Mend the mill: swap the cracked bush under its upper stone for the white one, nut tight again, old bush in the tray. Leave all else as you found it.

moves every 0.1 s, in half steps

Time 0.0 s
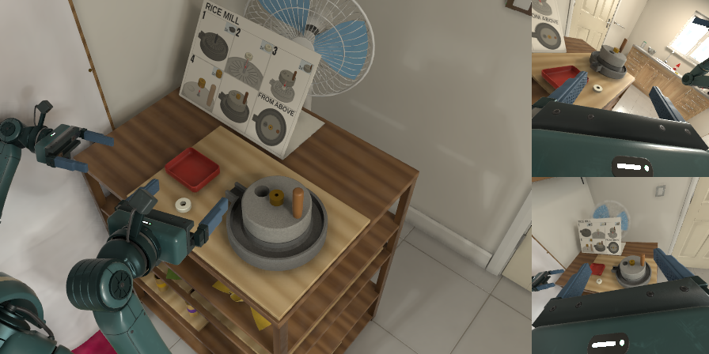C549 R467656375537529588593494463110e465709304 L400717454596506473476473407110e326742403

L500500500500500500460
L503494499511502501460
L505484498527502506460
L507470499542504512460
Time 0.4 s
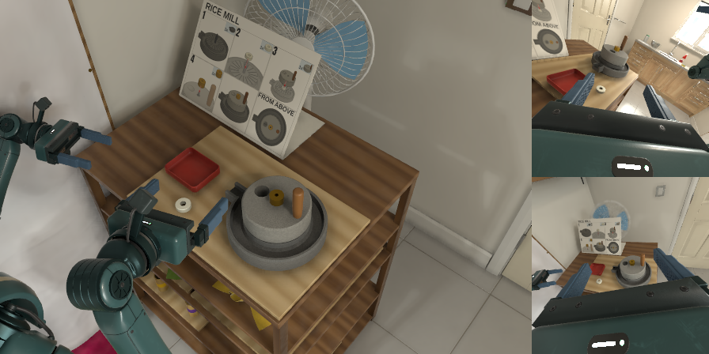C549 R467656375537529588593494463110e465709304 L401715454596511473476482405087e326742404

L512458500553508516463
L514448499557512521500
L517444498557516525500
L514444499555520524500
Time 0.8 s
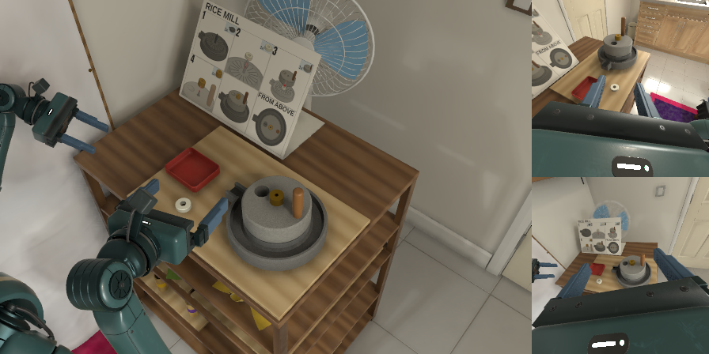C549 R467656375537529588593494463110e465709304 L404703454588540475464523409050e326734419

L512448500552522522500
L510458499546522517500e494442568
L507470499538520510500e487454552
L502484501526514503500
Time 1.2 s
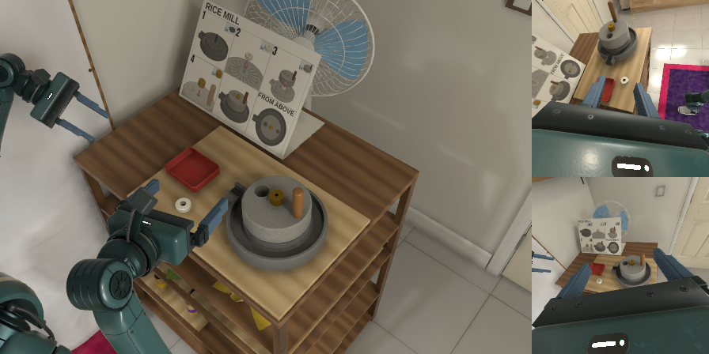C549 R467656375537529588593494463110e465709303 L406695454580556478449543426050e326722433

hold
L501500498502502501500
hold
hold
B500499499
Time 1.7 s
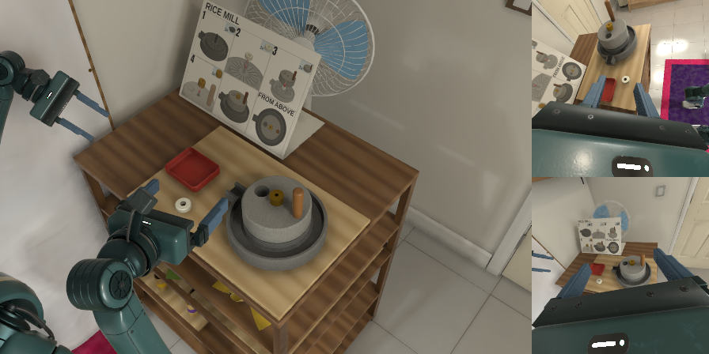C549 R467656375537529588593494463110e465709304 L406694453579557478446547430050e326720434

B501496498
B503491497
B505487495
B506483492
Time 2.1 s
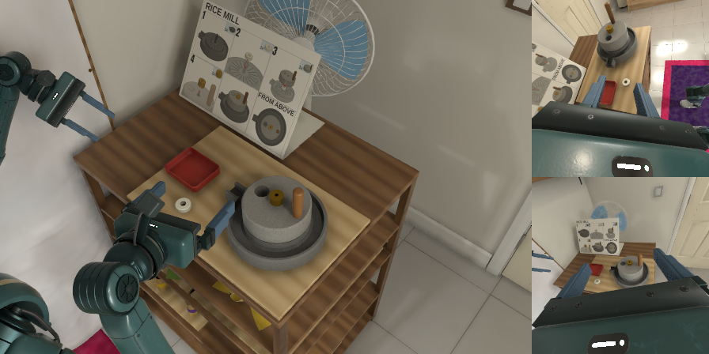C549 R471656373538529588592494462110e469709302 L411694452579557477446547430050e330721433

B506480490
B507476489
B509473488
B510470487
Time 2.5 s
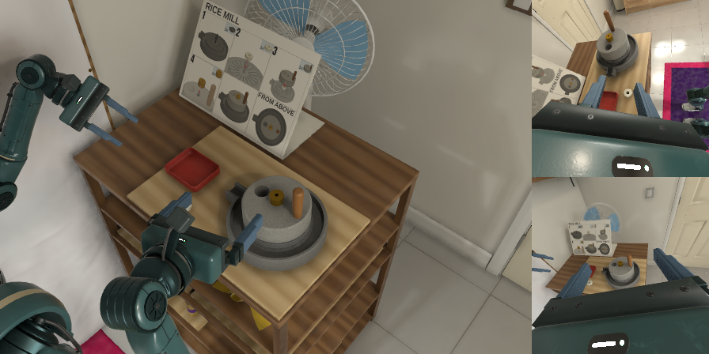C549 R482656367541529587591494459110e478709295 L425694448578557475444547432050e344721432

B510468486
B510466485
B511464484
B512463484
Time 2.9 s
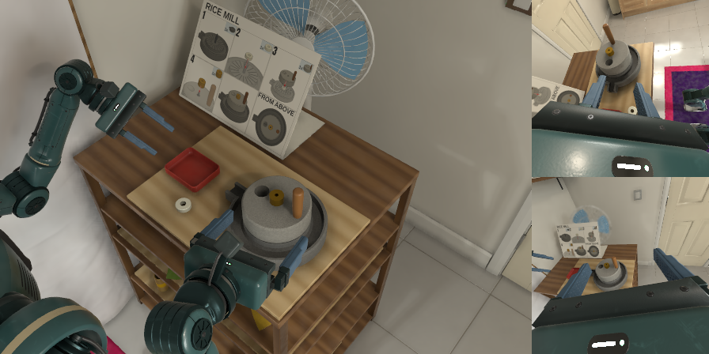C549 R499656357545529585589494455110e491709286 L445694440577557471441547435050e364721428

B512463484
B511463483
B511463483
B511464484
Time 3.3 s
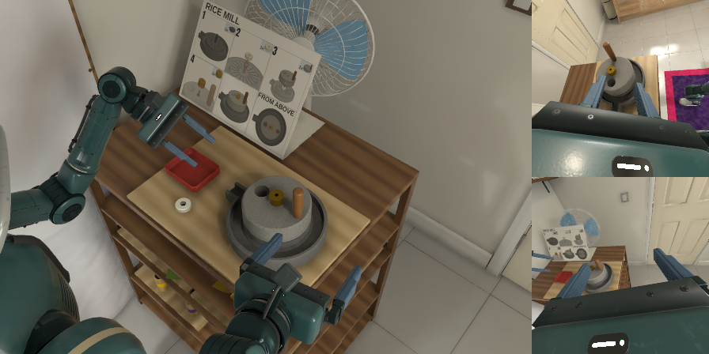C549 R517656346549529582587494451110e505709275 L468694431575557467437547438050e385721424

B511465485
B510467486
B510469486
B509472487
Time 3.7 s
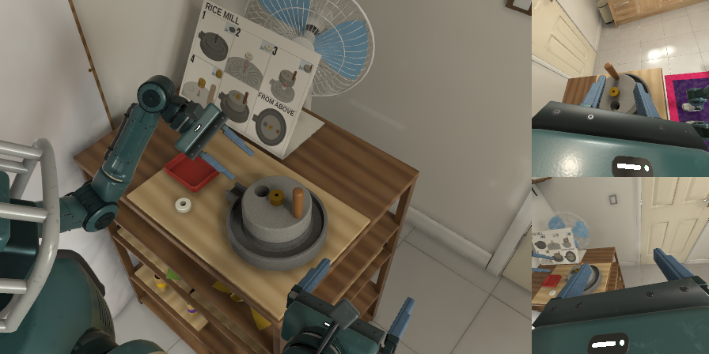C549 R530656336552529580585494447110e517709264 L485694424574557464435547440050e404721418

B508475489
B507479491
B506482492
B504486493
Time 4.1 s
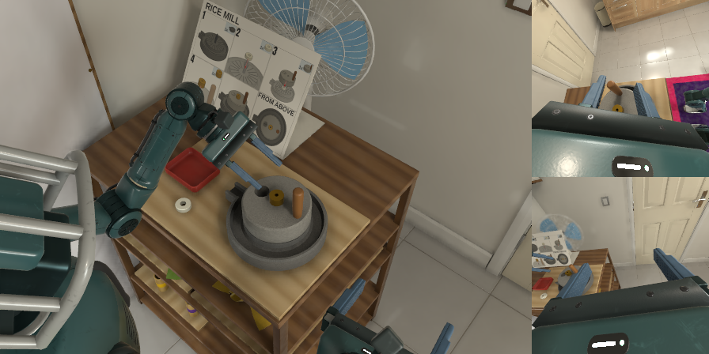C549 R542656327555529578583494444110e525709257 L499694416572557462433547443050e417721415

B503490495
B502494498
hold
L499500502
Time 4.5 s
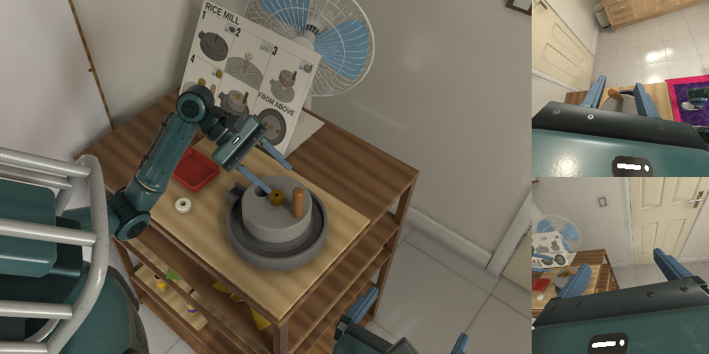C549 R545656324556529578582494444110e527709255 L503695414572557461432547443050e420721413

hold
hold
hold
E504500
E523500
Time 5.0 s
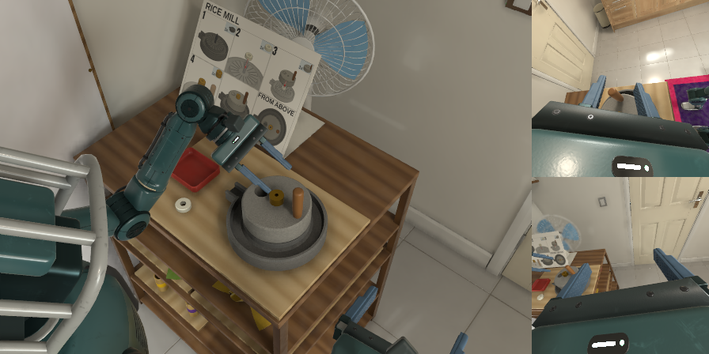C549 R545656325556529578582494443110e527709255 L503694414572557461432547443050e420720413

E554500
E588500
E611500
E619500
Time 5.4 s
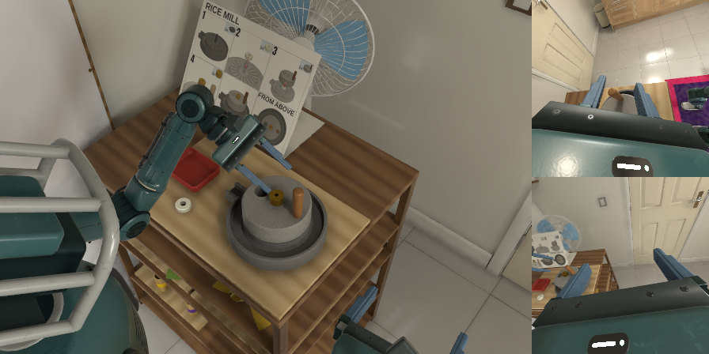C549 R545656325556529578582494443110e527709255 L503694414572557461432547443050e420720413

E608500
E581500
hold
hold
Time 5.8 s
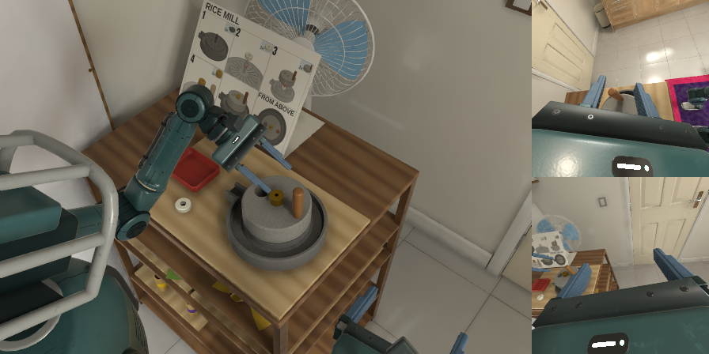C549 R545656325556529578582494443110e527709255 L503694414572557461432547443050e420720413

hold
hold
hold
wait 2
R519508500500500500460 L500502500525518494500
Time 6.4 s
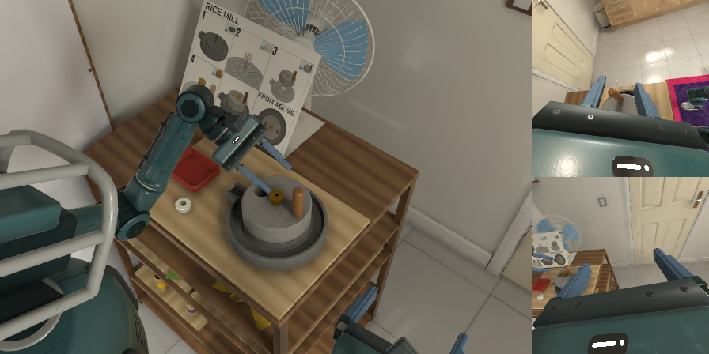C549 R545656325556529578582494443110e527709255 L503694414572557461432547443050e420720413

R539520502499500498460 L499506503549536489500
R557534512497498499460 L499508505564550487500
R562542528496496500460 L499510505573562489500e481452549
R539548553495494503468 L497512507576570494500e486440551
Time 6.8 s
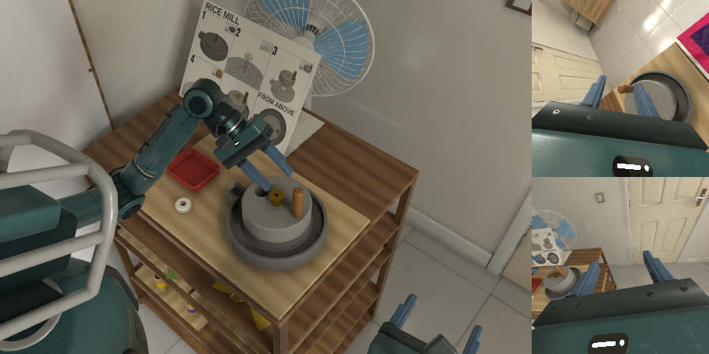C549 R557664329554531579584493446072e524715257 L503697415562571466427568507050e418714421

R508550579493492504500 L494514509574572499500e492436545
R492548591491492505500 L494514509569576502500e500432538
R487546594492490507500 L494512509566580504500e501428532
R485546595491490508500 L495510508561586508500e506424525
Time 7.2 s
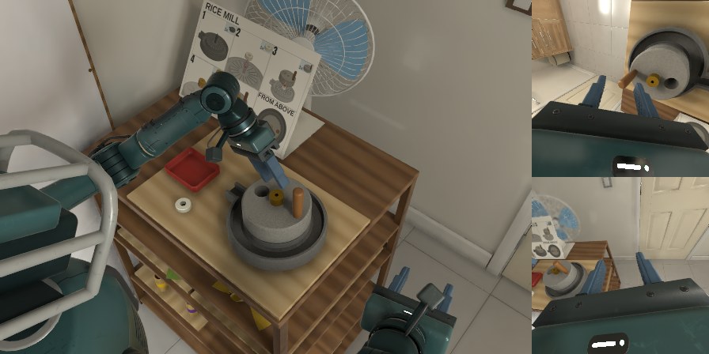C549 R556674349546538580588494452054e526713258 L501700417543587477452544576050e417699429

R484546594491490508500 L494512509556588511500e511420519
R484544594492490507500 L494512509549592512500e512424512
R486544593492490507500 L495510510544594515500e518424503
R485546595492490507500 L498512520539596518500e525426494
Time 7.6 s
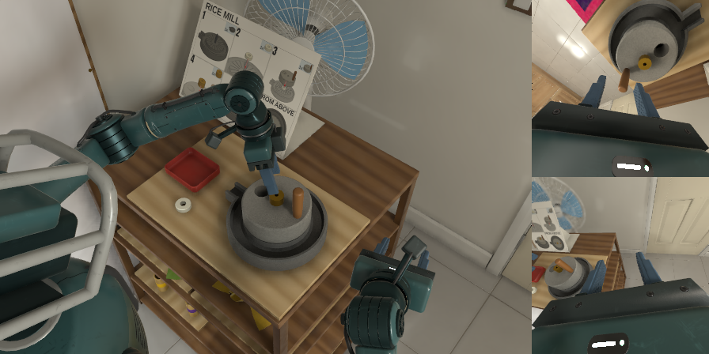C549 R553684370538546580591496459054e532710269 L500702420520597489515508598050e420682432

R485546595492488507500 L502516529533596520500e533446485
R484544594492488507500 L506516541525598518500
R484544594491490505500 L509516546519596516500
R486542588491490505500 L508514540512586512500
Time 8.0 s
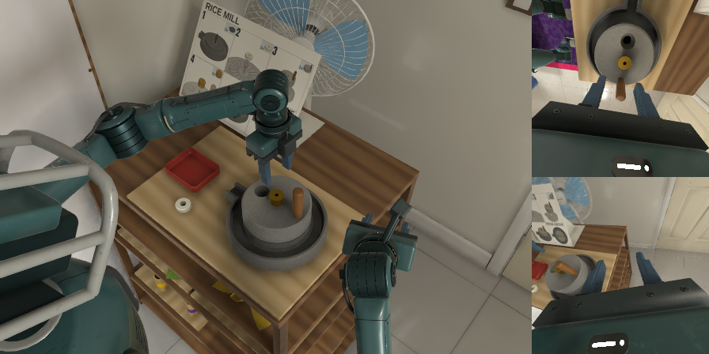C549 R550694391529553580594498467054e534714287 L502706429502600498576499565050e427673428

R488538580494490506500 L504510526507570508500
R489528563496492505500 L503504512504542502500
R493518542497496502500
R497508518498498501500
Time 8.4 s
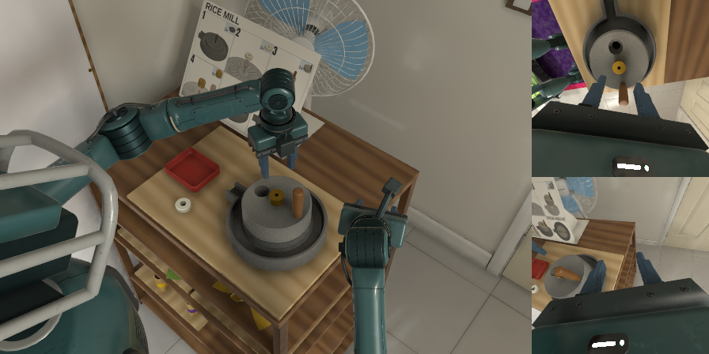C549 R548700403524557579596500471054e532715299 L502707431500600500591500543050e430671426

R499502505
hold
hold
L498514501500502500494
L497530499500504500500
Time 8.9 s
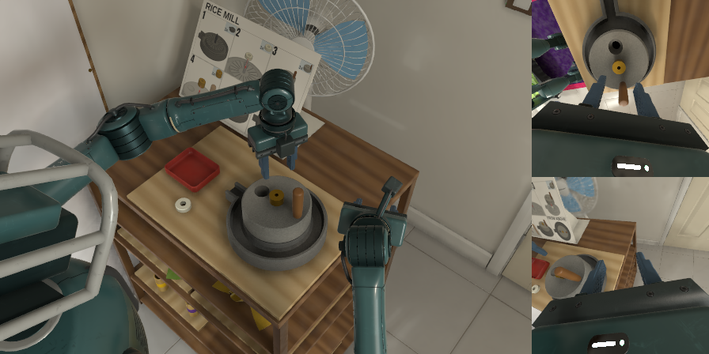C549 R548700403523557579596500472054e532715300 L502708431500600500591500542045e429672426

L497546499500506500500
L496554500500506500500
L497558499500506500500
L497554499500506500500e491522505
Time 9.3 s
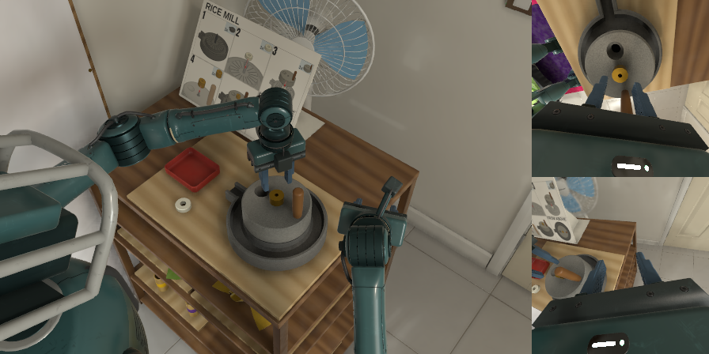C549 R548700403523557579596500472054e532715300 L501719431500600500592500538044e427679427

L500542500
L500528500
L500514500
hold
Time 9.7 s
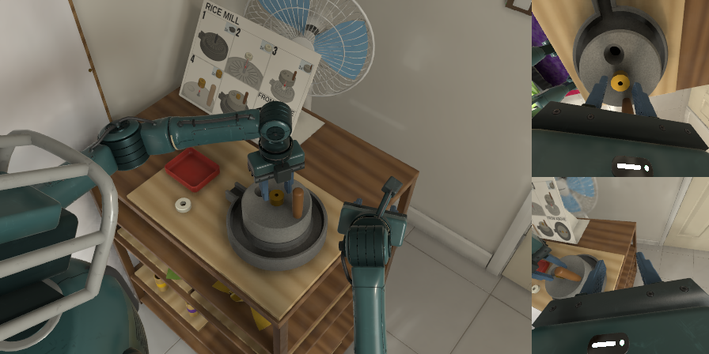C549 R548700403523557579596500472054e532715300 L501726431500600500593500537044e426681428

hold
L502508499
L502516499
L500518500
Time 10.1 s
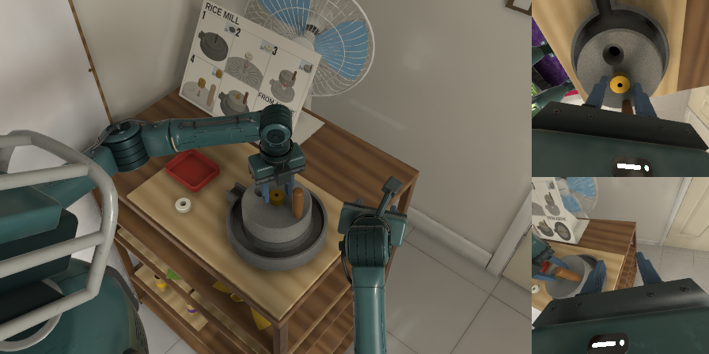C549 R548700403523557579596500472054e532715300 L501728431500600500593500537044e427682427

L500516500500500500460
L500510500500500500460
L500504500500500500460
L500500500
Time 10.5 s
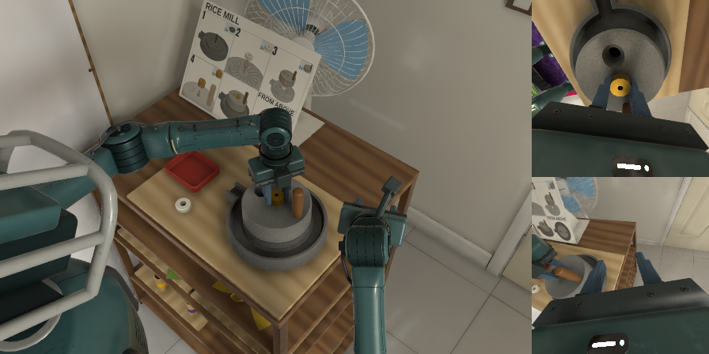C549 R548700403523557579596500472054e532715300 L501730431500600500593500537032e426684427

L500500500500492500500
L500500500500452500500
L500500500500408500500
L502500499500388500500
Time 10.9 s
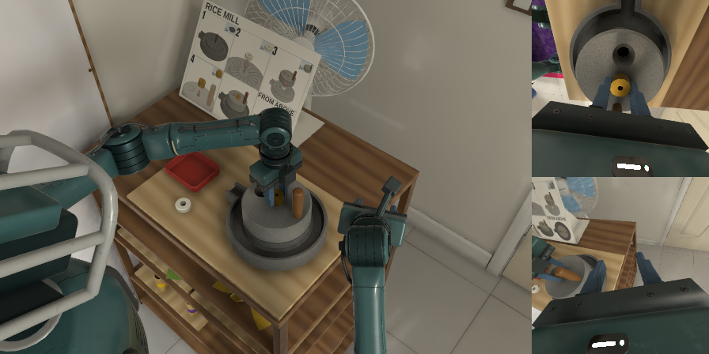C549 R548700403523557579596500472054e532715300 L501730431500600500566500575031e426685427

L502500499500384500500e503502498
L500500500500386500500
L501500502500386500500
L501500502500386500500
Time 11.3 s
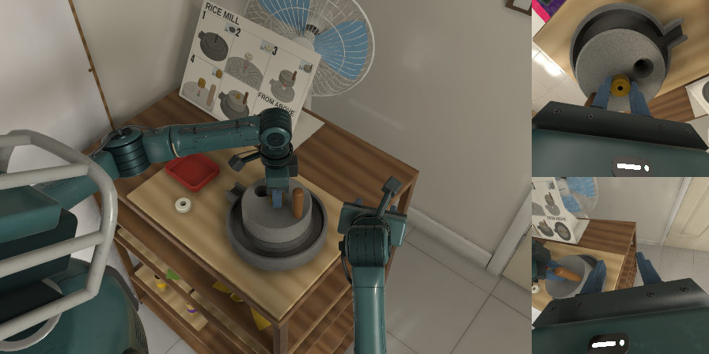C549 R548700403523557579596500472054e532714299 L501730431500600500485500599031e427686427

L501500502500386500500
L501500502500386500500e505506497
L501500502500386500500
L501500502500384500500
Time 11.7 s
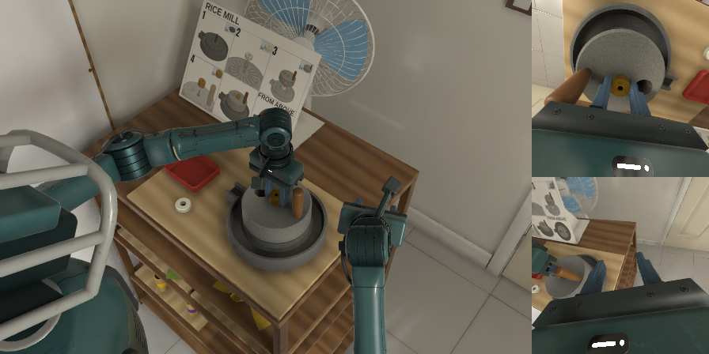C549 R548700403523557579596500472054e532714299 L501730431500600500421500562031e427688426

L501500502500384500500
L501500502500384500500e501506497
L501500502500384500500
L501500502500386500500
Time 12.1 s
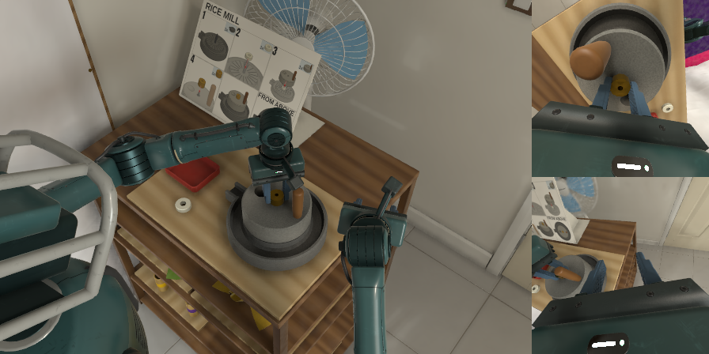C549 R548700403523557579596500472054e532715299 L501730431500600500402500478031e428690425

L501500502500386500500
L499500503500386500500
L499500503500394500500e502508496
L499500503500434500500
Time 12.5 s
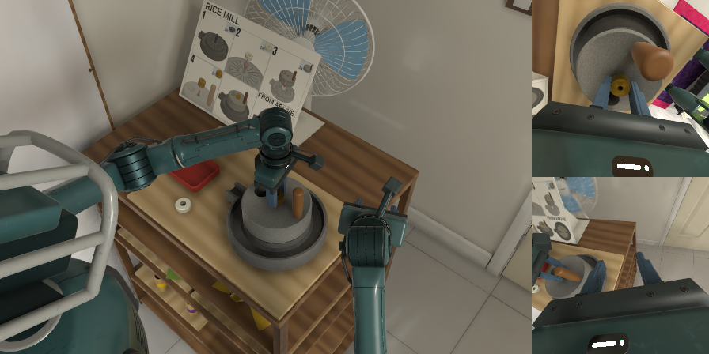C549 R548700403523557579596500472054e532715299 L501730431500600500456500410031e428693424

L499500503500476500500
hold
hold
L499500503500500500512
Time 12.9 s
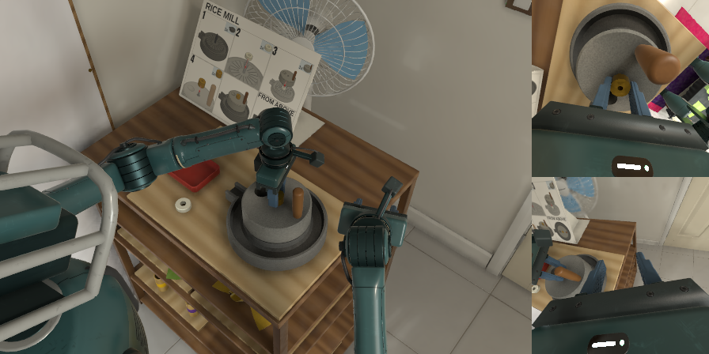C549 R548700403523557579596500472054e532715300 L501730431500600500461500408031e429693423

hold
L500500500
L501500497500502500500
L501500497500510500500
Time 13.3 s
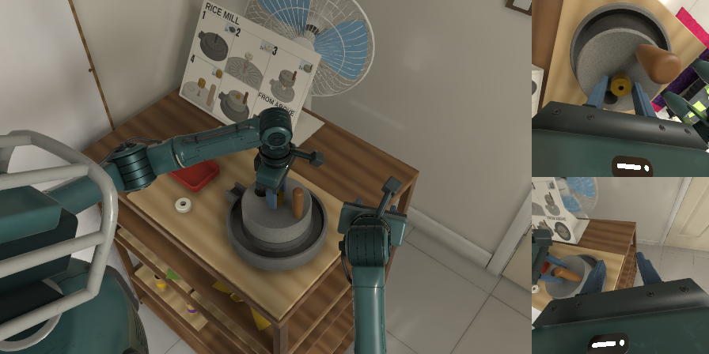C549 R548700403523557579596500472054e532715300 L501730431500600500460500408043e428693423

L500500500500548500500
L500500500500588500500
L500500500500606500500
L500500500500610500500
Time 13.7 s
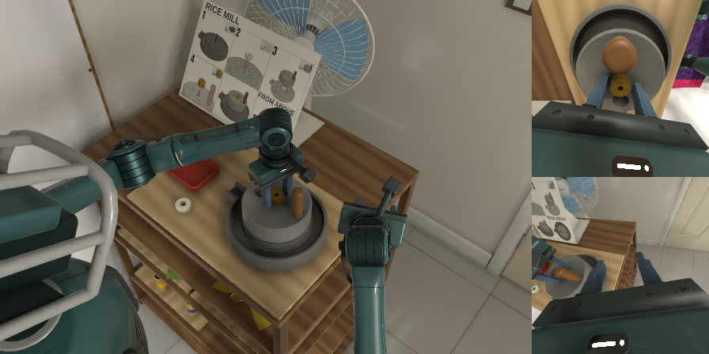C549 R548700403523557579596500472054e532715300 L501730431500600500412500452043e428692424

L500500500500610500500e496480509
L500500500500612500500
L500500500500612500500
L500500500500610500500
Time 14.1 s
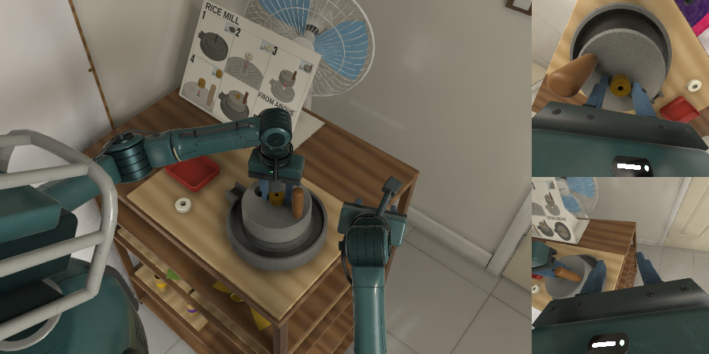C549 R548700403523557579596500472054e532714299 L501730431500600500403500524043e427689426

L500498500500610500500
L500500500498610501500
L500500500500610500500
L500500500500610500500
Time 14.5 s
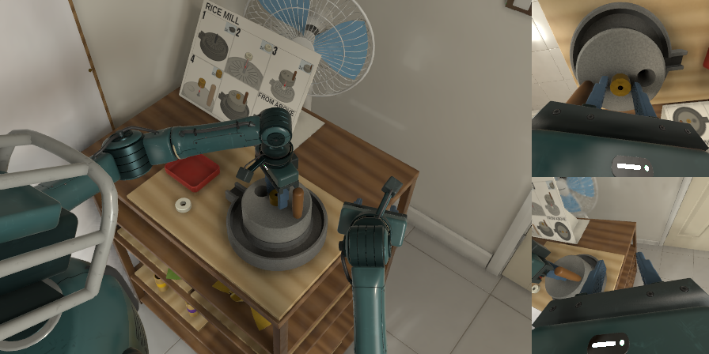C549 R548700403523557579596500472054e532714299 L501730431500600500463500593043e427687426

L500500500500610500500e500484504
L502500499500612500500
L500500500500612500500
L500500500500610500500
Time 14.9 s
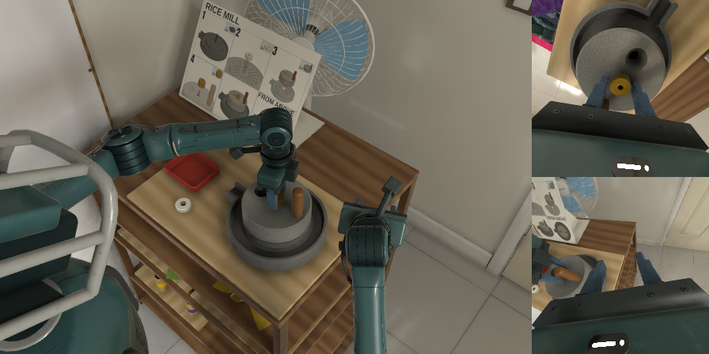C549 R548700403523557579596500472054e532714299 L501730431500600500545500589043e427685427

L500500500500610500500
L500500500500610500500
L500500500500610500500e495488503
L500500500500610500500
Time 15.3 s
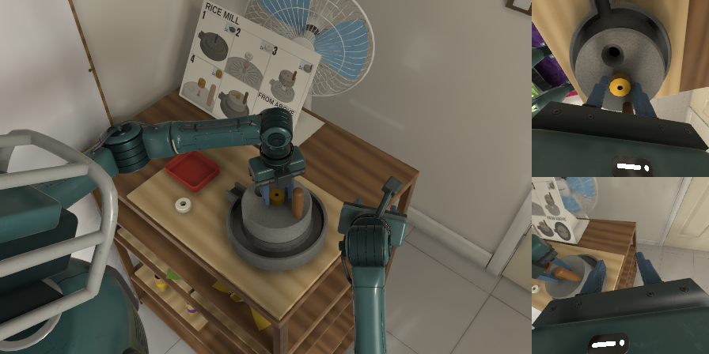C549 R548700403523557579596500472054e532714299 L501730431500600500597500525043e427683427

L500498500500612500500
L502500499500612500500
L502500499500610500500
L500500500499610498500
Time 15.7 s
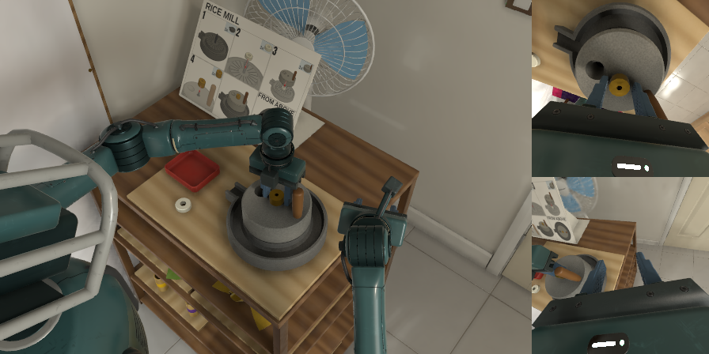C549 R548700403523557579596500472054e532714299 L501730431500600500583500444043e427682427

L500500500499610498500e498492504
L500500500500602500460
L500500500500566500460
L499500498500522500461
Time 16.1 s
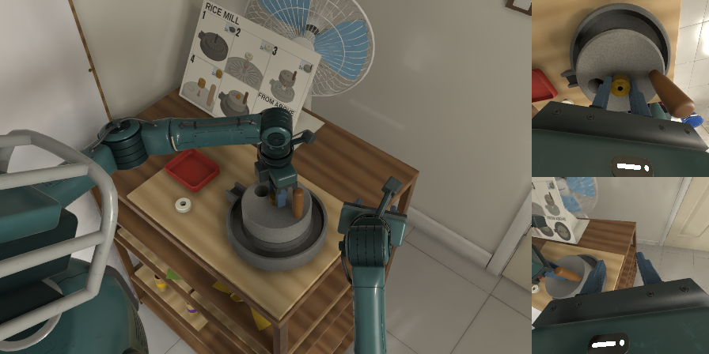C549 R548700403523557579596500472054e532714299 L501730431500600500538500408031e426681428

hold
L501500497500492500500
L501500497500454500500
L501500497500410500500
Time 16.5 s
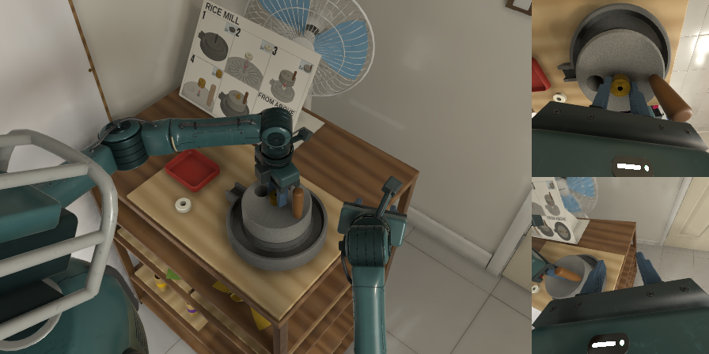C549 R548700403523557579596500472054e532714300 L501730431500600500550500413031e426681428

L501500497500392500500e500500500
L501500497500388500500
L501500497500388500500
L501500497500386500500
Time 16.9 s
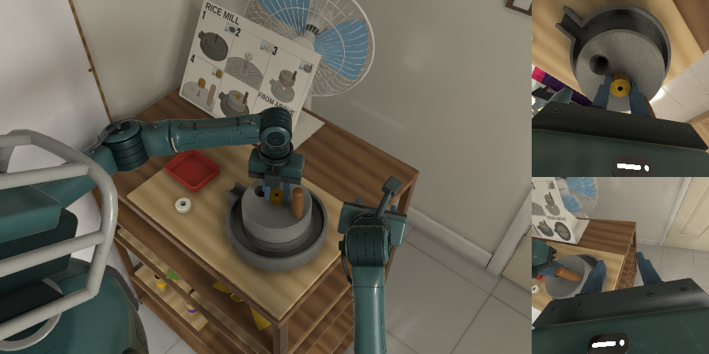C549 R548700403523557579596500472054e532714300 L501730431500600500598500479031e426682428

L501500497500388500500
L501500497500388500500
L502500496500388500500e503502498
L503500498500386500500
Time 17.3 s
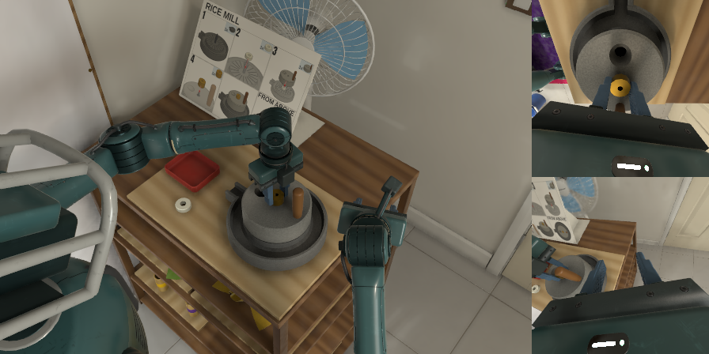C549 R548700403523557579596500472054e532714300 L501730431500600500581500559031e426684427

L503500498500386500500
L503500498500388500500
L503500498500388500500
L503500498500388500500e503502498
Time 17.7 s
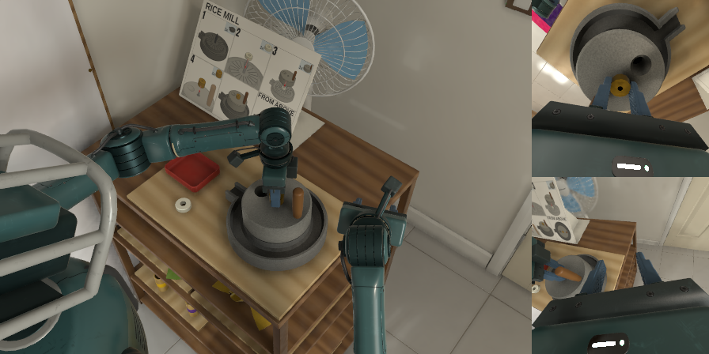C549 R548700403523557579596500472054e532714299 L501730431500600500499500600031e427686427

L503500498500388500500
L503500501500388500500
L503500501500386500500
L503500501500386500500
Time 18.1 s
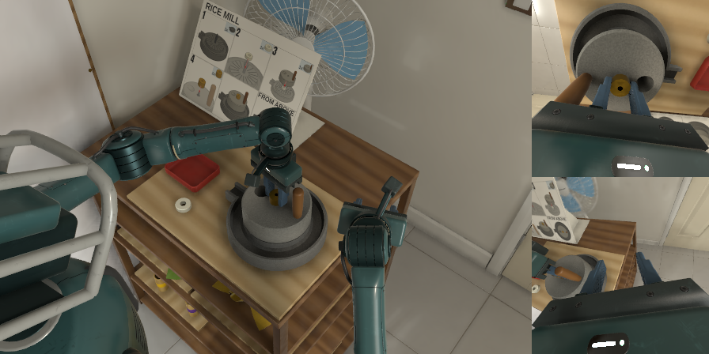C549 R548700403523557579596500472054e532715299 L501730431500600500432500573031e427688426

L503500501500386500500
L503500501500386500500e504506495
L503500501500388500500
L503500501500388500500
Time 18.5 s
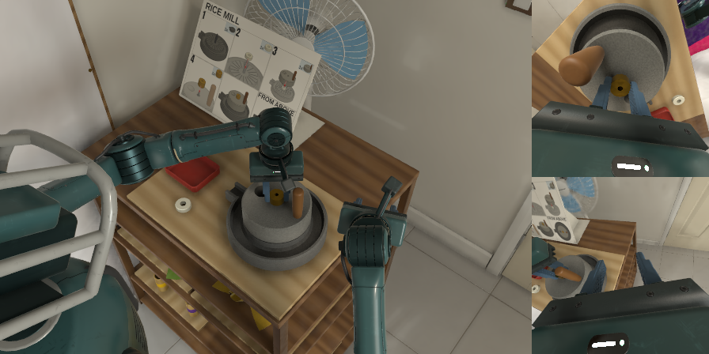C549 R548700403523557579596500472054e532714299 L501730431500600500401500487031e428690425

L501500502500388500500
L501500502500388500500e502508496
L501500502500386500500
R500500500 L501500502500394500500
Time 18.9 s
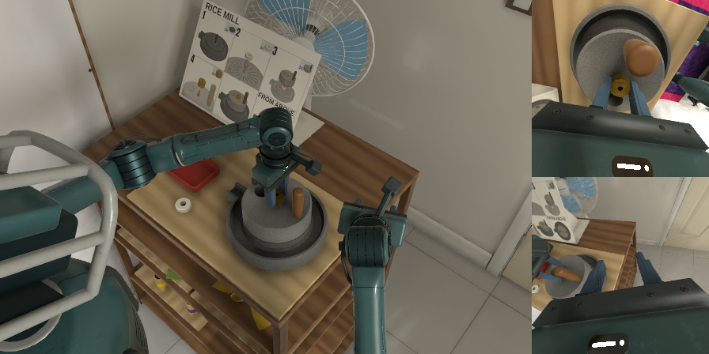C549 R548700403523557579596500472054e532715300 L501730431500600500444500417031e428692424

L500500500500436500500
L500500500500478500500
hold
hold
L500500500500500500512
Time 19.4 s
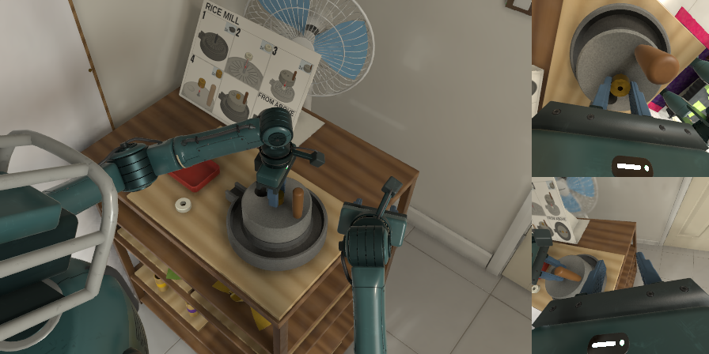C549 R548700403523557579596500472054e532715300 L501730431500600500461500408031e429693423

hold
hold
hold
L500500500500508500500
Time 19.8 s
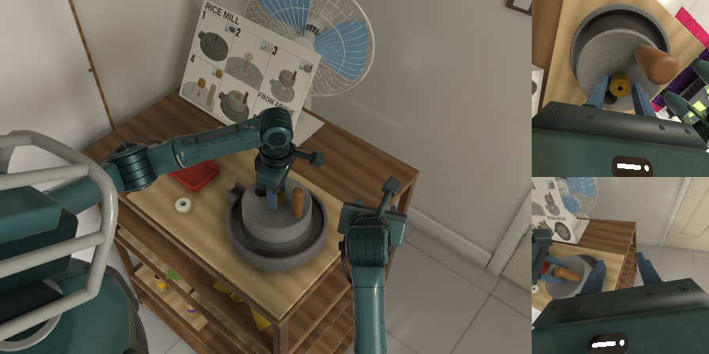C549 R548700403523557579596500472054e532715299 L501730431500600500461500408043e429693423

L500500500500548500500
L500500500500590500500
L500500500500606500500e494484509
L500500500500610500500
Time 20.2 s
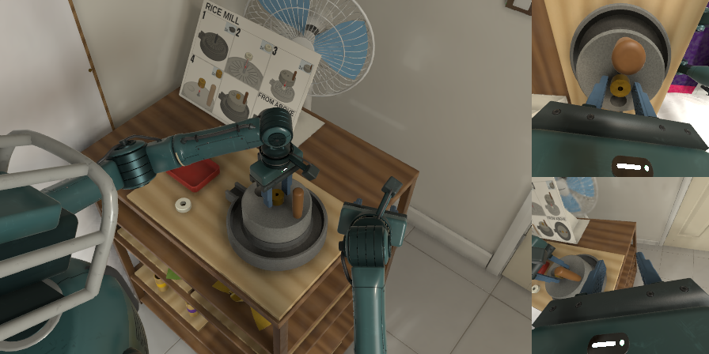C549 R548700403523557579596500472054e532714299 L501730431500600500418500443043e428691424

L500498500500612500500
L500500500500612500500
L500500500498610501500
L500500500498610501500e500484504
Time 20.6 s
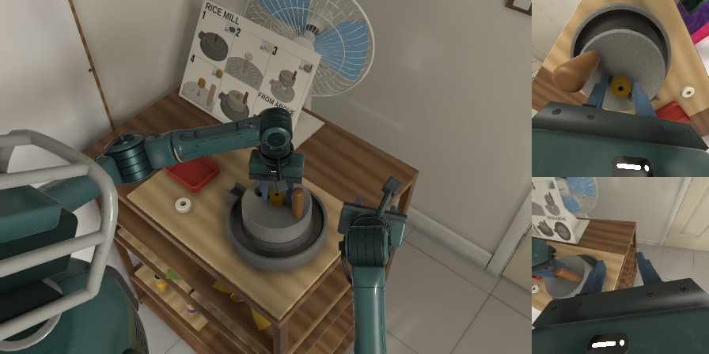C549 R548700403523557579596500472054e532714299 L501730431500600500403500524043e428689425

L500500500500610500500
L500500500500612500500
L500500500500610500500
L500500500500610500500
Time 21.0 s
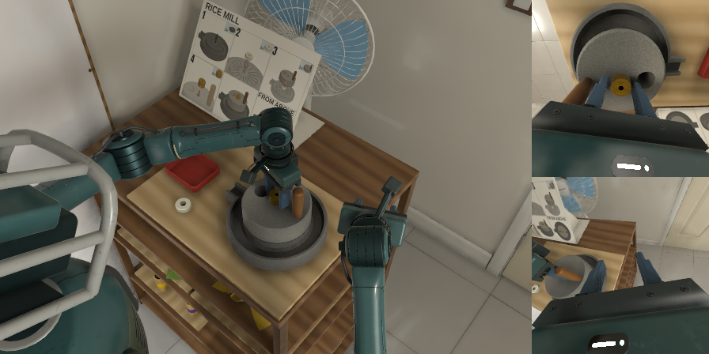C549 R548700403523557579596500472054e532714299 L501730431500600500444500583043e427687426

L500500500500612500500
L500500500500612500500e496486505
L500500500500610500500
L500498500500610500500
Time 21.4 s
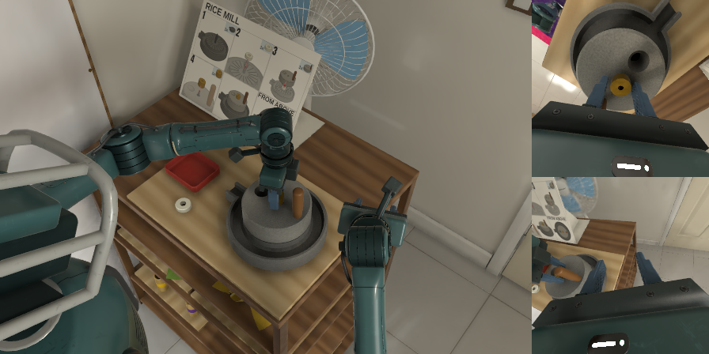C549 R548700403523557579596500472054e532714299 L501730431500600500535500594043e427685427

L500500500500612500500
L500500500500612500500
L500500500500610500500
L500500500500610500500e499488503
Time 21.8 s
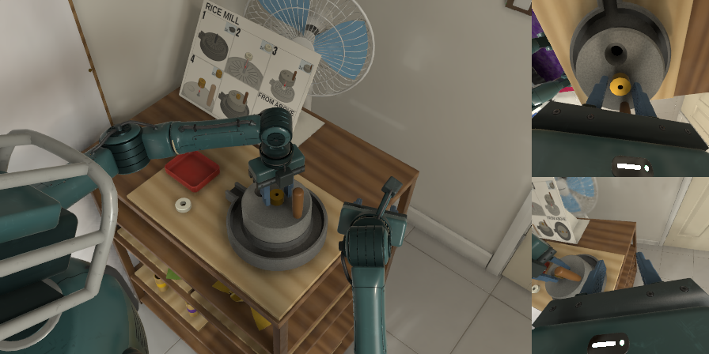C549 R548700403523557579596500472054e532714299 L501730431500600500594500535043e427684427

L500500500500610500500
L501500502500610500500
L500500500500610500500
L500500500500612500500
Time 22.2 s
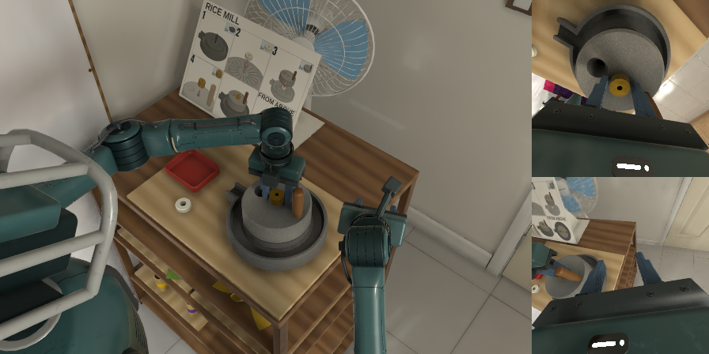C549 R548700403523557579596500472054e532714299 L501730431500600500589500454043e426682428

L500500500500610500500
L500500500500602500460e501490502
L500500500500564500460
L500500500500524500460
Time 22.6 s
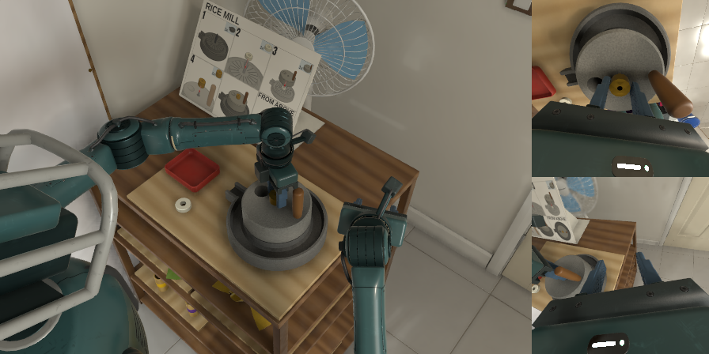C549 R548700403523557579596500472054e532714299 L501730431500600500541500409036e426681428

hold
L502500499500492500500
L502500499500452500500
L502500499500410500500
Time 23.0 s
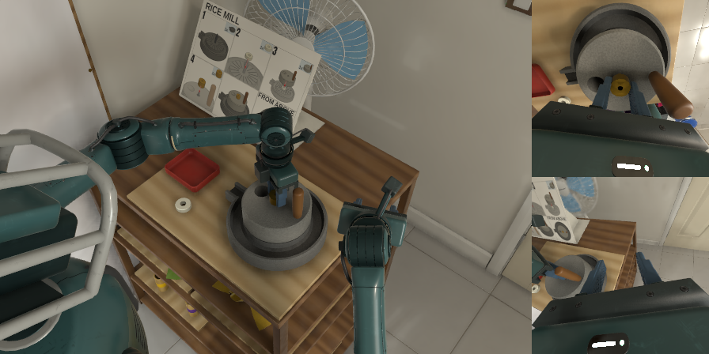C549 R548700403523557579596500472054e532714299 L501730431500600500543500410031e426681428

L502500499500392500500
L501500497500390500500e500502500
L501500497500388500500
L502500499500388500500
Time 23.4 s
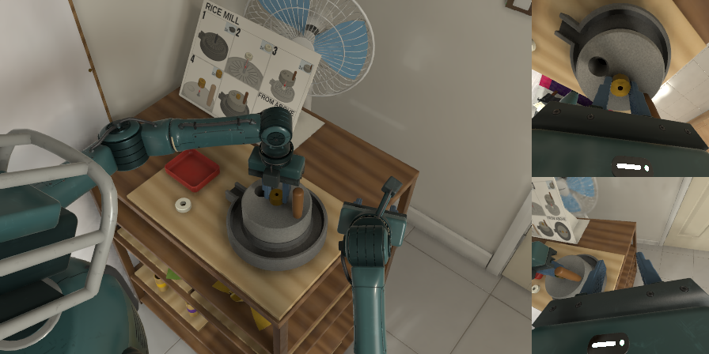C549 R548700403523557579596500472054e532714299 L501730431500600500598500479031e426682428

L502500499500390500500
L502500499500390500500
L502500499500388500500e502502499
L502500499500388500500
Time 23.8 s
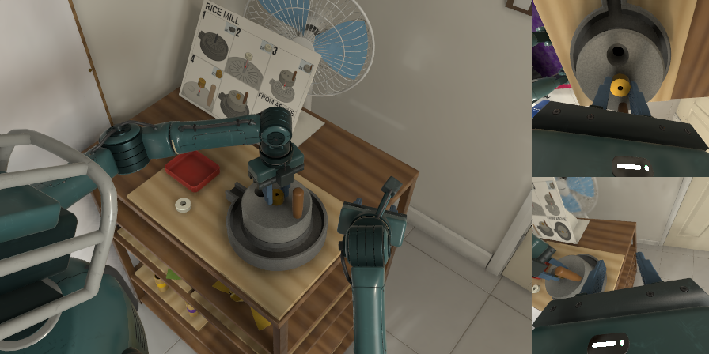C549 R548700403523557579596500472054e532714299 L501730431500600500581500559031e426684427

L502500499500388500500
L502500499500390500500
L502500499500388500500
L502500499500388500500e503504498
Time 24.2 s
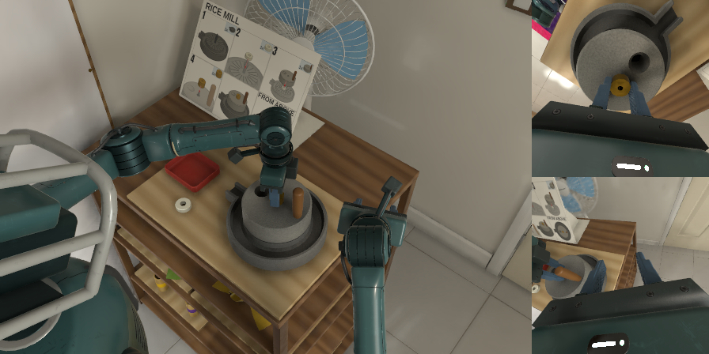C549 R548700403523557579596500472054e532714299 L501729431500600500509500600031e427686427

L502500499500388500500
L502500499500388500500
L502500499500388500500
L502500499500390500500e505506497
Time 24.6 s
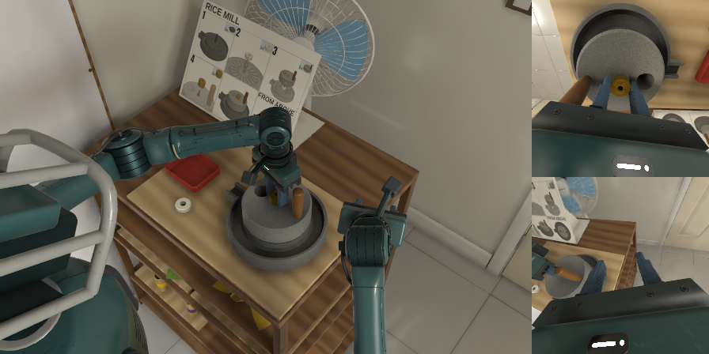C549 R548700403523557579596500472054e532714299 L501729431500600500431500573031e427688426

L502500499500388500500
L502500499500388500500
L503500501500388500500
L502500499500388500500e504506495
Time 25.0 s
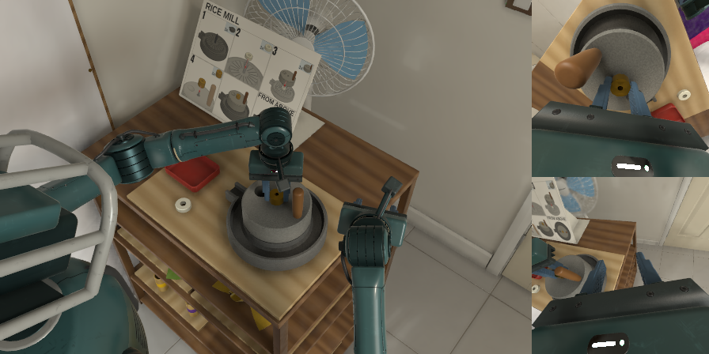C549 R548700403523557579596500472054e532714299 L501729431500600500400500508031e428690425

L500500500500388500500
L500500500500390500500
L500500500500390500500
L500500500500396500500
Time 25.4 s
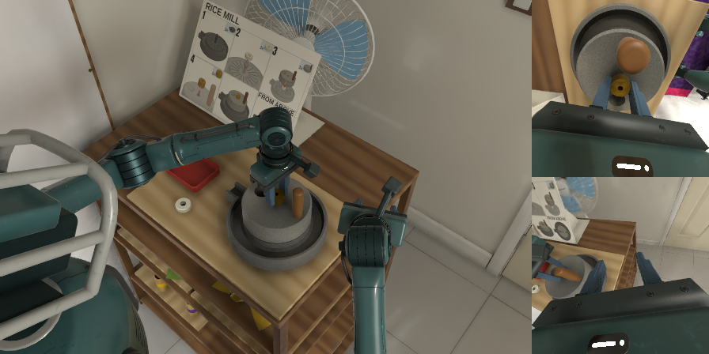C549 R548700403523557579596500472054e532714299 L501729431500600500436500423031e428692424

L500500500500436500500
L500500500500478500500
hold
hold
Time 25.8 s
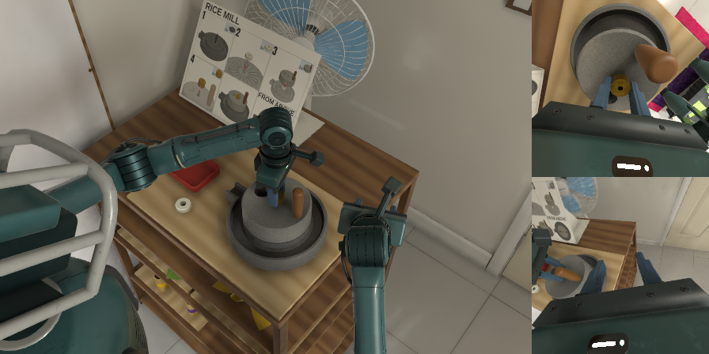C549 R548700403523557579596500472054e532714299 L501729431500600500461500408031e429693423

L500500500500500500512
hold
hold
hold
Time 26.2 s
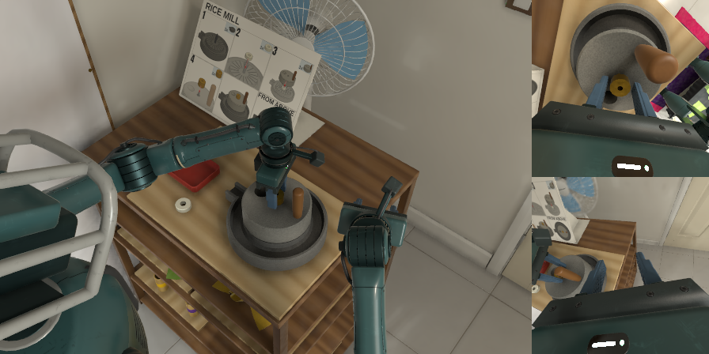C549 R548700403523557579596500472054e532714299 L501729431500600500461500408043e429693423

L500500500500508500500e500492504
L500500500500548500500e497490507
L500500500500590500500
L500500500500608500500
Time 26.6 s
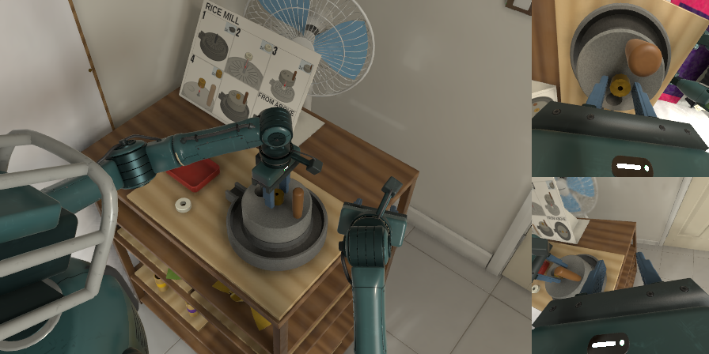C549 R548700403523557579596500472054e532714299 L501729431500600500431500428043e428692424

L500498500500610500500
L500500500498610501500e497484507
L500500500498610501500
L500500500500610500500
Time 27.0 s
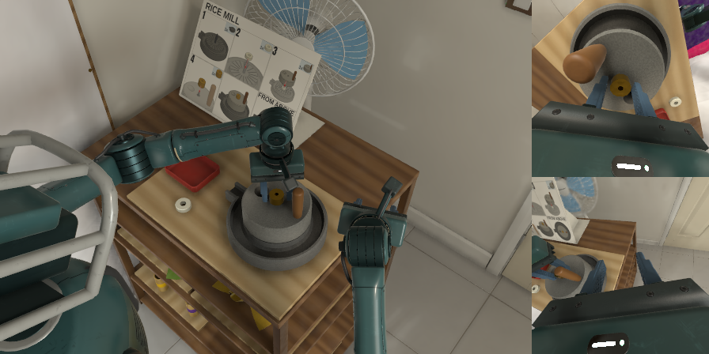C549 R548700403523557579596500472054e532715299 L501729431500600500400500503043e428689425

L502500499500610500500
L500500500500610500500
L500500500500612500500e496488505
L500500500500612500500
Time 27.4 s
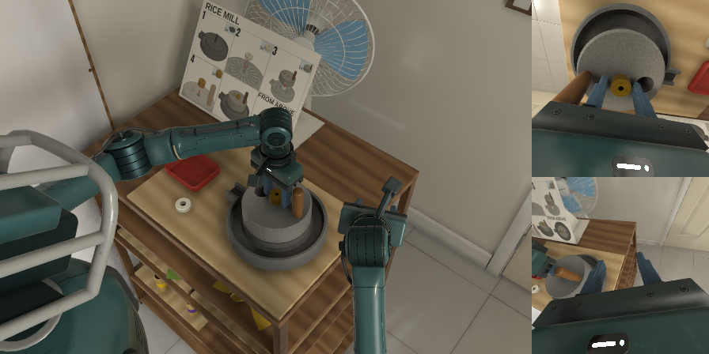C549 R548700403523557579596500472054e532714299 L501729431500600500436500577043e427687426

L500500500500610500500
L500500500500610500500
L500500500500610500500
L500500500500610500500e500484504
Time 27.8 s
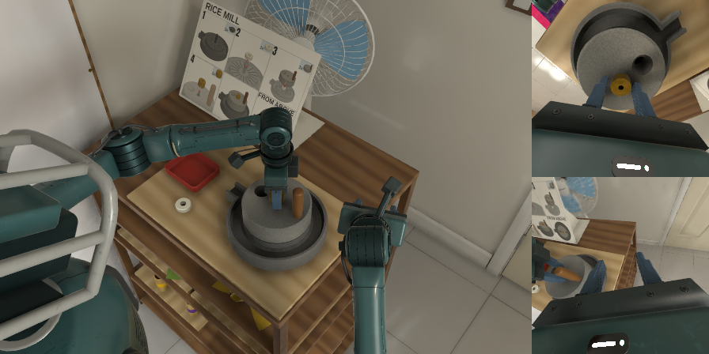C549 R548700403523557579596500472054e532714299 L501729431500600500515500599043e427686427

L500500500500612500500
L500498500500610500500
L500500500500610500500
L500500500500610500500
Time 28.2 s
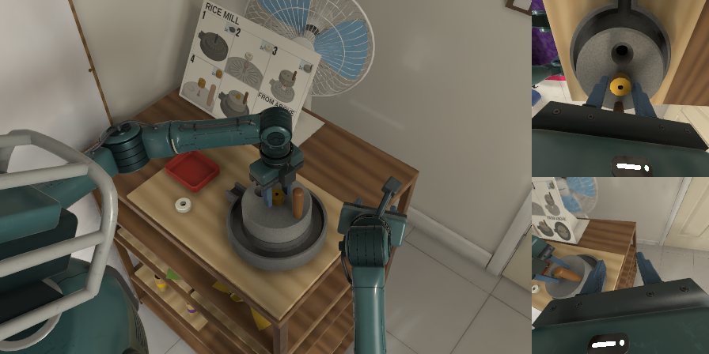C549 R548700403523557579596500472054e532714299 L501729431500600500578500563043e426683427

L500500500500612500500
L500500500500610500500
L502500499500610500500e503488501
L502500499500610500500
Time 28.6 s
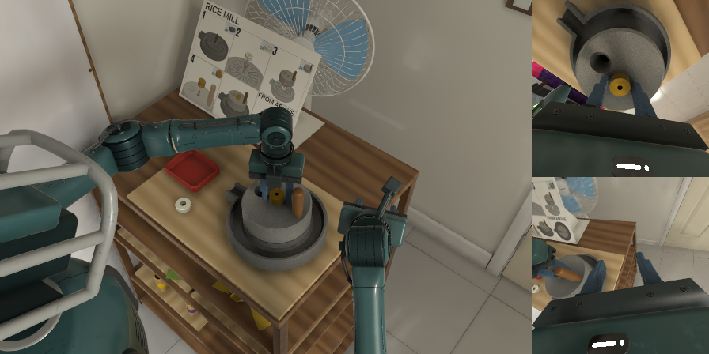C549 R548700403523557579596500472054e532714299 L501729431500600500596500473043e427682427

L500500500500610500500
L500500500500612500500
L500500500500604500460
L500500500500564500460
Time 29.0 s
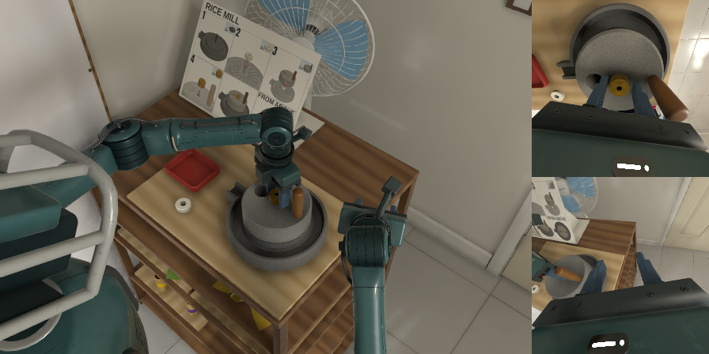C549 R548700403523557579596500472054e532714299 L501729431500600500546500411038e427681427

L500500500500522500462
hold
L502498499500492500500
L502498499499452498500e497496502
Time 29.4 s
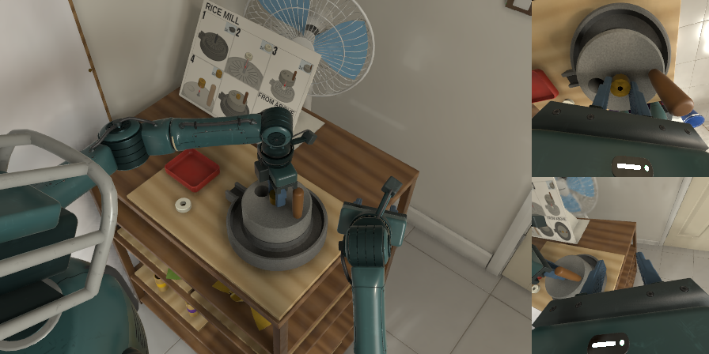C549 R548700403523557579596500472054e532714299 L501729431499600500539500408031e427681428

L502498499500410500500
L502498499500392500500
L502498499502390499500
L501498497502388499500
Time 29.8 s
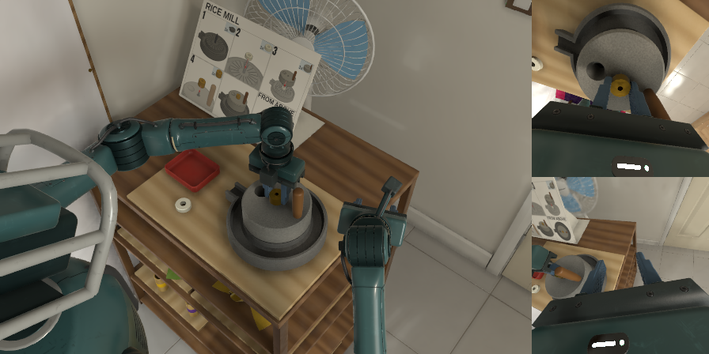C549 R548700403523557579596500472054e532714299 L501729431500600500586500450031e426682428

L503498498500388500500e499502498
L503498498500388500500
L503498498502388499500
L503498498500390500500
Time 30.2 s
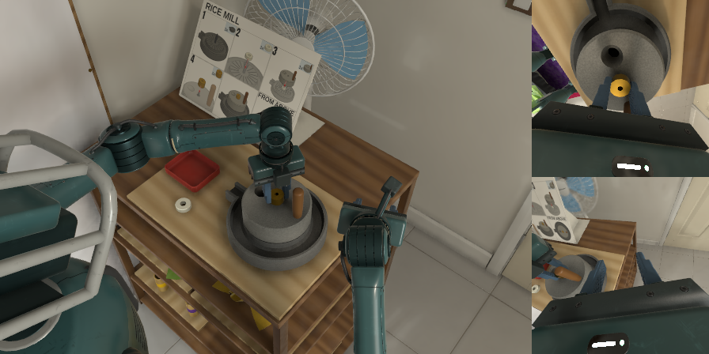C549 R548700403523557579596500472054e532715299 L501729431500600500591500542031e426683427

L503498498500390500500e499502498
L503498498500390500500
L503498498500388500500
L503498498500388500500
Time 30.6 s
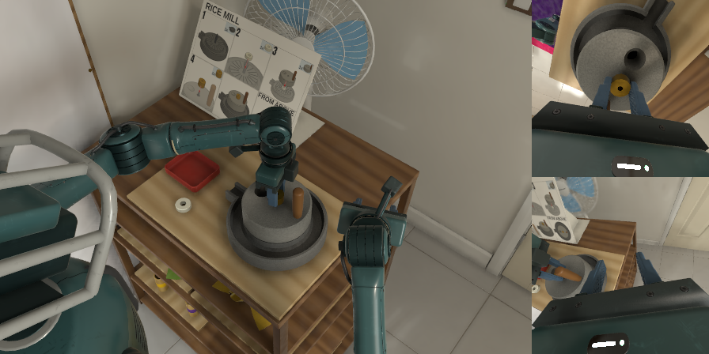C549 R548700403523557579596500472054e532714299 L501729431500600500530500595031e427685427

L503498498500388500500
L503498498500390500500e505504497
L503498498500390500500
L503498498500388500500
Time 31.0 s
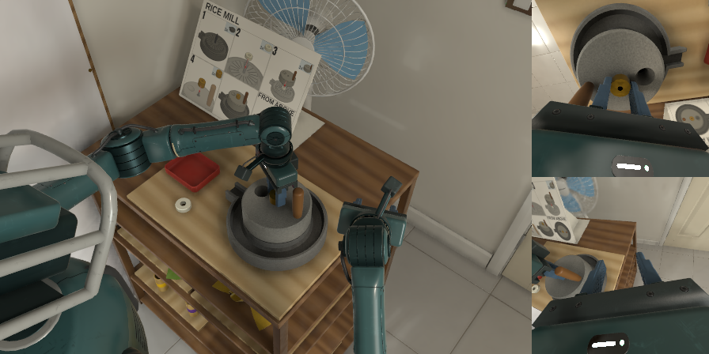C549 R548700403523557579596500472054e532715299 L501729431500600500448500586031e427686427

L503498501500388500500
L503498501500390500500e507504496
L503498501500388500500
L503498501500388500500
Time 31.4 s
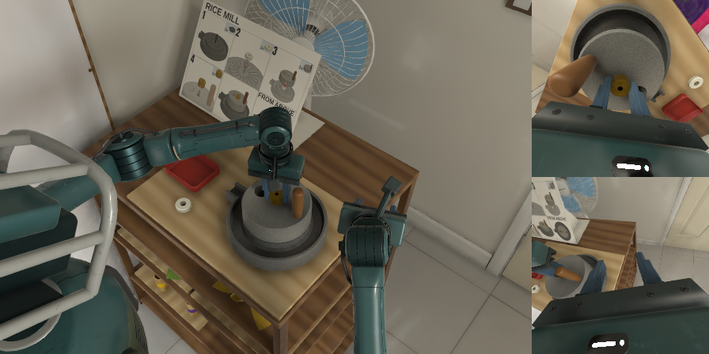C549 R548700403523557579596500472054e532714299 L501729431500600500404500529031e427689426

L503498501500388500500
L503498501500390500500e504506495
L502498499500388500500
L502498499500388500500
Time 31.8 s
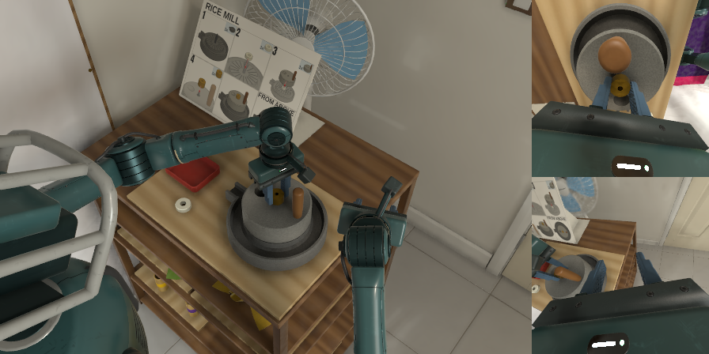C549 R548700403523557579596500472054e532715299 L501729431500600500415500447031e428691425

L502498499500396500500
L502498499500434500500
hold
hold
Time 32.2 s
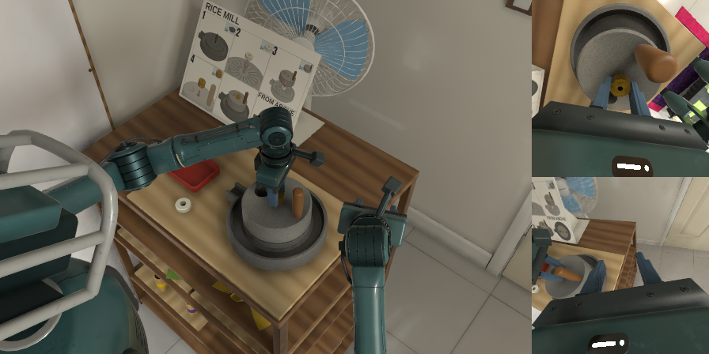C549 R548700403523557579596500472054e532715299 L501729431500600500460500408031e429693423

hold
L502498499500500500512
hold
hold
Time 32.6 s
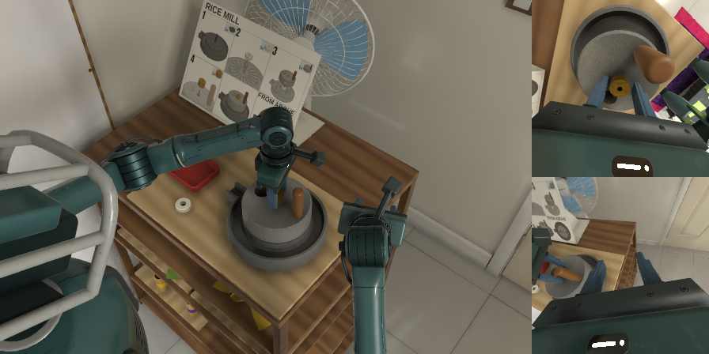C549 R548700403523557579596500472054e532715299 L502729431500600500460500408043e429693423

hold
L498502501500526500500e496494505
L498502501500570500500
L500500500500600500500
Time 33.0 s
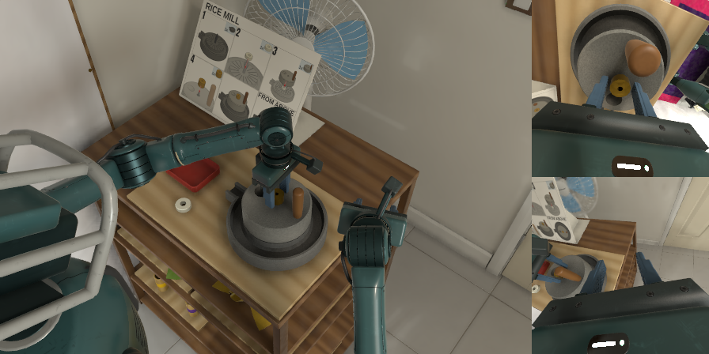C549 R548700403523557579596500472054e532714299 L501729431500600500431500427043e428692424

L500498500498610501500
L501500502498610501500
L501500502500610500500e497484507
L500500500500610500500
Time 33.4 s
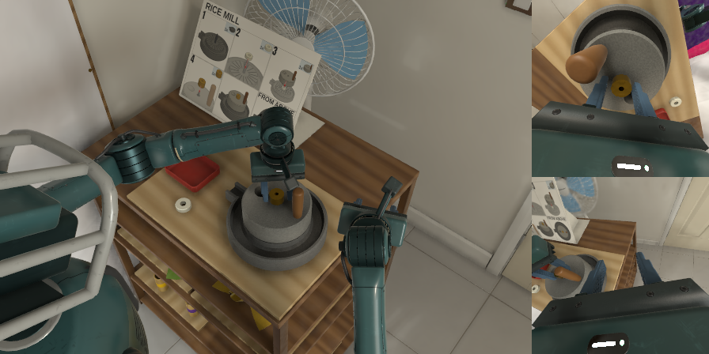C549 R548700403523557579596500472054e532714299 L502729431500600500400500503043e428689425

L498498501500610500500
L500500500500612500500
L500500500500610500500
L499500498500610500500e494488506
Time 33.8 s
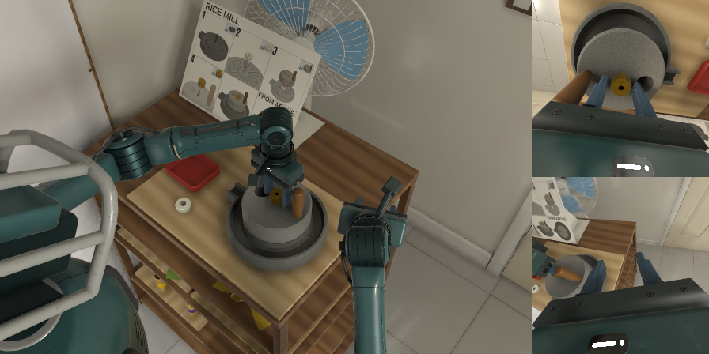C549 R548700403523557579596500472054e532714299 L501729431500600500428500569043e427687426

L500500500500612500500
L500500500500610500500
L500500500498610501500
L500500500498610501500
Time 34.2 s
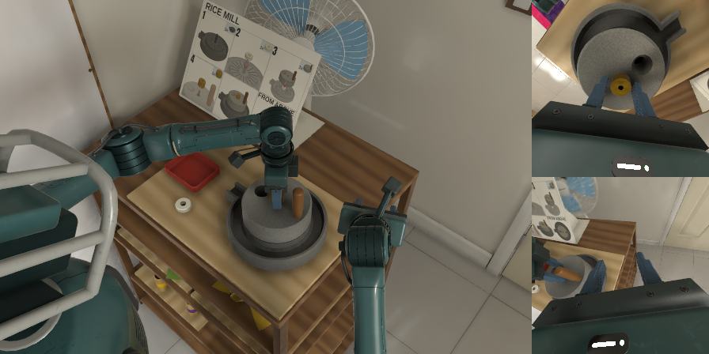C549 R548700403523557579596500472054e532714299 L501729431500600500504500600043e427685427

L500500500500610500500
L500500500502610499500e500488504
L500500500500612500500
L500500500500610500500
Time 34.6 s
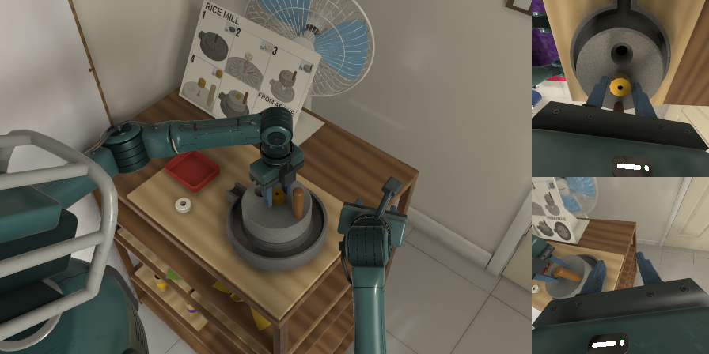C549 R548700403523557579596500472054e532715299 L501729431500600500584500554043e427683427

L502500499500610500500
L500498500500612500500
L500500500500610500500e495488503
L500500500500610500500
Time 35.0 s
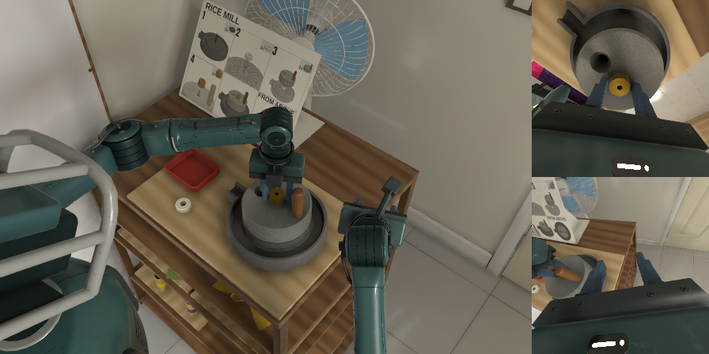C549 R548700403523557579596500472054e532714299 L501729431500600500596500473043e427682427

L500500500500610500500
L500500500500610500500
L500500500500612500500
L500500500500586500460
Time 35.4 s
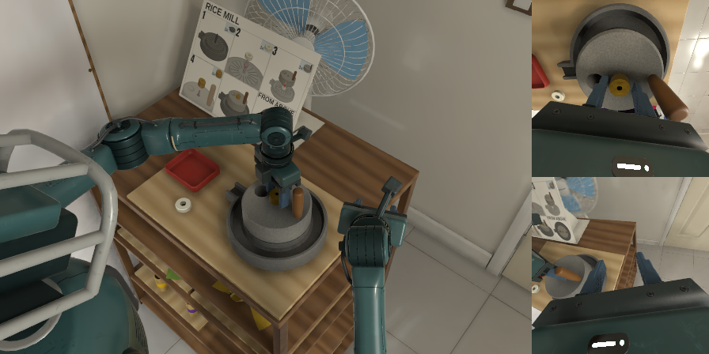C549 R548700403523557579596500472054e532714299 L501729431500600500553500415043e427681428

L500500500500540500460
L500500500500510500461
hold
hold
hold
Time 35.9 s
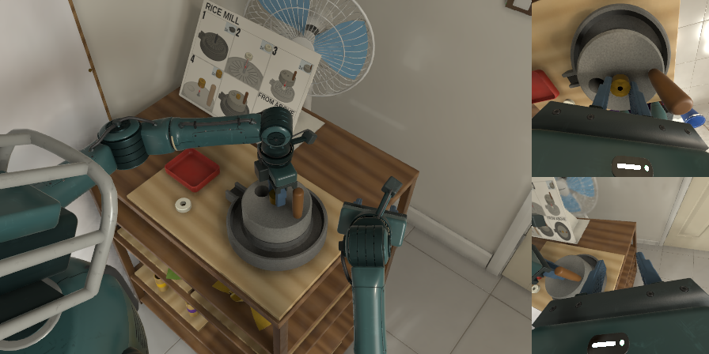C549 R548700403523557579596500472054e532714299 L501729431500600501537501407031e426681428

L501500497500474500500
L501500497500430500500e500498500
L501500497499400498500
L501500497499388498500
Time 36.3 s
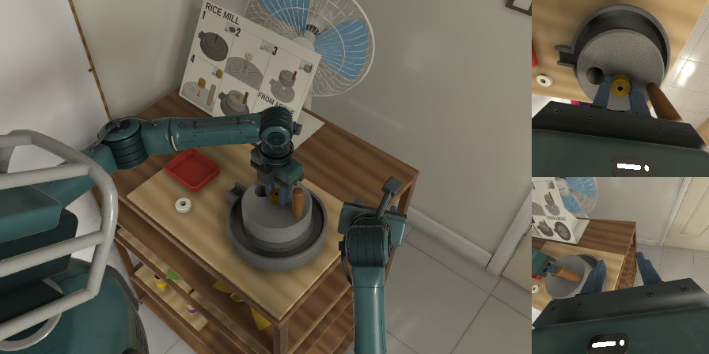C549 R548700403523557579596500472054e532715299 L501729431500600500580500440031e426681428

L501500497500388500500
L502500496500388500500e501504497
L502500496499388498500
L502500496500388500500
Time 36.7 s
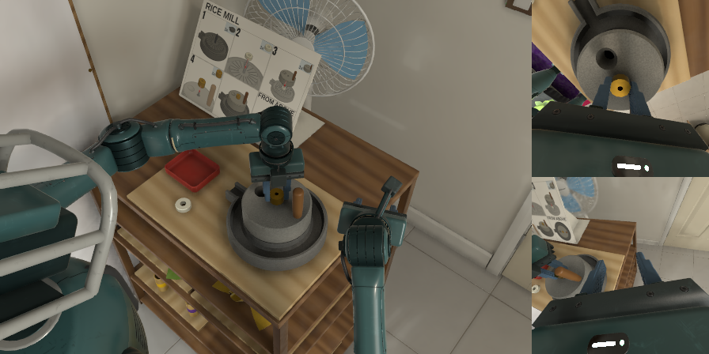C549 R548700403523557579596500472054e532714299 L501729431500600500598500520031e427682427

L503500498500388500500
L503500498500388500500e499502498
L503500498502388499500
L503500498502388499500
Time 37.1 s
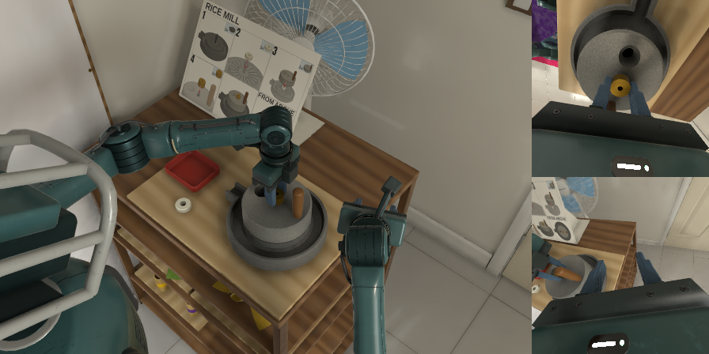C549 R548700403523557579596500472054e532714299 L501729431500600500549500587031e427683427

L503500498500388500500
L503500498500388500500
L503500498502388499500e502504499
L503500498502388499500
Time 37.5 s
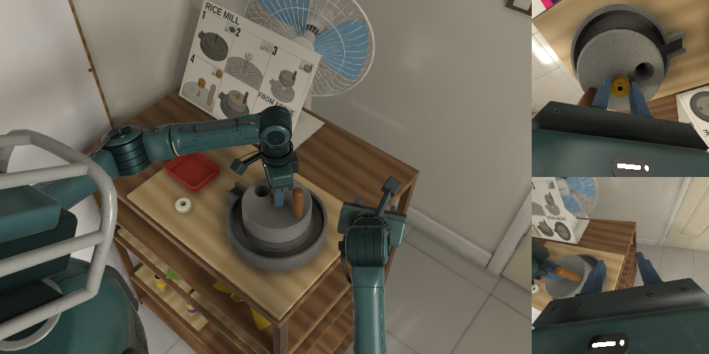C549 R548700403523557579596500472054e532715299 L501729431500600500468500595031e427685427

L504500500500388500500
L504500500500388500500
L503500501500386500500
L503500501500388500500e501506497
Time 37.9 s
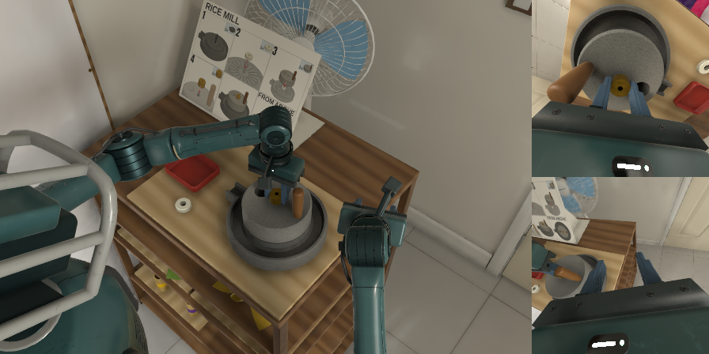C549 R548700403523557579596500472054e532715299 L501729431500600500408500539031e427688426

L503500501501388502500
L503500501501388502500
L503500501500388500500
L503500501500388500500e502506496
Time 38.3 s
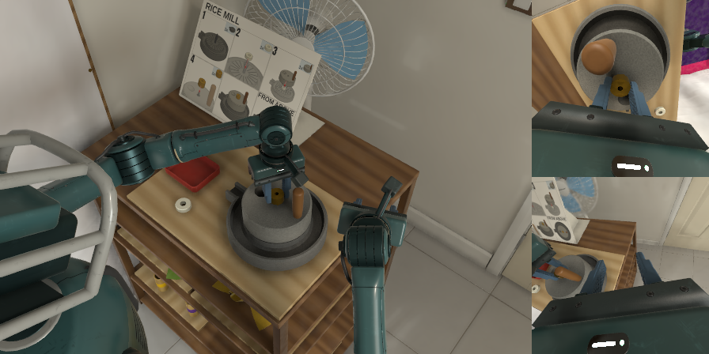C549 R548700403523557579596500472054e532714299 L501729431500600500410500457031e428690425

L503500501500386500500
L500500500500388500500
L500498500500414500500
L500492500500460500500
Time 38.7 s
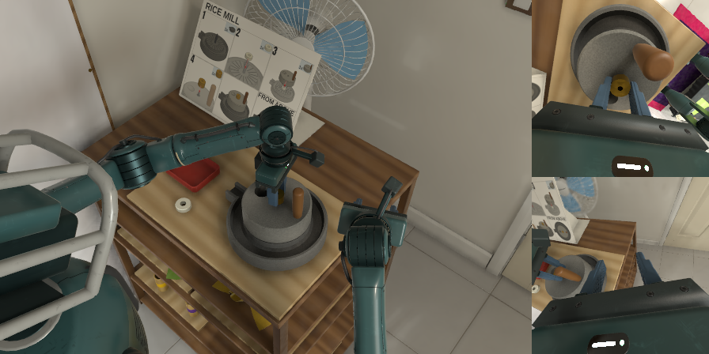C549 R548700403523557579596500472054e532714299 L501729431500600500459500409031e429692424

L500492500500490500500
hold
hold
L500490500
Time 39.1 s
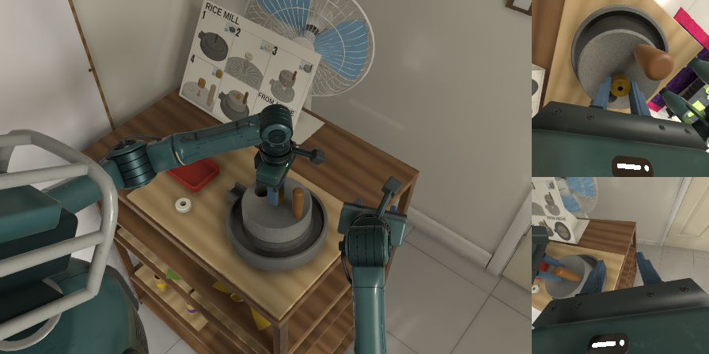C549 R548700403523557579596500472054e532714299 L501728431500600500461500408031e429692424

L500480500500506500500
L497470499500530500500
L493468500500556500500
L481474500500578500500e478464525
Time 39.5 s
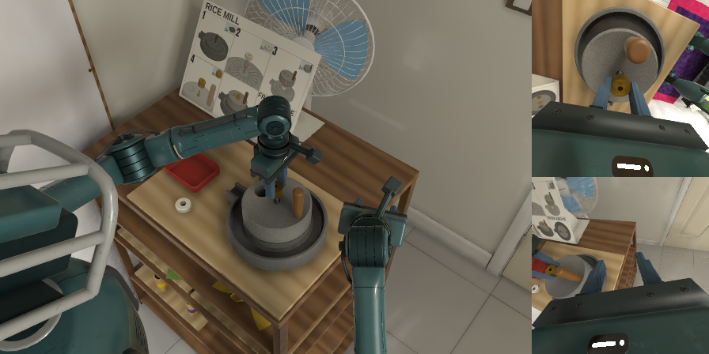C549 R548700403523557579596500472054e532714299 L500722431500600500435500424031e429689425

L467482499500592500500e456458539
L451490500500596500500e448468541
R497500502 L442496498500598500500e441480538
R485502507495506503500 L440500497498598501500e438490533
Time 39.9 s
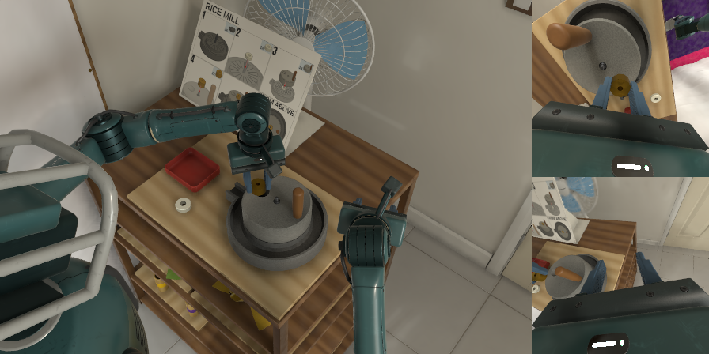C549 R548700403524557579596500471054e532714300 L489720430501600500401501488031e417682433

R470506511489510505500 L440500497499598503500
R449508520482514509500 L438500498501598502500e438486526
R435512523478520514500 L438500498500598500500e437482524
R427512526475522513500e486474581 L438500498498598501500e441492519
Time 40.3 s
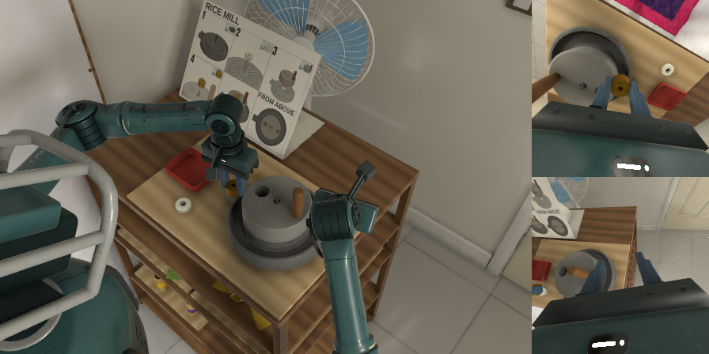C549 R536703407527570566591503459054e530713311 L476720430501600500419500559031e404679439

R427512526475522513500e491458578 L440500497499596503500e446500514
R428512528475524513500e493446572 L442504498501596502500e446502512
R427512526473522514500e488440573 L442508498501598502500e442504509
R427510523476520515500e483442569 L445518498500598500500e445506505
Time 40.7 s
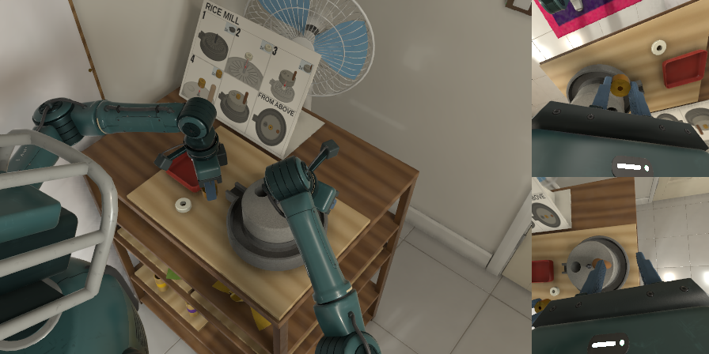C549 R522705413529582548584502445054e528702328 L464721429500600500472500596031e391680442

R434510522478520514500e479444562 L450528498498598501500
R448508518482516509500e481452546 L457538498499598503500
R465504512488510507500e487466529 L466546497501598502500
R484502505e494484513 L477554497500598500500
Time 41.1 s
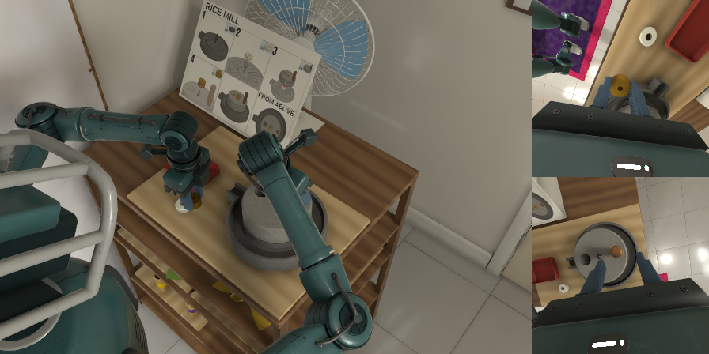C549 R509707417528590532576500435054e524691338 L454731429500600500553500585031e381683442

R496500500498502501500 L488556500500598500500
L496558500500598500500
L498558501500598500500
L500558500500598500500
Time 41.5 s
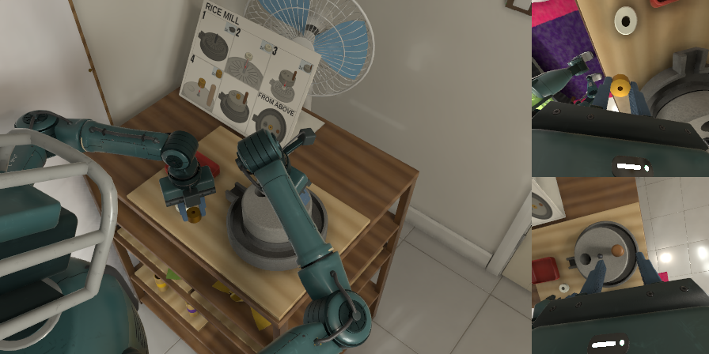C549 R509707417528591532576500435054e524691339 L453744429500600500597500526031e379687442

L502554499500598500500
L500548500500598500500
L500540500500596500500
L500530500502586499500
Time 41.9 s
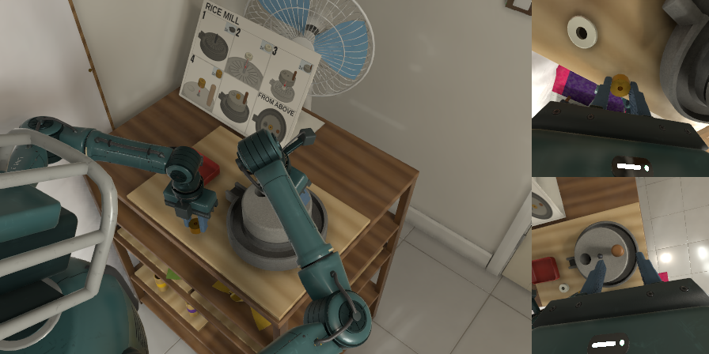C549 R509707417528591532576500435054e524691339 L453754429500600500589500455031e379691441

L502522499500570500500
L500516500500540500500
L500512500
L500508500500502500500
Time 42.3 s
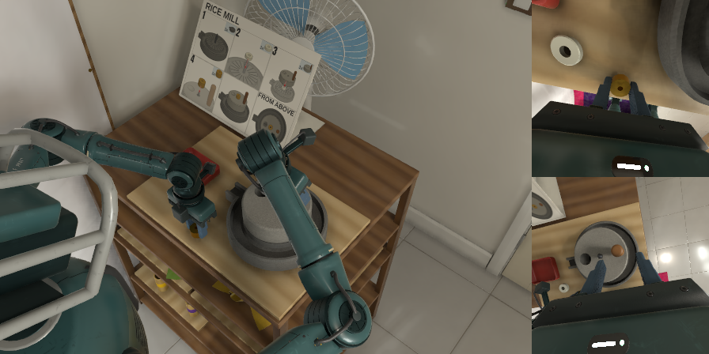C549 R509707417528591532576500435054e524691339 L453758429500600500575500434031e379692441

L500506500
L500504500
hold
hold
R504518507500500500494e505494497
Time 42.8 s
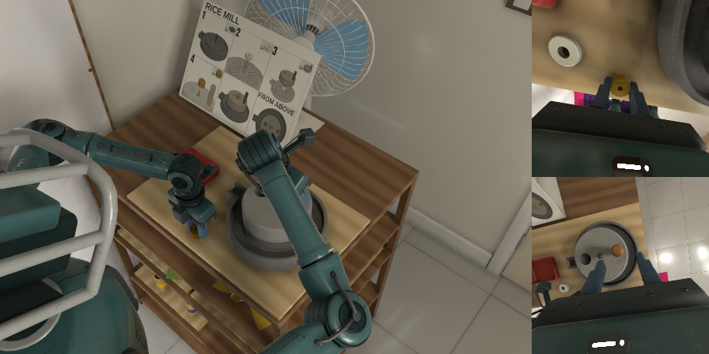C549 R509707417528591532576500435054e524691339 L453759429500600500575500434031e380692440

R507536515e507492496
R512548521
R517552520
R516552518
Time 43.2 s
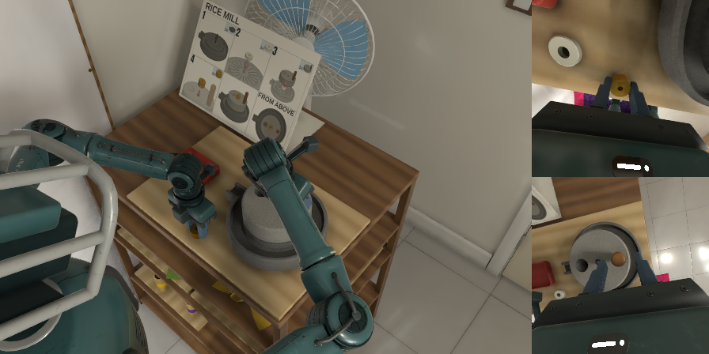C549 R512716421528591532576500435048e525692338 L453759429500600500575500434031e380693440

R514544515
R509532511
R506520506
R502510503
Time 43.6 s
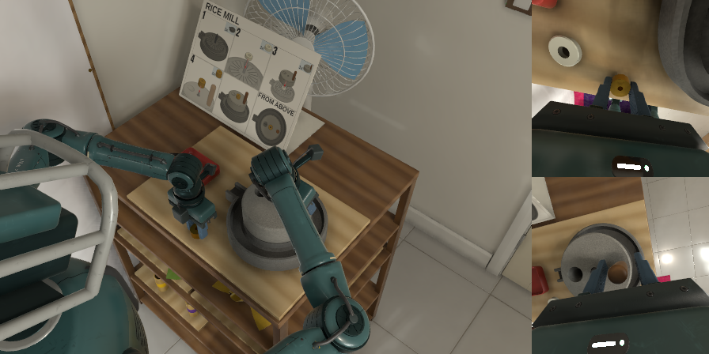C549 R514724423528591532576500435048e524695338 L453759429500600500575500434031e380693440

hold
hold
R500500500500500500460 L500502500500500500521
R500500500500500500460
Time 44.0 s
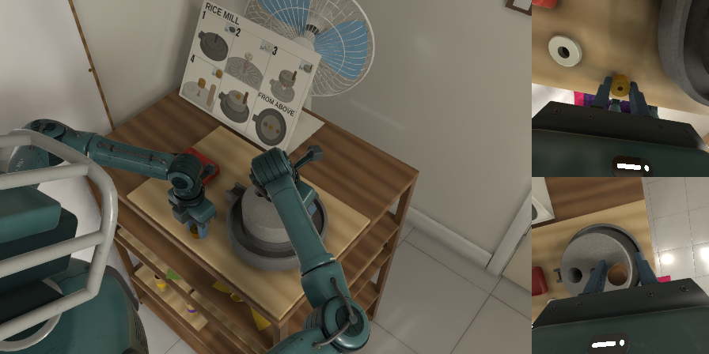C549 R514724423528591532576500435047e524695338 L453759429500600500575500434032e380693440

R500500500500500500460
R500500500500500500462
hold
hold
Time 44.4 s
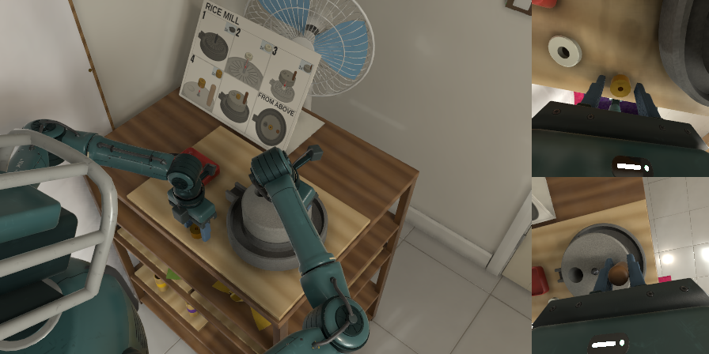C549 R514724424527591532576500435024e524695338 L453759429500600500575500434052e380693440

hold
hold
R502488499501502502500
R500476500504502502500 L500496500502500499506
R500462500507500503500 L502480499505506492500
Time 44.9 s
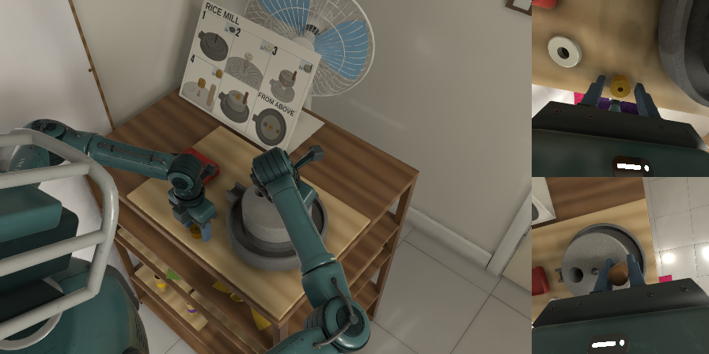C549 R514724424527591532576501435024e524695338 L453759429500600500575500434053e379693440

R498446501 L503462501508510486500
R498426501 L505440501513516478500
R500412500 L509424499516522472500
R500410500 L521426499517526466500
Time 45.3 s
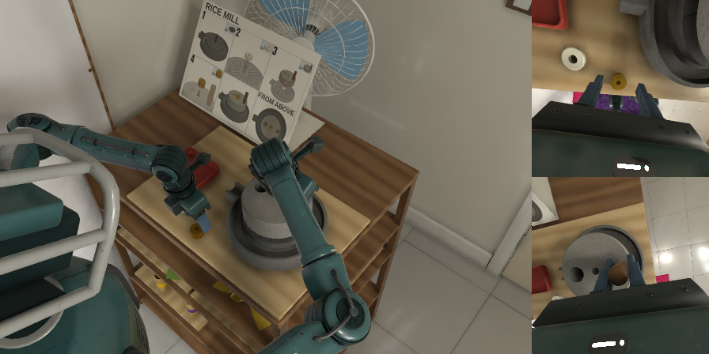C549 R514718424527591531576499435024e524691339 L455747430516598507566495425058e372688441

R500410500 L535438500519526465500
R500412500510502505500 L552458501519526465500
R498416504 L566472500519526465500
R505424504511502507500 L573480500519526465500
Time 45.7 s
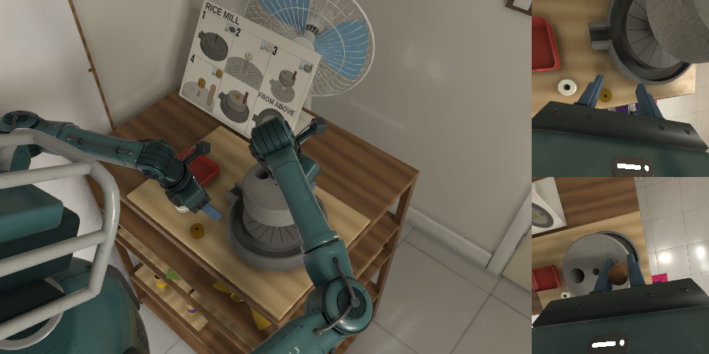C549 R515705423528591531575499434024e524684341 L466737430544589514547491412058e369687441

R514424501510506505500 L574484499519526465500
R544446499508512505500 L576484498519526465500
R568470503509514506500 L576482498519526465500
R584488503506518506500 L572484499517526466500
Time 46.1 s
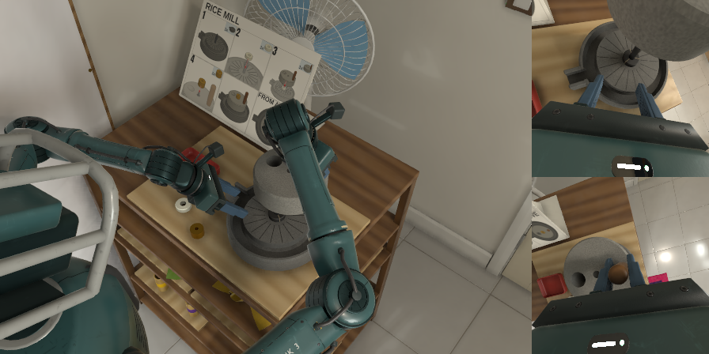C549 R524698424530591530571500429024e524679341 L483733430568572514527494404058e372691440

R585488505505520504500 L564486498516524469500
R579486503507520503500 L546488498513518476500
R572484503507518503500 L528492497508510483500
R558480502508514505500 L513496499504504491500
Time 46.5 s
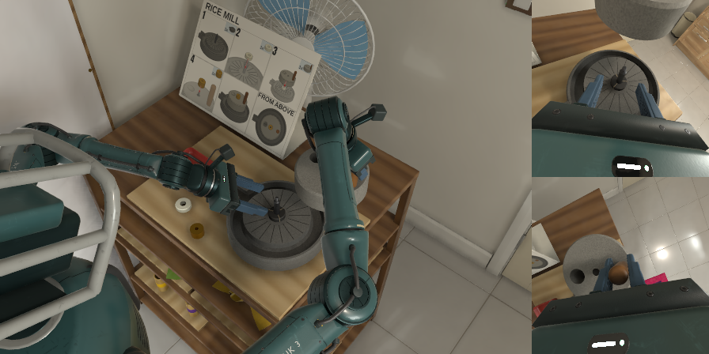C549 R544700425535591523559497420024e524676342 L494731430581557510512500401058e376695440

R538480500508508505500 L503496498
R513476502
R497472502511500503500
hold
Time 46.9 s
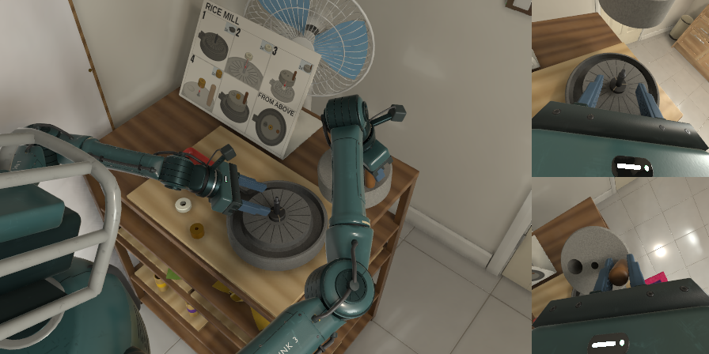C549 R550701425535591520556497417024e523674343 L495731430582556510512500401058e376695440

hold
hold
hold
R493476500510500505500
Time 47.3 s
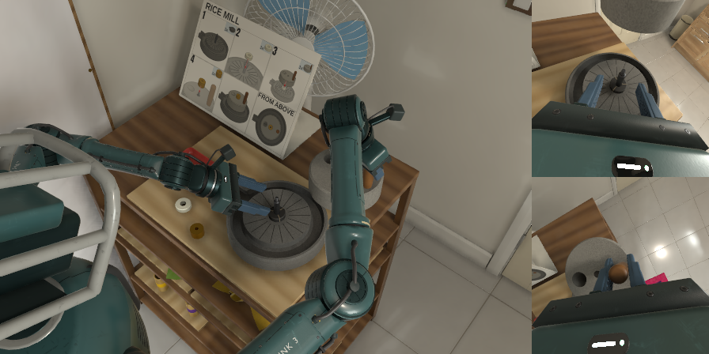C549 R550700426536591521556497417024e523674343 L495731430582556510512500401058e376695440

R490472499511500507500 L495496496
R490470499
hold
R493476500509500506500 L498496497
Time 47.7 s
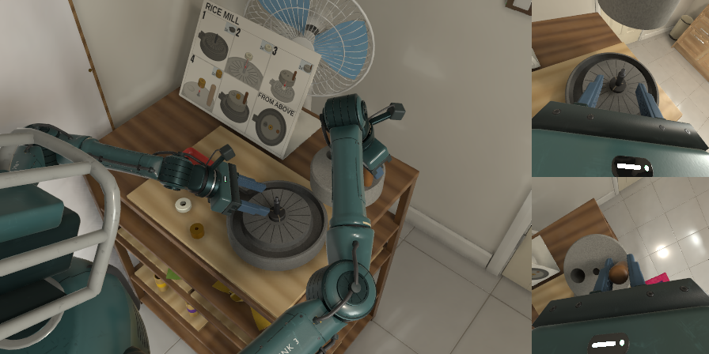C549 R549699426535591522556499417024e524674342 L495731430582556510512500401058e376695440

hold
R493476500510500505500
L498500497500500500496
L508514498
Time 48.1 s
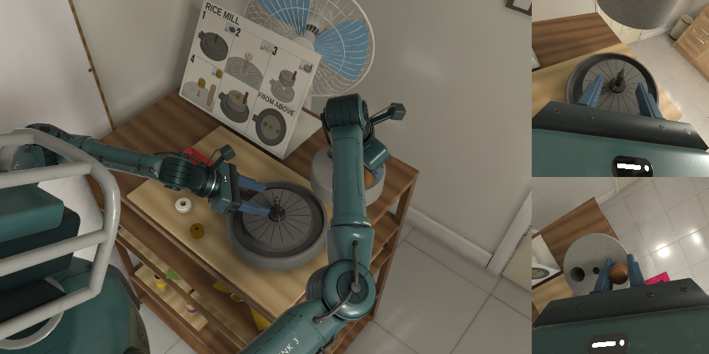C549 R549699426534591523556500417024e524674342 L495731430582556510512500401054e376695440

L518528499
L524538502
R495476499511500503500 L524538502
L517530501
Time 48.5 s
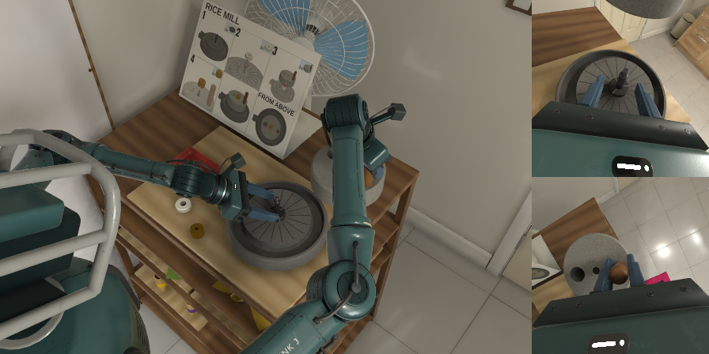C549 R549699426535591523556500417024e524674342 L500739431582557510512500401054e381699439

L512520500
L508514498
L505510497
L502504499
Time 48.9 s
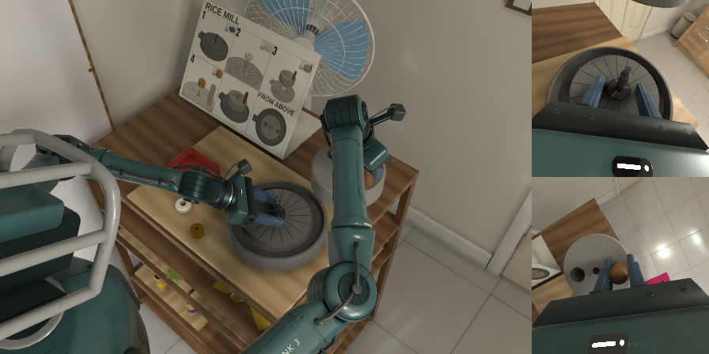C549 R549699426535591523556500417024e524674342 L503743431582556510512500401054e384702438

hold
hold
L496496498502500499460
L496496498502500499460
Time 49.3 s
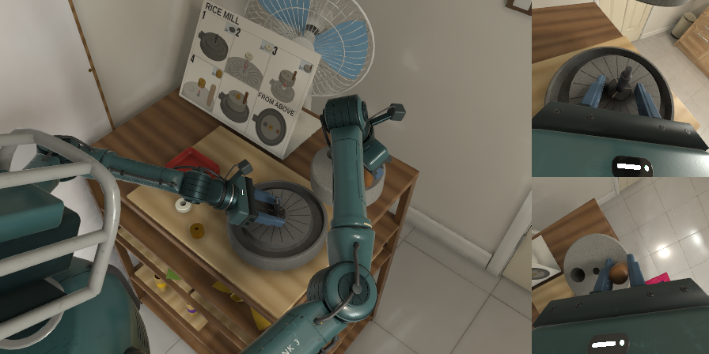C549 R549699426535591523556500417024e524674342 L503743431582556510512500401048e384702438

L496498498500500500460
L498498497500500500490
L498498497500500500490
L498498497500500500490
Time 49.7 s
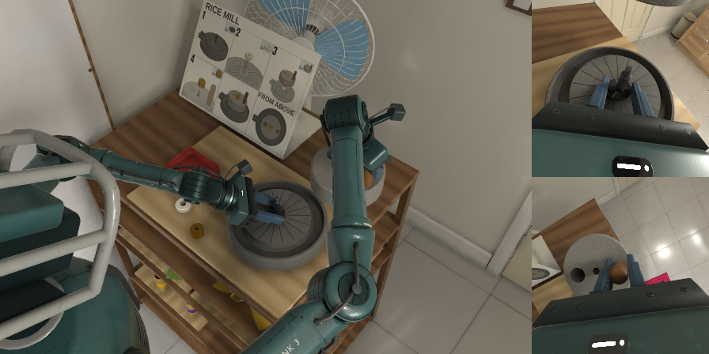C549 R549699426535591523556500417024e524674342 L503743431582556510512500401038e384702438

L498492497
L498476497
L497458499
L497446499
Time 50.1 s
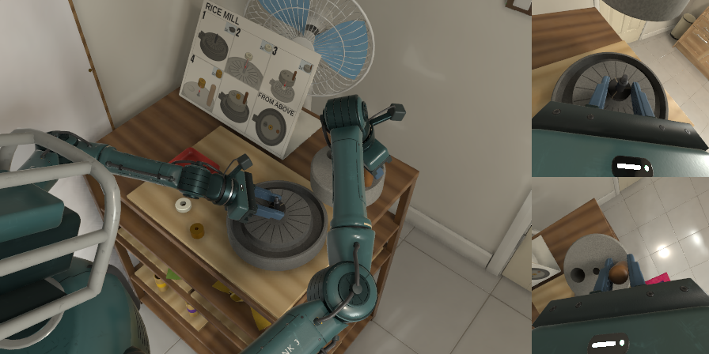C549 R549699426535591523556500417024e524674342 L503739431582556510512500401038e384699438

L496440498
L498436497
L496438498
L491440501
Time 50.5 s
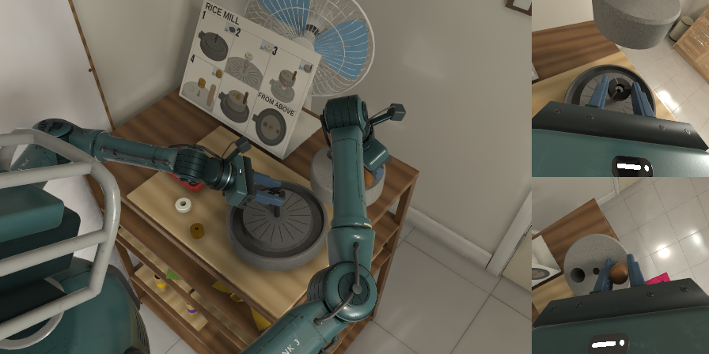C549 R549699426535591523556500417024e524674342 L503725431582557510512500401038e384692440

L481448507499496498500
L455470523500488500500
L433490536502482499500
L418504545502476499500
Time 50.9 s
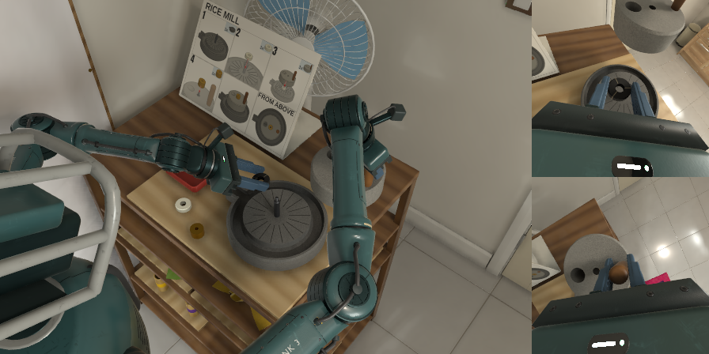C549 R549699426535591523556500417024e524674342 L492720438581556519522500403038e375689441

L410510548500474500500
L410510548500474500500
L411510550500474500500
L411512550500474500500
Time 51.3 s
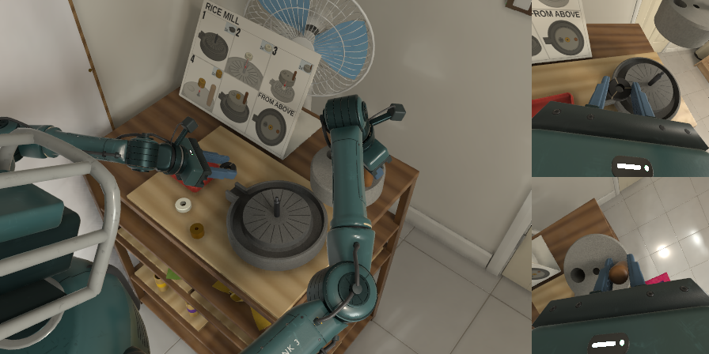C549 R549699426535591523556500417024e524674342 L473723449575557534542500409038e358688438

L409512551502476499500
L410512548502476499500
L411518547500476500500
L413530546500478500500
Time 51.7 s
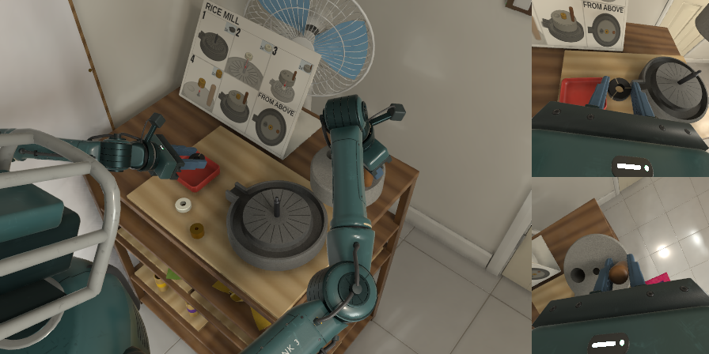C549 R549699426535591523556500417024e524674342 L453727461568556547557500418038e343685432

L420540542500480500500
L429548536500484500500
L442548531502488499500
L457538522502490499500
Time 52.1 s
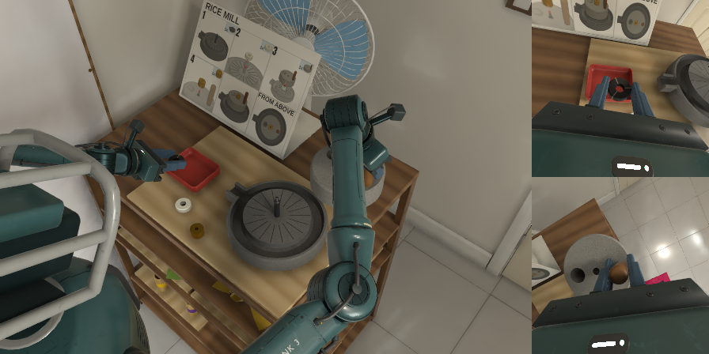C549 R549699426535591523556500417024e524674342 L439738469562556555566500425038e335684427

L471524510
L485508502
L495500499
hold
hold
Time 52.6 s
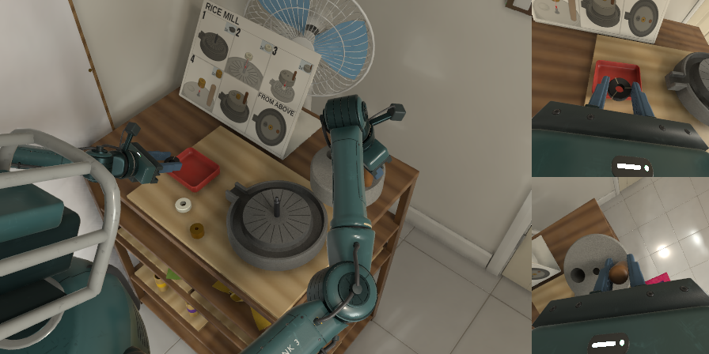C549 R549699426535591523556500417024e524674342 L437740470561556556567500426038e333683426

L510504508
L522510521
L534520533
L539528537
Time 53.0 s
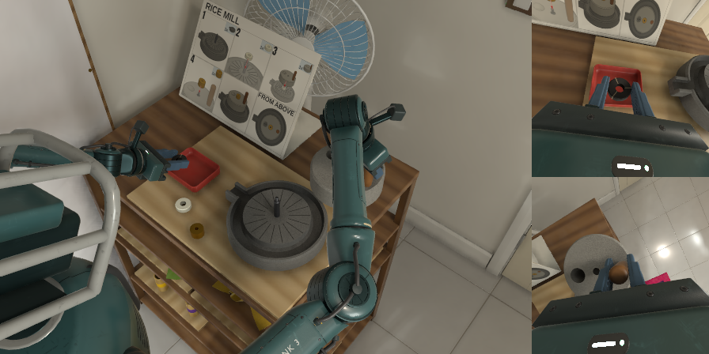C549 R549699426535591523556500417024e524674342 L441742473561556555567500426038e338687429

L531540528
L518548517500498500500
L507542508
L501532502
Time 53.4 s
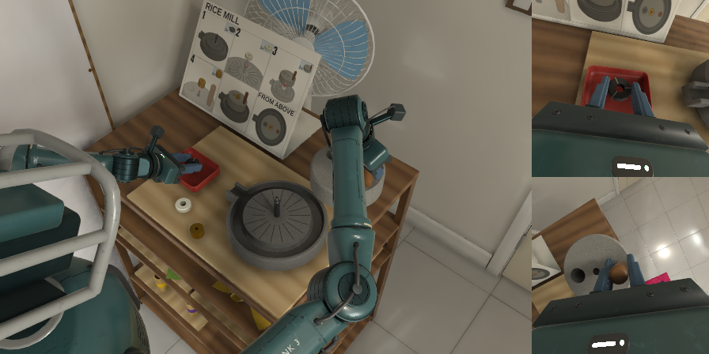C549 R549699426535591523556500417024e524674342 L447752479561556556567500426038e346694431

L499522498
L498514497500500500510
hold
L496500498
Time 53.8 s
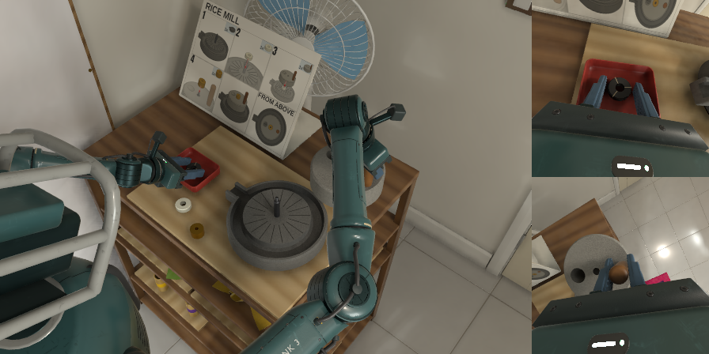C549 R549699426535591523556500417024e524674342 L448757480561557556567500426048e347696431

hold
hold
hold
L494478494
L492458491500502500500
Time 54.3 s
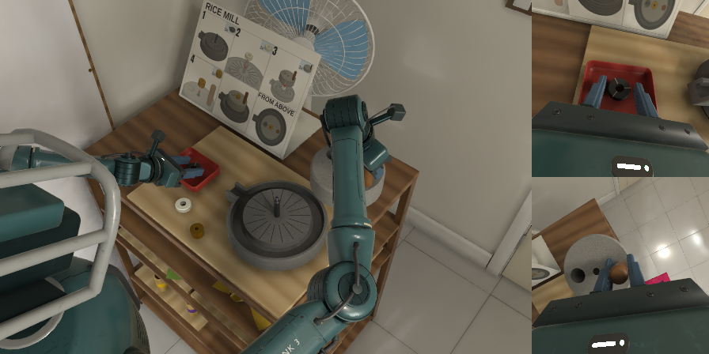C549 R549699426535591523556500417024e524674342 L447755479561557555567500426048e346695431

L489442486500504500500
L485438479500504500510
L480448459501508502500
L477464435499512503500
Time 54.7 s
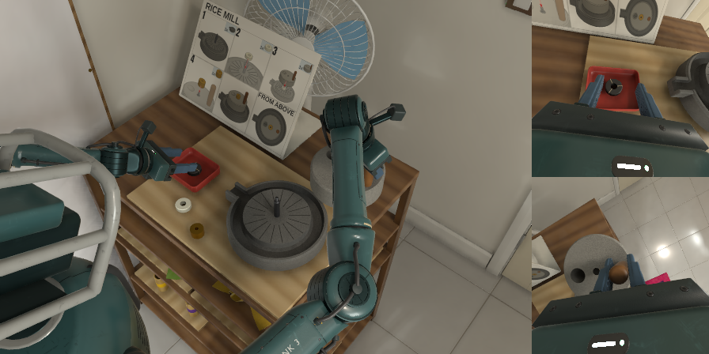C549 R549699426535591523556500417024e524674342 L444743472563557552563501423058e340688429

L475486417498514504500
L473502406498516504500
L472508404497516502500
L475508412497516502500
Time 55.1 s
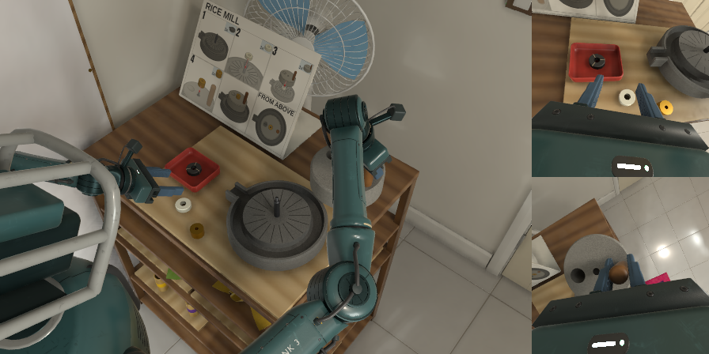C549 R549699426535591523556500417024e524674342 L438744453567560543554500416058e332683425

L481506434498512504500
L487502456499508503500
L493500476
hold
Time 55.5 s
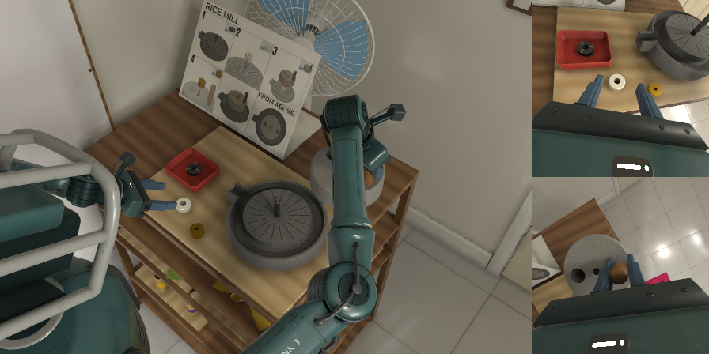C549 R549699426535591523556500417024e524674342 L436745445568562540550500413058e329681422

hold
hold
L508514505499500498496
L516528511
L523538514
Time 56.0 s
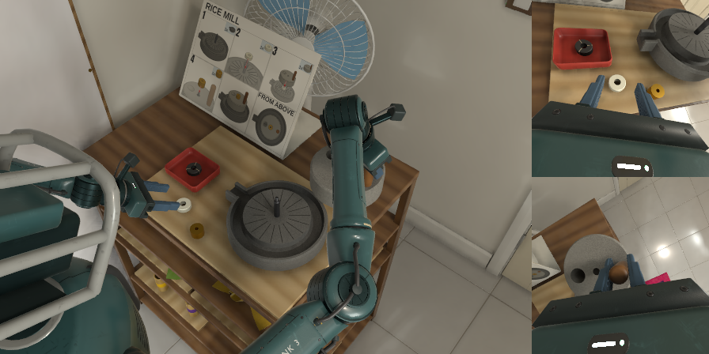C549 R549699426535591523556500417024e524674342 L438748446568562539550500413054e331683424

L523540514
L518534510
L511524507
L508518505e517510508
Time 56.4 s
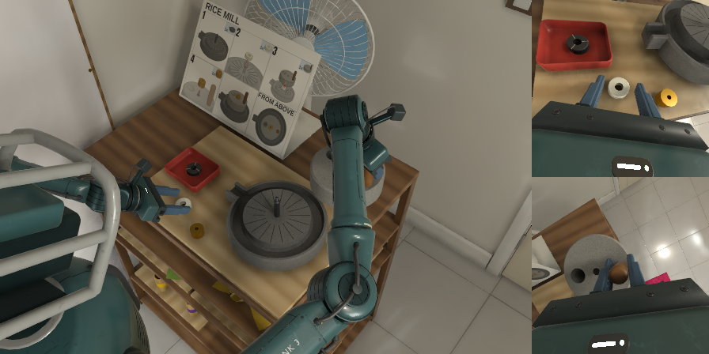C549 R549699426535591523556500417024e524674342 L443756449568562539550500413054e337690427

L507514503
hold
hold
L496498498502500499460
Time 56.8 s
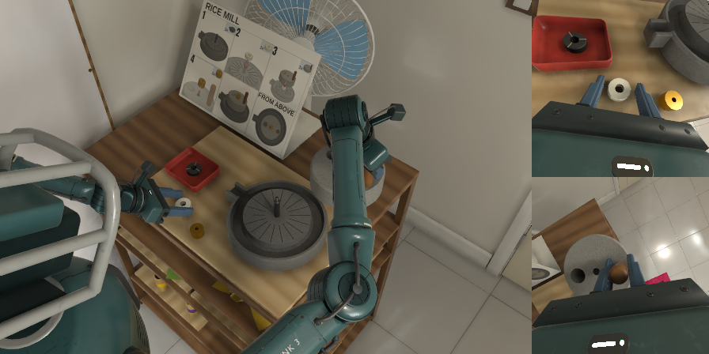C549 R549699426535591523556500417024e524674342 L444758450568562539550500413054e338691428

L496498498502500499460
L497496499500500500460
L499496498500500500460
L498498497500500500490
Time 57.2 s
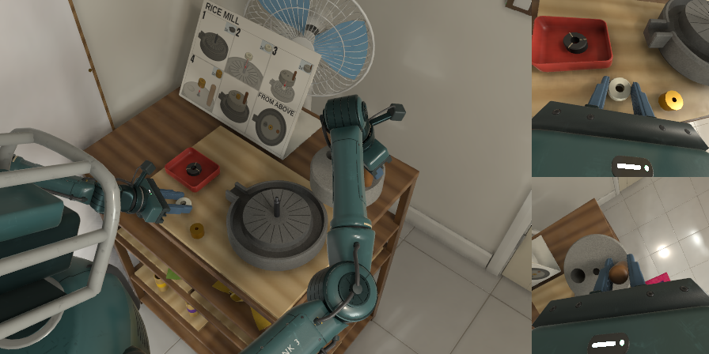C549 R549699426535591523556500417024e524674342 L444758450568562539550500413039e338691428

L496498498500500500490
L498494497500500500490
L502478496
L506456494502504499500
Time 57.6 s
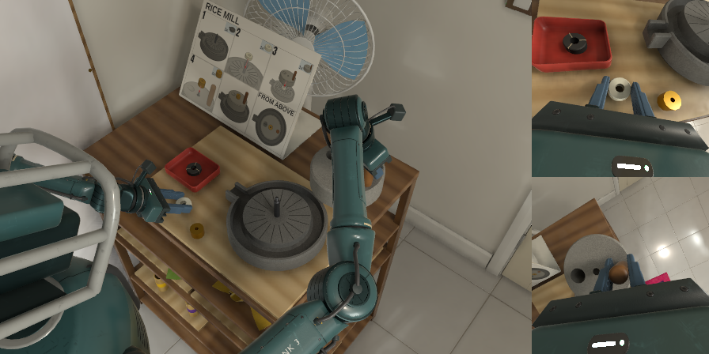C549 R549699426535591523556500417024e524674342 L444757450568562539550500413038e338690428

L512432493502508499500
L517414490500510500500
L528406485500512500500
L542410481500514500500
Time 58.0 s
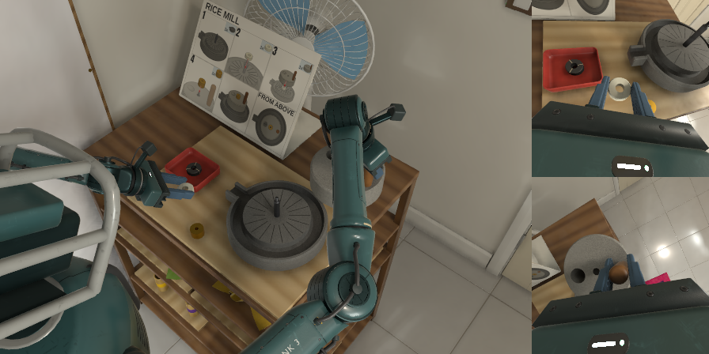C549 R549699426535591523556500417024e524674342 L449739448571562534543500410038e337684428

L561422477500516500500
L577438472500518500500
L586456469502520499500
L592466467501520497500
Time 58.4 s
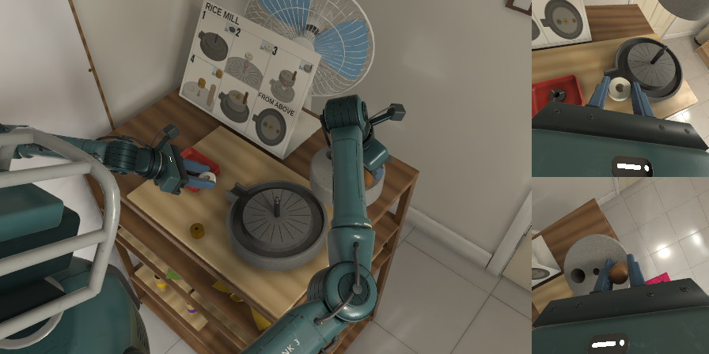C549 R549699426535591523556500417024e524674342 L466726443575562524531500405038e349685435

L594470466499520498500
L592474467500520500500e594496527
L586480469502516499500
L577488472501512497500
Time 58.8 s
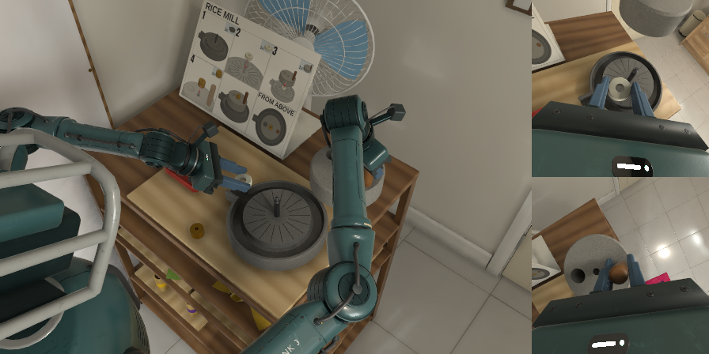C549 R549699426535591523556500417024e524674342 L487721436577562513517500401038e369685441

L569498475499508498500
L561506477500506500500
L548508483
L534506486
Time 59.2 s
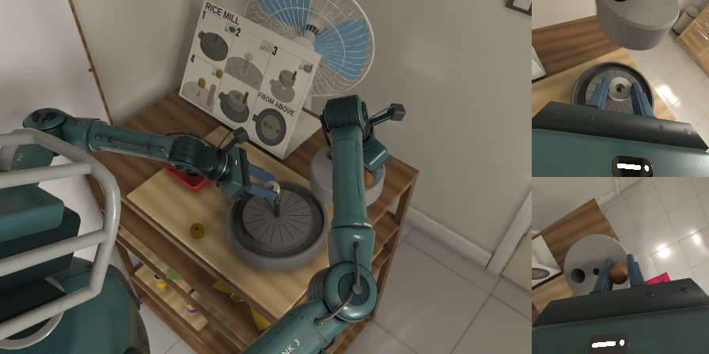C549 R549699426535591523556500417024e524674342 L500722432578562509512500401038e384687442

L515502491
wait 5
L496496498
hold
hold
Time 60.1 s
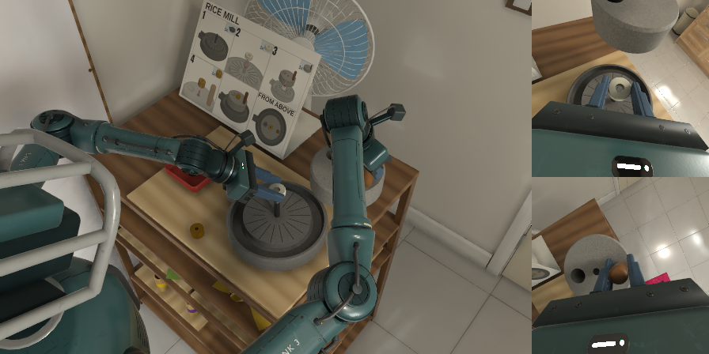C549 R549699426535591523556500417024e524674342 L503723431578562509512500401038e386687441

L497504499
L497514499
L496522498
L498526497
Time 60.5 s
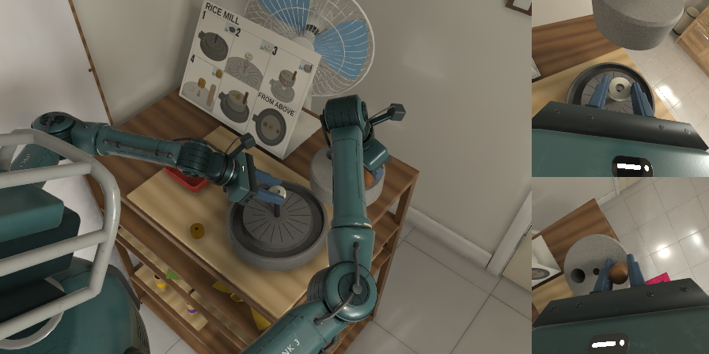C549 R549699426535591523556500417024e524674342 L503726431578562509512500401038e386689441

L498528497
L498528497
L496534498
L496548498
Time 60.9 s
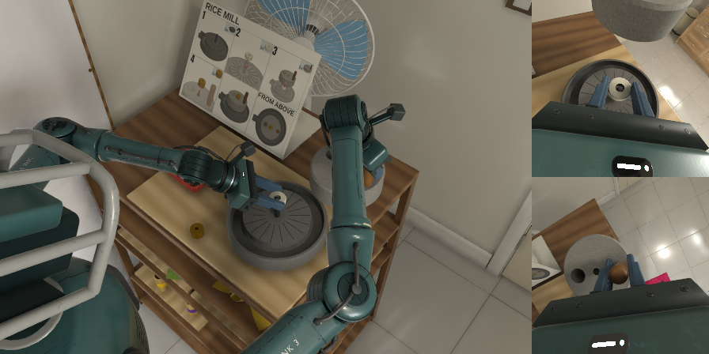C549 R549699426535591523556500417024e524674342 L503730431579560509512500401038e386692440

L495568499
L497546499
L497528499
L497516499502500499516
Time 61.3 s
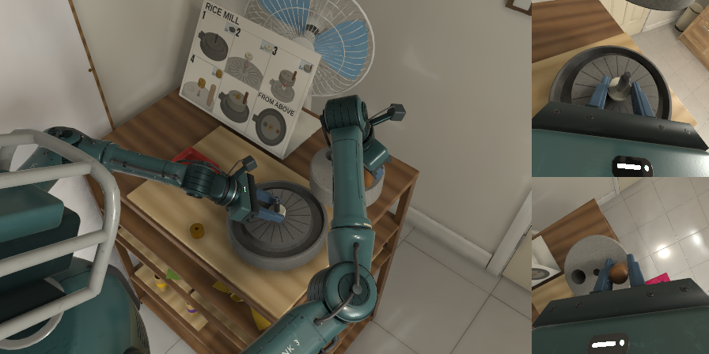C549 R549699426535591523556500417024e524674342 L503743431578562509512500401038e386697439

R493476500509500506500 L499508498
hold
hold
L496498498
hold
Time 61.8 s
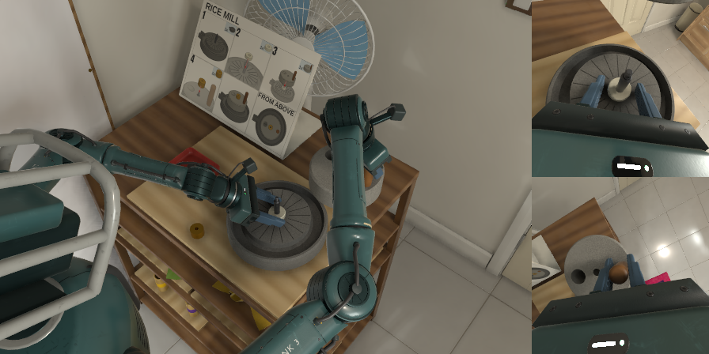C549 R549699426534591523556500417024e524674342 L503744431578561509512500401054e386698439

L496498498
hold
hold
L491490496499500503497
L484482496
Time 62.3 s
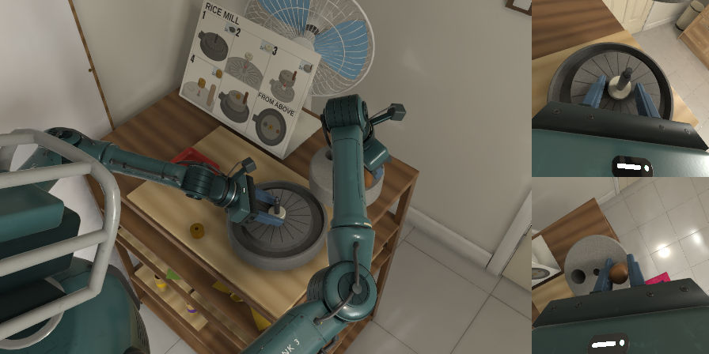C549 R549699426534591523556500417024e524674342 L502743431577563509512500401051e386697439

L476468496500502504500
L470462493500502507500
L463458492501500509500
L456460494496496512500
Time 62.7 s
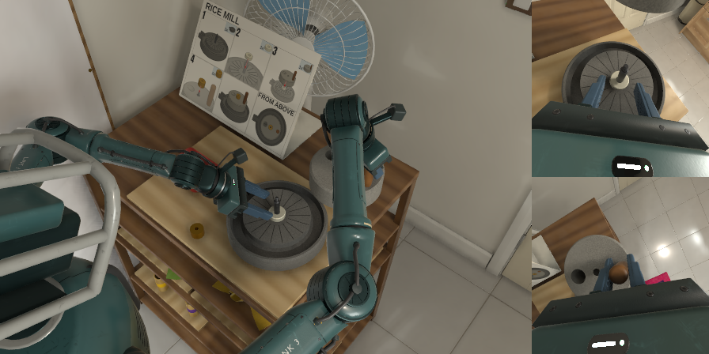C549 R549699426535591523556500417024e524674342 L495735430574567509512500401051e382691441

L449470493477480516500
L445484494460460519500
L445500494448442522500
R490476499 L446512496441430522500
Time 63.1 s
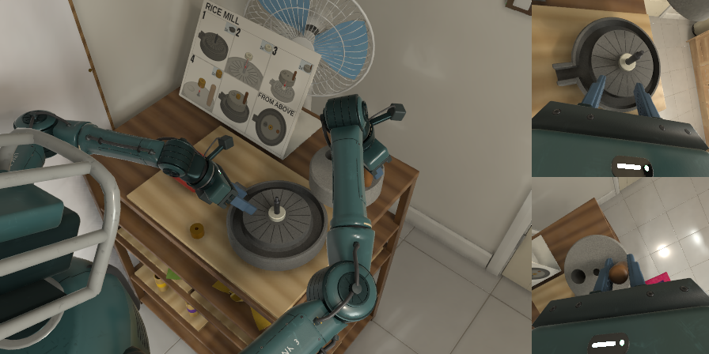C549 R549699426535591523556500417024e524674342 L484734430559580507546474415051e377688441

R476478498509496504500 L446518496444422523500
R457480498509490504500 L444518497449420524500
R437482496510482505500 L445516494455416525500
R424482495509478506500e504522495 L445516494457412526500e503502501
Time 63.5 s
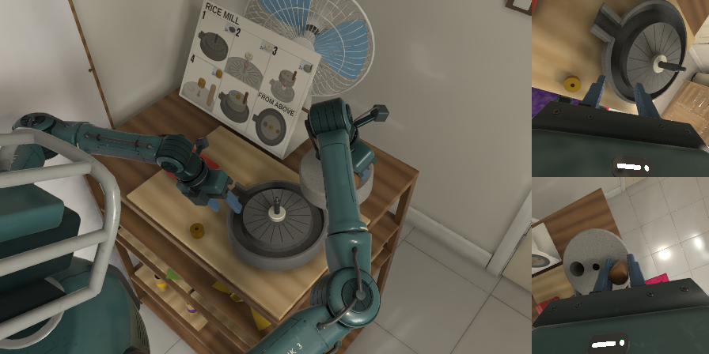C549 R542700425533591526562500421024e525677340 L473737429541591505586463464051e376689441

R416484493509478506500e499522498 L446514496463410527500e507498503
R415484495510478505500e501516497 L445516498470410528500e507498503
R426486494510482505500e500510500 L446514496474410527500e504500502
R438486493510486505500e497506502 L449512493479408527500e504500502
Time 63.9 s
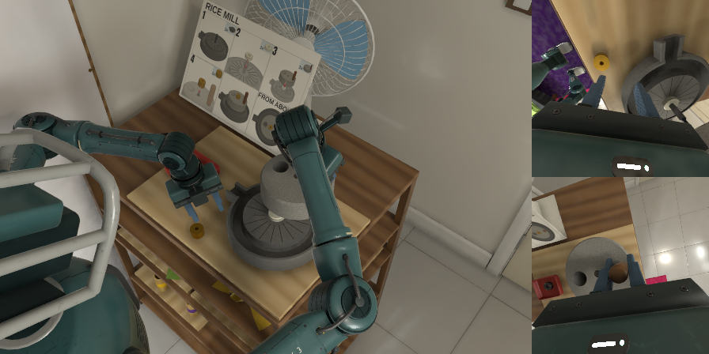C549 R524701424529591531574500433024e525681340 L460741429516599502588485544051e377689441

R449488493e494506506 L456512496486406523500e507508500
R455490495507498508500e494504509 L465510496491408520500e504510500
R462492495e492502510 L473506498494418513500e503504501
R466490495e492500507 L482502497498432508500e503506501
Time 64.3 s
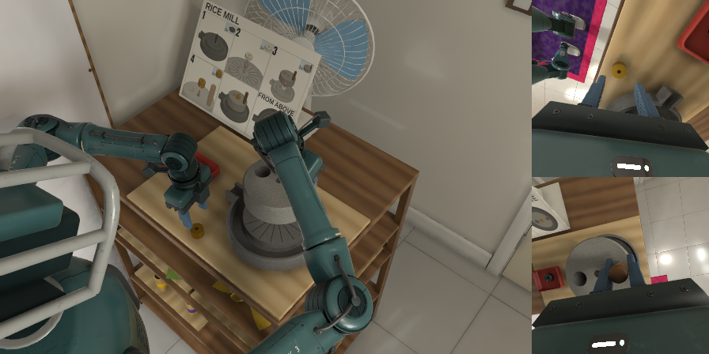C549 R515703424528590532576500434024e524684341 L453744429502600500544499590051e378690441

Re496498505 L489500497499460505500e502504499
R489482497
hold
hold
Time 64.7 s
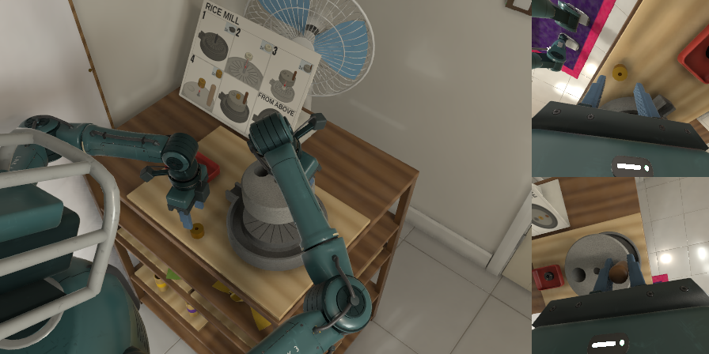C549 R514704423528591532576500434024e523684342 L453744429500600500533500594051e378690441

hold
R495478499507500508500
hold
L501500497
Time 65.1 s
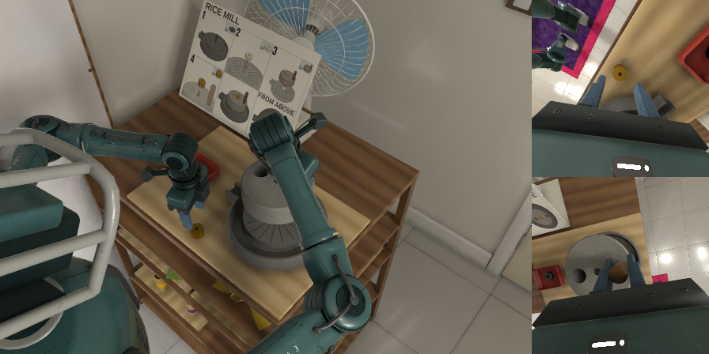C549 R514703424528591531576500434024e523684342 L453744429500600500533500594051e378690441

hold
L498498497
hold
hold
R496486500508500509500 L498516497
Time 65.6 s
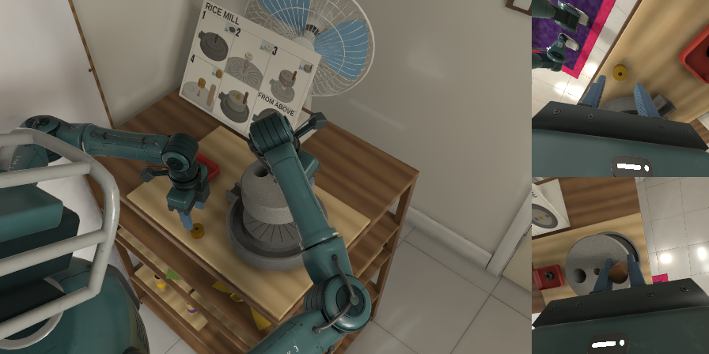C549 R514703424527591532576500435024e523684342 L453744429500600500533500594051e379690441

R495494503511500510500 L498536497
R496502500 L501542497
R495506499507500508500 L501538497
R493508497 L498532497
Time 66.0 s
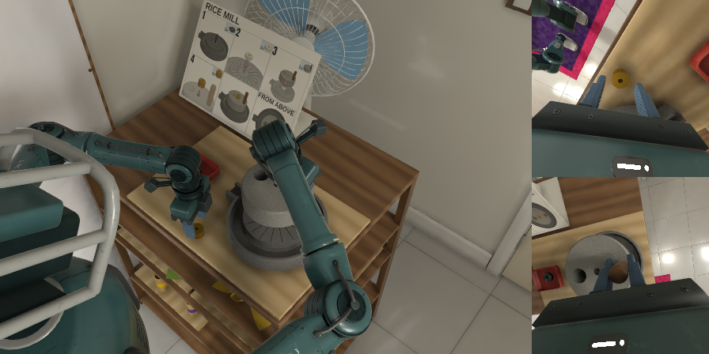C549 R514709424526591533576502435024e524687341 L453754428500600500533500594051e379694440

R493508497 L498526497
R495510496 L498522497
R496516498 L498518497
R495518499 L499510498
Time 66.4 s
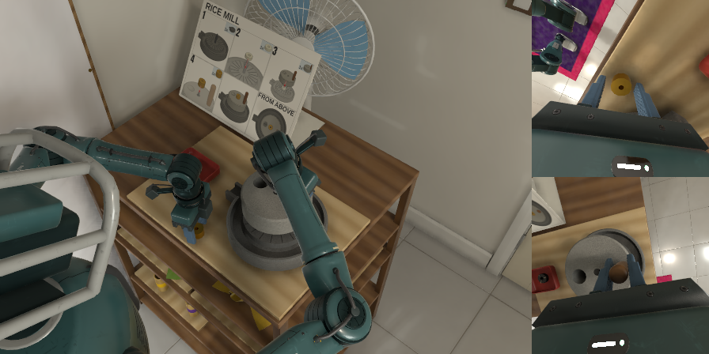C549 R514715424526591533576502435024e524690339 L453759428500600500534500594051e379697439

R495520499
R493508497
R495498496
R493494497
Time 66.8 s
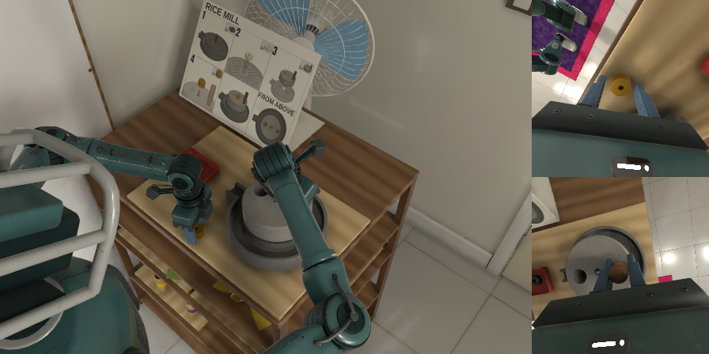C549 R514721424526591533576502434024e524694338 L453759428500600500534500594051e379697439

R495494499 L499498498500500500460
L499498498500500500460
L498498497502500499460
L496498498502500499461
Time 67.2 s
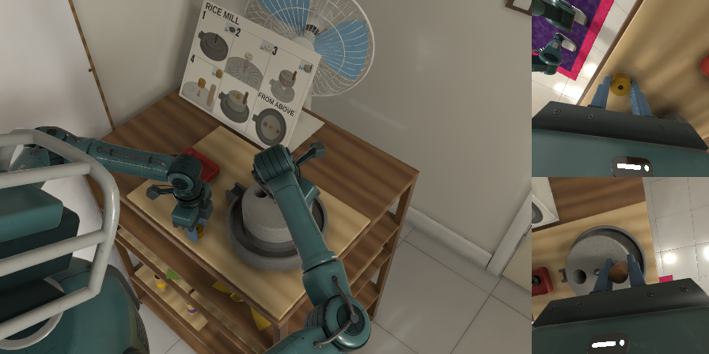C549 R514722424526591533575502434024e524694338 L453759428500600500534500594034e379697439

L497498499500500500500
hold
L499498498
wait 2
R496496500500500500524
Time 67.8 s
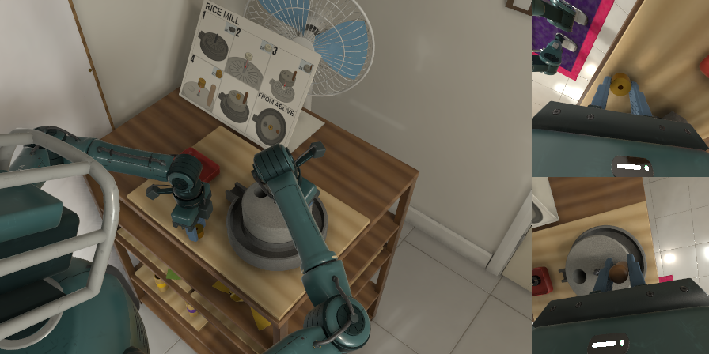C549 R514722424526591533575502434024e524694338 L453759428500600500534500594033e379697439

hold
R496500498
hold
hold
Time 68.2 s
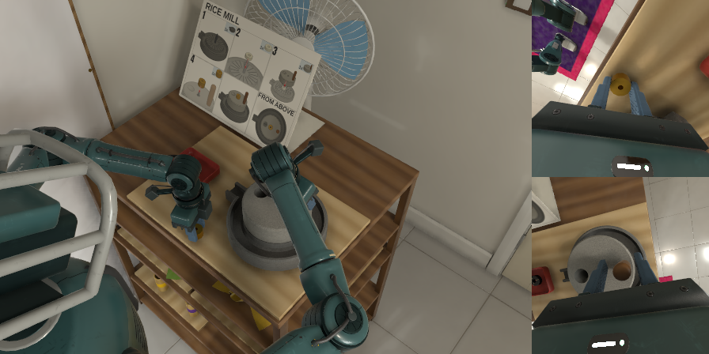C549 R514721425527590533576502434048e523694339 L453759428500600500534500594033e379697439

hold
R498492497500500500500 L500488500
R497472495502498499500 L503472501
R496448493503496498500 L503452501500484500500
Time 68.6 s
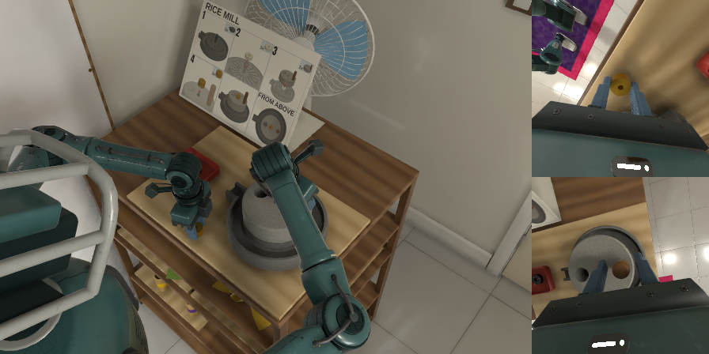C549 R513719424526590534576502435048e524693338 L453756428500600500533500594033e379696440

R494430490503496498500 L503432498500456500500
R502424485507494496500 L507416500500430500500
R520428479514488492500 L507410500500414500500e514468508
R546448468519482489500 L514408501500404500500e521464508
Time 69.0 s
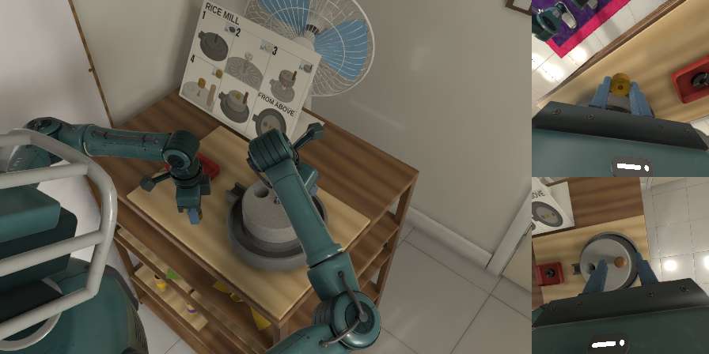C549 R514703421528587542580503440048e528687335 L454739428500600500486500599033e380690441

R571474459524478485500 L526412501500400500500e534470505
R585492455527476483500 L543422502498402501500e549466503
R587496454527474483500 L562436502500402500500e566454500
R584494454527474483500 L577454503500400500500e576460494
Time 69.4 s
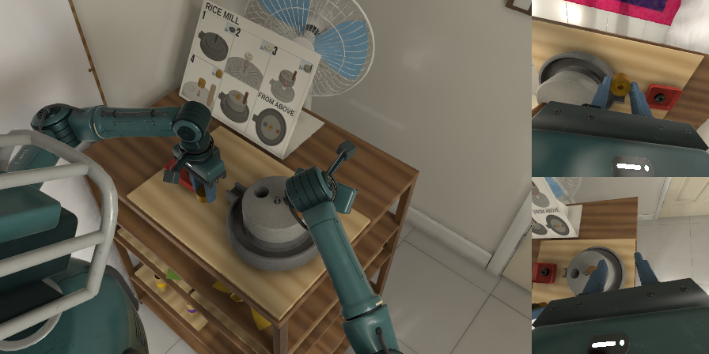C549 R532699411528573563590503456048e539692312 L464722429499600500422500562033e391682442

R581494456526476484500 L586472504499400498500e581476486
R567496464521480488500 L592488505501402497500
R547496474516486492500 L593496507502402499500
R526496484511492495500 L593500507502400499500
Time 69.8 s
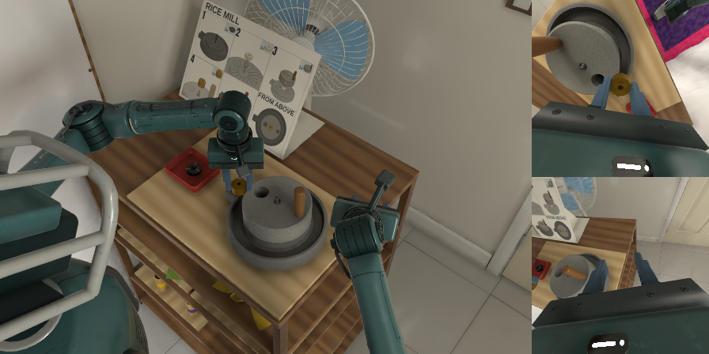C549 R545698404524560576595501469048e542695291 L481718429499600500400499501033e410678437

R510500494503496498500 L589500504502402499500
L576508505501402497500
L554522504501400497500e543502471
L530532503502408499500
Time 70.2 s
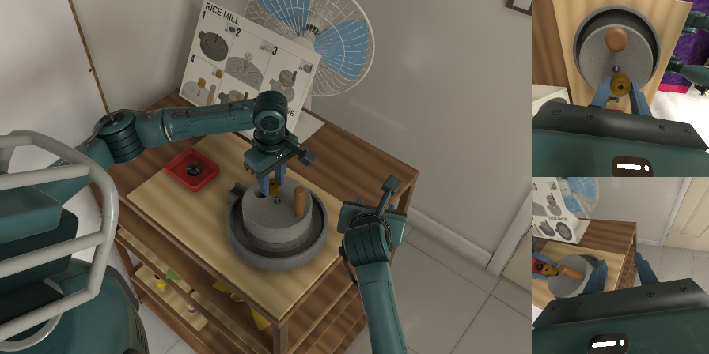C549 R548698402523557579596500472048e542695289 L500720430500600499434499425033e426678429

L513532502502420499500
L503524501500444500500
L498510501500474500500
hold
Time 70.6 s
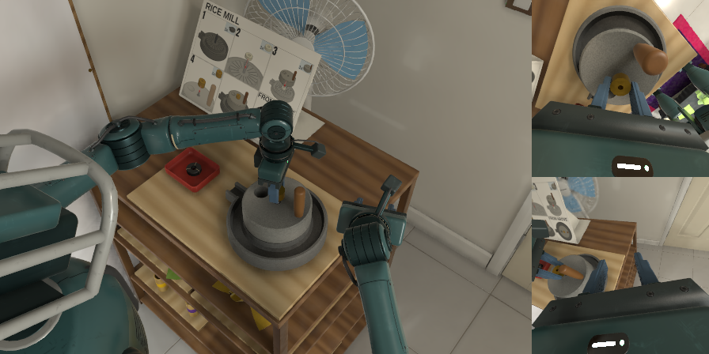C549 R548698402523557579596500472048e542695289 L501725431500600500471500404033e427681427

hold
hold
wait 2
R500502500 L501500502
R501506502
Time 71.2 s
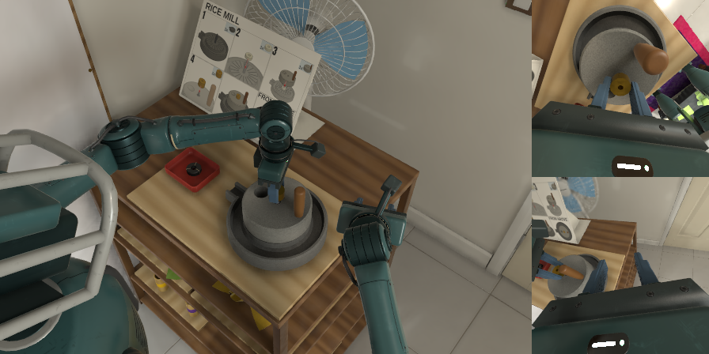C549 R548698402523557579596500472048e542695289 L501725431500600500471500404033e427681427

R501508502 L503500501
hold
L500500500
hold
hold
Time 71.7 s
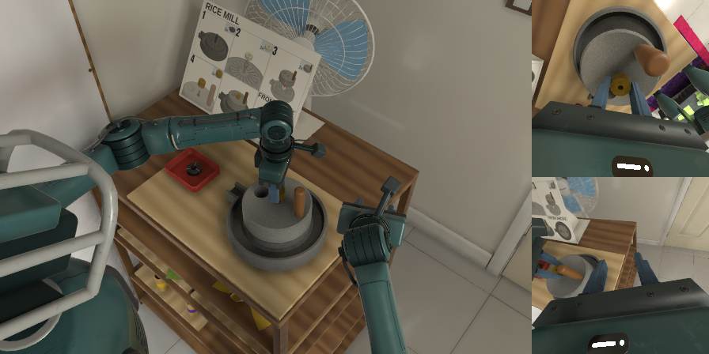C549 R548699402523557579596500472048e542695289 L501725431500600500470500404033e427681427

L498500501
L496502500
L497506499
L500512500
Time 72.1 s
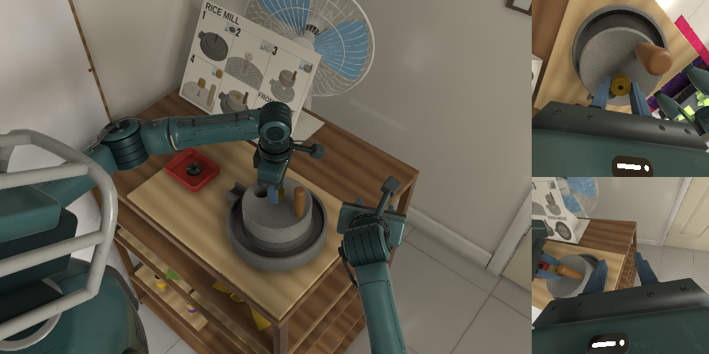C549 R548699402523557579596500472048e542695289 L501726431500600500471500404033e426681428

L500516500
L500512500
L500508500
L502508499
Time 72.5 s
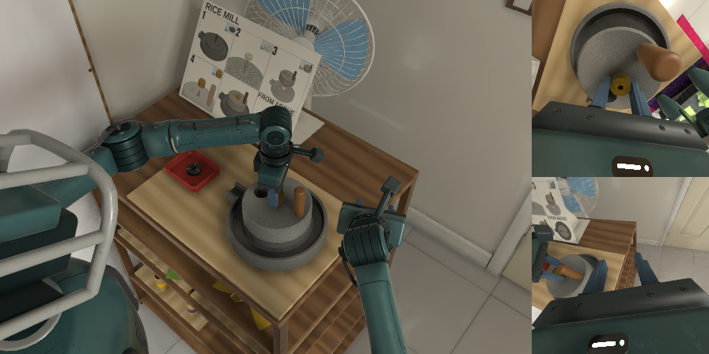C549 R548699402523557579596500472048e542695289 L501729431500600500470500404033e426683428

hold
L500506500
hold
hold
L502506499500550500500
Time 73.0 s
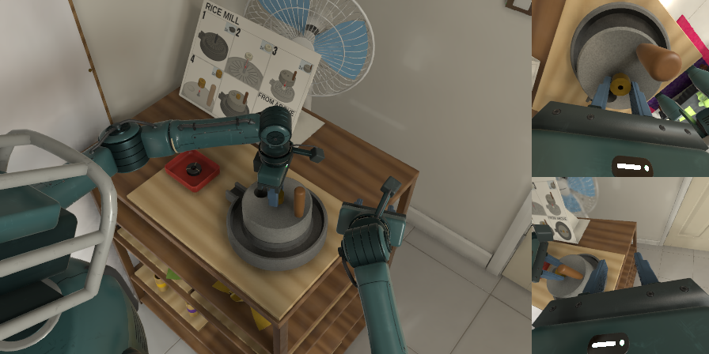C549 R548699402523557579596500472048e542695289 L501729431500600500466500406033e426683427

L502506499500598500500e497492502
L502506499500614500500
L499506498500618500500
L499506498500618500500
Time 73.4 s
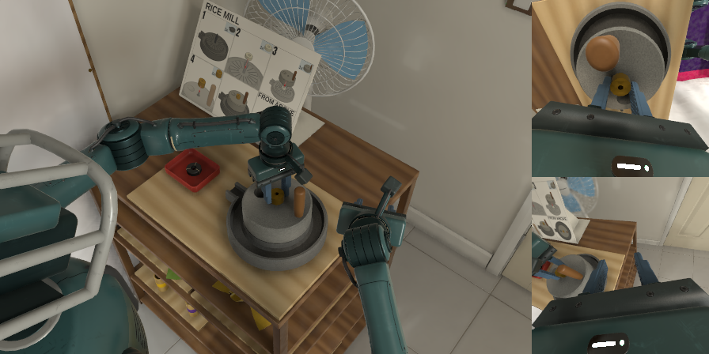C549 R548699402523557579596500472048e542695289 L501729431500600500406500465033e426682428

L499506498500618500500
L499506498498618501500e498494501
L498504497498616501500
L498504497498618501500
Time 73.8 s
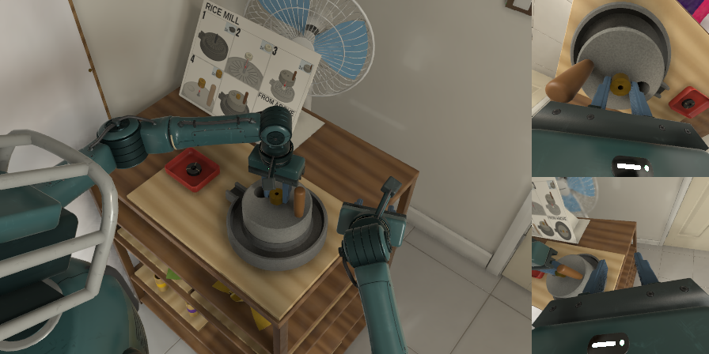C549 R548699402523557579596500472048e542695289 L501729431500600500413500550033e426680428

L496504498498618501500
L496504498500616500500e499496503
L496504498500618500500
L496504498499618503500
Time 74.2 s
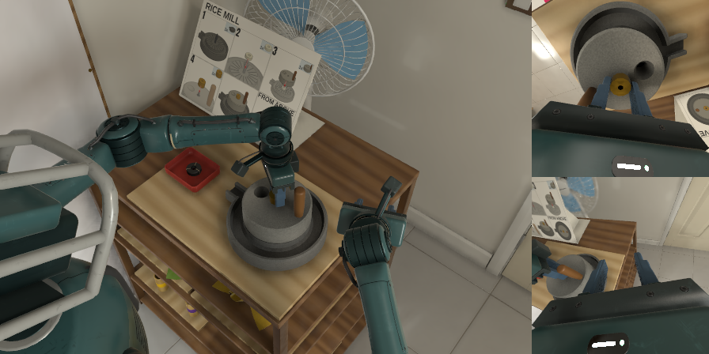C549 R548699402523557579596500472048e542695289 L501729431501600500474500596033e426680428

L495504499499616503500e498492501
L496504500501616502500
L496504500501616502500
L496504500501618502500
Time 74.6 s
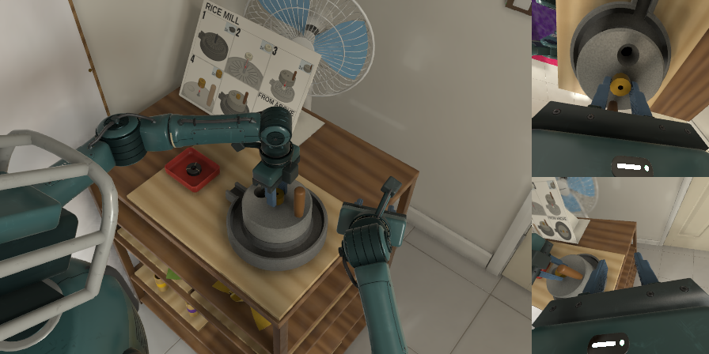C549 R548699402523557579596500472048e542695289 L501729431501600500566500575033e426679428

L496504500501616502500
L497502502501616502500e500496500
L497502502501616502500
L497502502500618500500
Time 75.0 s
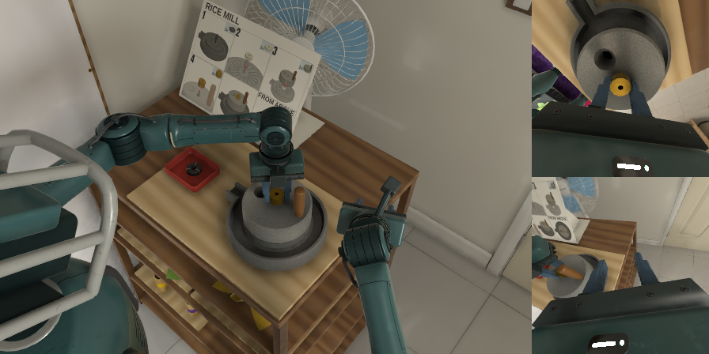C549 R548699402523557579596500472048e542695289 L501729431500600500600500496033e426678428

L497502502500616500500e497496502
L498502504502614499500
L499502503502616499500
L499502503500616500500e498492501
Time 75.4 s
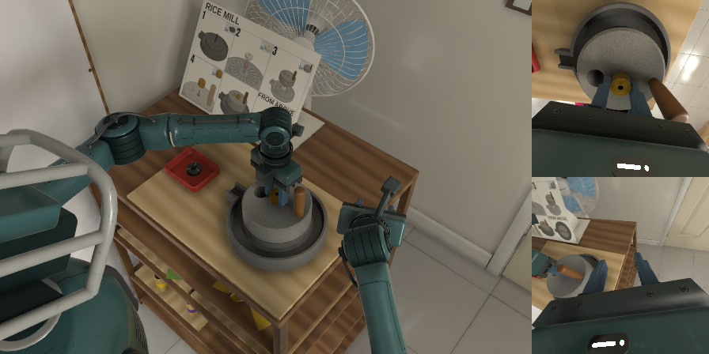C549 R548699402523557579596500472048e542695289 L501729431500600500560500420033e426678428

L499502503500608500500
L501502502500568500500
L500502500500524500500
hold
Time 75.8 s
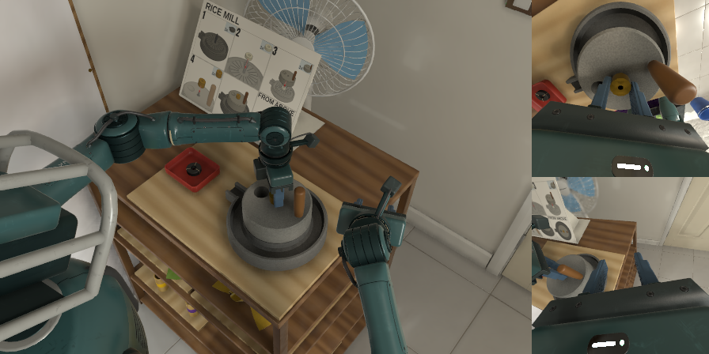C549 R548699402523557579596500472048e542695289 L501729431500600500523500403033e426677429

hold
L500502500500498500510
hold
hold
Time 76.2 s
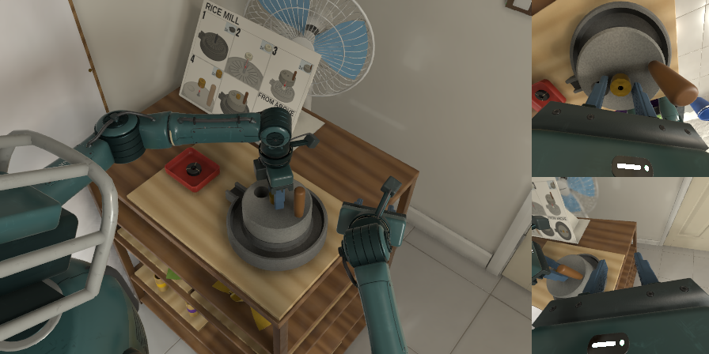C549 R548699402523557579596500472048e542695289 L501730431500600500524500403043e426677429

hold
L500500500500476500500
L501500502500430500500
L501500502500400500500
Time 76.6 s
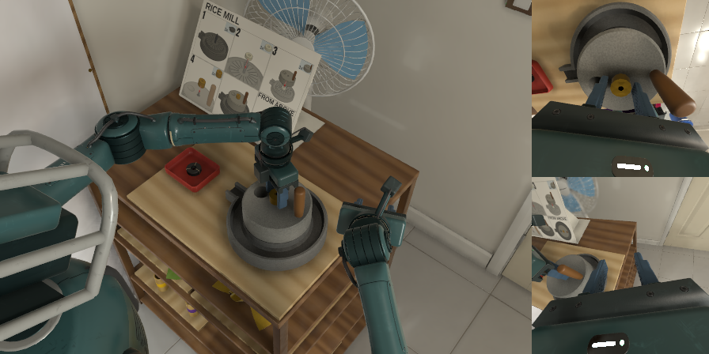C549 R548699402523557579596500472048e542695289 L501730431500600500556500417043e426677429

L500500500500392500500e500500500
L499500498500390500500
L499500498500390500500
L500500500500388500500e498498501
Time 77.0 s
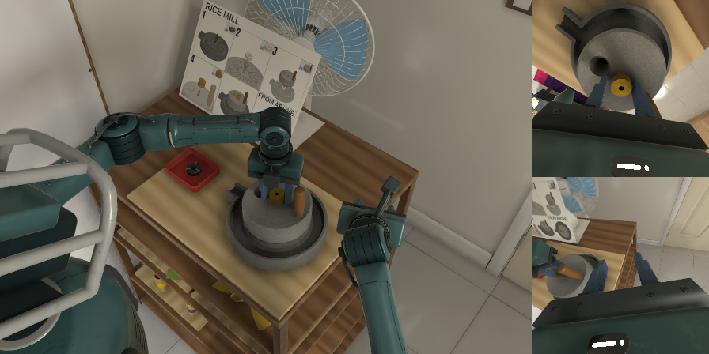C549 R548699402523557579596500472048e541695289 L501730431500600500599500486043e426678429

L501498502500388500500
L500498500500388500500
L500500500501390502500
L500500500501390502500
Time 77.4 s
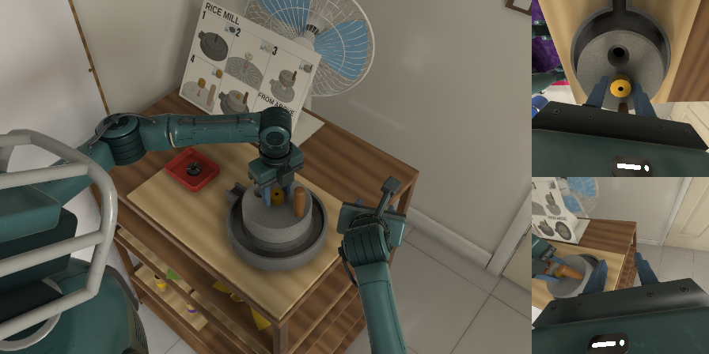C549 R548699402523557579596500472048e542695289 L501729431500600500576500565043e426678428

L502500499500390500500e502500499
L502500499500390500500
L500500500500388500500
L500500500500388500500
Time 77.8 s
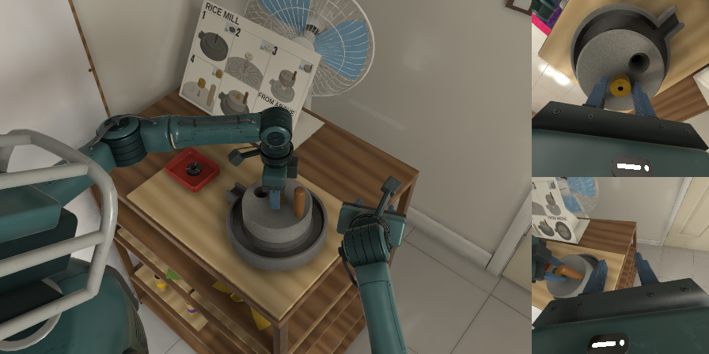C549 R548699402523557579596500472048e542695289 L501729431500600500501500600043e426679428

L500500500500390500500e500502500
L500500500500390500500
L500500500500390500500
L500500500500390500500e500502500
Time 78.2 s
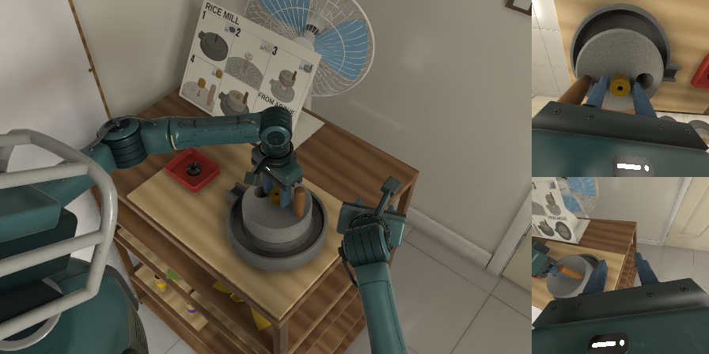C549 R548699402523557579596500472048e542695289 L501729431500600500426500568043e426680428

L500500500500390500500
L500498500500390500500
L500500500500390500500e500502500
L500500500502388499500
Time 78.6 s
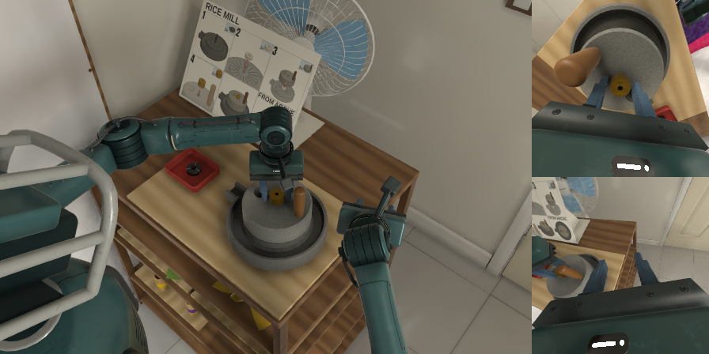C549 R548699402523557579596500472048e542695289 L501729431500600500400500501043e426681428

L500500500502388499500
L500500500500390500500
L500500500500390500500e506500499
L502500499500414500460
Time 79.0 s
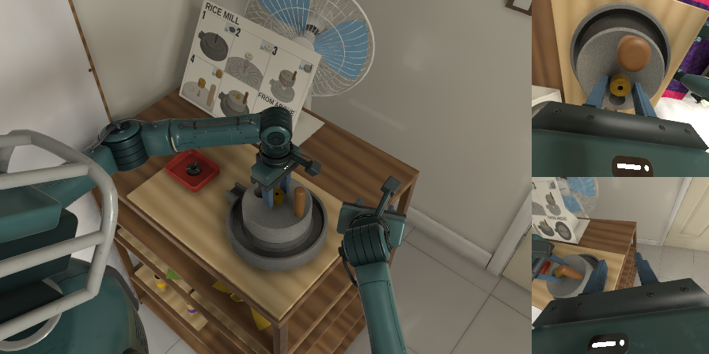C549 R548699402523557579596500472048e542695289 L501729431500600500439500420043e426682428

L502500499500458500460
L500500500500490500461
hold
hold
hold
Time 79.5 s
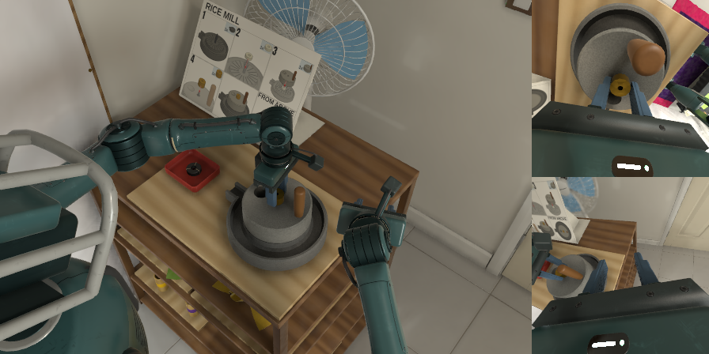C549 R548699402523557579596500472048e542695289 L501729431500600500448500415033e427682428

L500500500500526500500
L500500500500570500500
L500500500500600500500
L500500500500610500500e501492502
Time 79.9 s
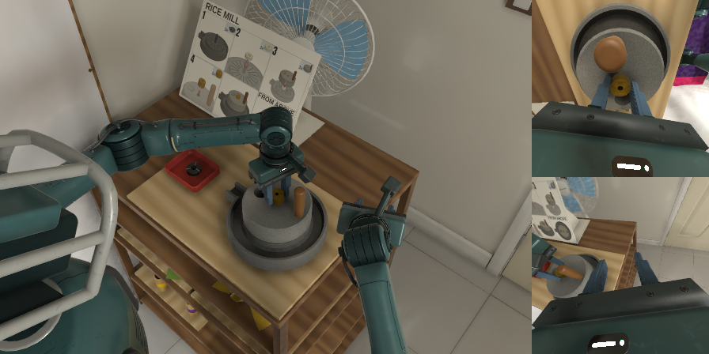C549 R548699402523557579596500472048e542695289 L501729431500600500410500455033e426682428

L500500500500610500500
L500500500500610500500
L500500500498612501500
L500500500498612501500e500492500
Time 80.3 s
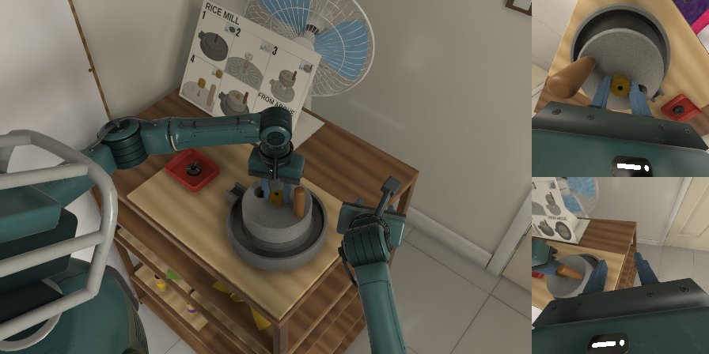C549 R548699402523557579596500472048e542695289 L501729431500600500407500538033e426681428

L500500500500610500500
L500500500500610500500
L500500500500612500500
L500500500500612500500e498494501
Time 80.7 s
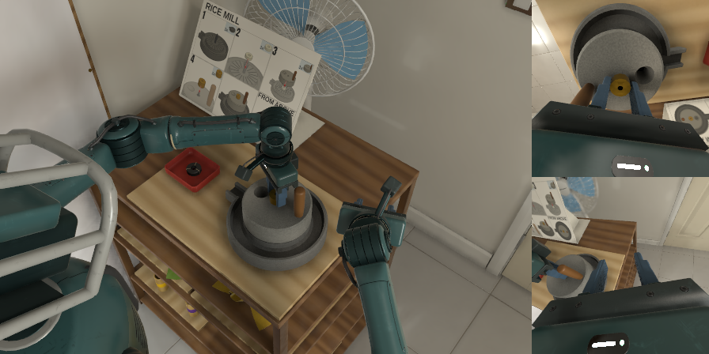C549 R548699402523557579596500472048e542695289 L501729431500600500467500594033e426680428

L500500500500610500500
L500500500500610500500
L502500499500610500500e504492500
L502500499500612500500
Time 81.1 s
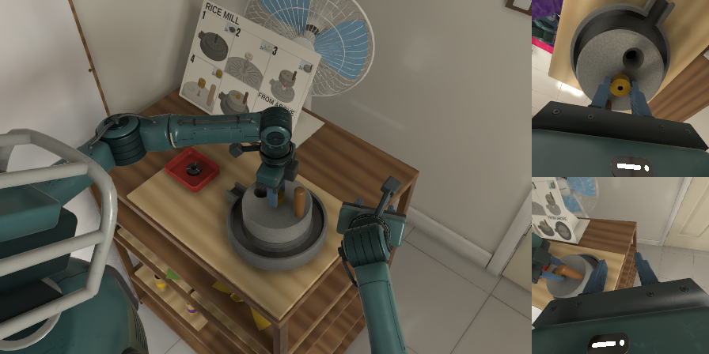C549 R548699402523557579596500472048e542695289 L501729431500600500548500588033e426679428

L502500499500612500500
L500500500500610500500
L500500500500610500500
L502500499500610500500e500492500
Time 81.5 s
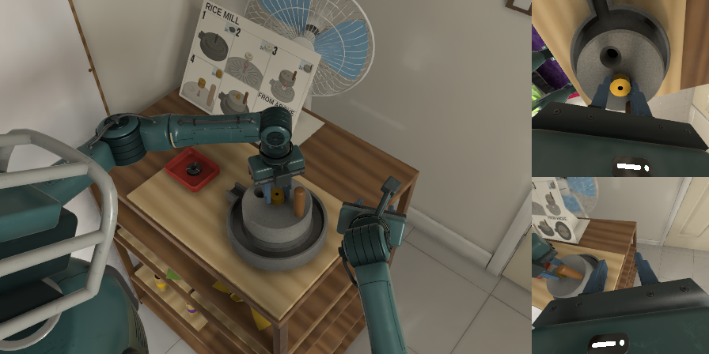C549 R548699402523557579596500472048e542695289 L501729431500600500598500522033e426679428

L502500499500612500500
L502500499500612500500
L500500500500610500500
L500500500500610500500
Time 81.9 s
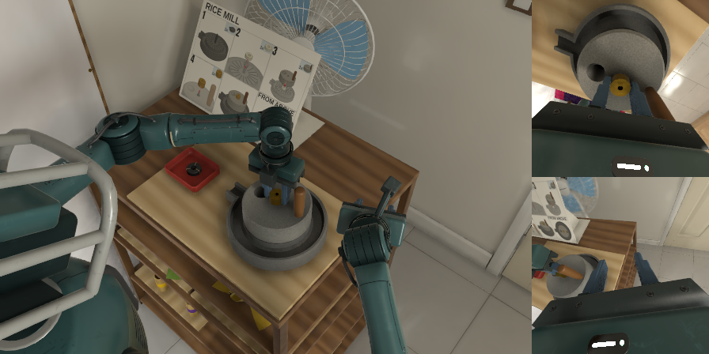C549 R548699402523557579596500472048e542695289 L501729431500600500581500442033e426678428

L500500500500610500500e498494501
L500500500500612500500
L500500500500586500500
L500500500500540500500
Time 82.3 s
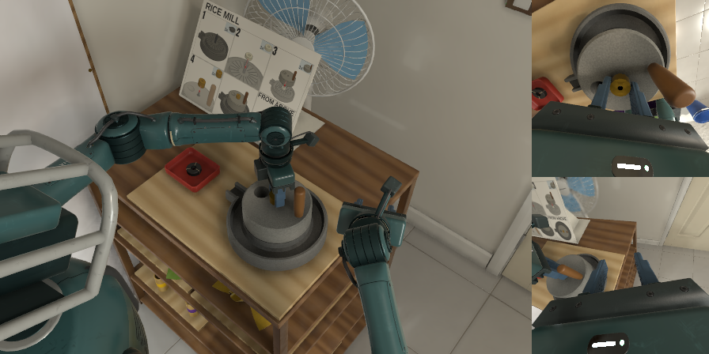C549 R548699402523557579596500472048e542695289 L501729431500600500525500403033e426677428

hold
hold
L500500500500500500510
hold
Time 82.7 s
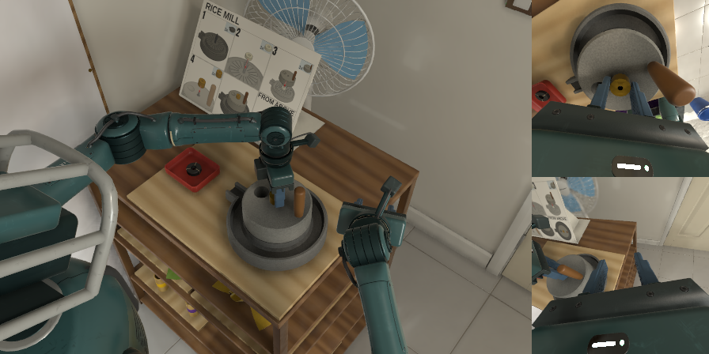C549 R548699402523557579596500472048e542695289 L501729431500600500523500403039e426677428

hold
hold
L500500500500492500500
L500500500500454500500
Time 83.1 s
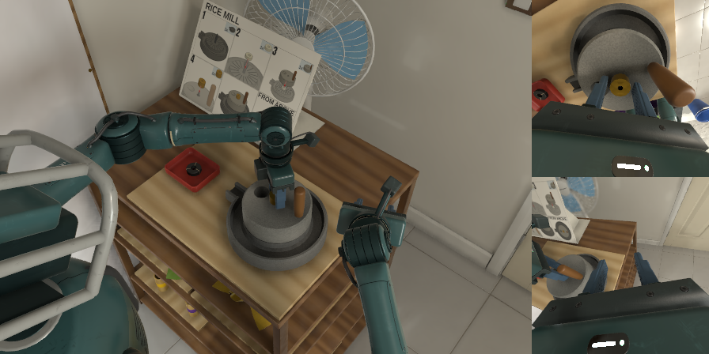C549 R548699402523557579596500472048e542695289 L501729431500600500530500405043e426677428

L500500500500412500500e500500500
L500502500500392500500
L500502500500390500500
L500500500500390500500e504498500
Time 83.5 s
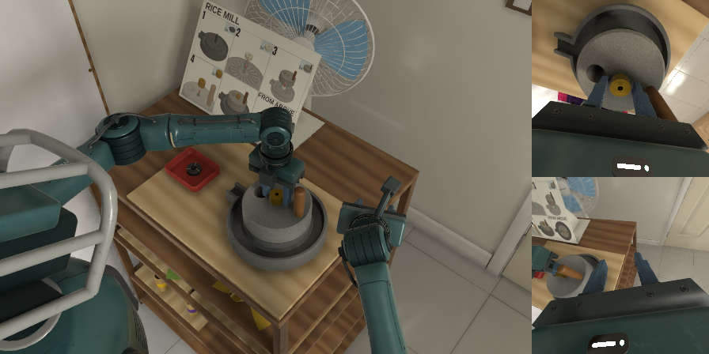C549 R548699402523557579596500472048e542695289 L501730431500600500584500446043e426678428

L500498500500388500500
L500498500500388500500
L500502500500390500500
L500502500500390500500e504498500
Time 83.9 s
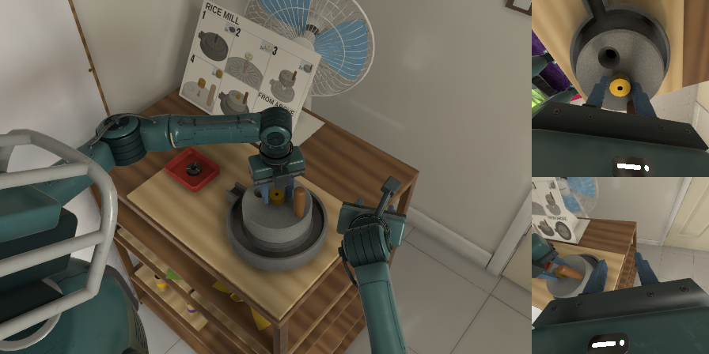C549 R548699402523557579596500472048e542695289 L501730431500600500593500537043e426679428

L500500500500388500500
L500498500500388500500
L500500500500390500500
L500500500500390500500e500502500
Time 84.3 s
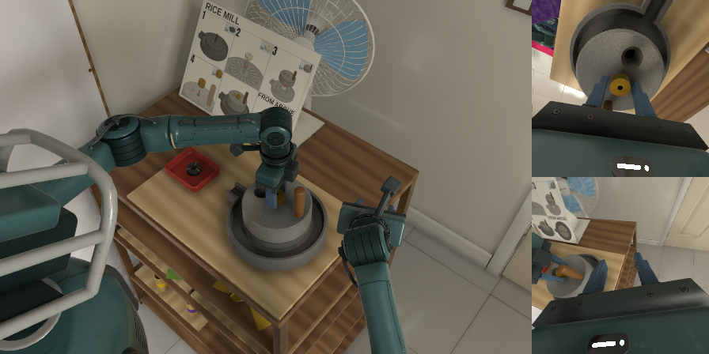C549 R548699402523557579596500472048e542695289 L501729431500600500533500594043e426679428

L500500500500390500500
L500500500500388500500
L500500500500390500500e502502499
L500500500500390500500
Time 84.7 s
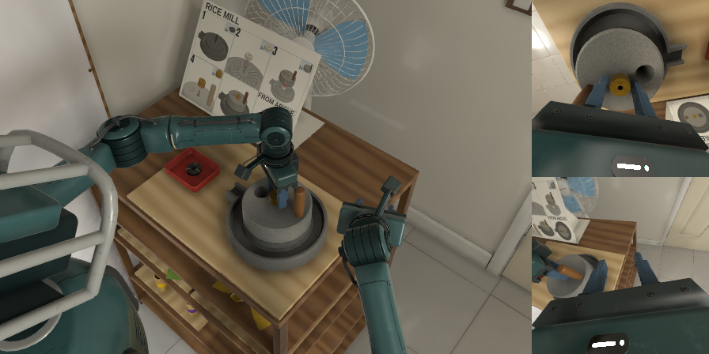C549 R548699402523557579596500472048e542695289 L501729431500600500451500587043e426680428

L500500500500388500500
L499502498500390500500e500502500
L500500500500390500500
L500498500500390500500
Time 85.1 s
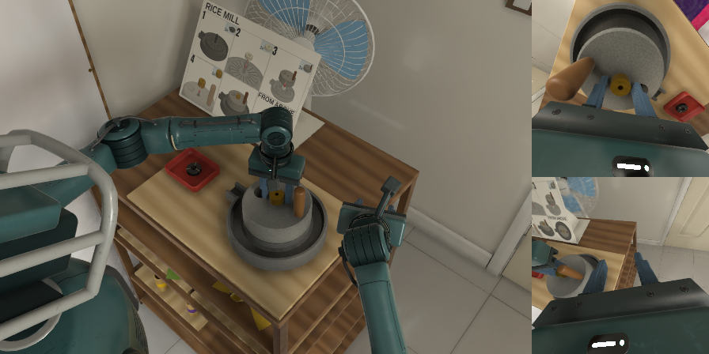C549 R548699402523557579596500472048e542695289 L501729431500600500402500521043e426680428

L500500500500390500500
L500500500500390500500e500502500
L500500500500388500500
L500500500502388499500
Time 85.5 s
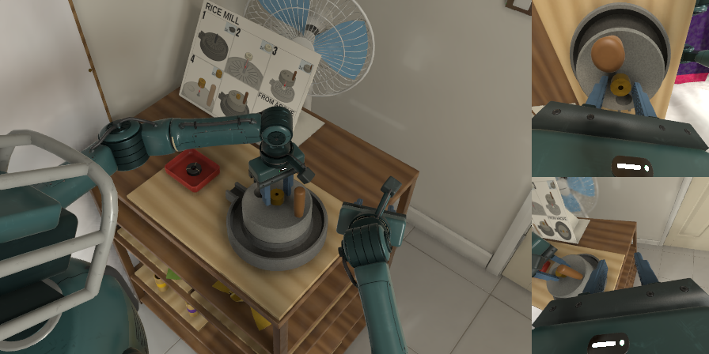C549 R548699402523557579596500472048e542695289 L501729431500600500414500450043e427681428

L500500500502398499460e498502501
L500500500500438500460
L500500500500478500462
hold
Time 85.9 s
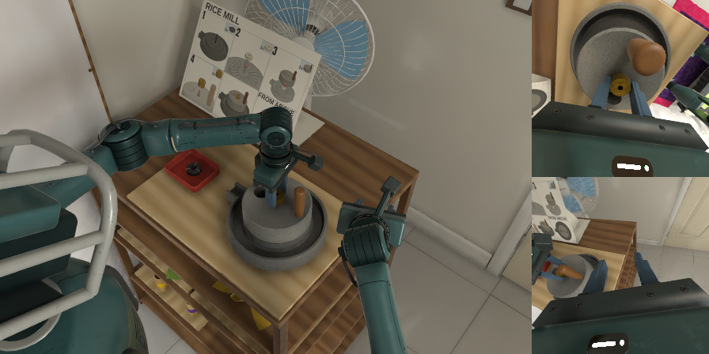C549 R548699402523557579596500472048e542695289 L501729431500600500448500415033e426682428

L500500500500508500500
L500500500500548500500
L500500500500588500500
L500500500500606500500
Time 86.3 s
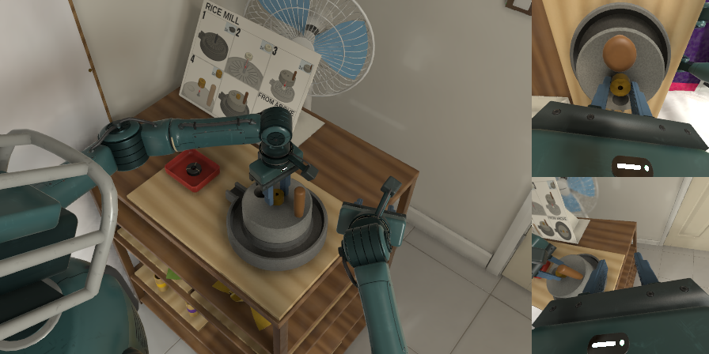C549 R548699402523557579596500472048e542695289 L501729431500600500416500446033e426682428

L500500500500610500500
L500500500500612500500e499488503
L500500500498612501500
L500500500498610501500
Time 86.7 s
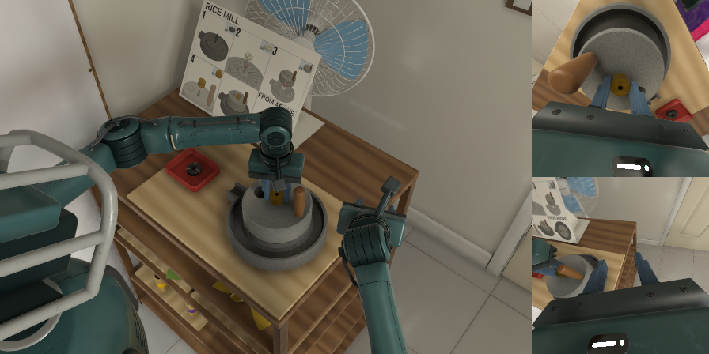C549 R548699402523557579596500472048e542695289 L501729431500600500404500528033e426680428

L500500500500610500500
L500500500500610500500
L500500500500612500500e498494501
L500500500500610500500
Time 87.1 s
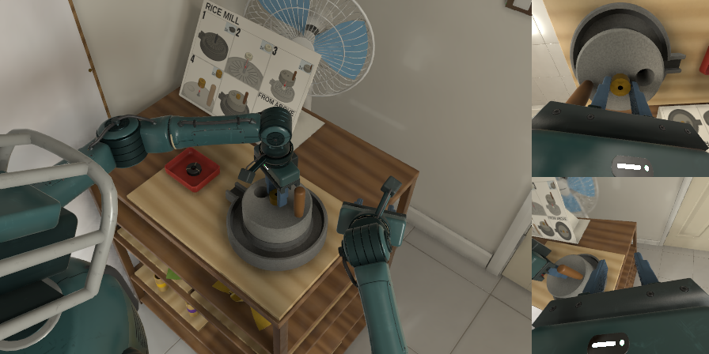C549 R548699402523557579596500472048e542695289 L501729431500600500448500585033e426680428

L500500500500610500500
L500500500500612500500
L500500500500612500500e498494501
L500500500500610500500
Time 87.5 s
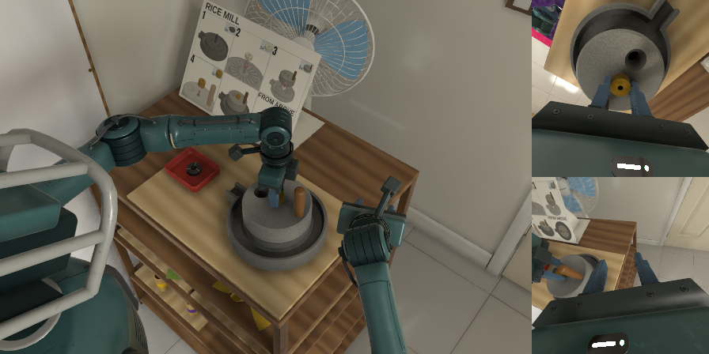C549 R548699402523557579596500472048e542695289 L501729431500600500529500596033e426679428

L500502500500610500500
L500502500500612500500e498494501
L500502500500610500500
L500500500500610500500
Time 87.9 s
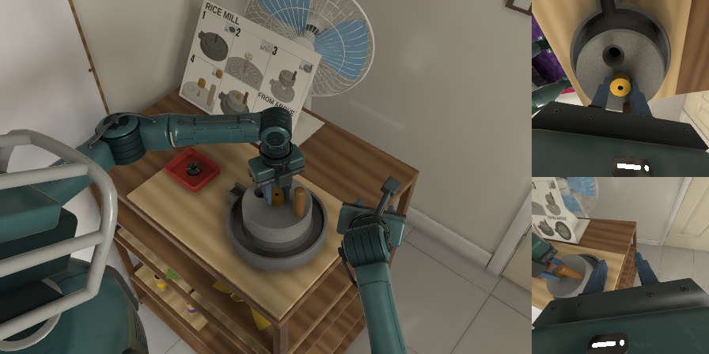C549 R548699402523557579596500472048e542695289 L501729431500600500595500532033e426678428

L500500500500612500500
L500500500500612500500
L500500500500610500500e504492500
L500500500500610500500
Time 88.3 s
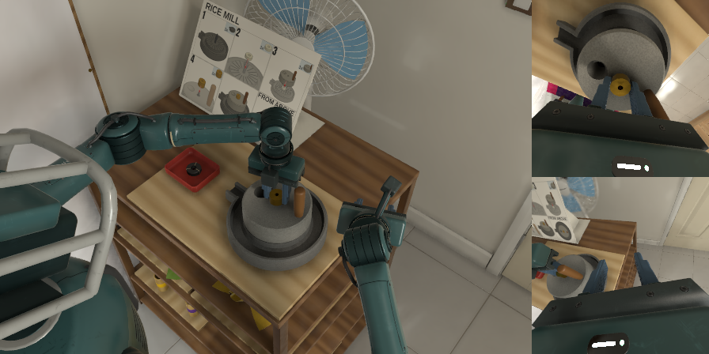C549 R548699402523557579596500472048e542695289 L501729431500600500587500451033e426678428

L500500500500610500500
L500500500500612500500
L500500500500604500500
L500500500500564500500
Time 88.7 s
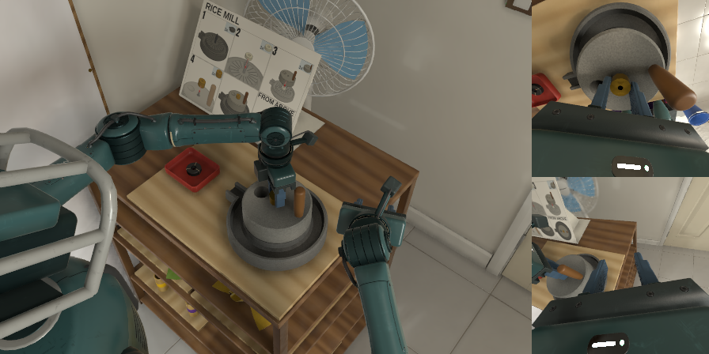C549 R548699402523557579596500472048e541695289 L501730431500600500533500405033e426678428

L502500499500522500500
hold
hold
L500500500500500500510
hold
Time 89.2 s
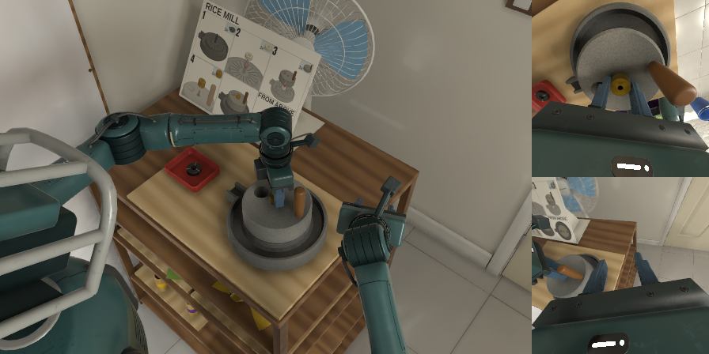C549 R548699402523557579596500472048e541695289 L501730431500600500523500403033e426678428

hold
hold
L500500500500492500500e498494501
L500500500500452500500e498496501
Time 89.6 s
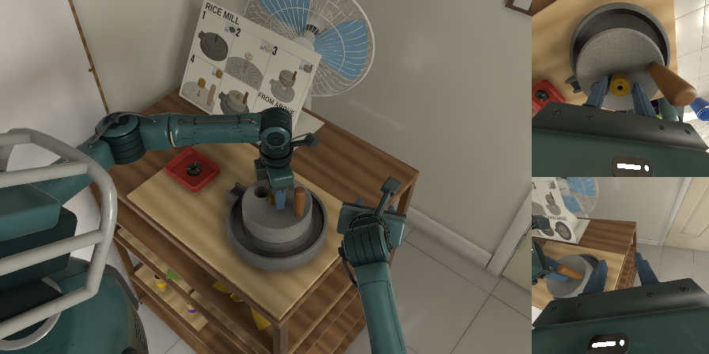C549 R548699402523557579596500472048e542695289 L501730431500600500525500403043e426677428

L500500500500410500500
L501500502500394500500
R500500500 L500502500500390500500e504498500
L500502500500388500500
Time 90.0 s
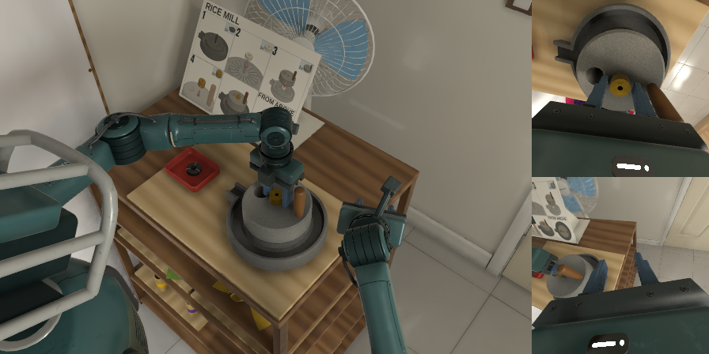C549 R548699402523557579596500472048e542695289 L501730431500600500584500446043e426678428

L500500500500388500500
L500500500500388500500
L500500500500390500500e504498500
L500500500500390500500
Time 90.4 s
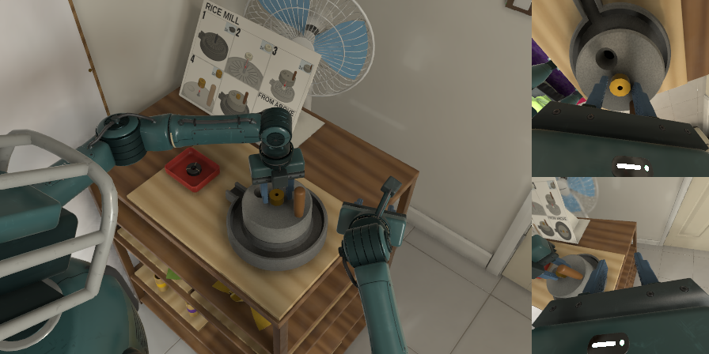C549 R548699402523557579596500472048e542695289 L501730431500600500598500518043e426678428

L500498500500390500500
L500500500500388500500
L500500500500388500500e500500500
L500500500500390500500
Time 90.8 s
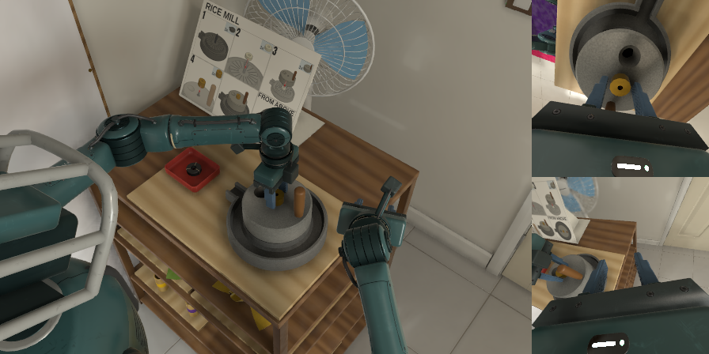C549 R548699402523557579596500472048e542695289 L501730431500600500552500585043e426679428

L500500500500390500500
L500502500498390501500
L500500500500390500500e502502499
L500500500500390500500
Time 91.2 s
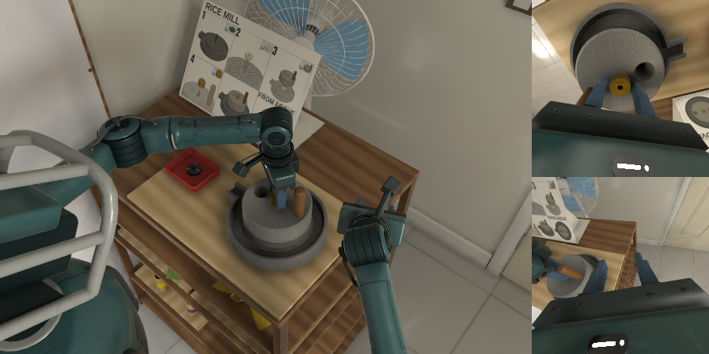C549 R548699402523557579596500472048e542695289 L501730431500600500461500592043e426680428

L500500500500390500500
L499500498500390500500e500504500
L500500500500390500500
L500500500500390500500e500500500
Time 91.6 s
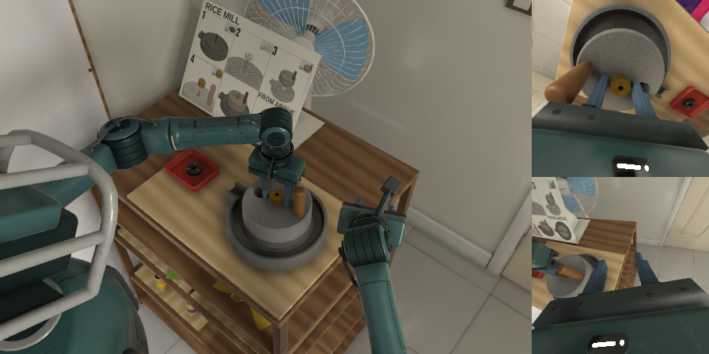C549 R548699402523557579596500472048e542695289 L501730431500600500405500532043e426681428

L500500500500388500500
L500498500502388499500
L500500500500390500500
L500500500500390500500e502504499
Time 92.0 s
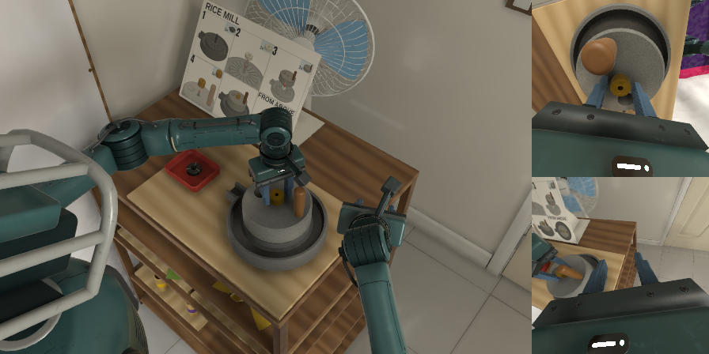C549 R548699402523557579596500472048e542695289 L501729431500600500409500459043e426682428

L500502500500398500460
L500500500500436500460
L500500500500478500462
hold
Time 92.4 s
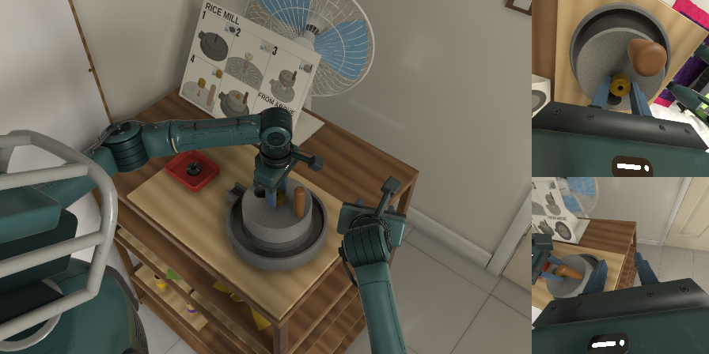C549 R548699402523557579596500472048e542695289 L501730431500600500448500415033e426683427

L500500500500508500500
L500500500500548500500
L500500500500590500500e501490502
L500500500500606500500
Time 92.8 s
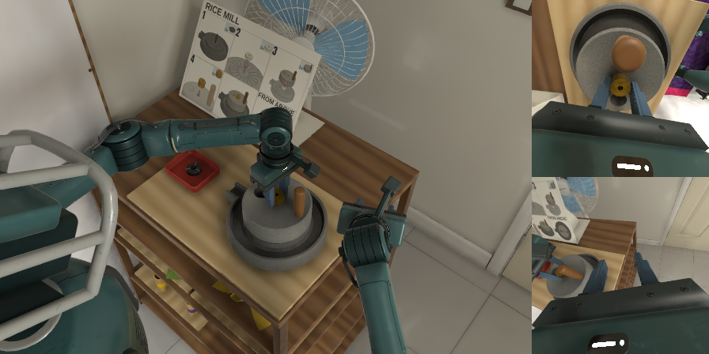C549 R548699402523557579596500472048e542695289 L501730431500600500422500438033e426682428

L500500500500610500500
L500500500500610500500
L500500500500612500500e497492502
L500500500500610500500
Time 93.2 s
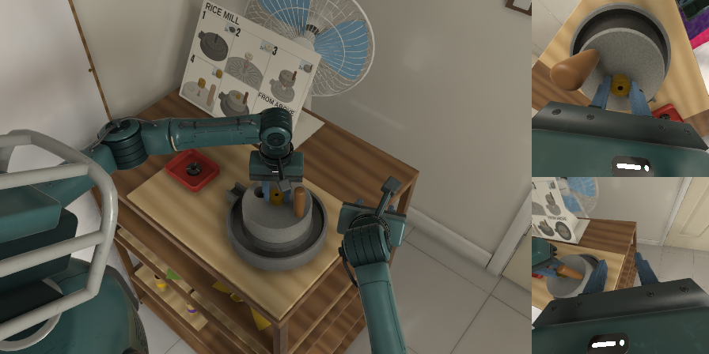C549 R548699402523557579596500472048e542695289 L501730431500600500401500517033e426681428

L500500500500612500500
L500500500500612500500
L500500500500610500500e501490502
L500500500498610501500
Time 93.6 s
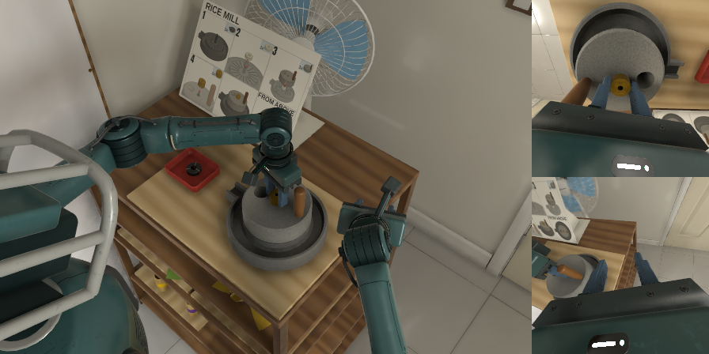C549 R548699402523557579596500472048e542695289 L501730431500600500448500585033e426679428

L500500500500610500500
L500500500500612500500
L500500500500612500500
L500500500500610500500e498492501
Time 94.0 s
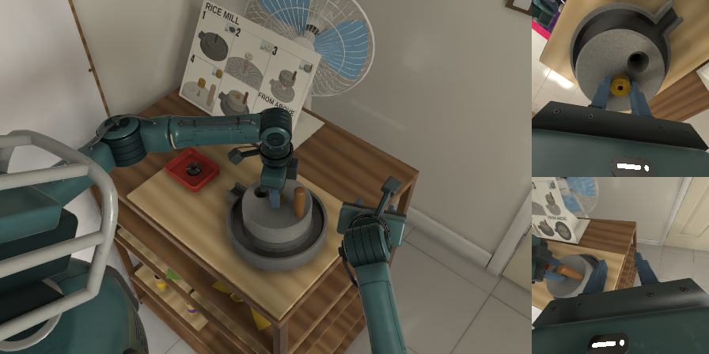C549 R548699402523557579596500472048e542695289 L501730431500600500519500598033e426679428

L500500500500610500500
L500500500500612500500
L500500500500612500500
L500500500500612500500
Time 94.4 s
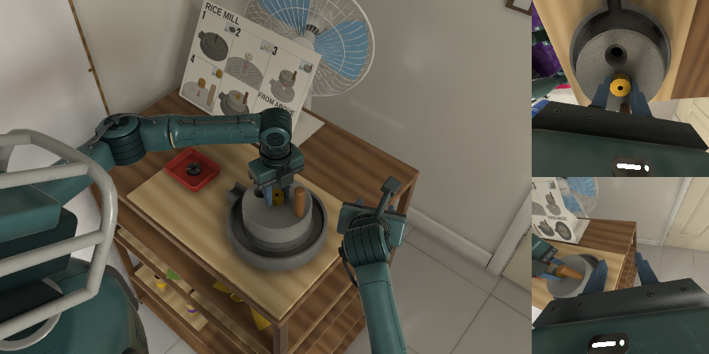C549 R548699402523557579596500472048e542695289 L501730431500600500591500541033e426679428

L500500500500610500500e503490501
L500500500500610500500
L500500500500610500500
L500500500500610500500
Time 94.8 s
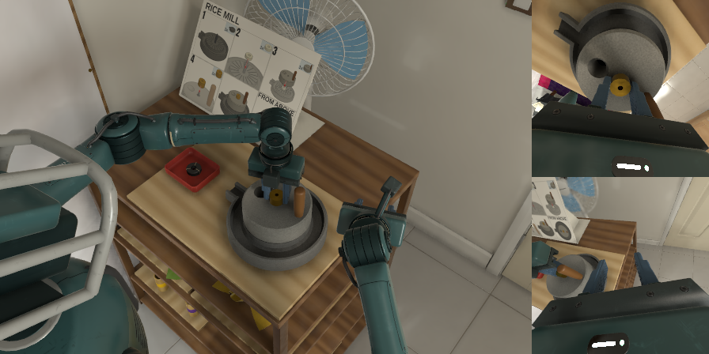C549 R548699402523557579596500472048e542695289 L501730431500600500592500460033e426678428

L500500500500610500500
L500500500500612500500
L500500500500604500500e504492500
L500500500500564500500
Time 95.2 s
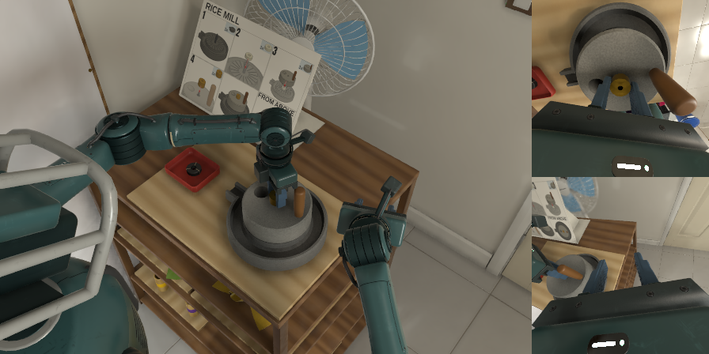C549 R548699402523557579596500472048e542695289 L501730431500600500533500406033e426677428

L500500500500522500500
hold
hold
L500500500500500500510
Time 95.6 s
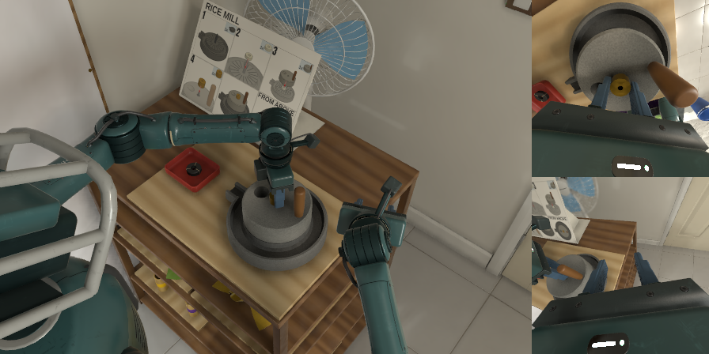C549 R548699402523557579596500472048e541695289 L501730431500600500523500403033e426677428

hold
hold
hold
L500500500500474500500
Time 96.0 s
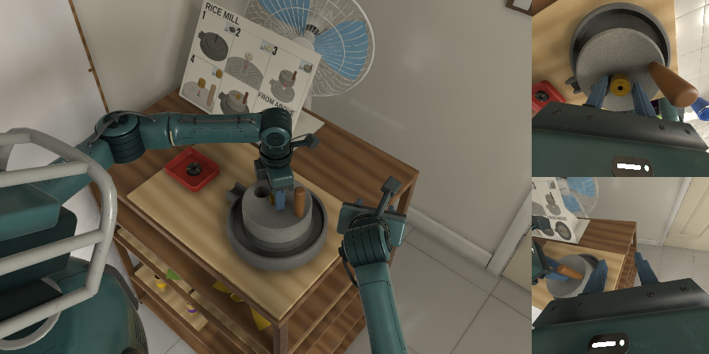C549 R548699402523557579596500472048e541695289 L501730431500600500523500403043e426677428

L500500500500428500500
L500500500500396500500
L500500500500386500500e504500500
L500500500500386500500
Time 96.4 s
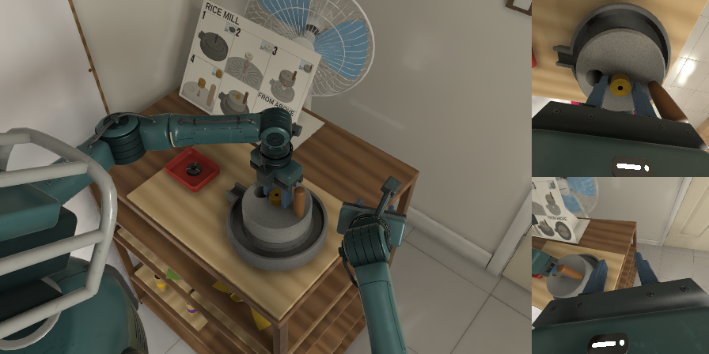C549 R548699402523557579596500472048e541695289 L501730431500600500573500431043e426678428

L500500500500386500500
L500500500500386500500e504500500
L500500500501386502500
L500500500500386500500
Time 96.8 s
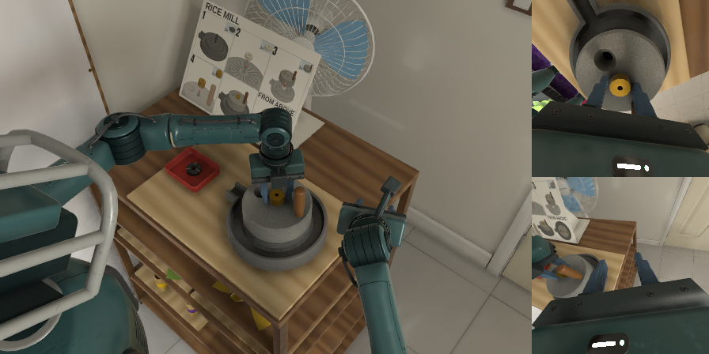C549 R548699402523557579596500472048e542695289 L501730431500600500597500522043e426678428

L500500500500386500500
L500500500500384500500e500496500
L502500499500386500500
L500498500500386500500
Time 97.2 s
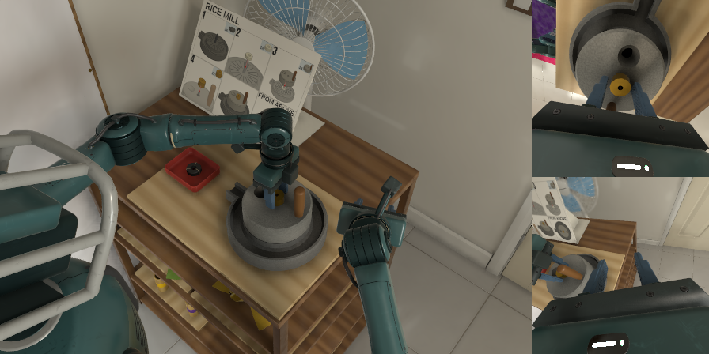C549 R548699402523557579596500472048e542695289 L501730431500600500555500584043e426678428

L500500500500386500500
L500502500500386500500
L500500500500386500500e502502499
L500500500500386500500
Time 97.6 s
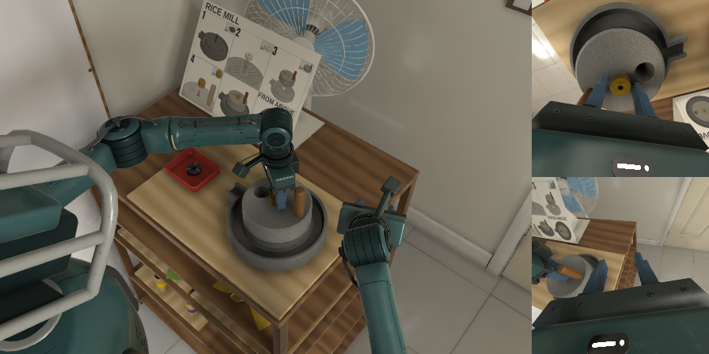C549 R548699402523557579596500472048e542695289 L501730431500600500461500592043e426680428

L500500500500386500500
L499502498500412500460e498500501
L500500500500458500460
L500498500500490500461
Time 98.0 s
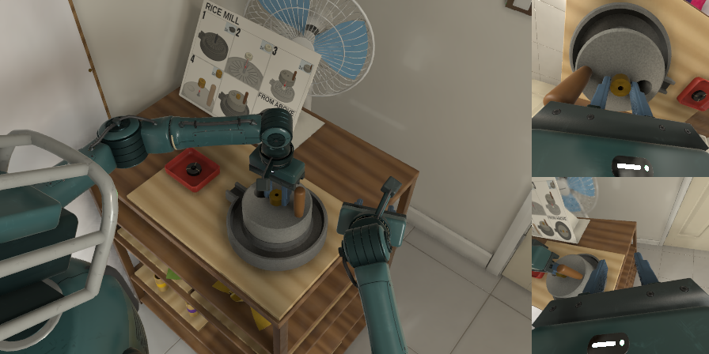C549 R548699402523557579596500472048e542695289 L501730431500600500415500553035e426680428

hold
hold
hold
L500498500499524498500
L500500500499566498500
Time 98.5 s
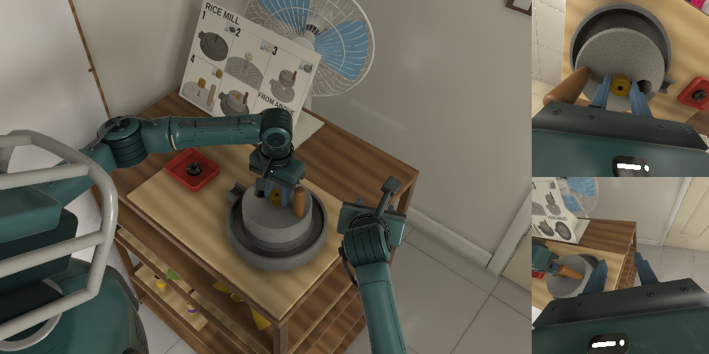C549 R548699402523557579596500472048e542695289 L501730431500600500416500554033e426680428

L500500500500596500500
L500500500500604500500
L500500500500604500500
L500500500500606500500e497488502
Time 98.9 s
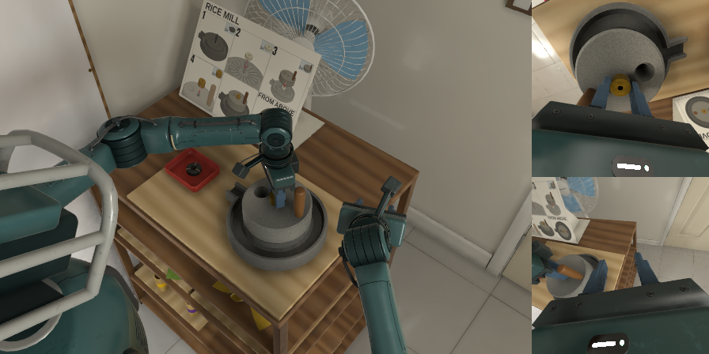C549 R548699402523557579596500472048e542695289 L501730431500600500481500598033e426680428

L500500500500606500500
L500500500500604500500
L500500500500606500500
L500500500500606500500
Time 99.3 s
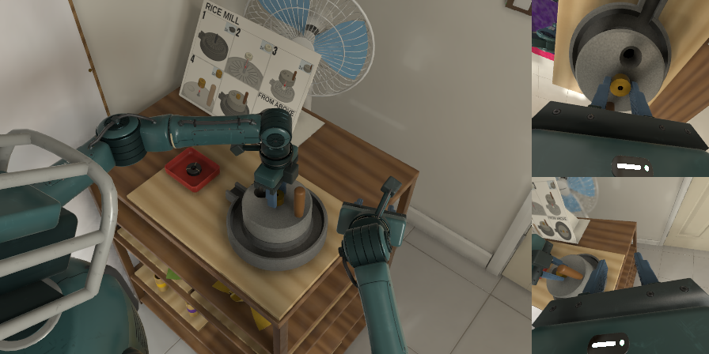C549 R548699402523557579596500472048e542695289 L501730431500600500549500587033e426679428

L500500500498604501500
L500500500498604501500e502494499
L500500500500606500500
L500500500500606500500
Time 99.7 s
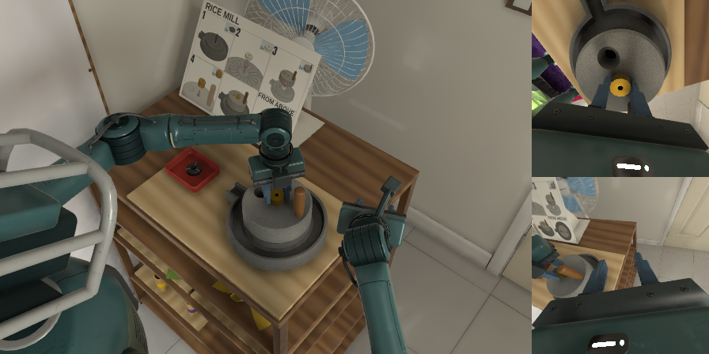C549 R548699402523557579596500472048e541695289 L501730431500600500599500515033e426678428

L500500500500604500500
L500498500500604500500e503490501
L500498500500606500500
L500500500500606500500
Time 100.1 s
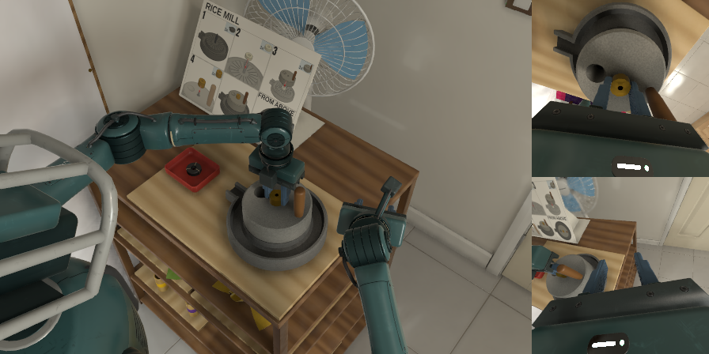C549 R548699402523557579596500472048e542695289 L501730431500600500580500441031e426677428

L500500500500584500500
L500500500500542500500
hold
hold
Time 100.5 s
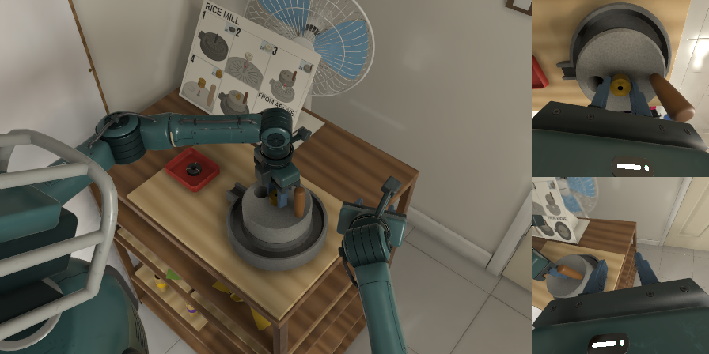C549 R548699402523557579596500472048e542695289 L501730431500600500553500415033e426677428

L500500500500528500500
L500500500500552500500
L500500500500540500500
hold
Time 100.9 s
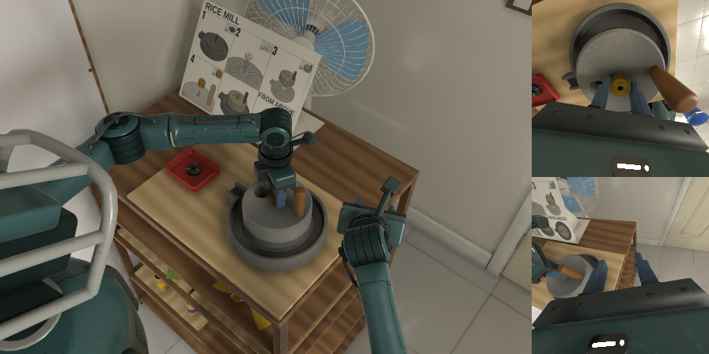C549 R548699402523557579596500472048e542695289 L501730431500600500532500405033e426678428

hold
L500500500500500500513
hold
hold
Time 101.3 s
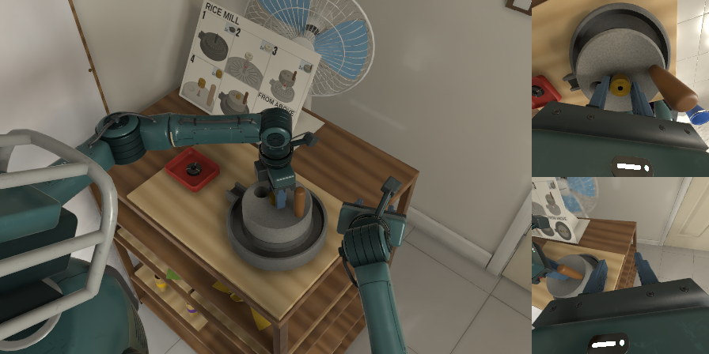C549 R548699402523557579596500472048e542695289 L501730431500600500531500405042e426678428

hold
L500496500
L500482500
L500462500
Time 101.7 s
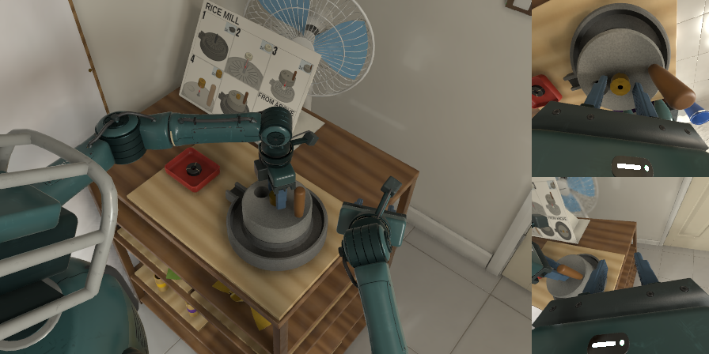C549 R548699402523557579596500472048e542695289 L501728431500600500531500405046e426677428

L497440502501500497500
L491428505504500491500e479458515
L481438514508492479500e444468534
L470450523511482465500
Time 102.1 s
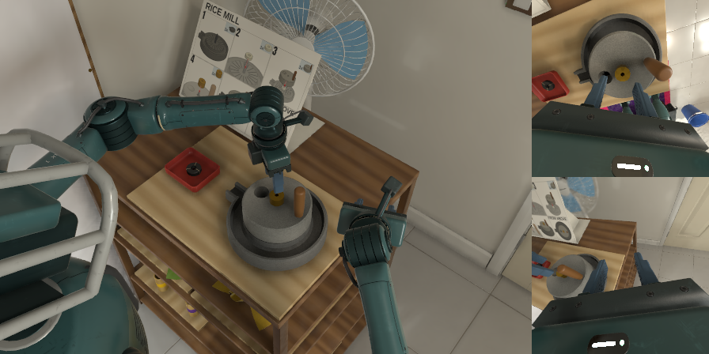C549 R548699402523557579596500472048e541695289 L499715432508600504533501406046e420670432

L461460528509476457500
L461466528507472454500
L463470527504472453500
L462468526502474454500
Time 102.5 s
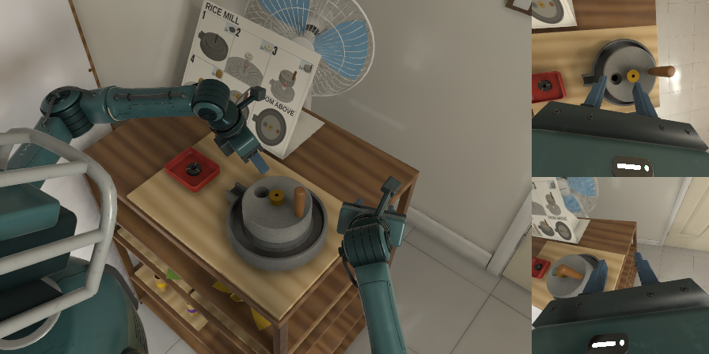C549 R548699402523557579596500472048e541695289 L492708438536592513548493413046e396672441

L460466527501476452500
L460466527499476452500
L462468526495478454500
L465470524493480458500
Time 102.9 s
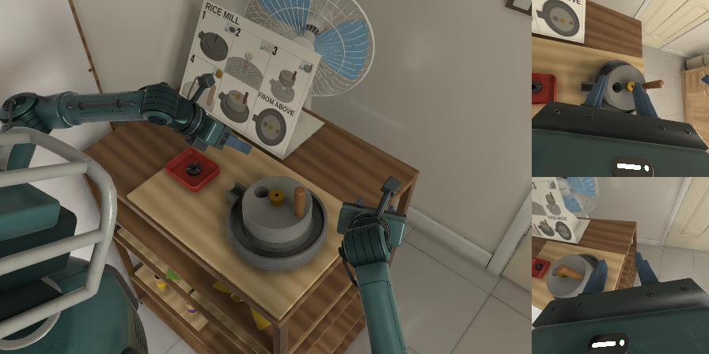C549 R548699402523557579596500472048e541695289 L482699445566571523558470425046e373677442

L475478517492482467500
L483486510491486477500
L491494505494494487500
hold
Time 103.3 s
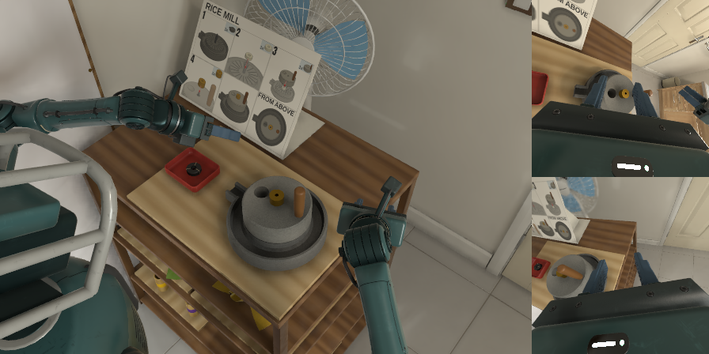C549 R548699402523557579596500472048e541695289 L478696447576559527559455433046e363680440

hold
hold
hold
hold
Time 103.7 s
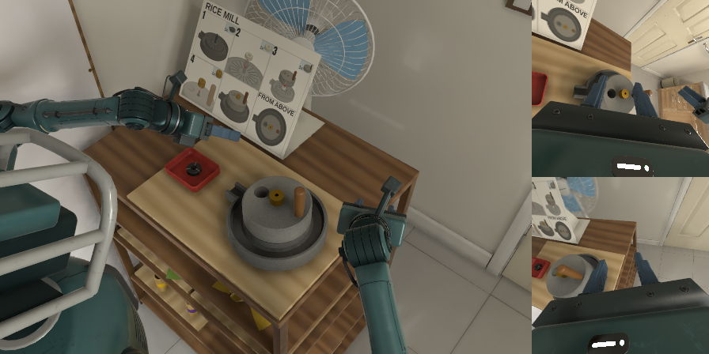C549 R548699402523557579596500472048e541695289 L478696447576559527558455433046e363680440

hold
hold
hold
hold
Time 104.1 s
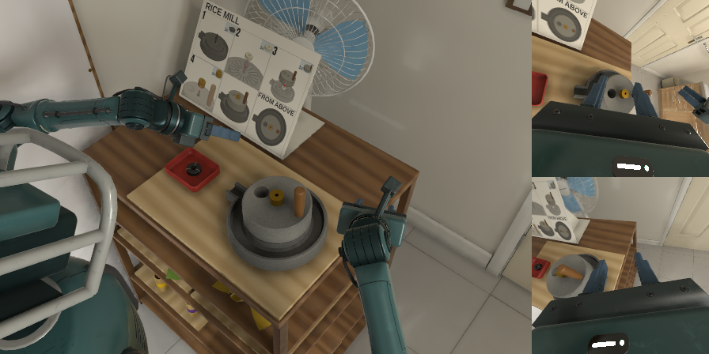C549 R548699402523557579596500472048e541695289 L478696447576559527558455432046e363680440

done
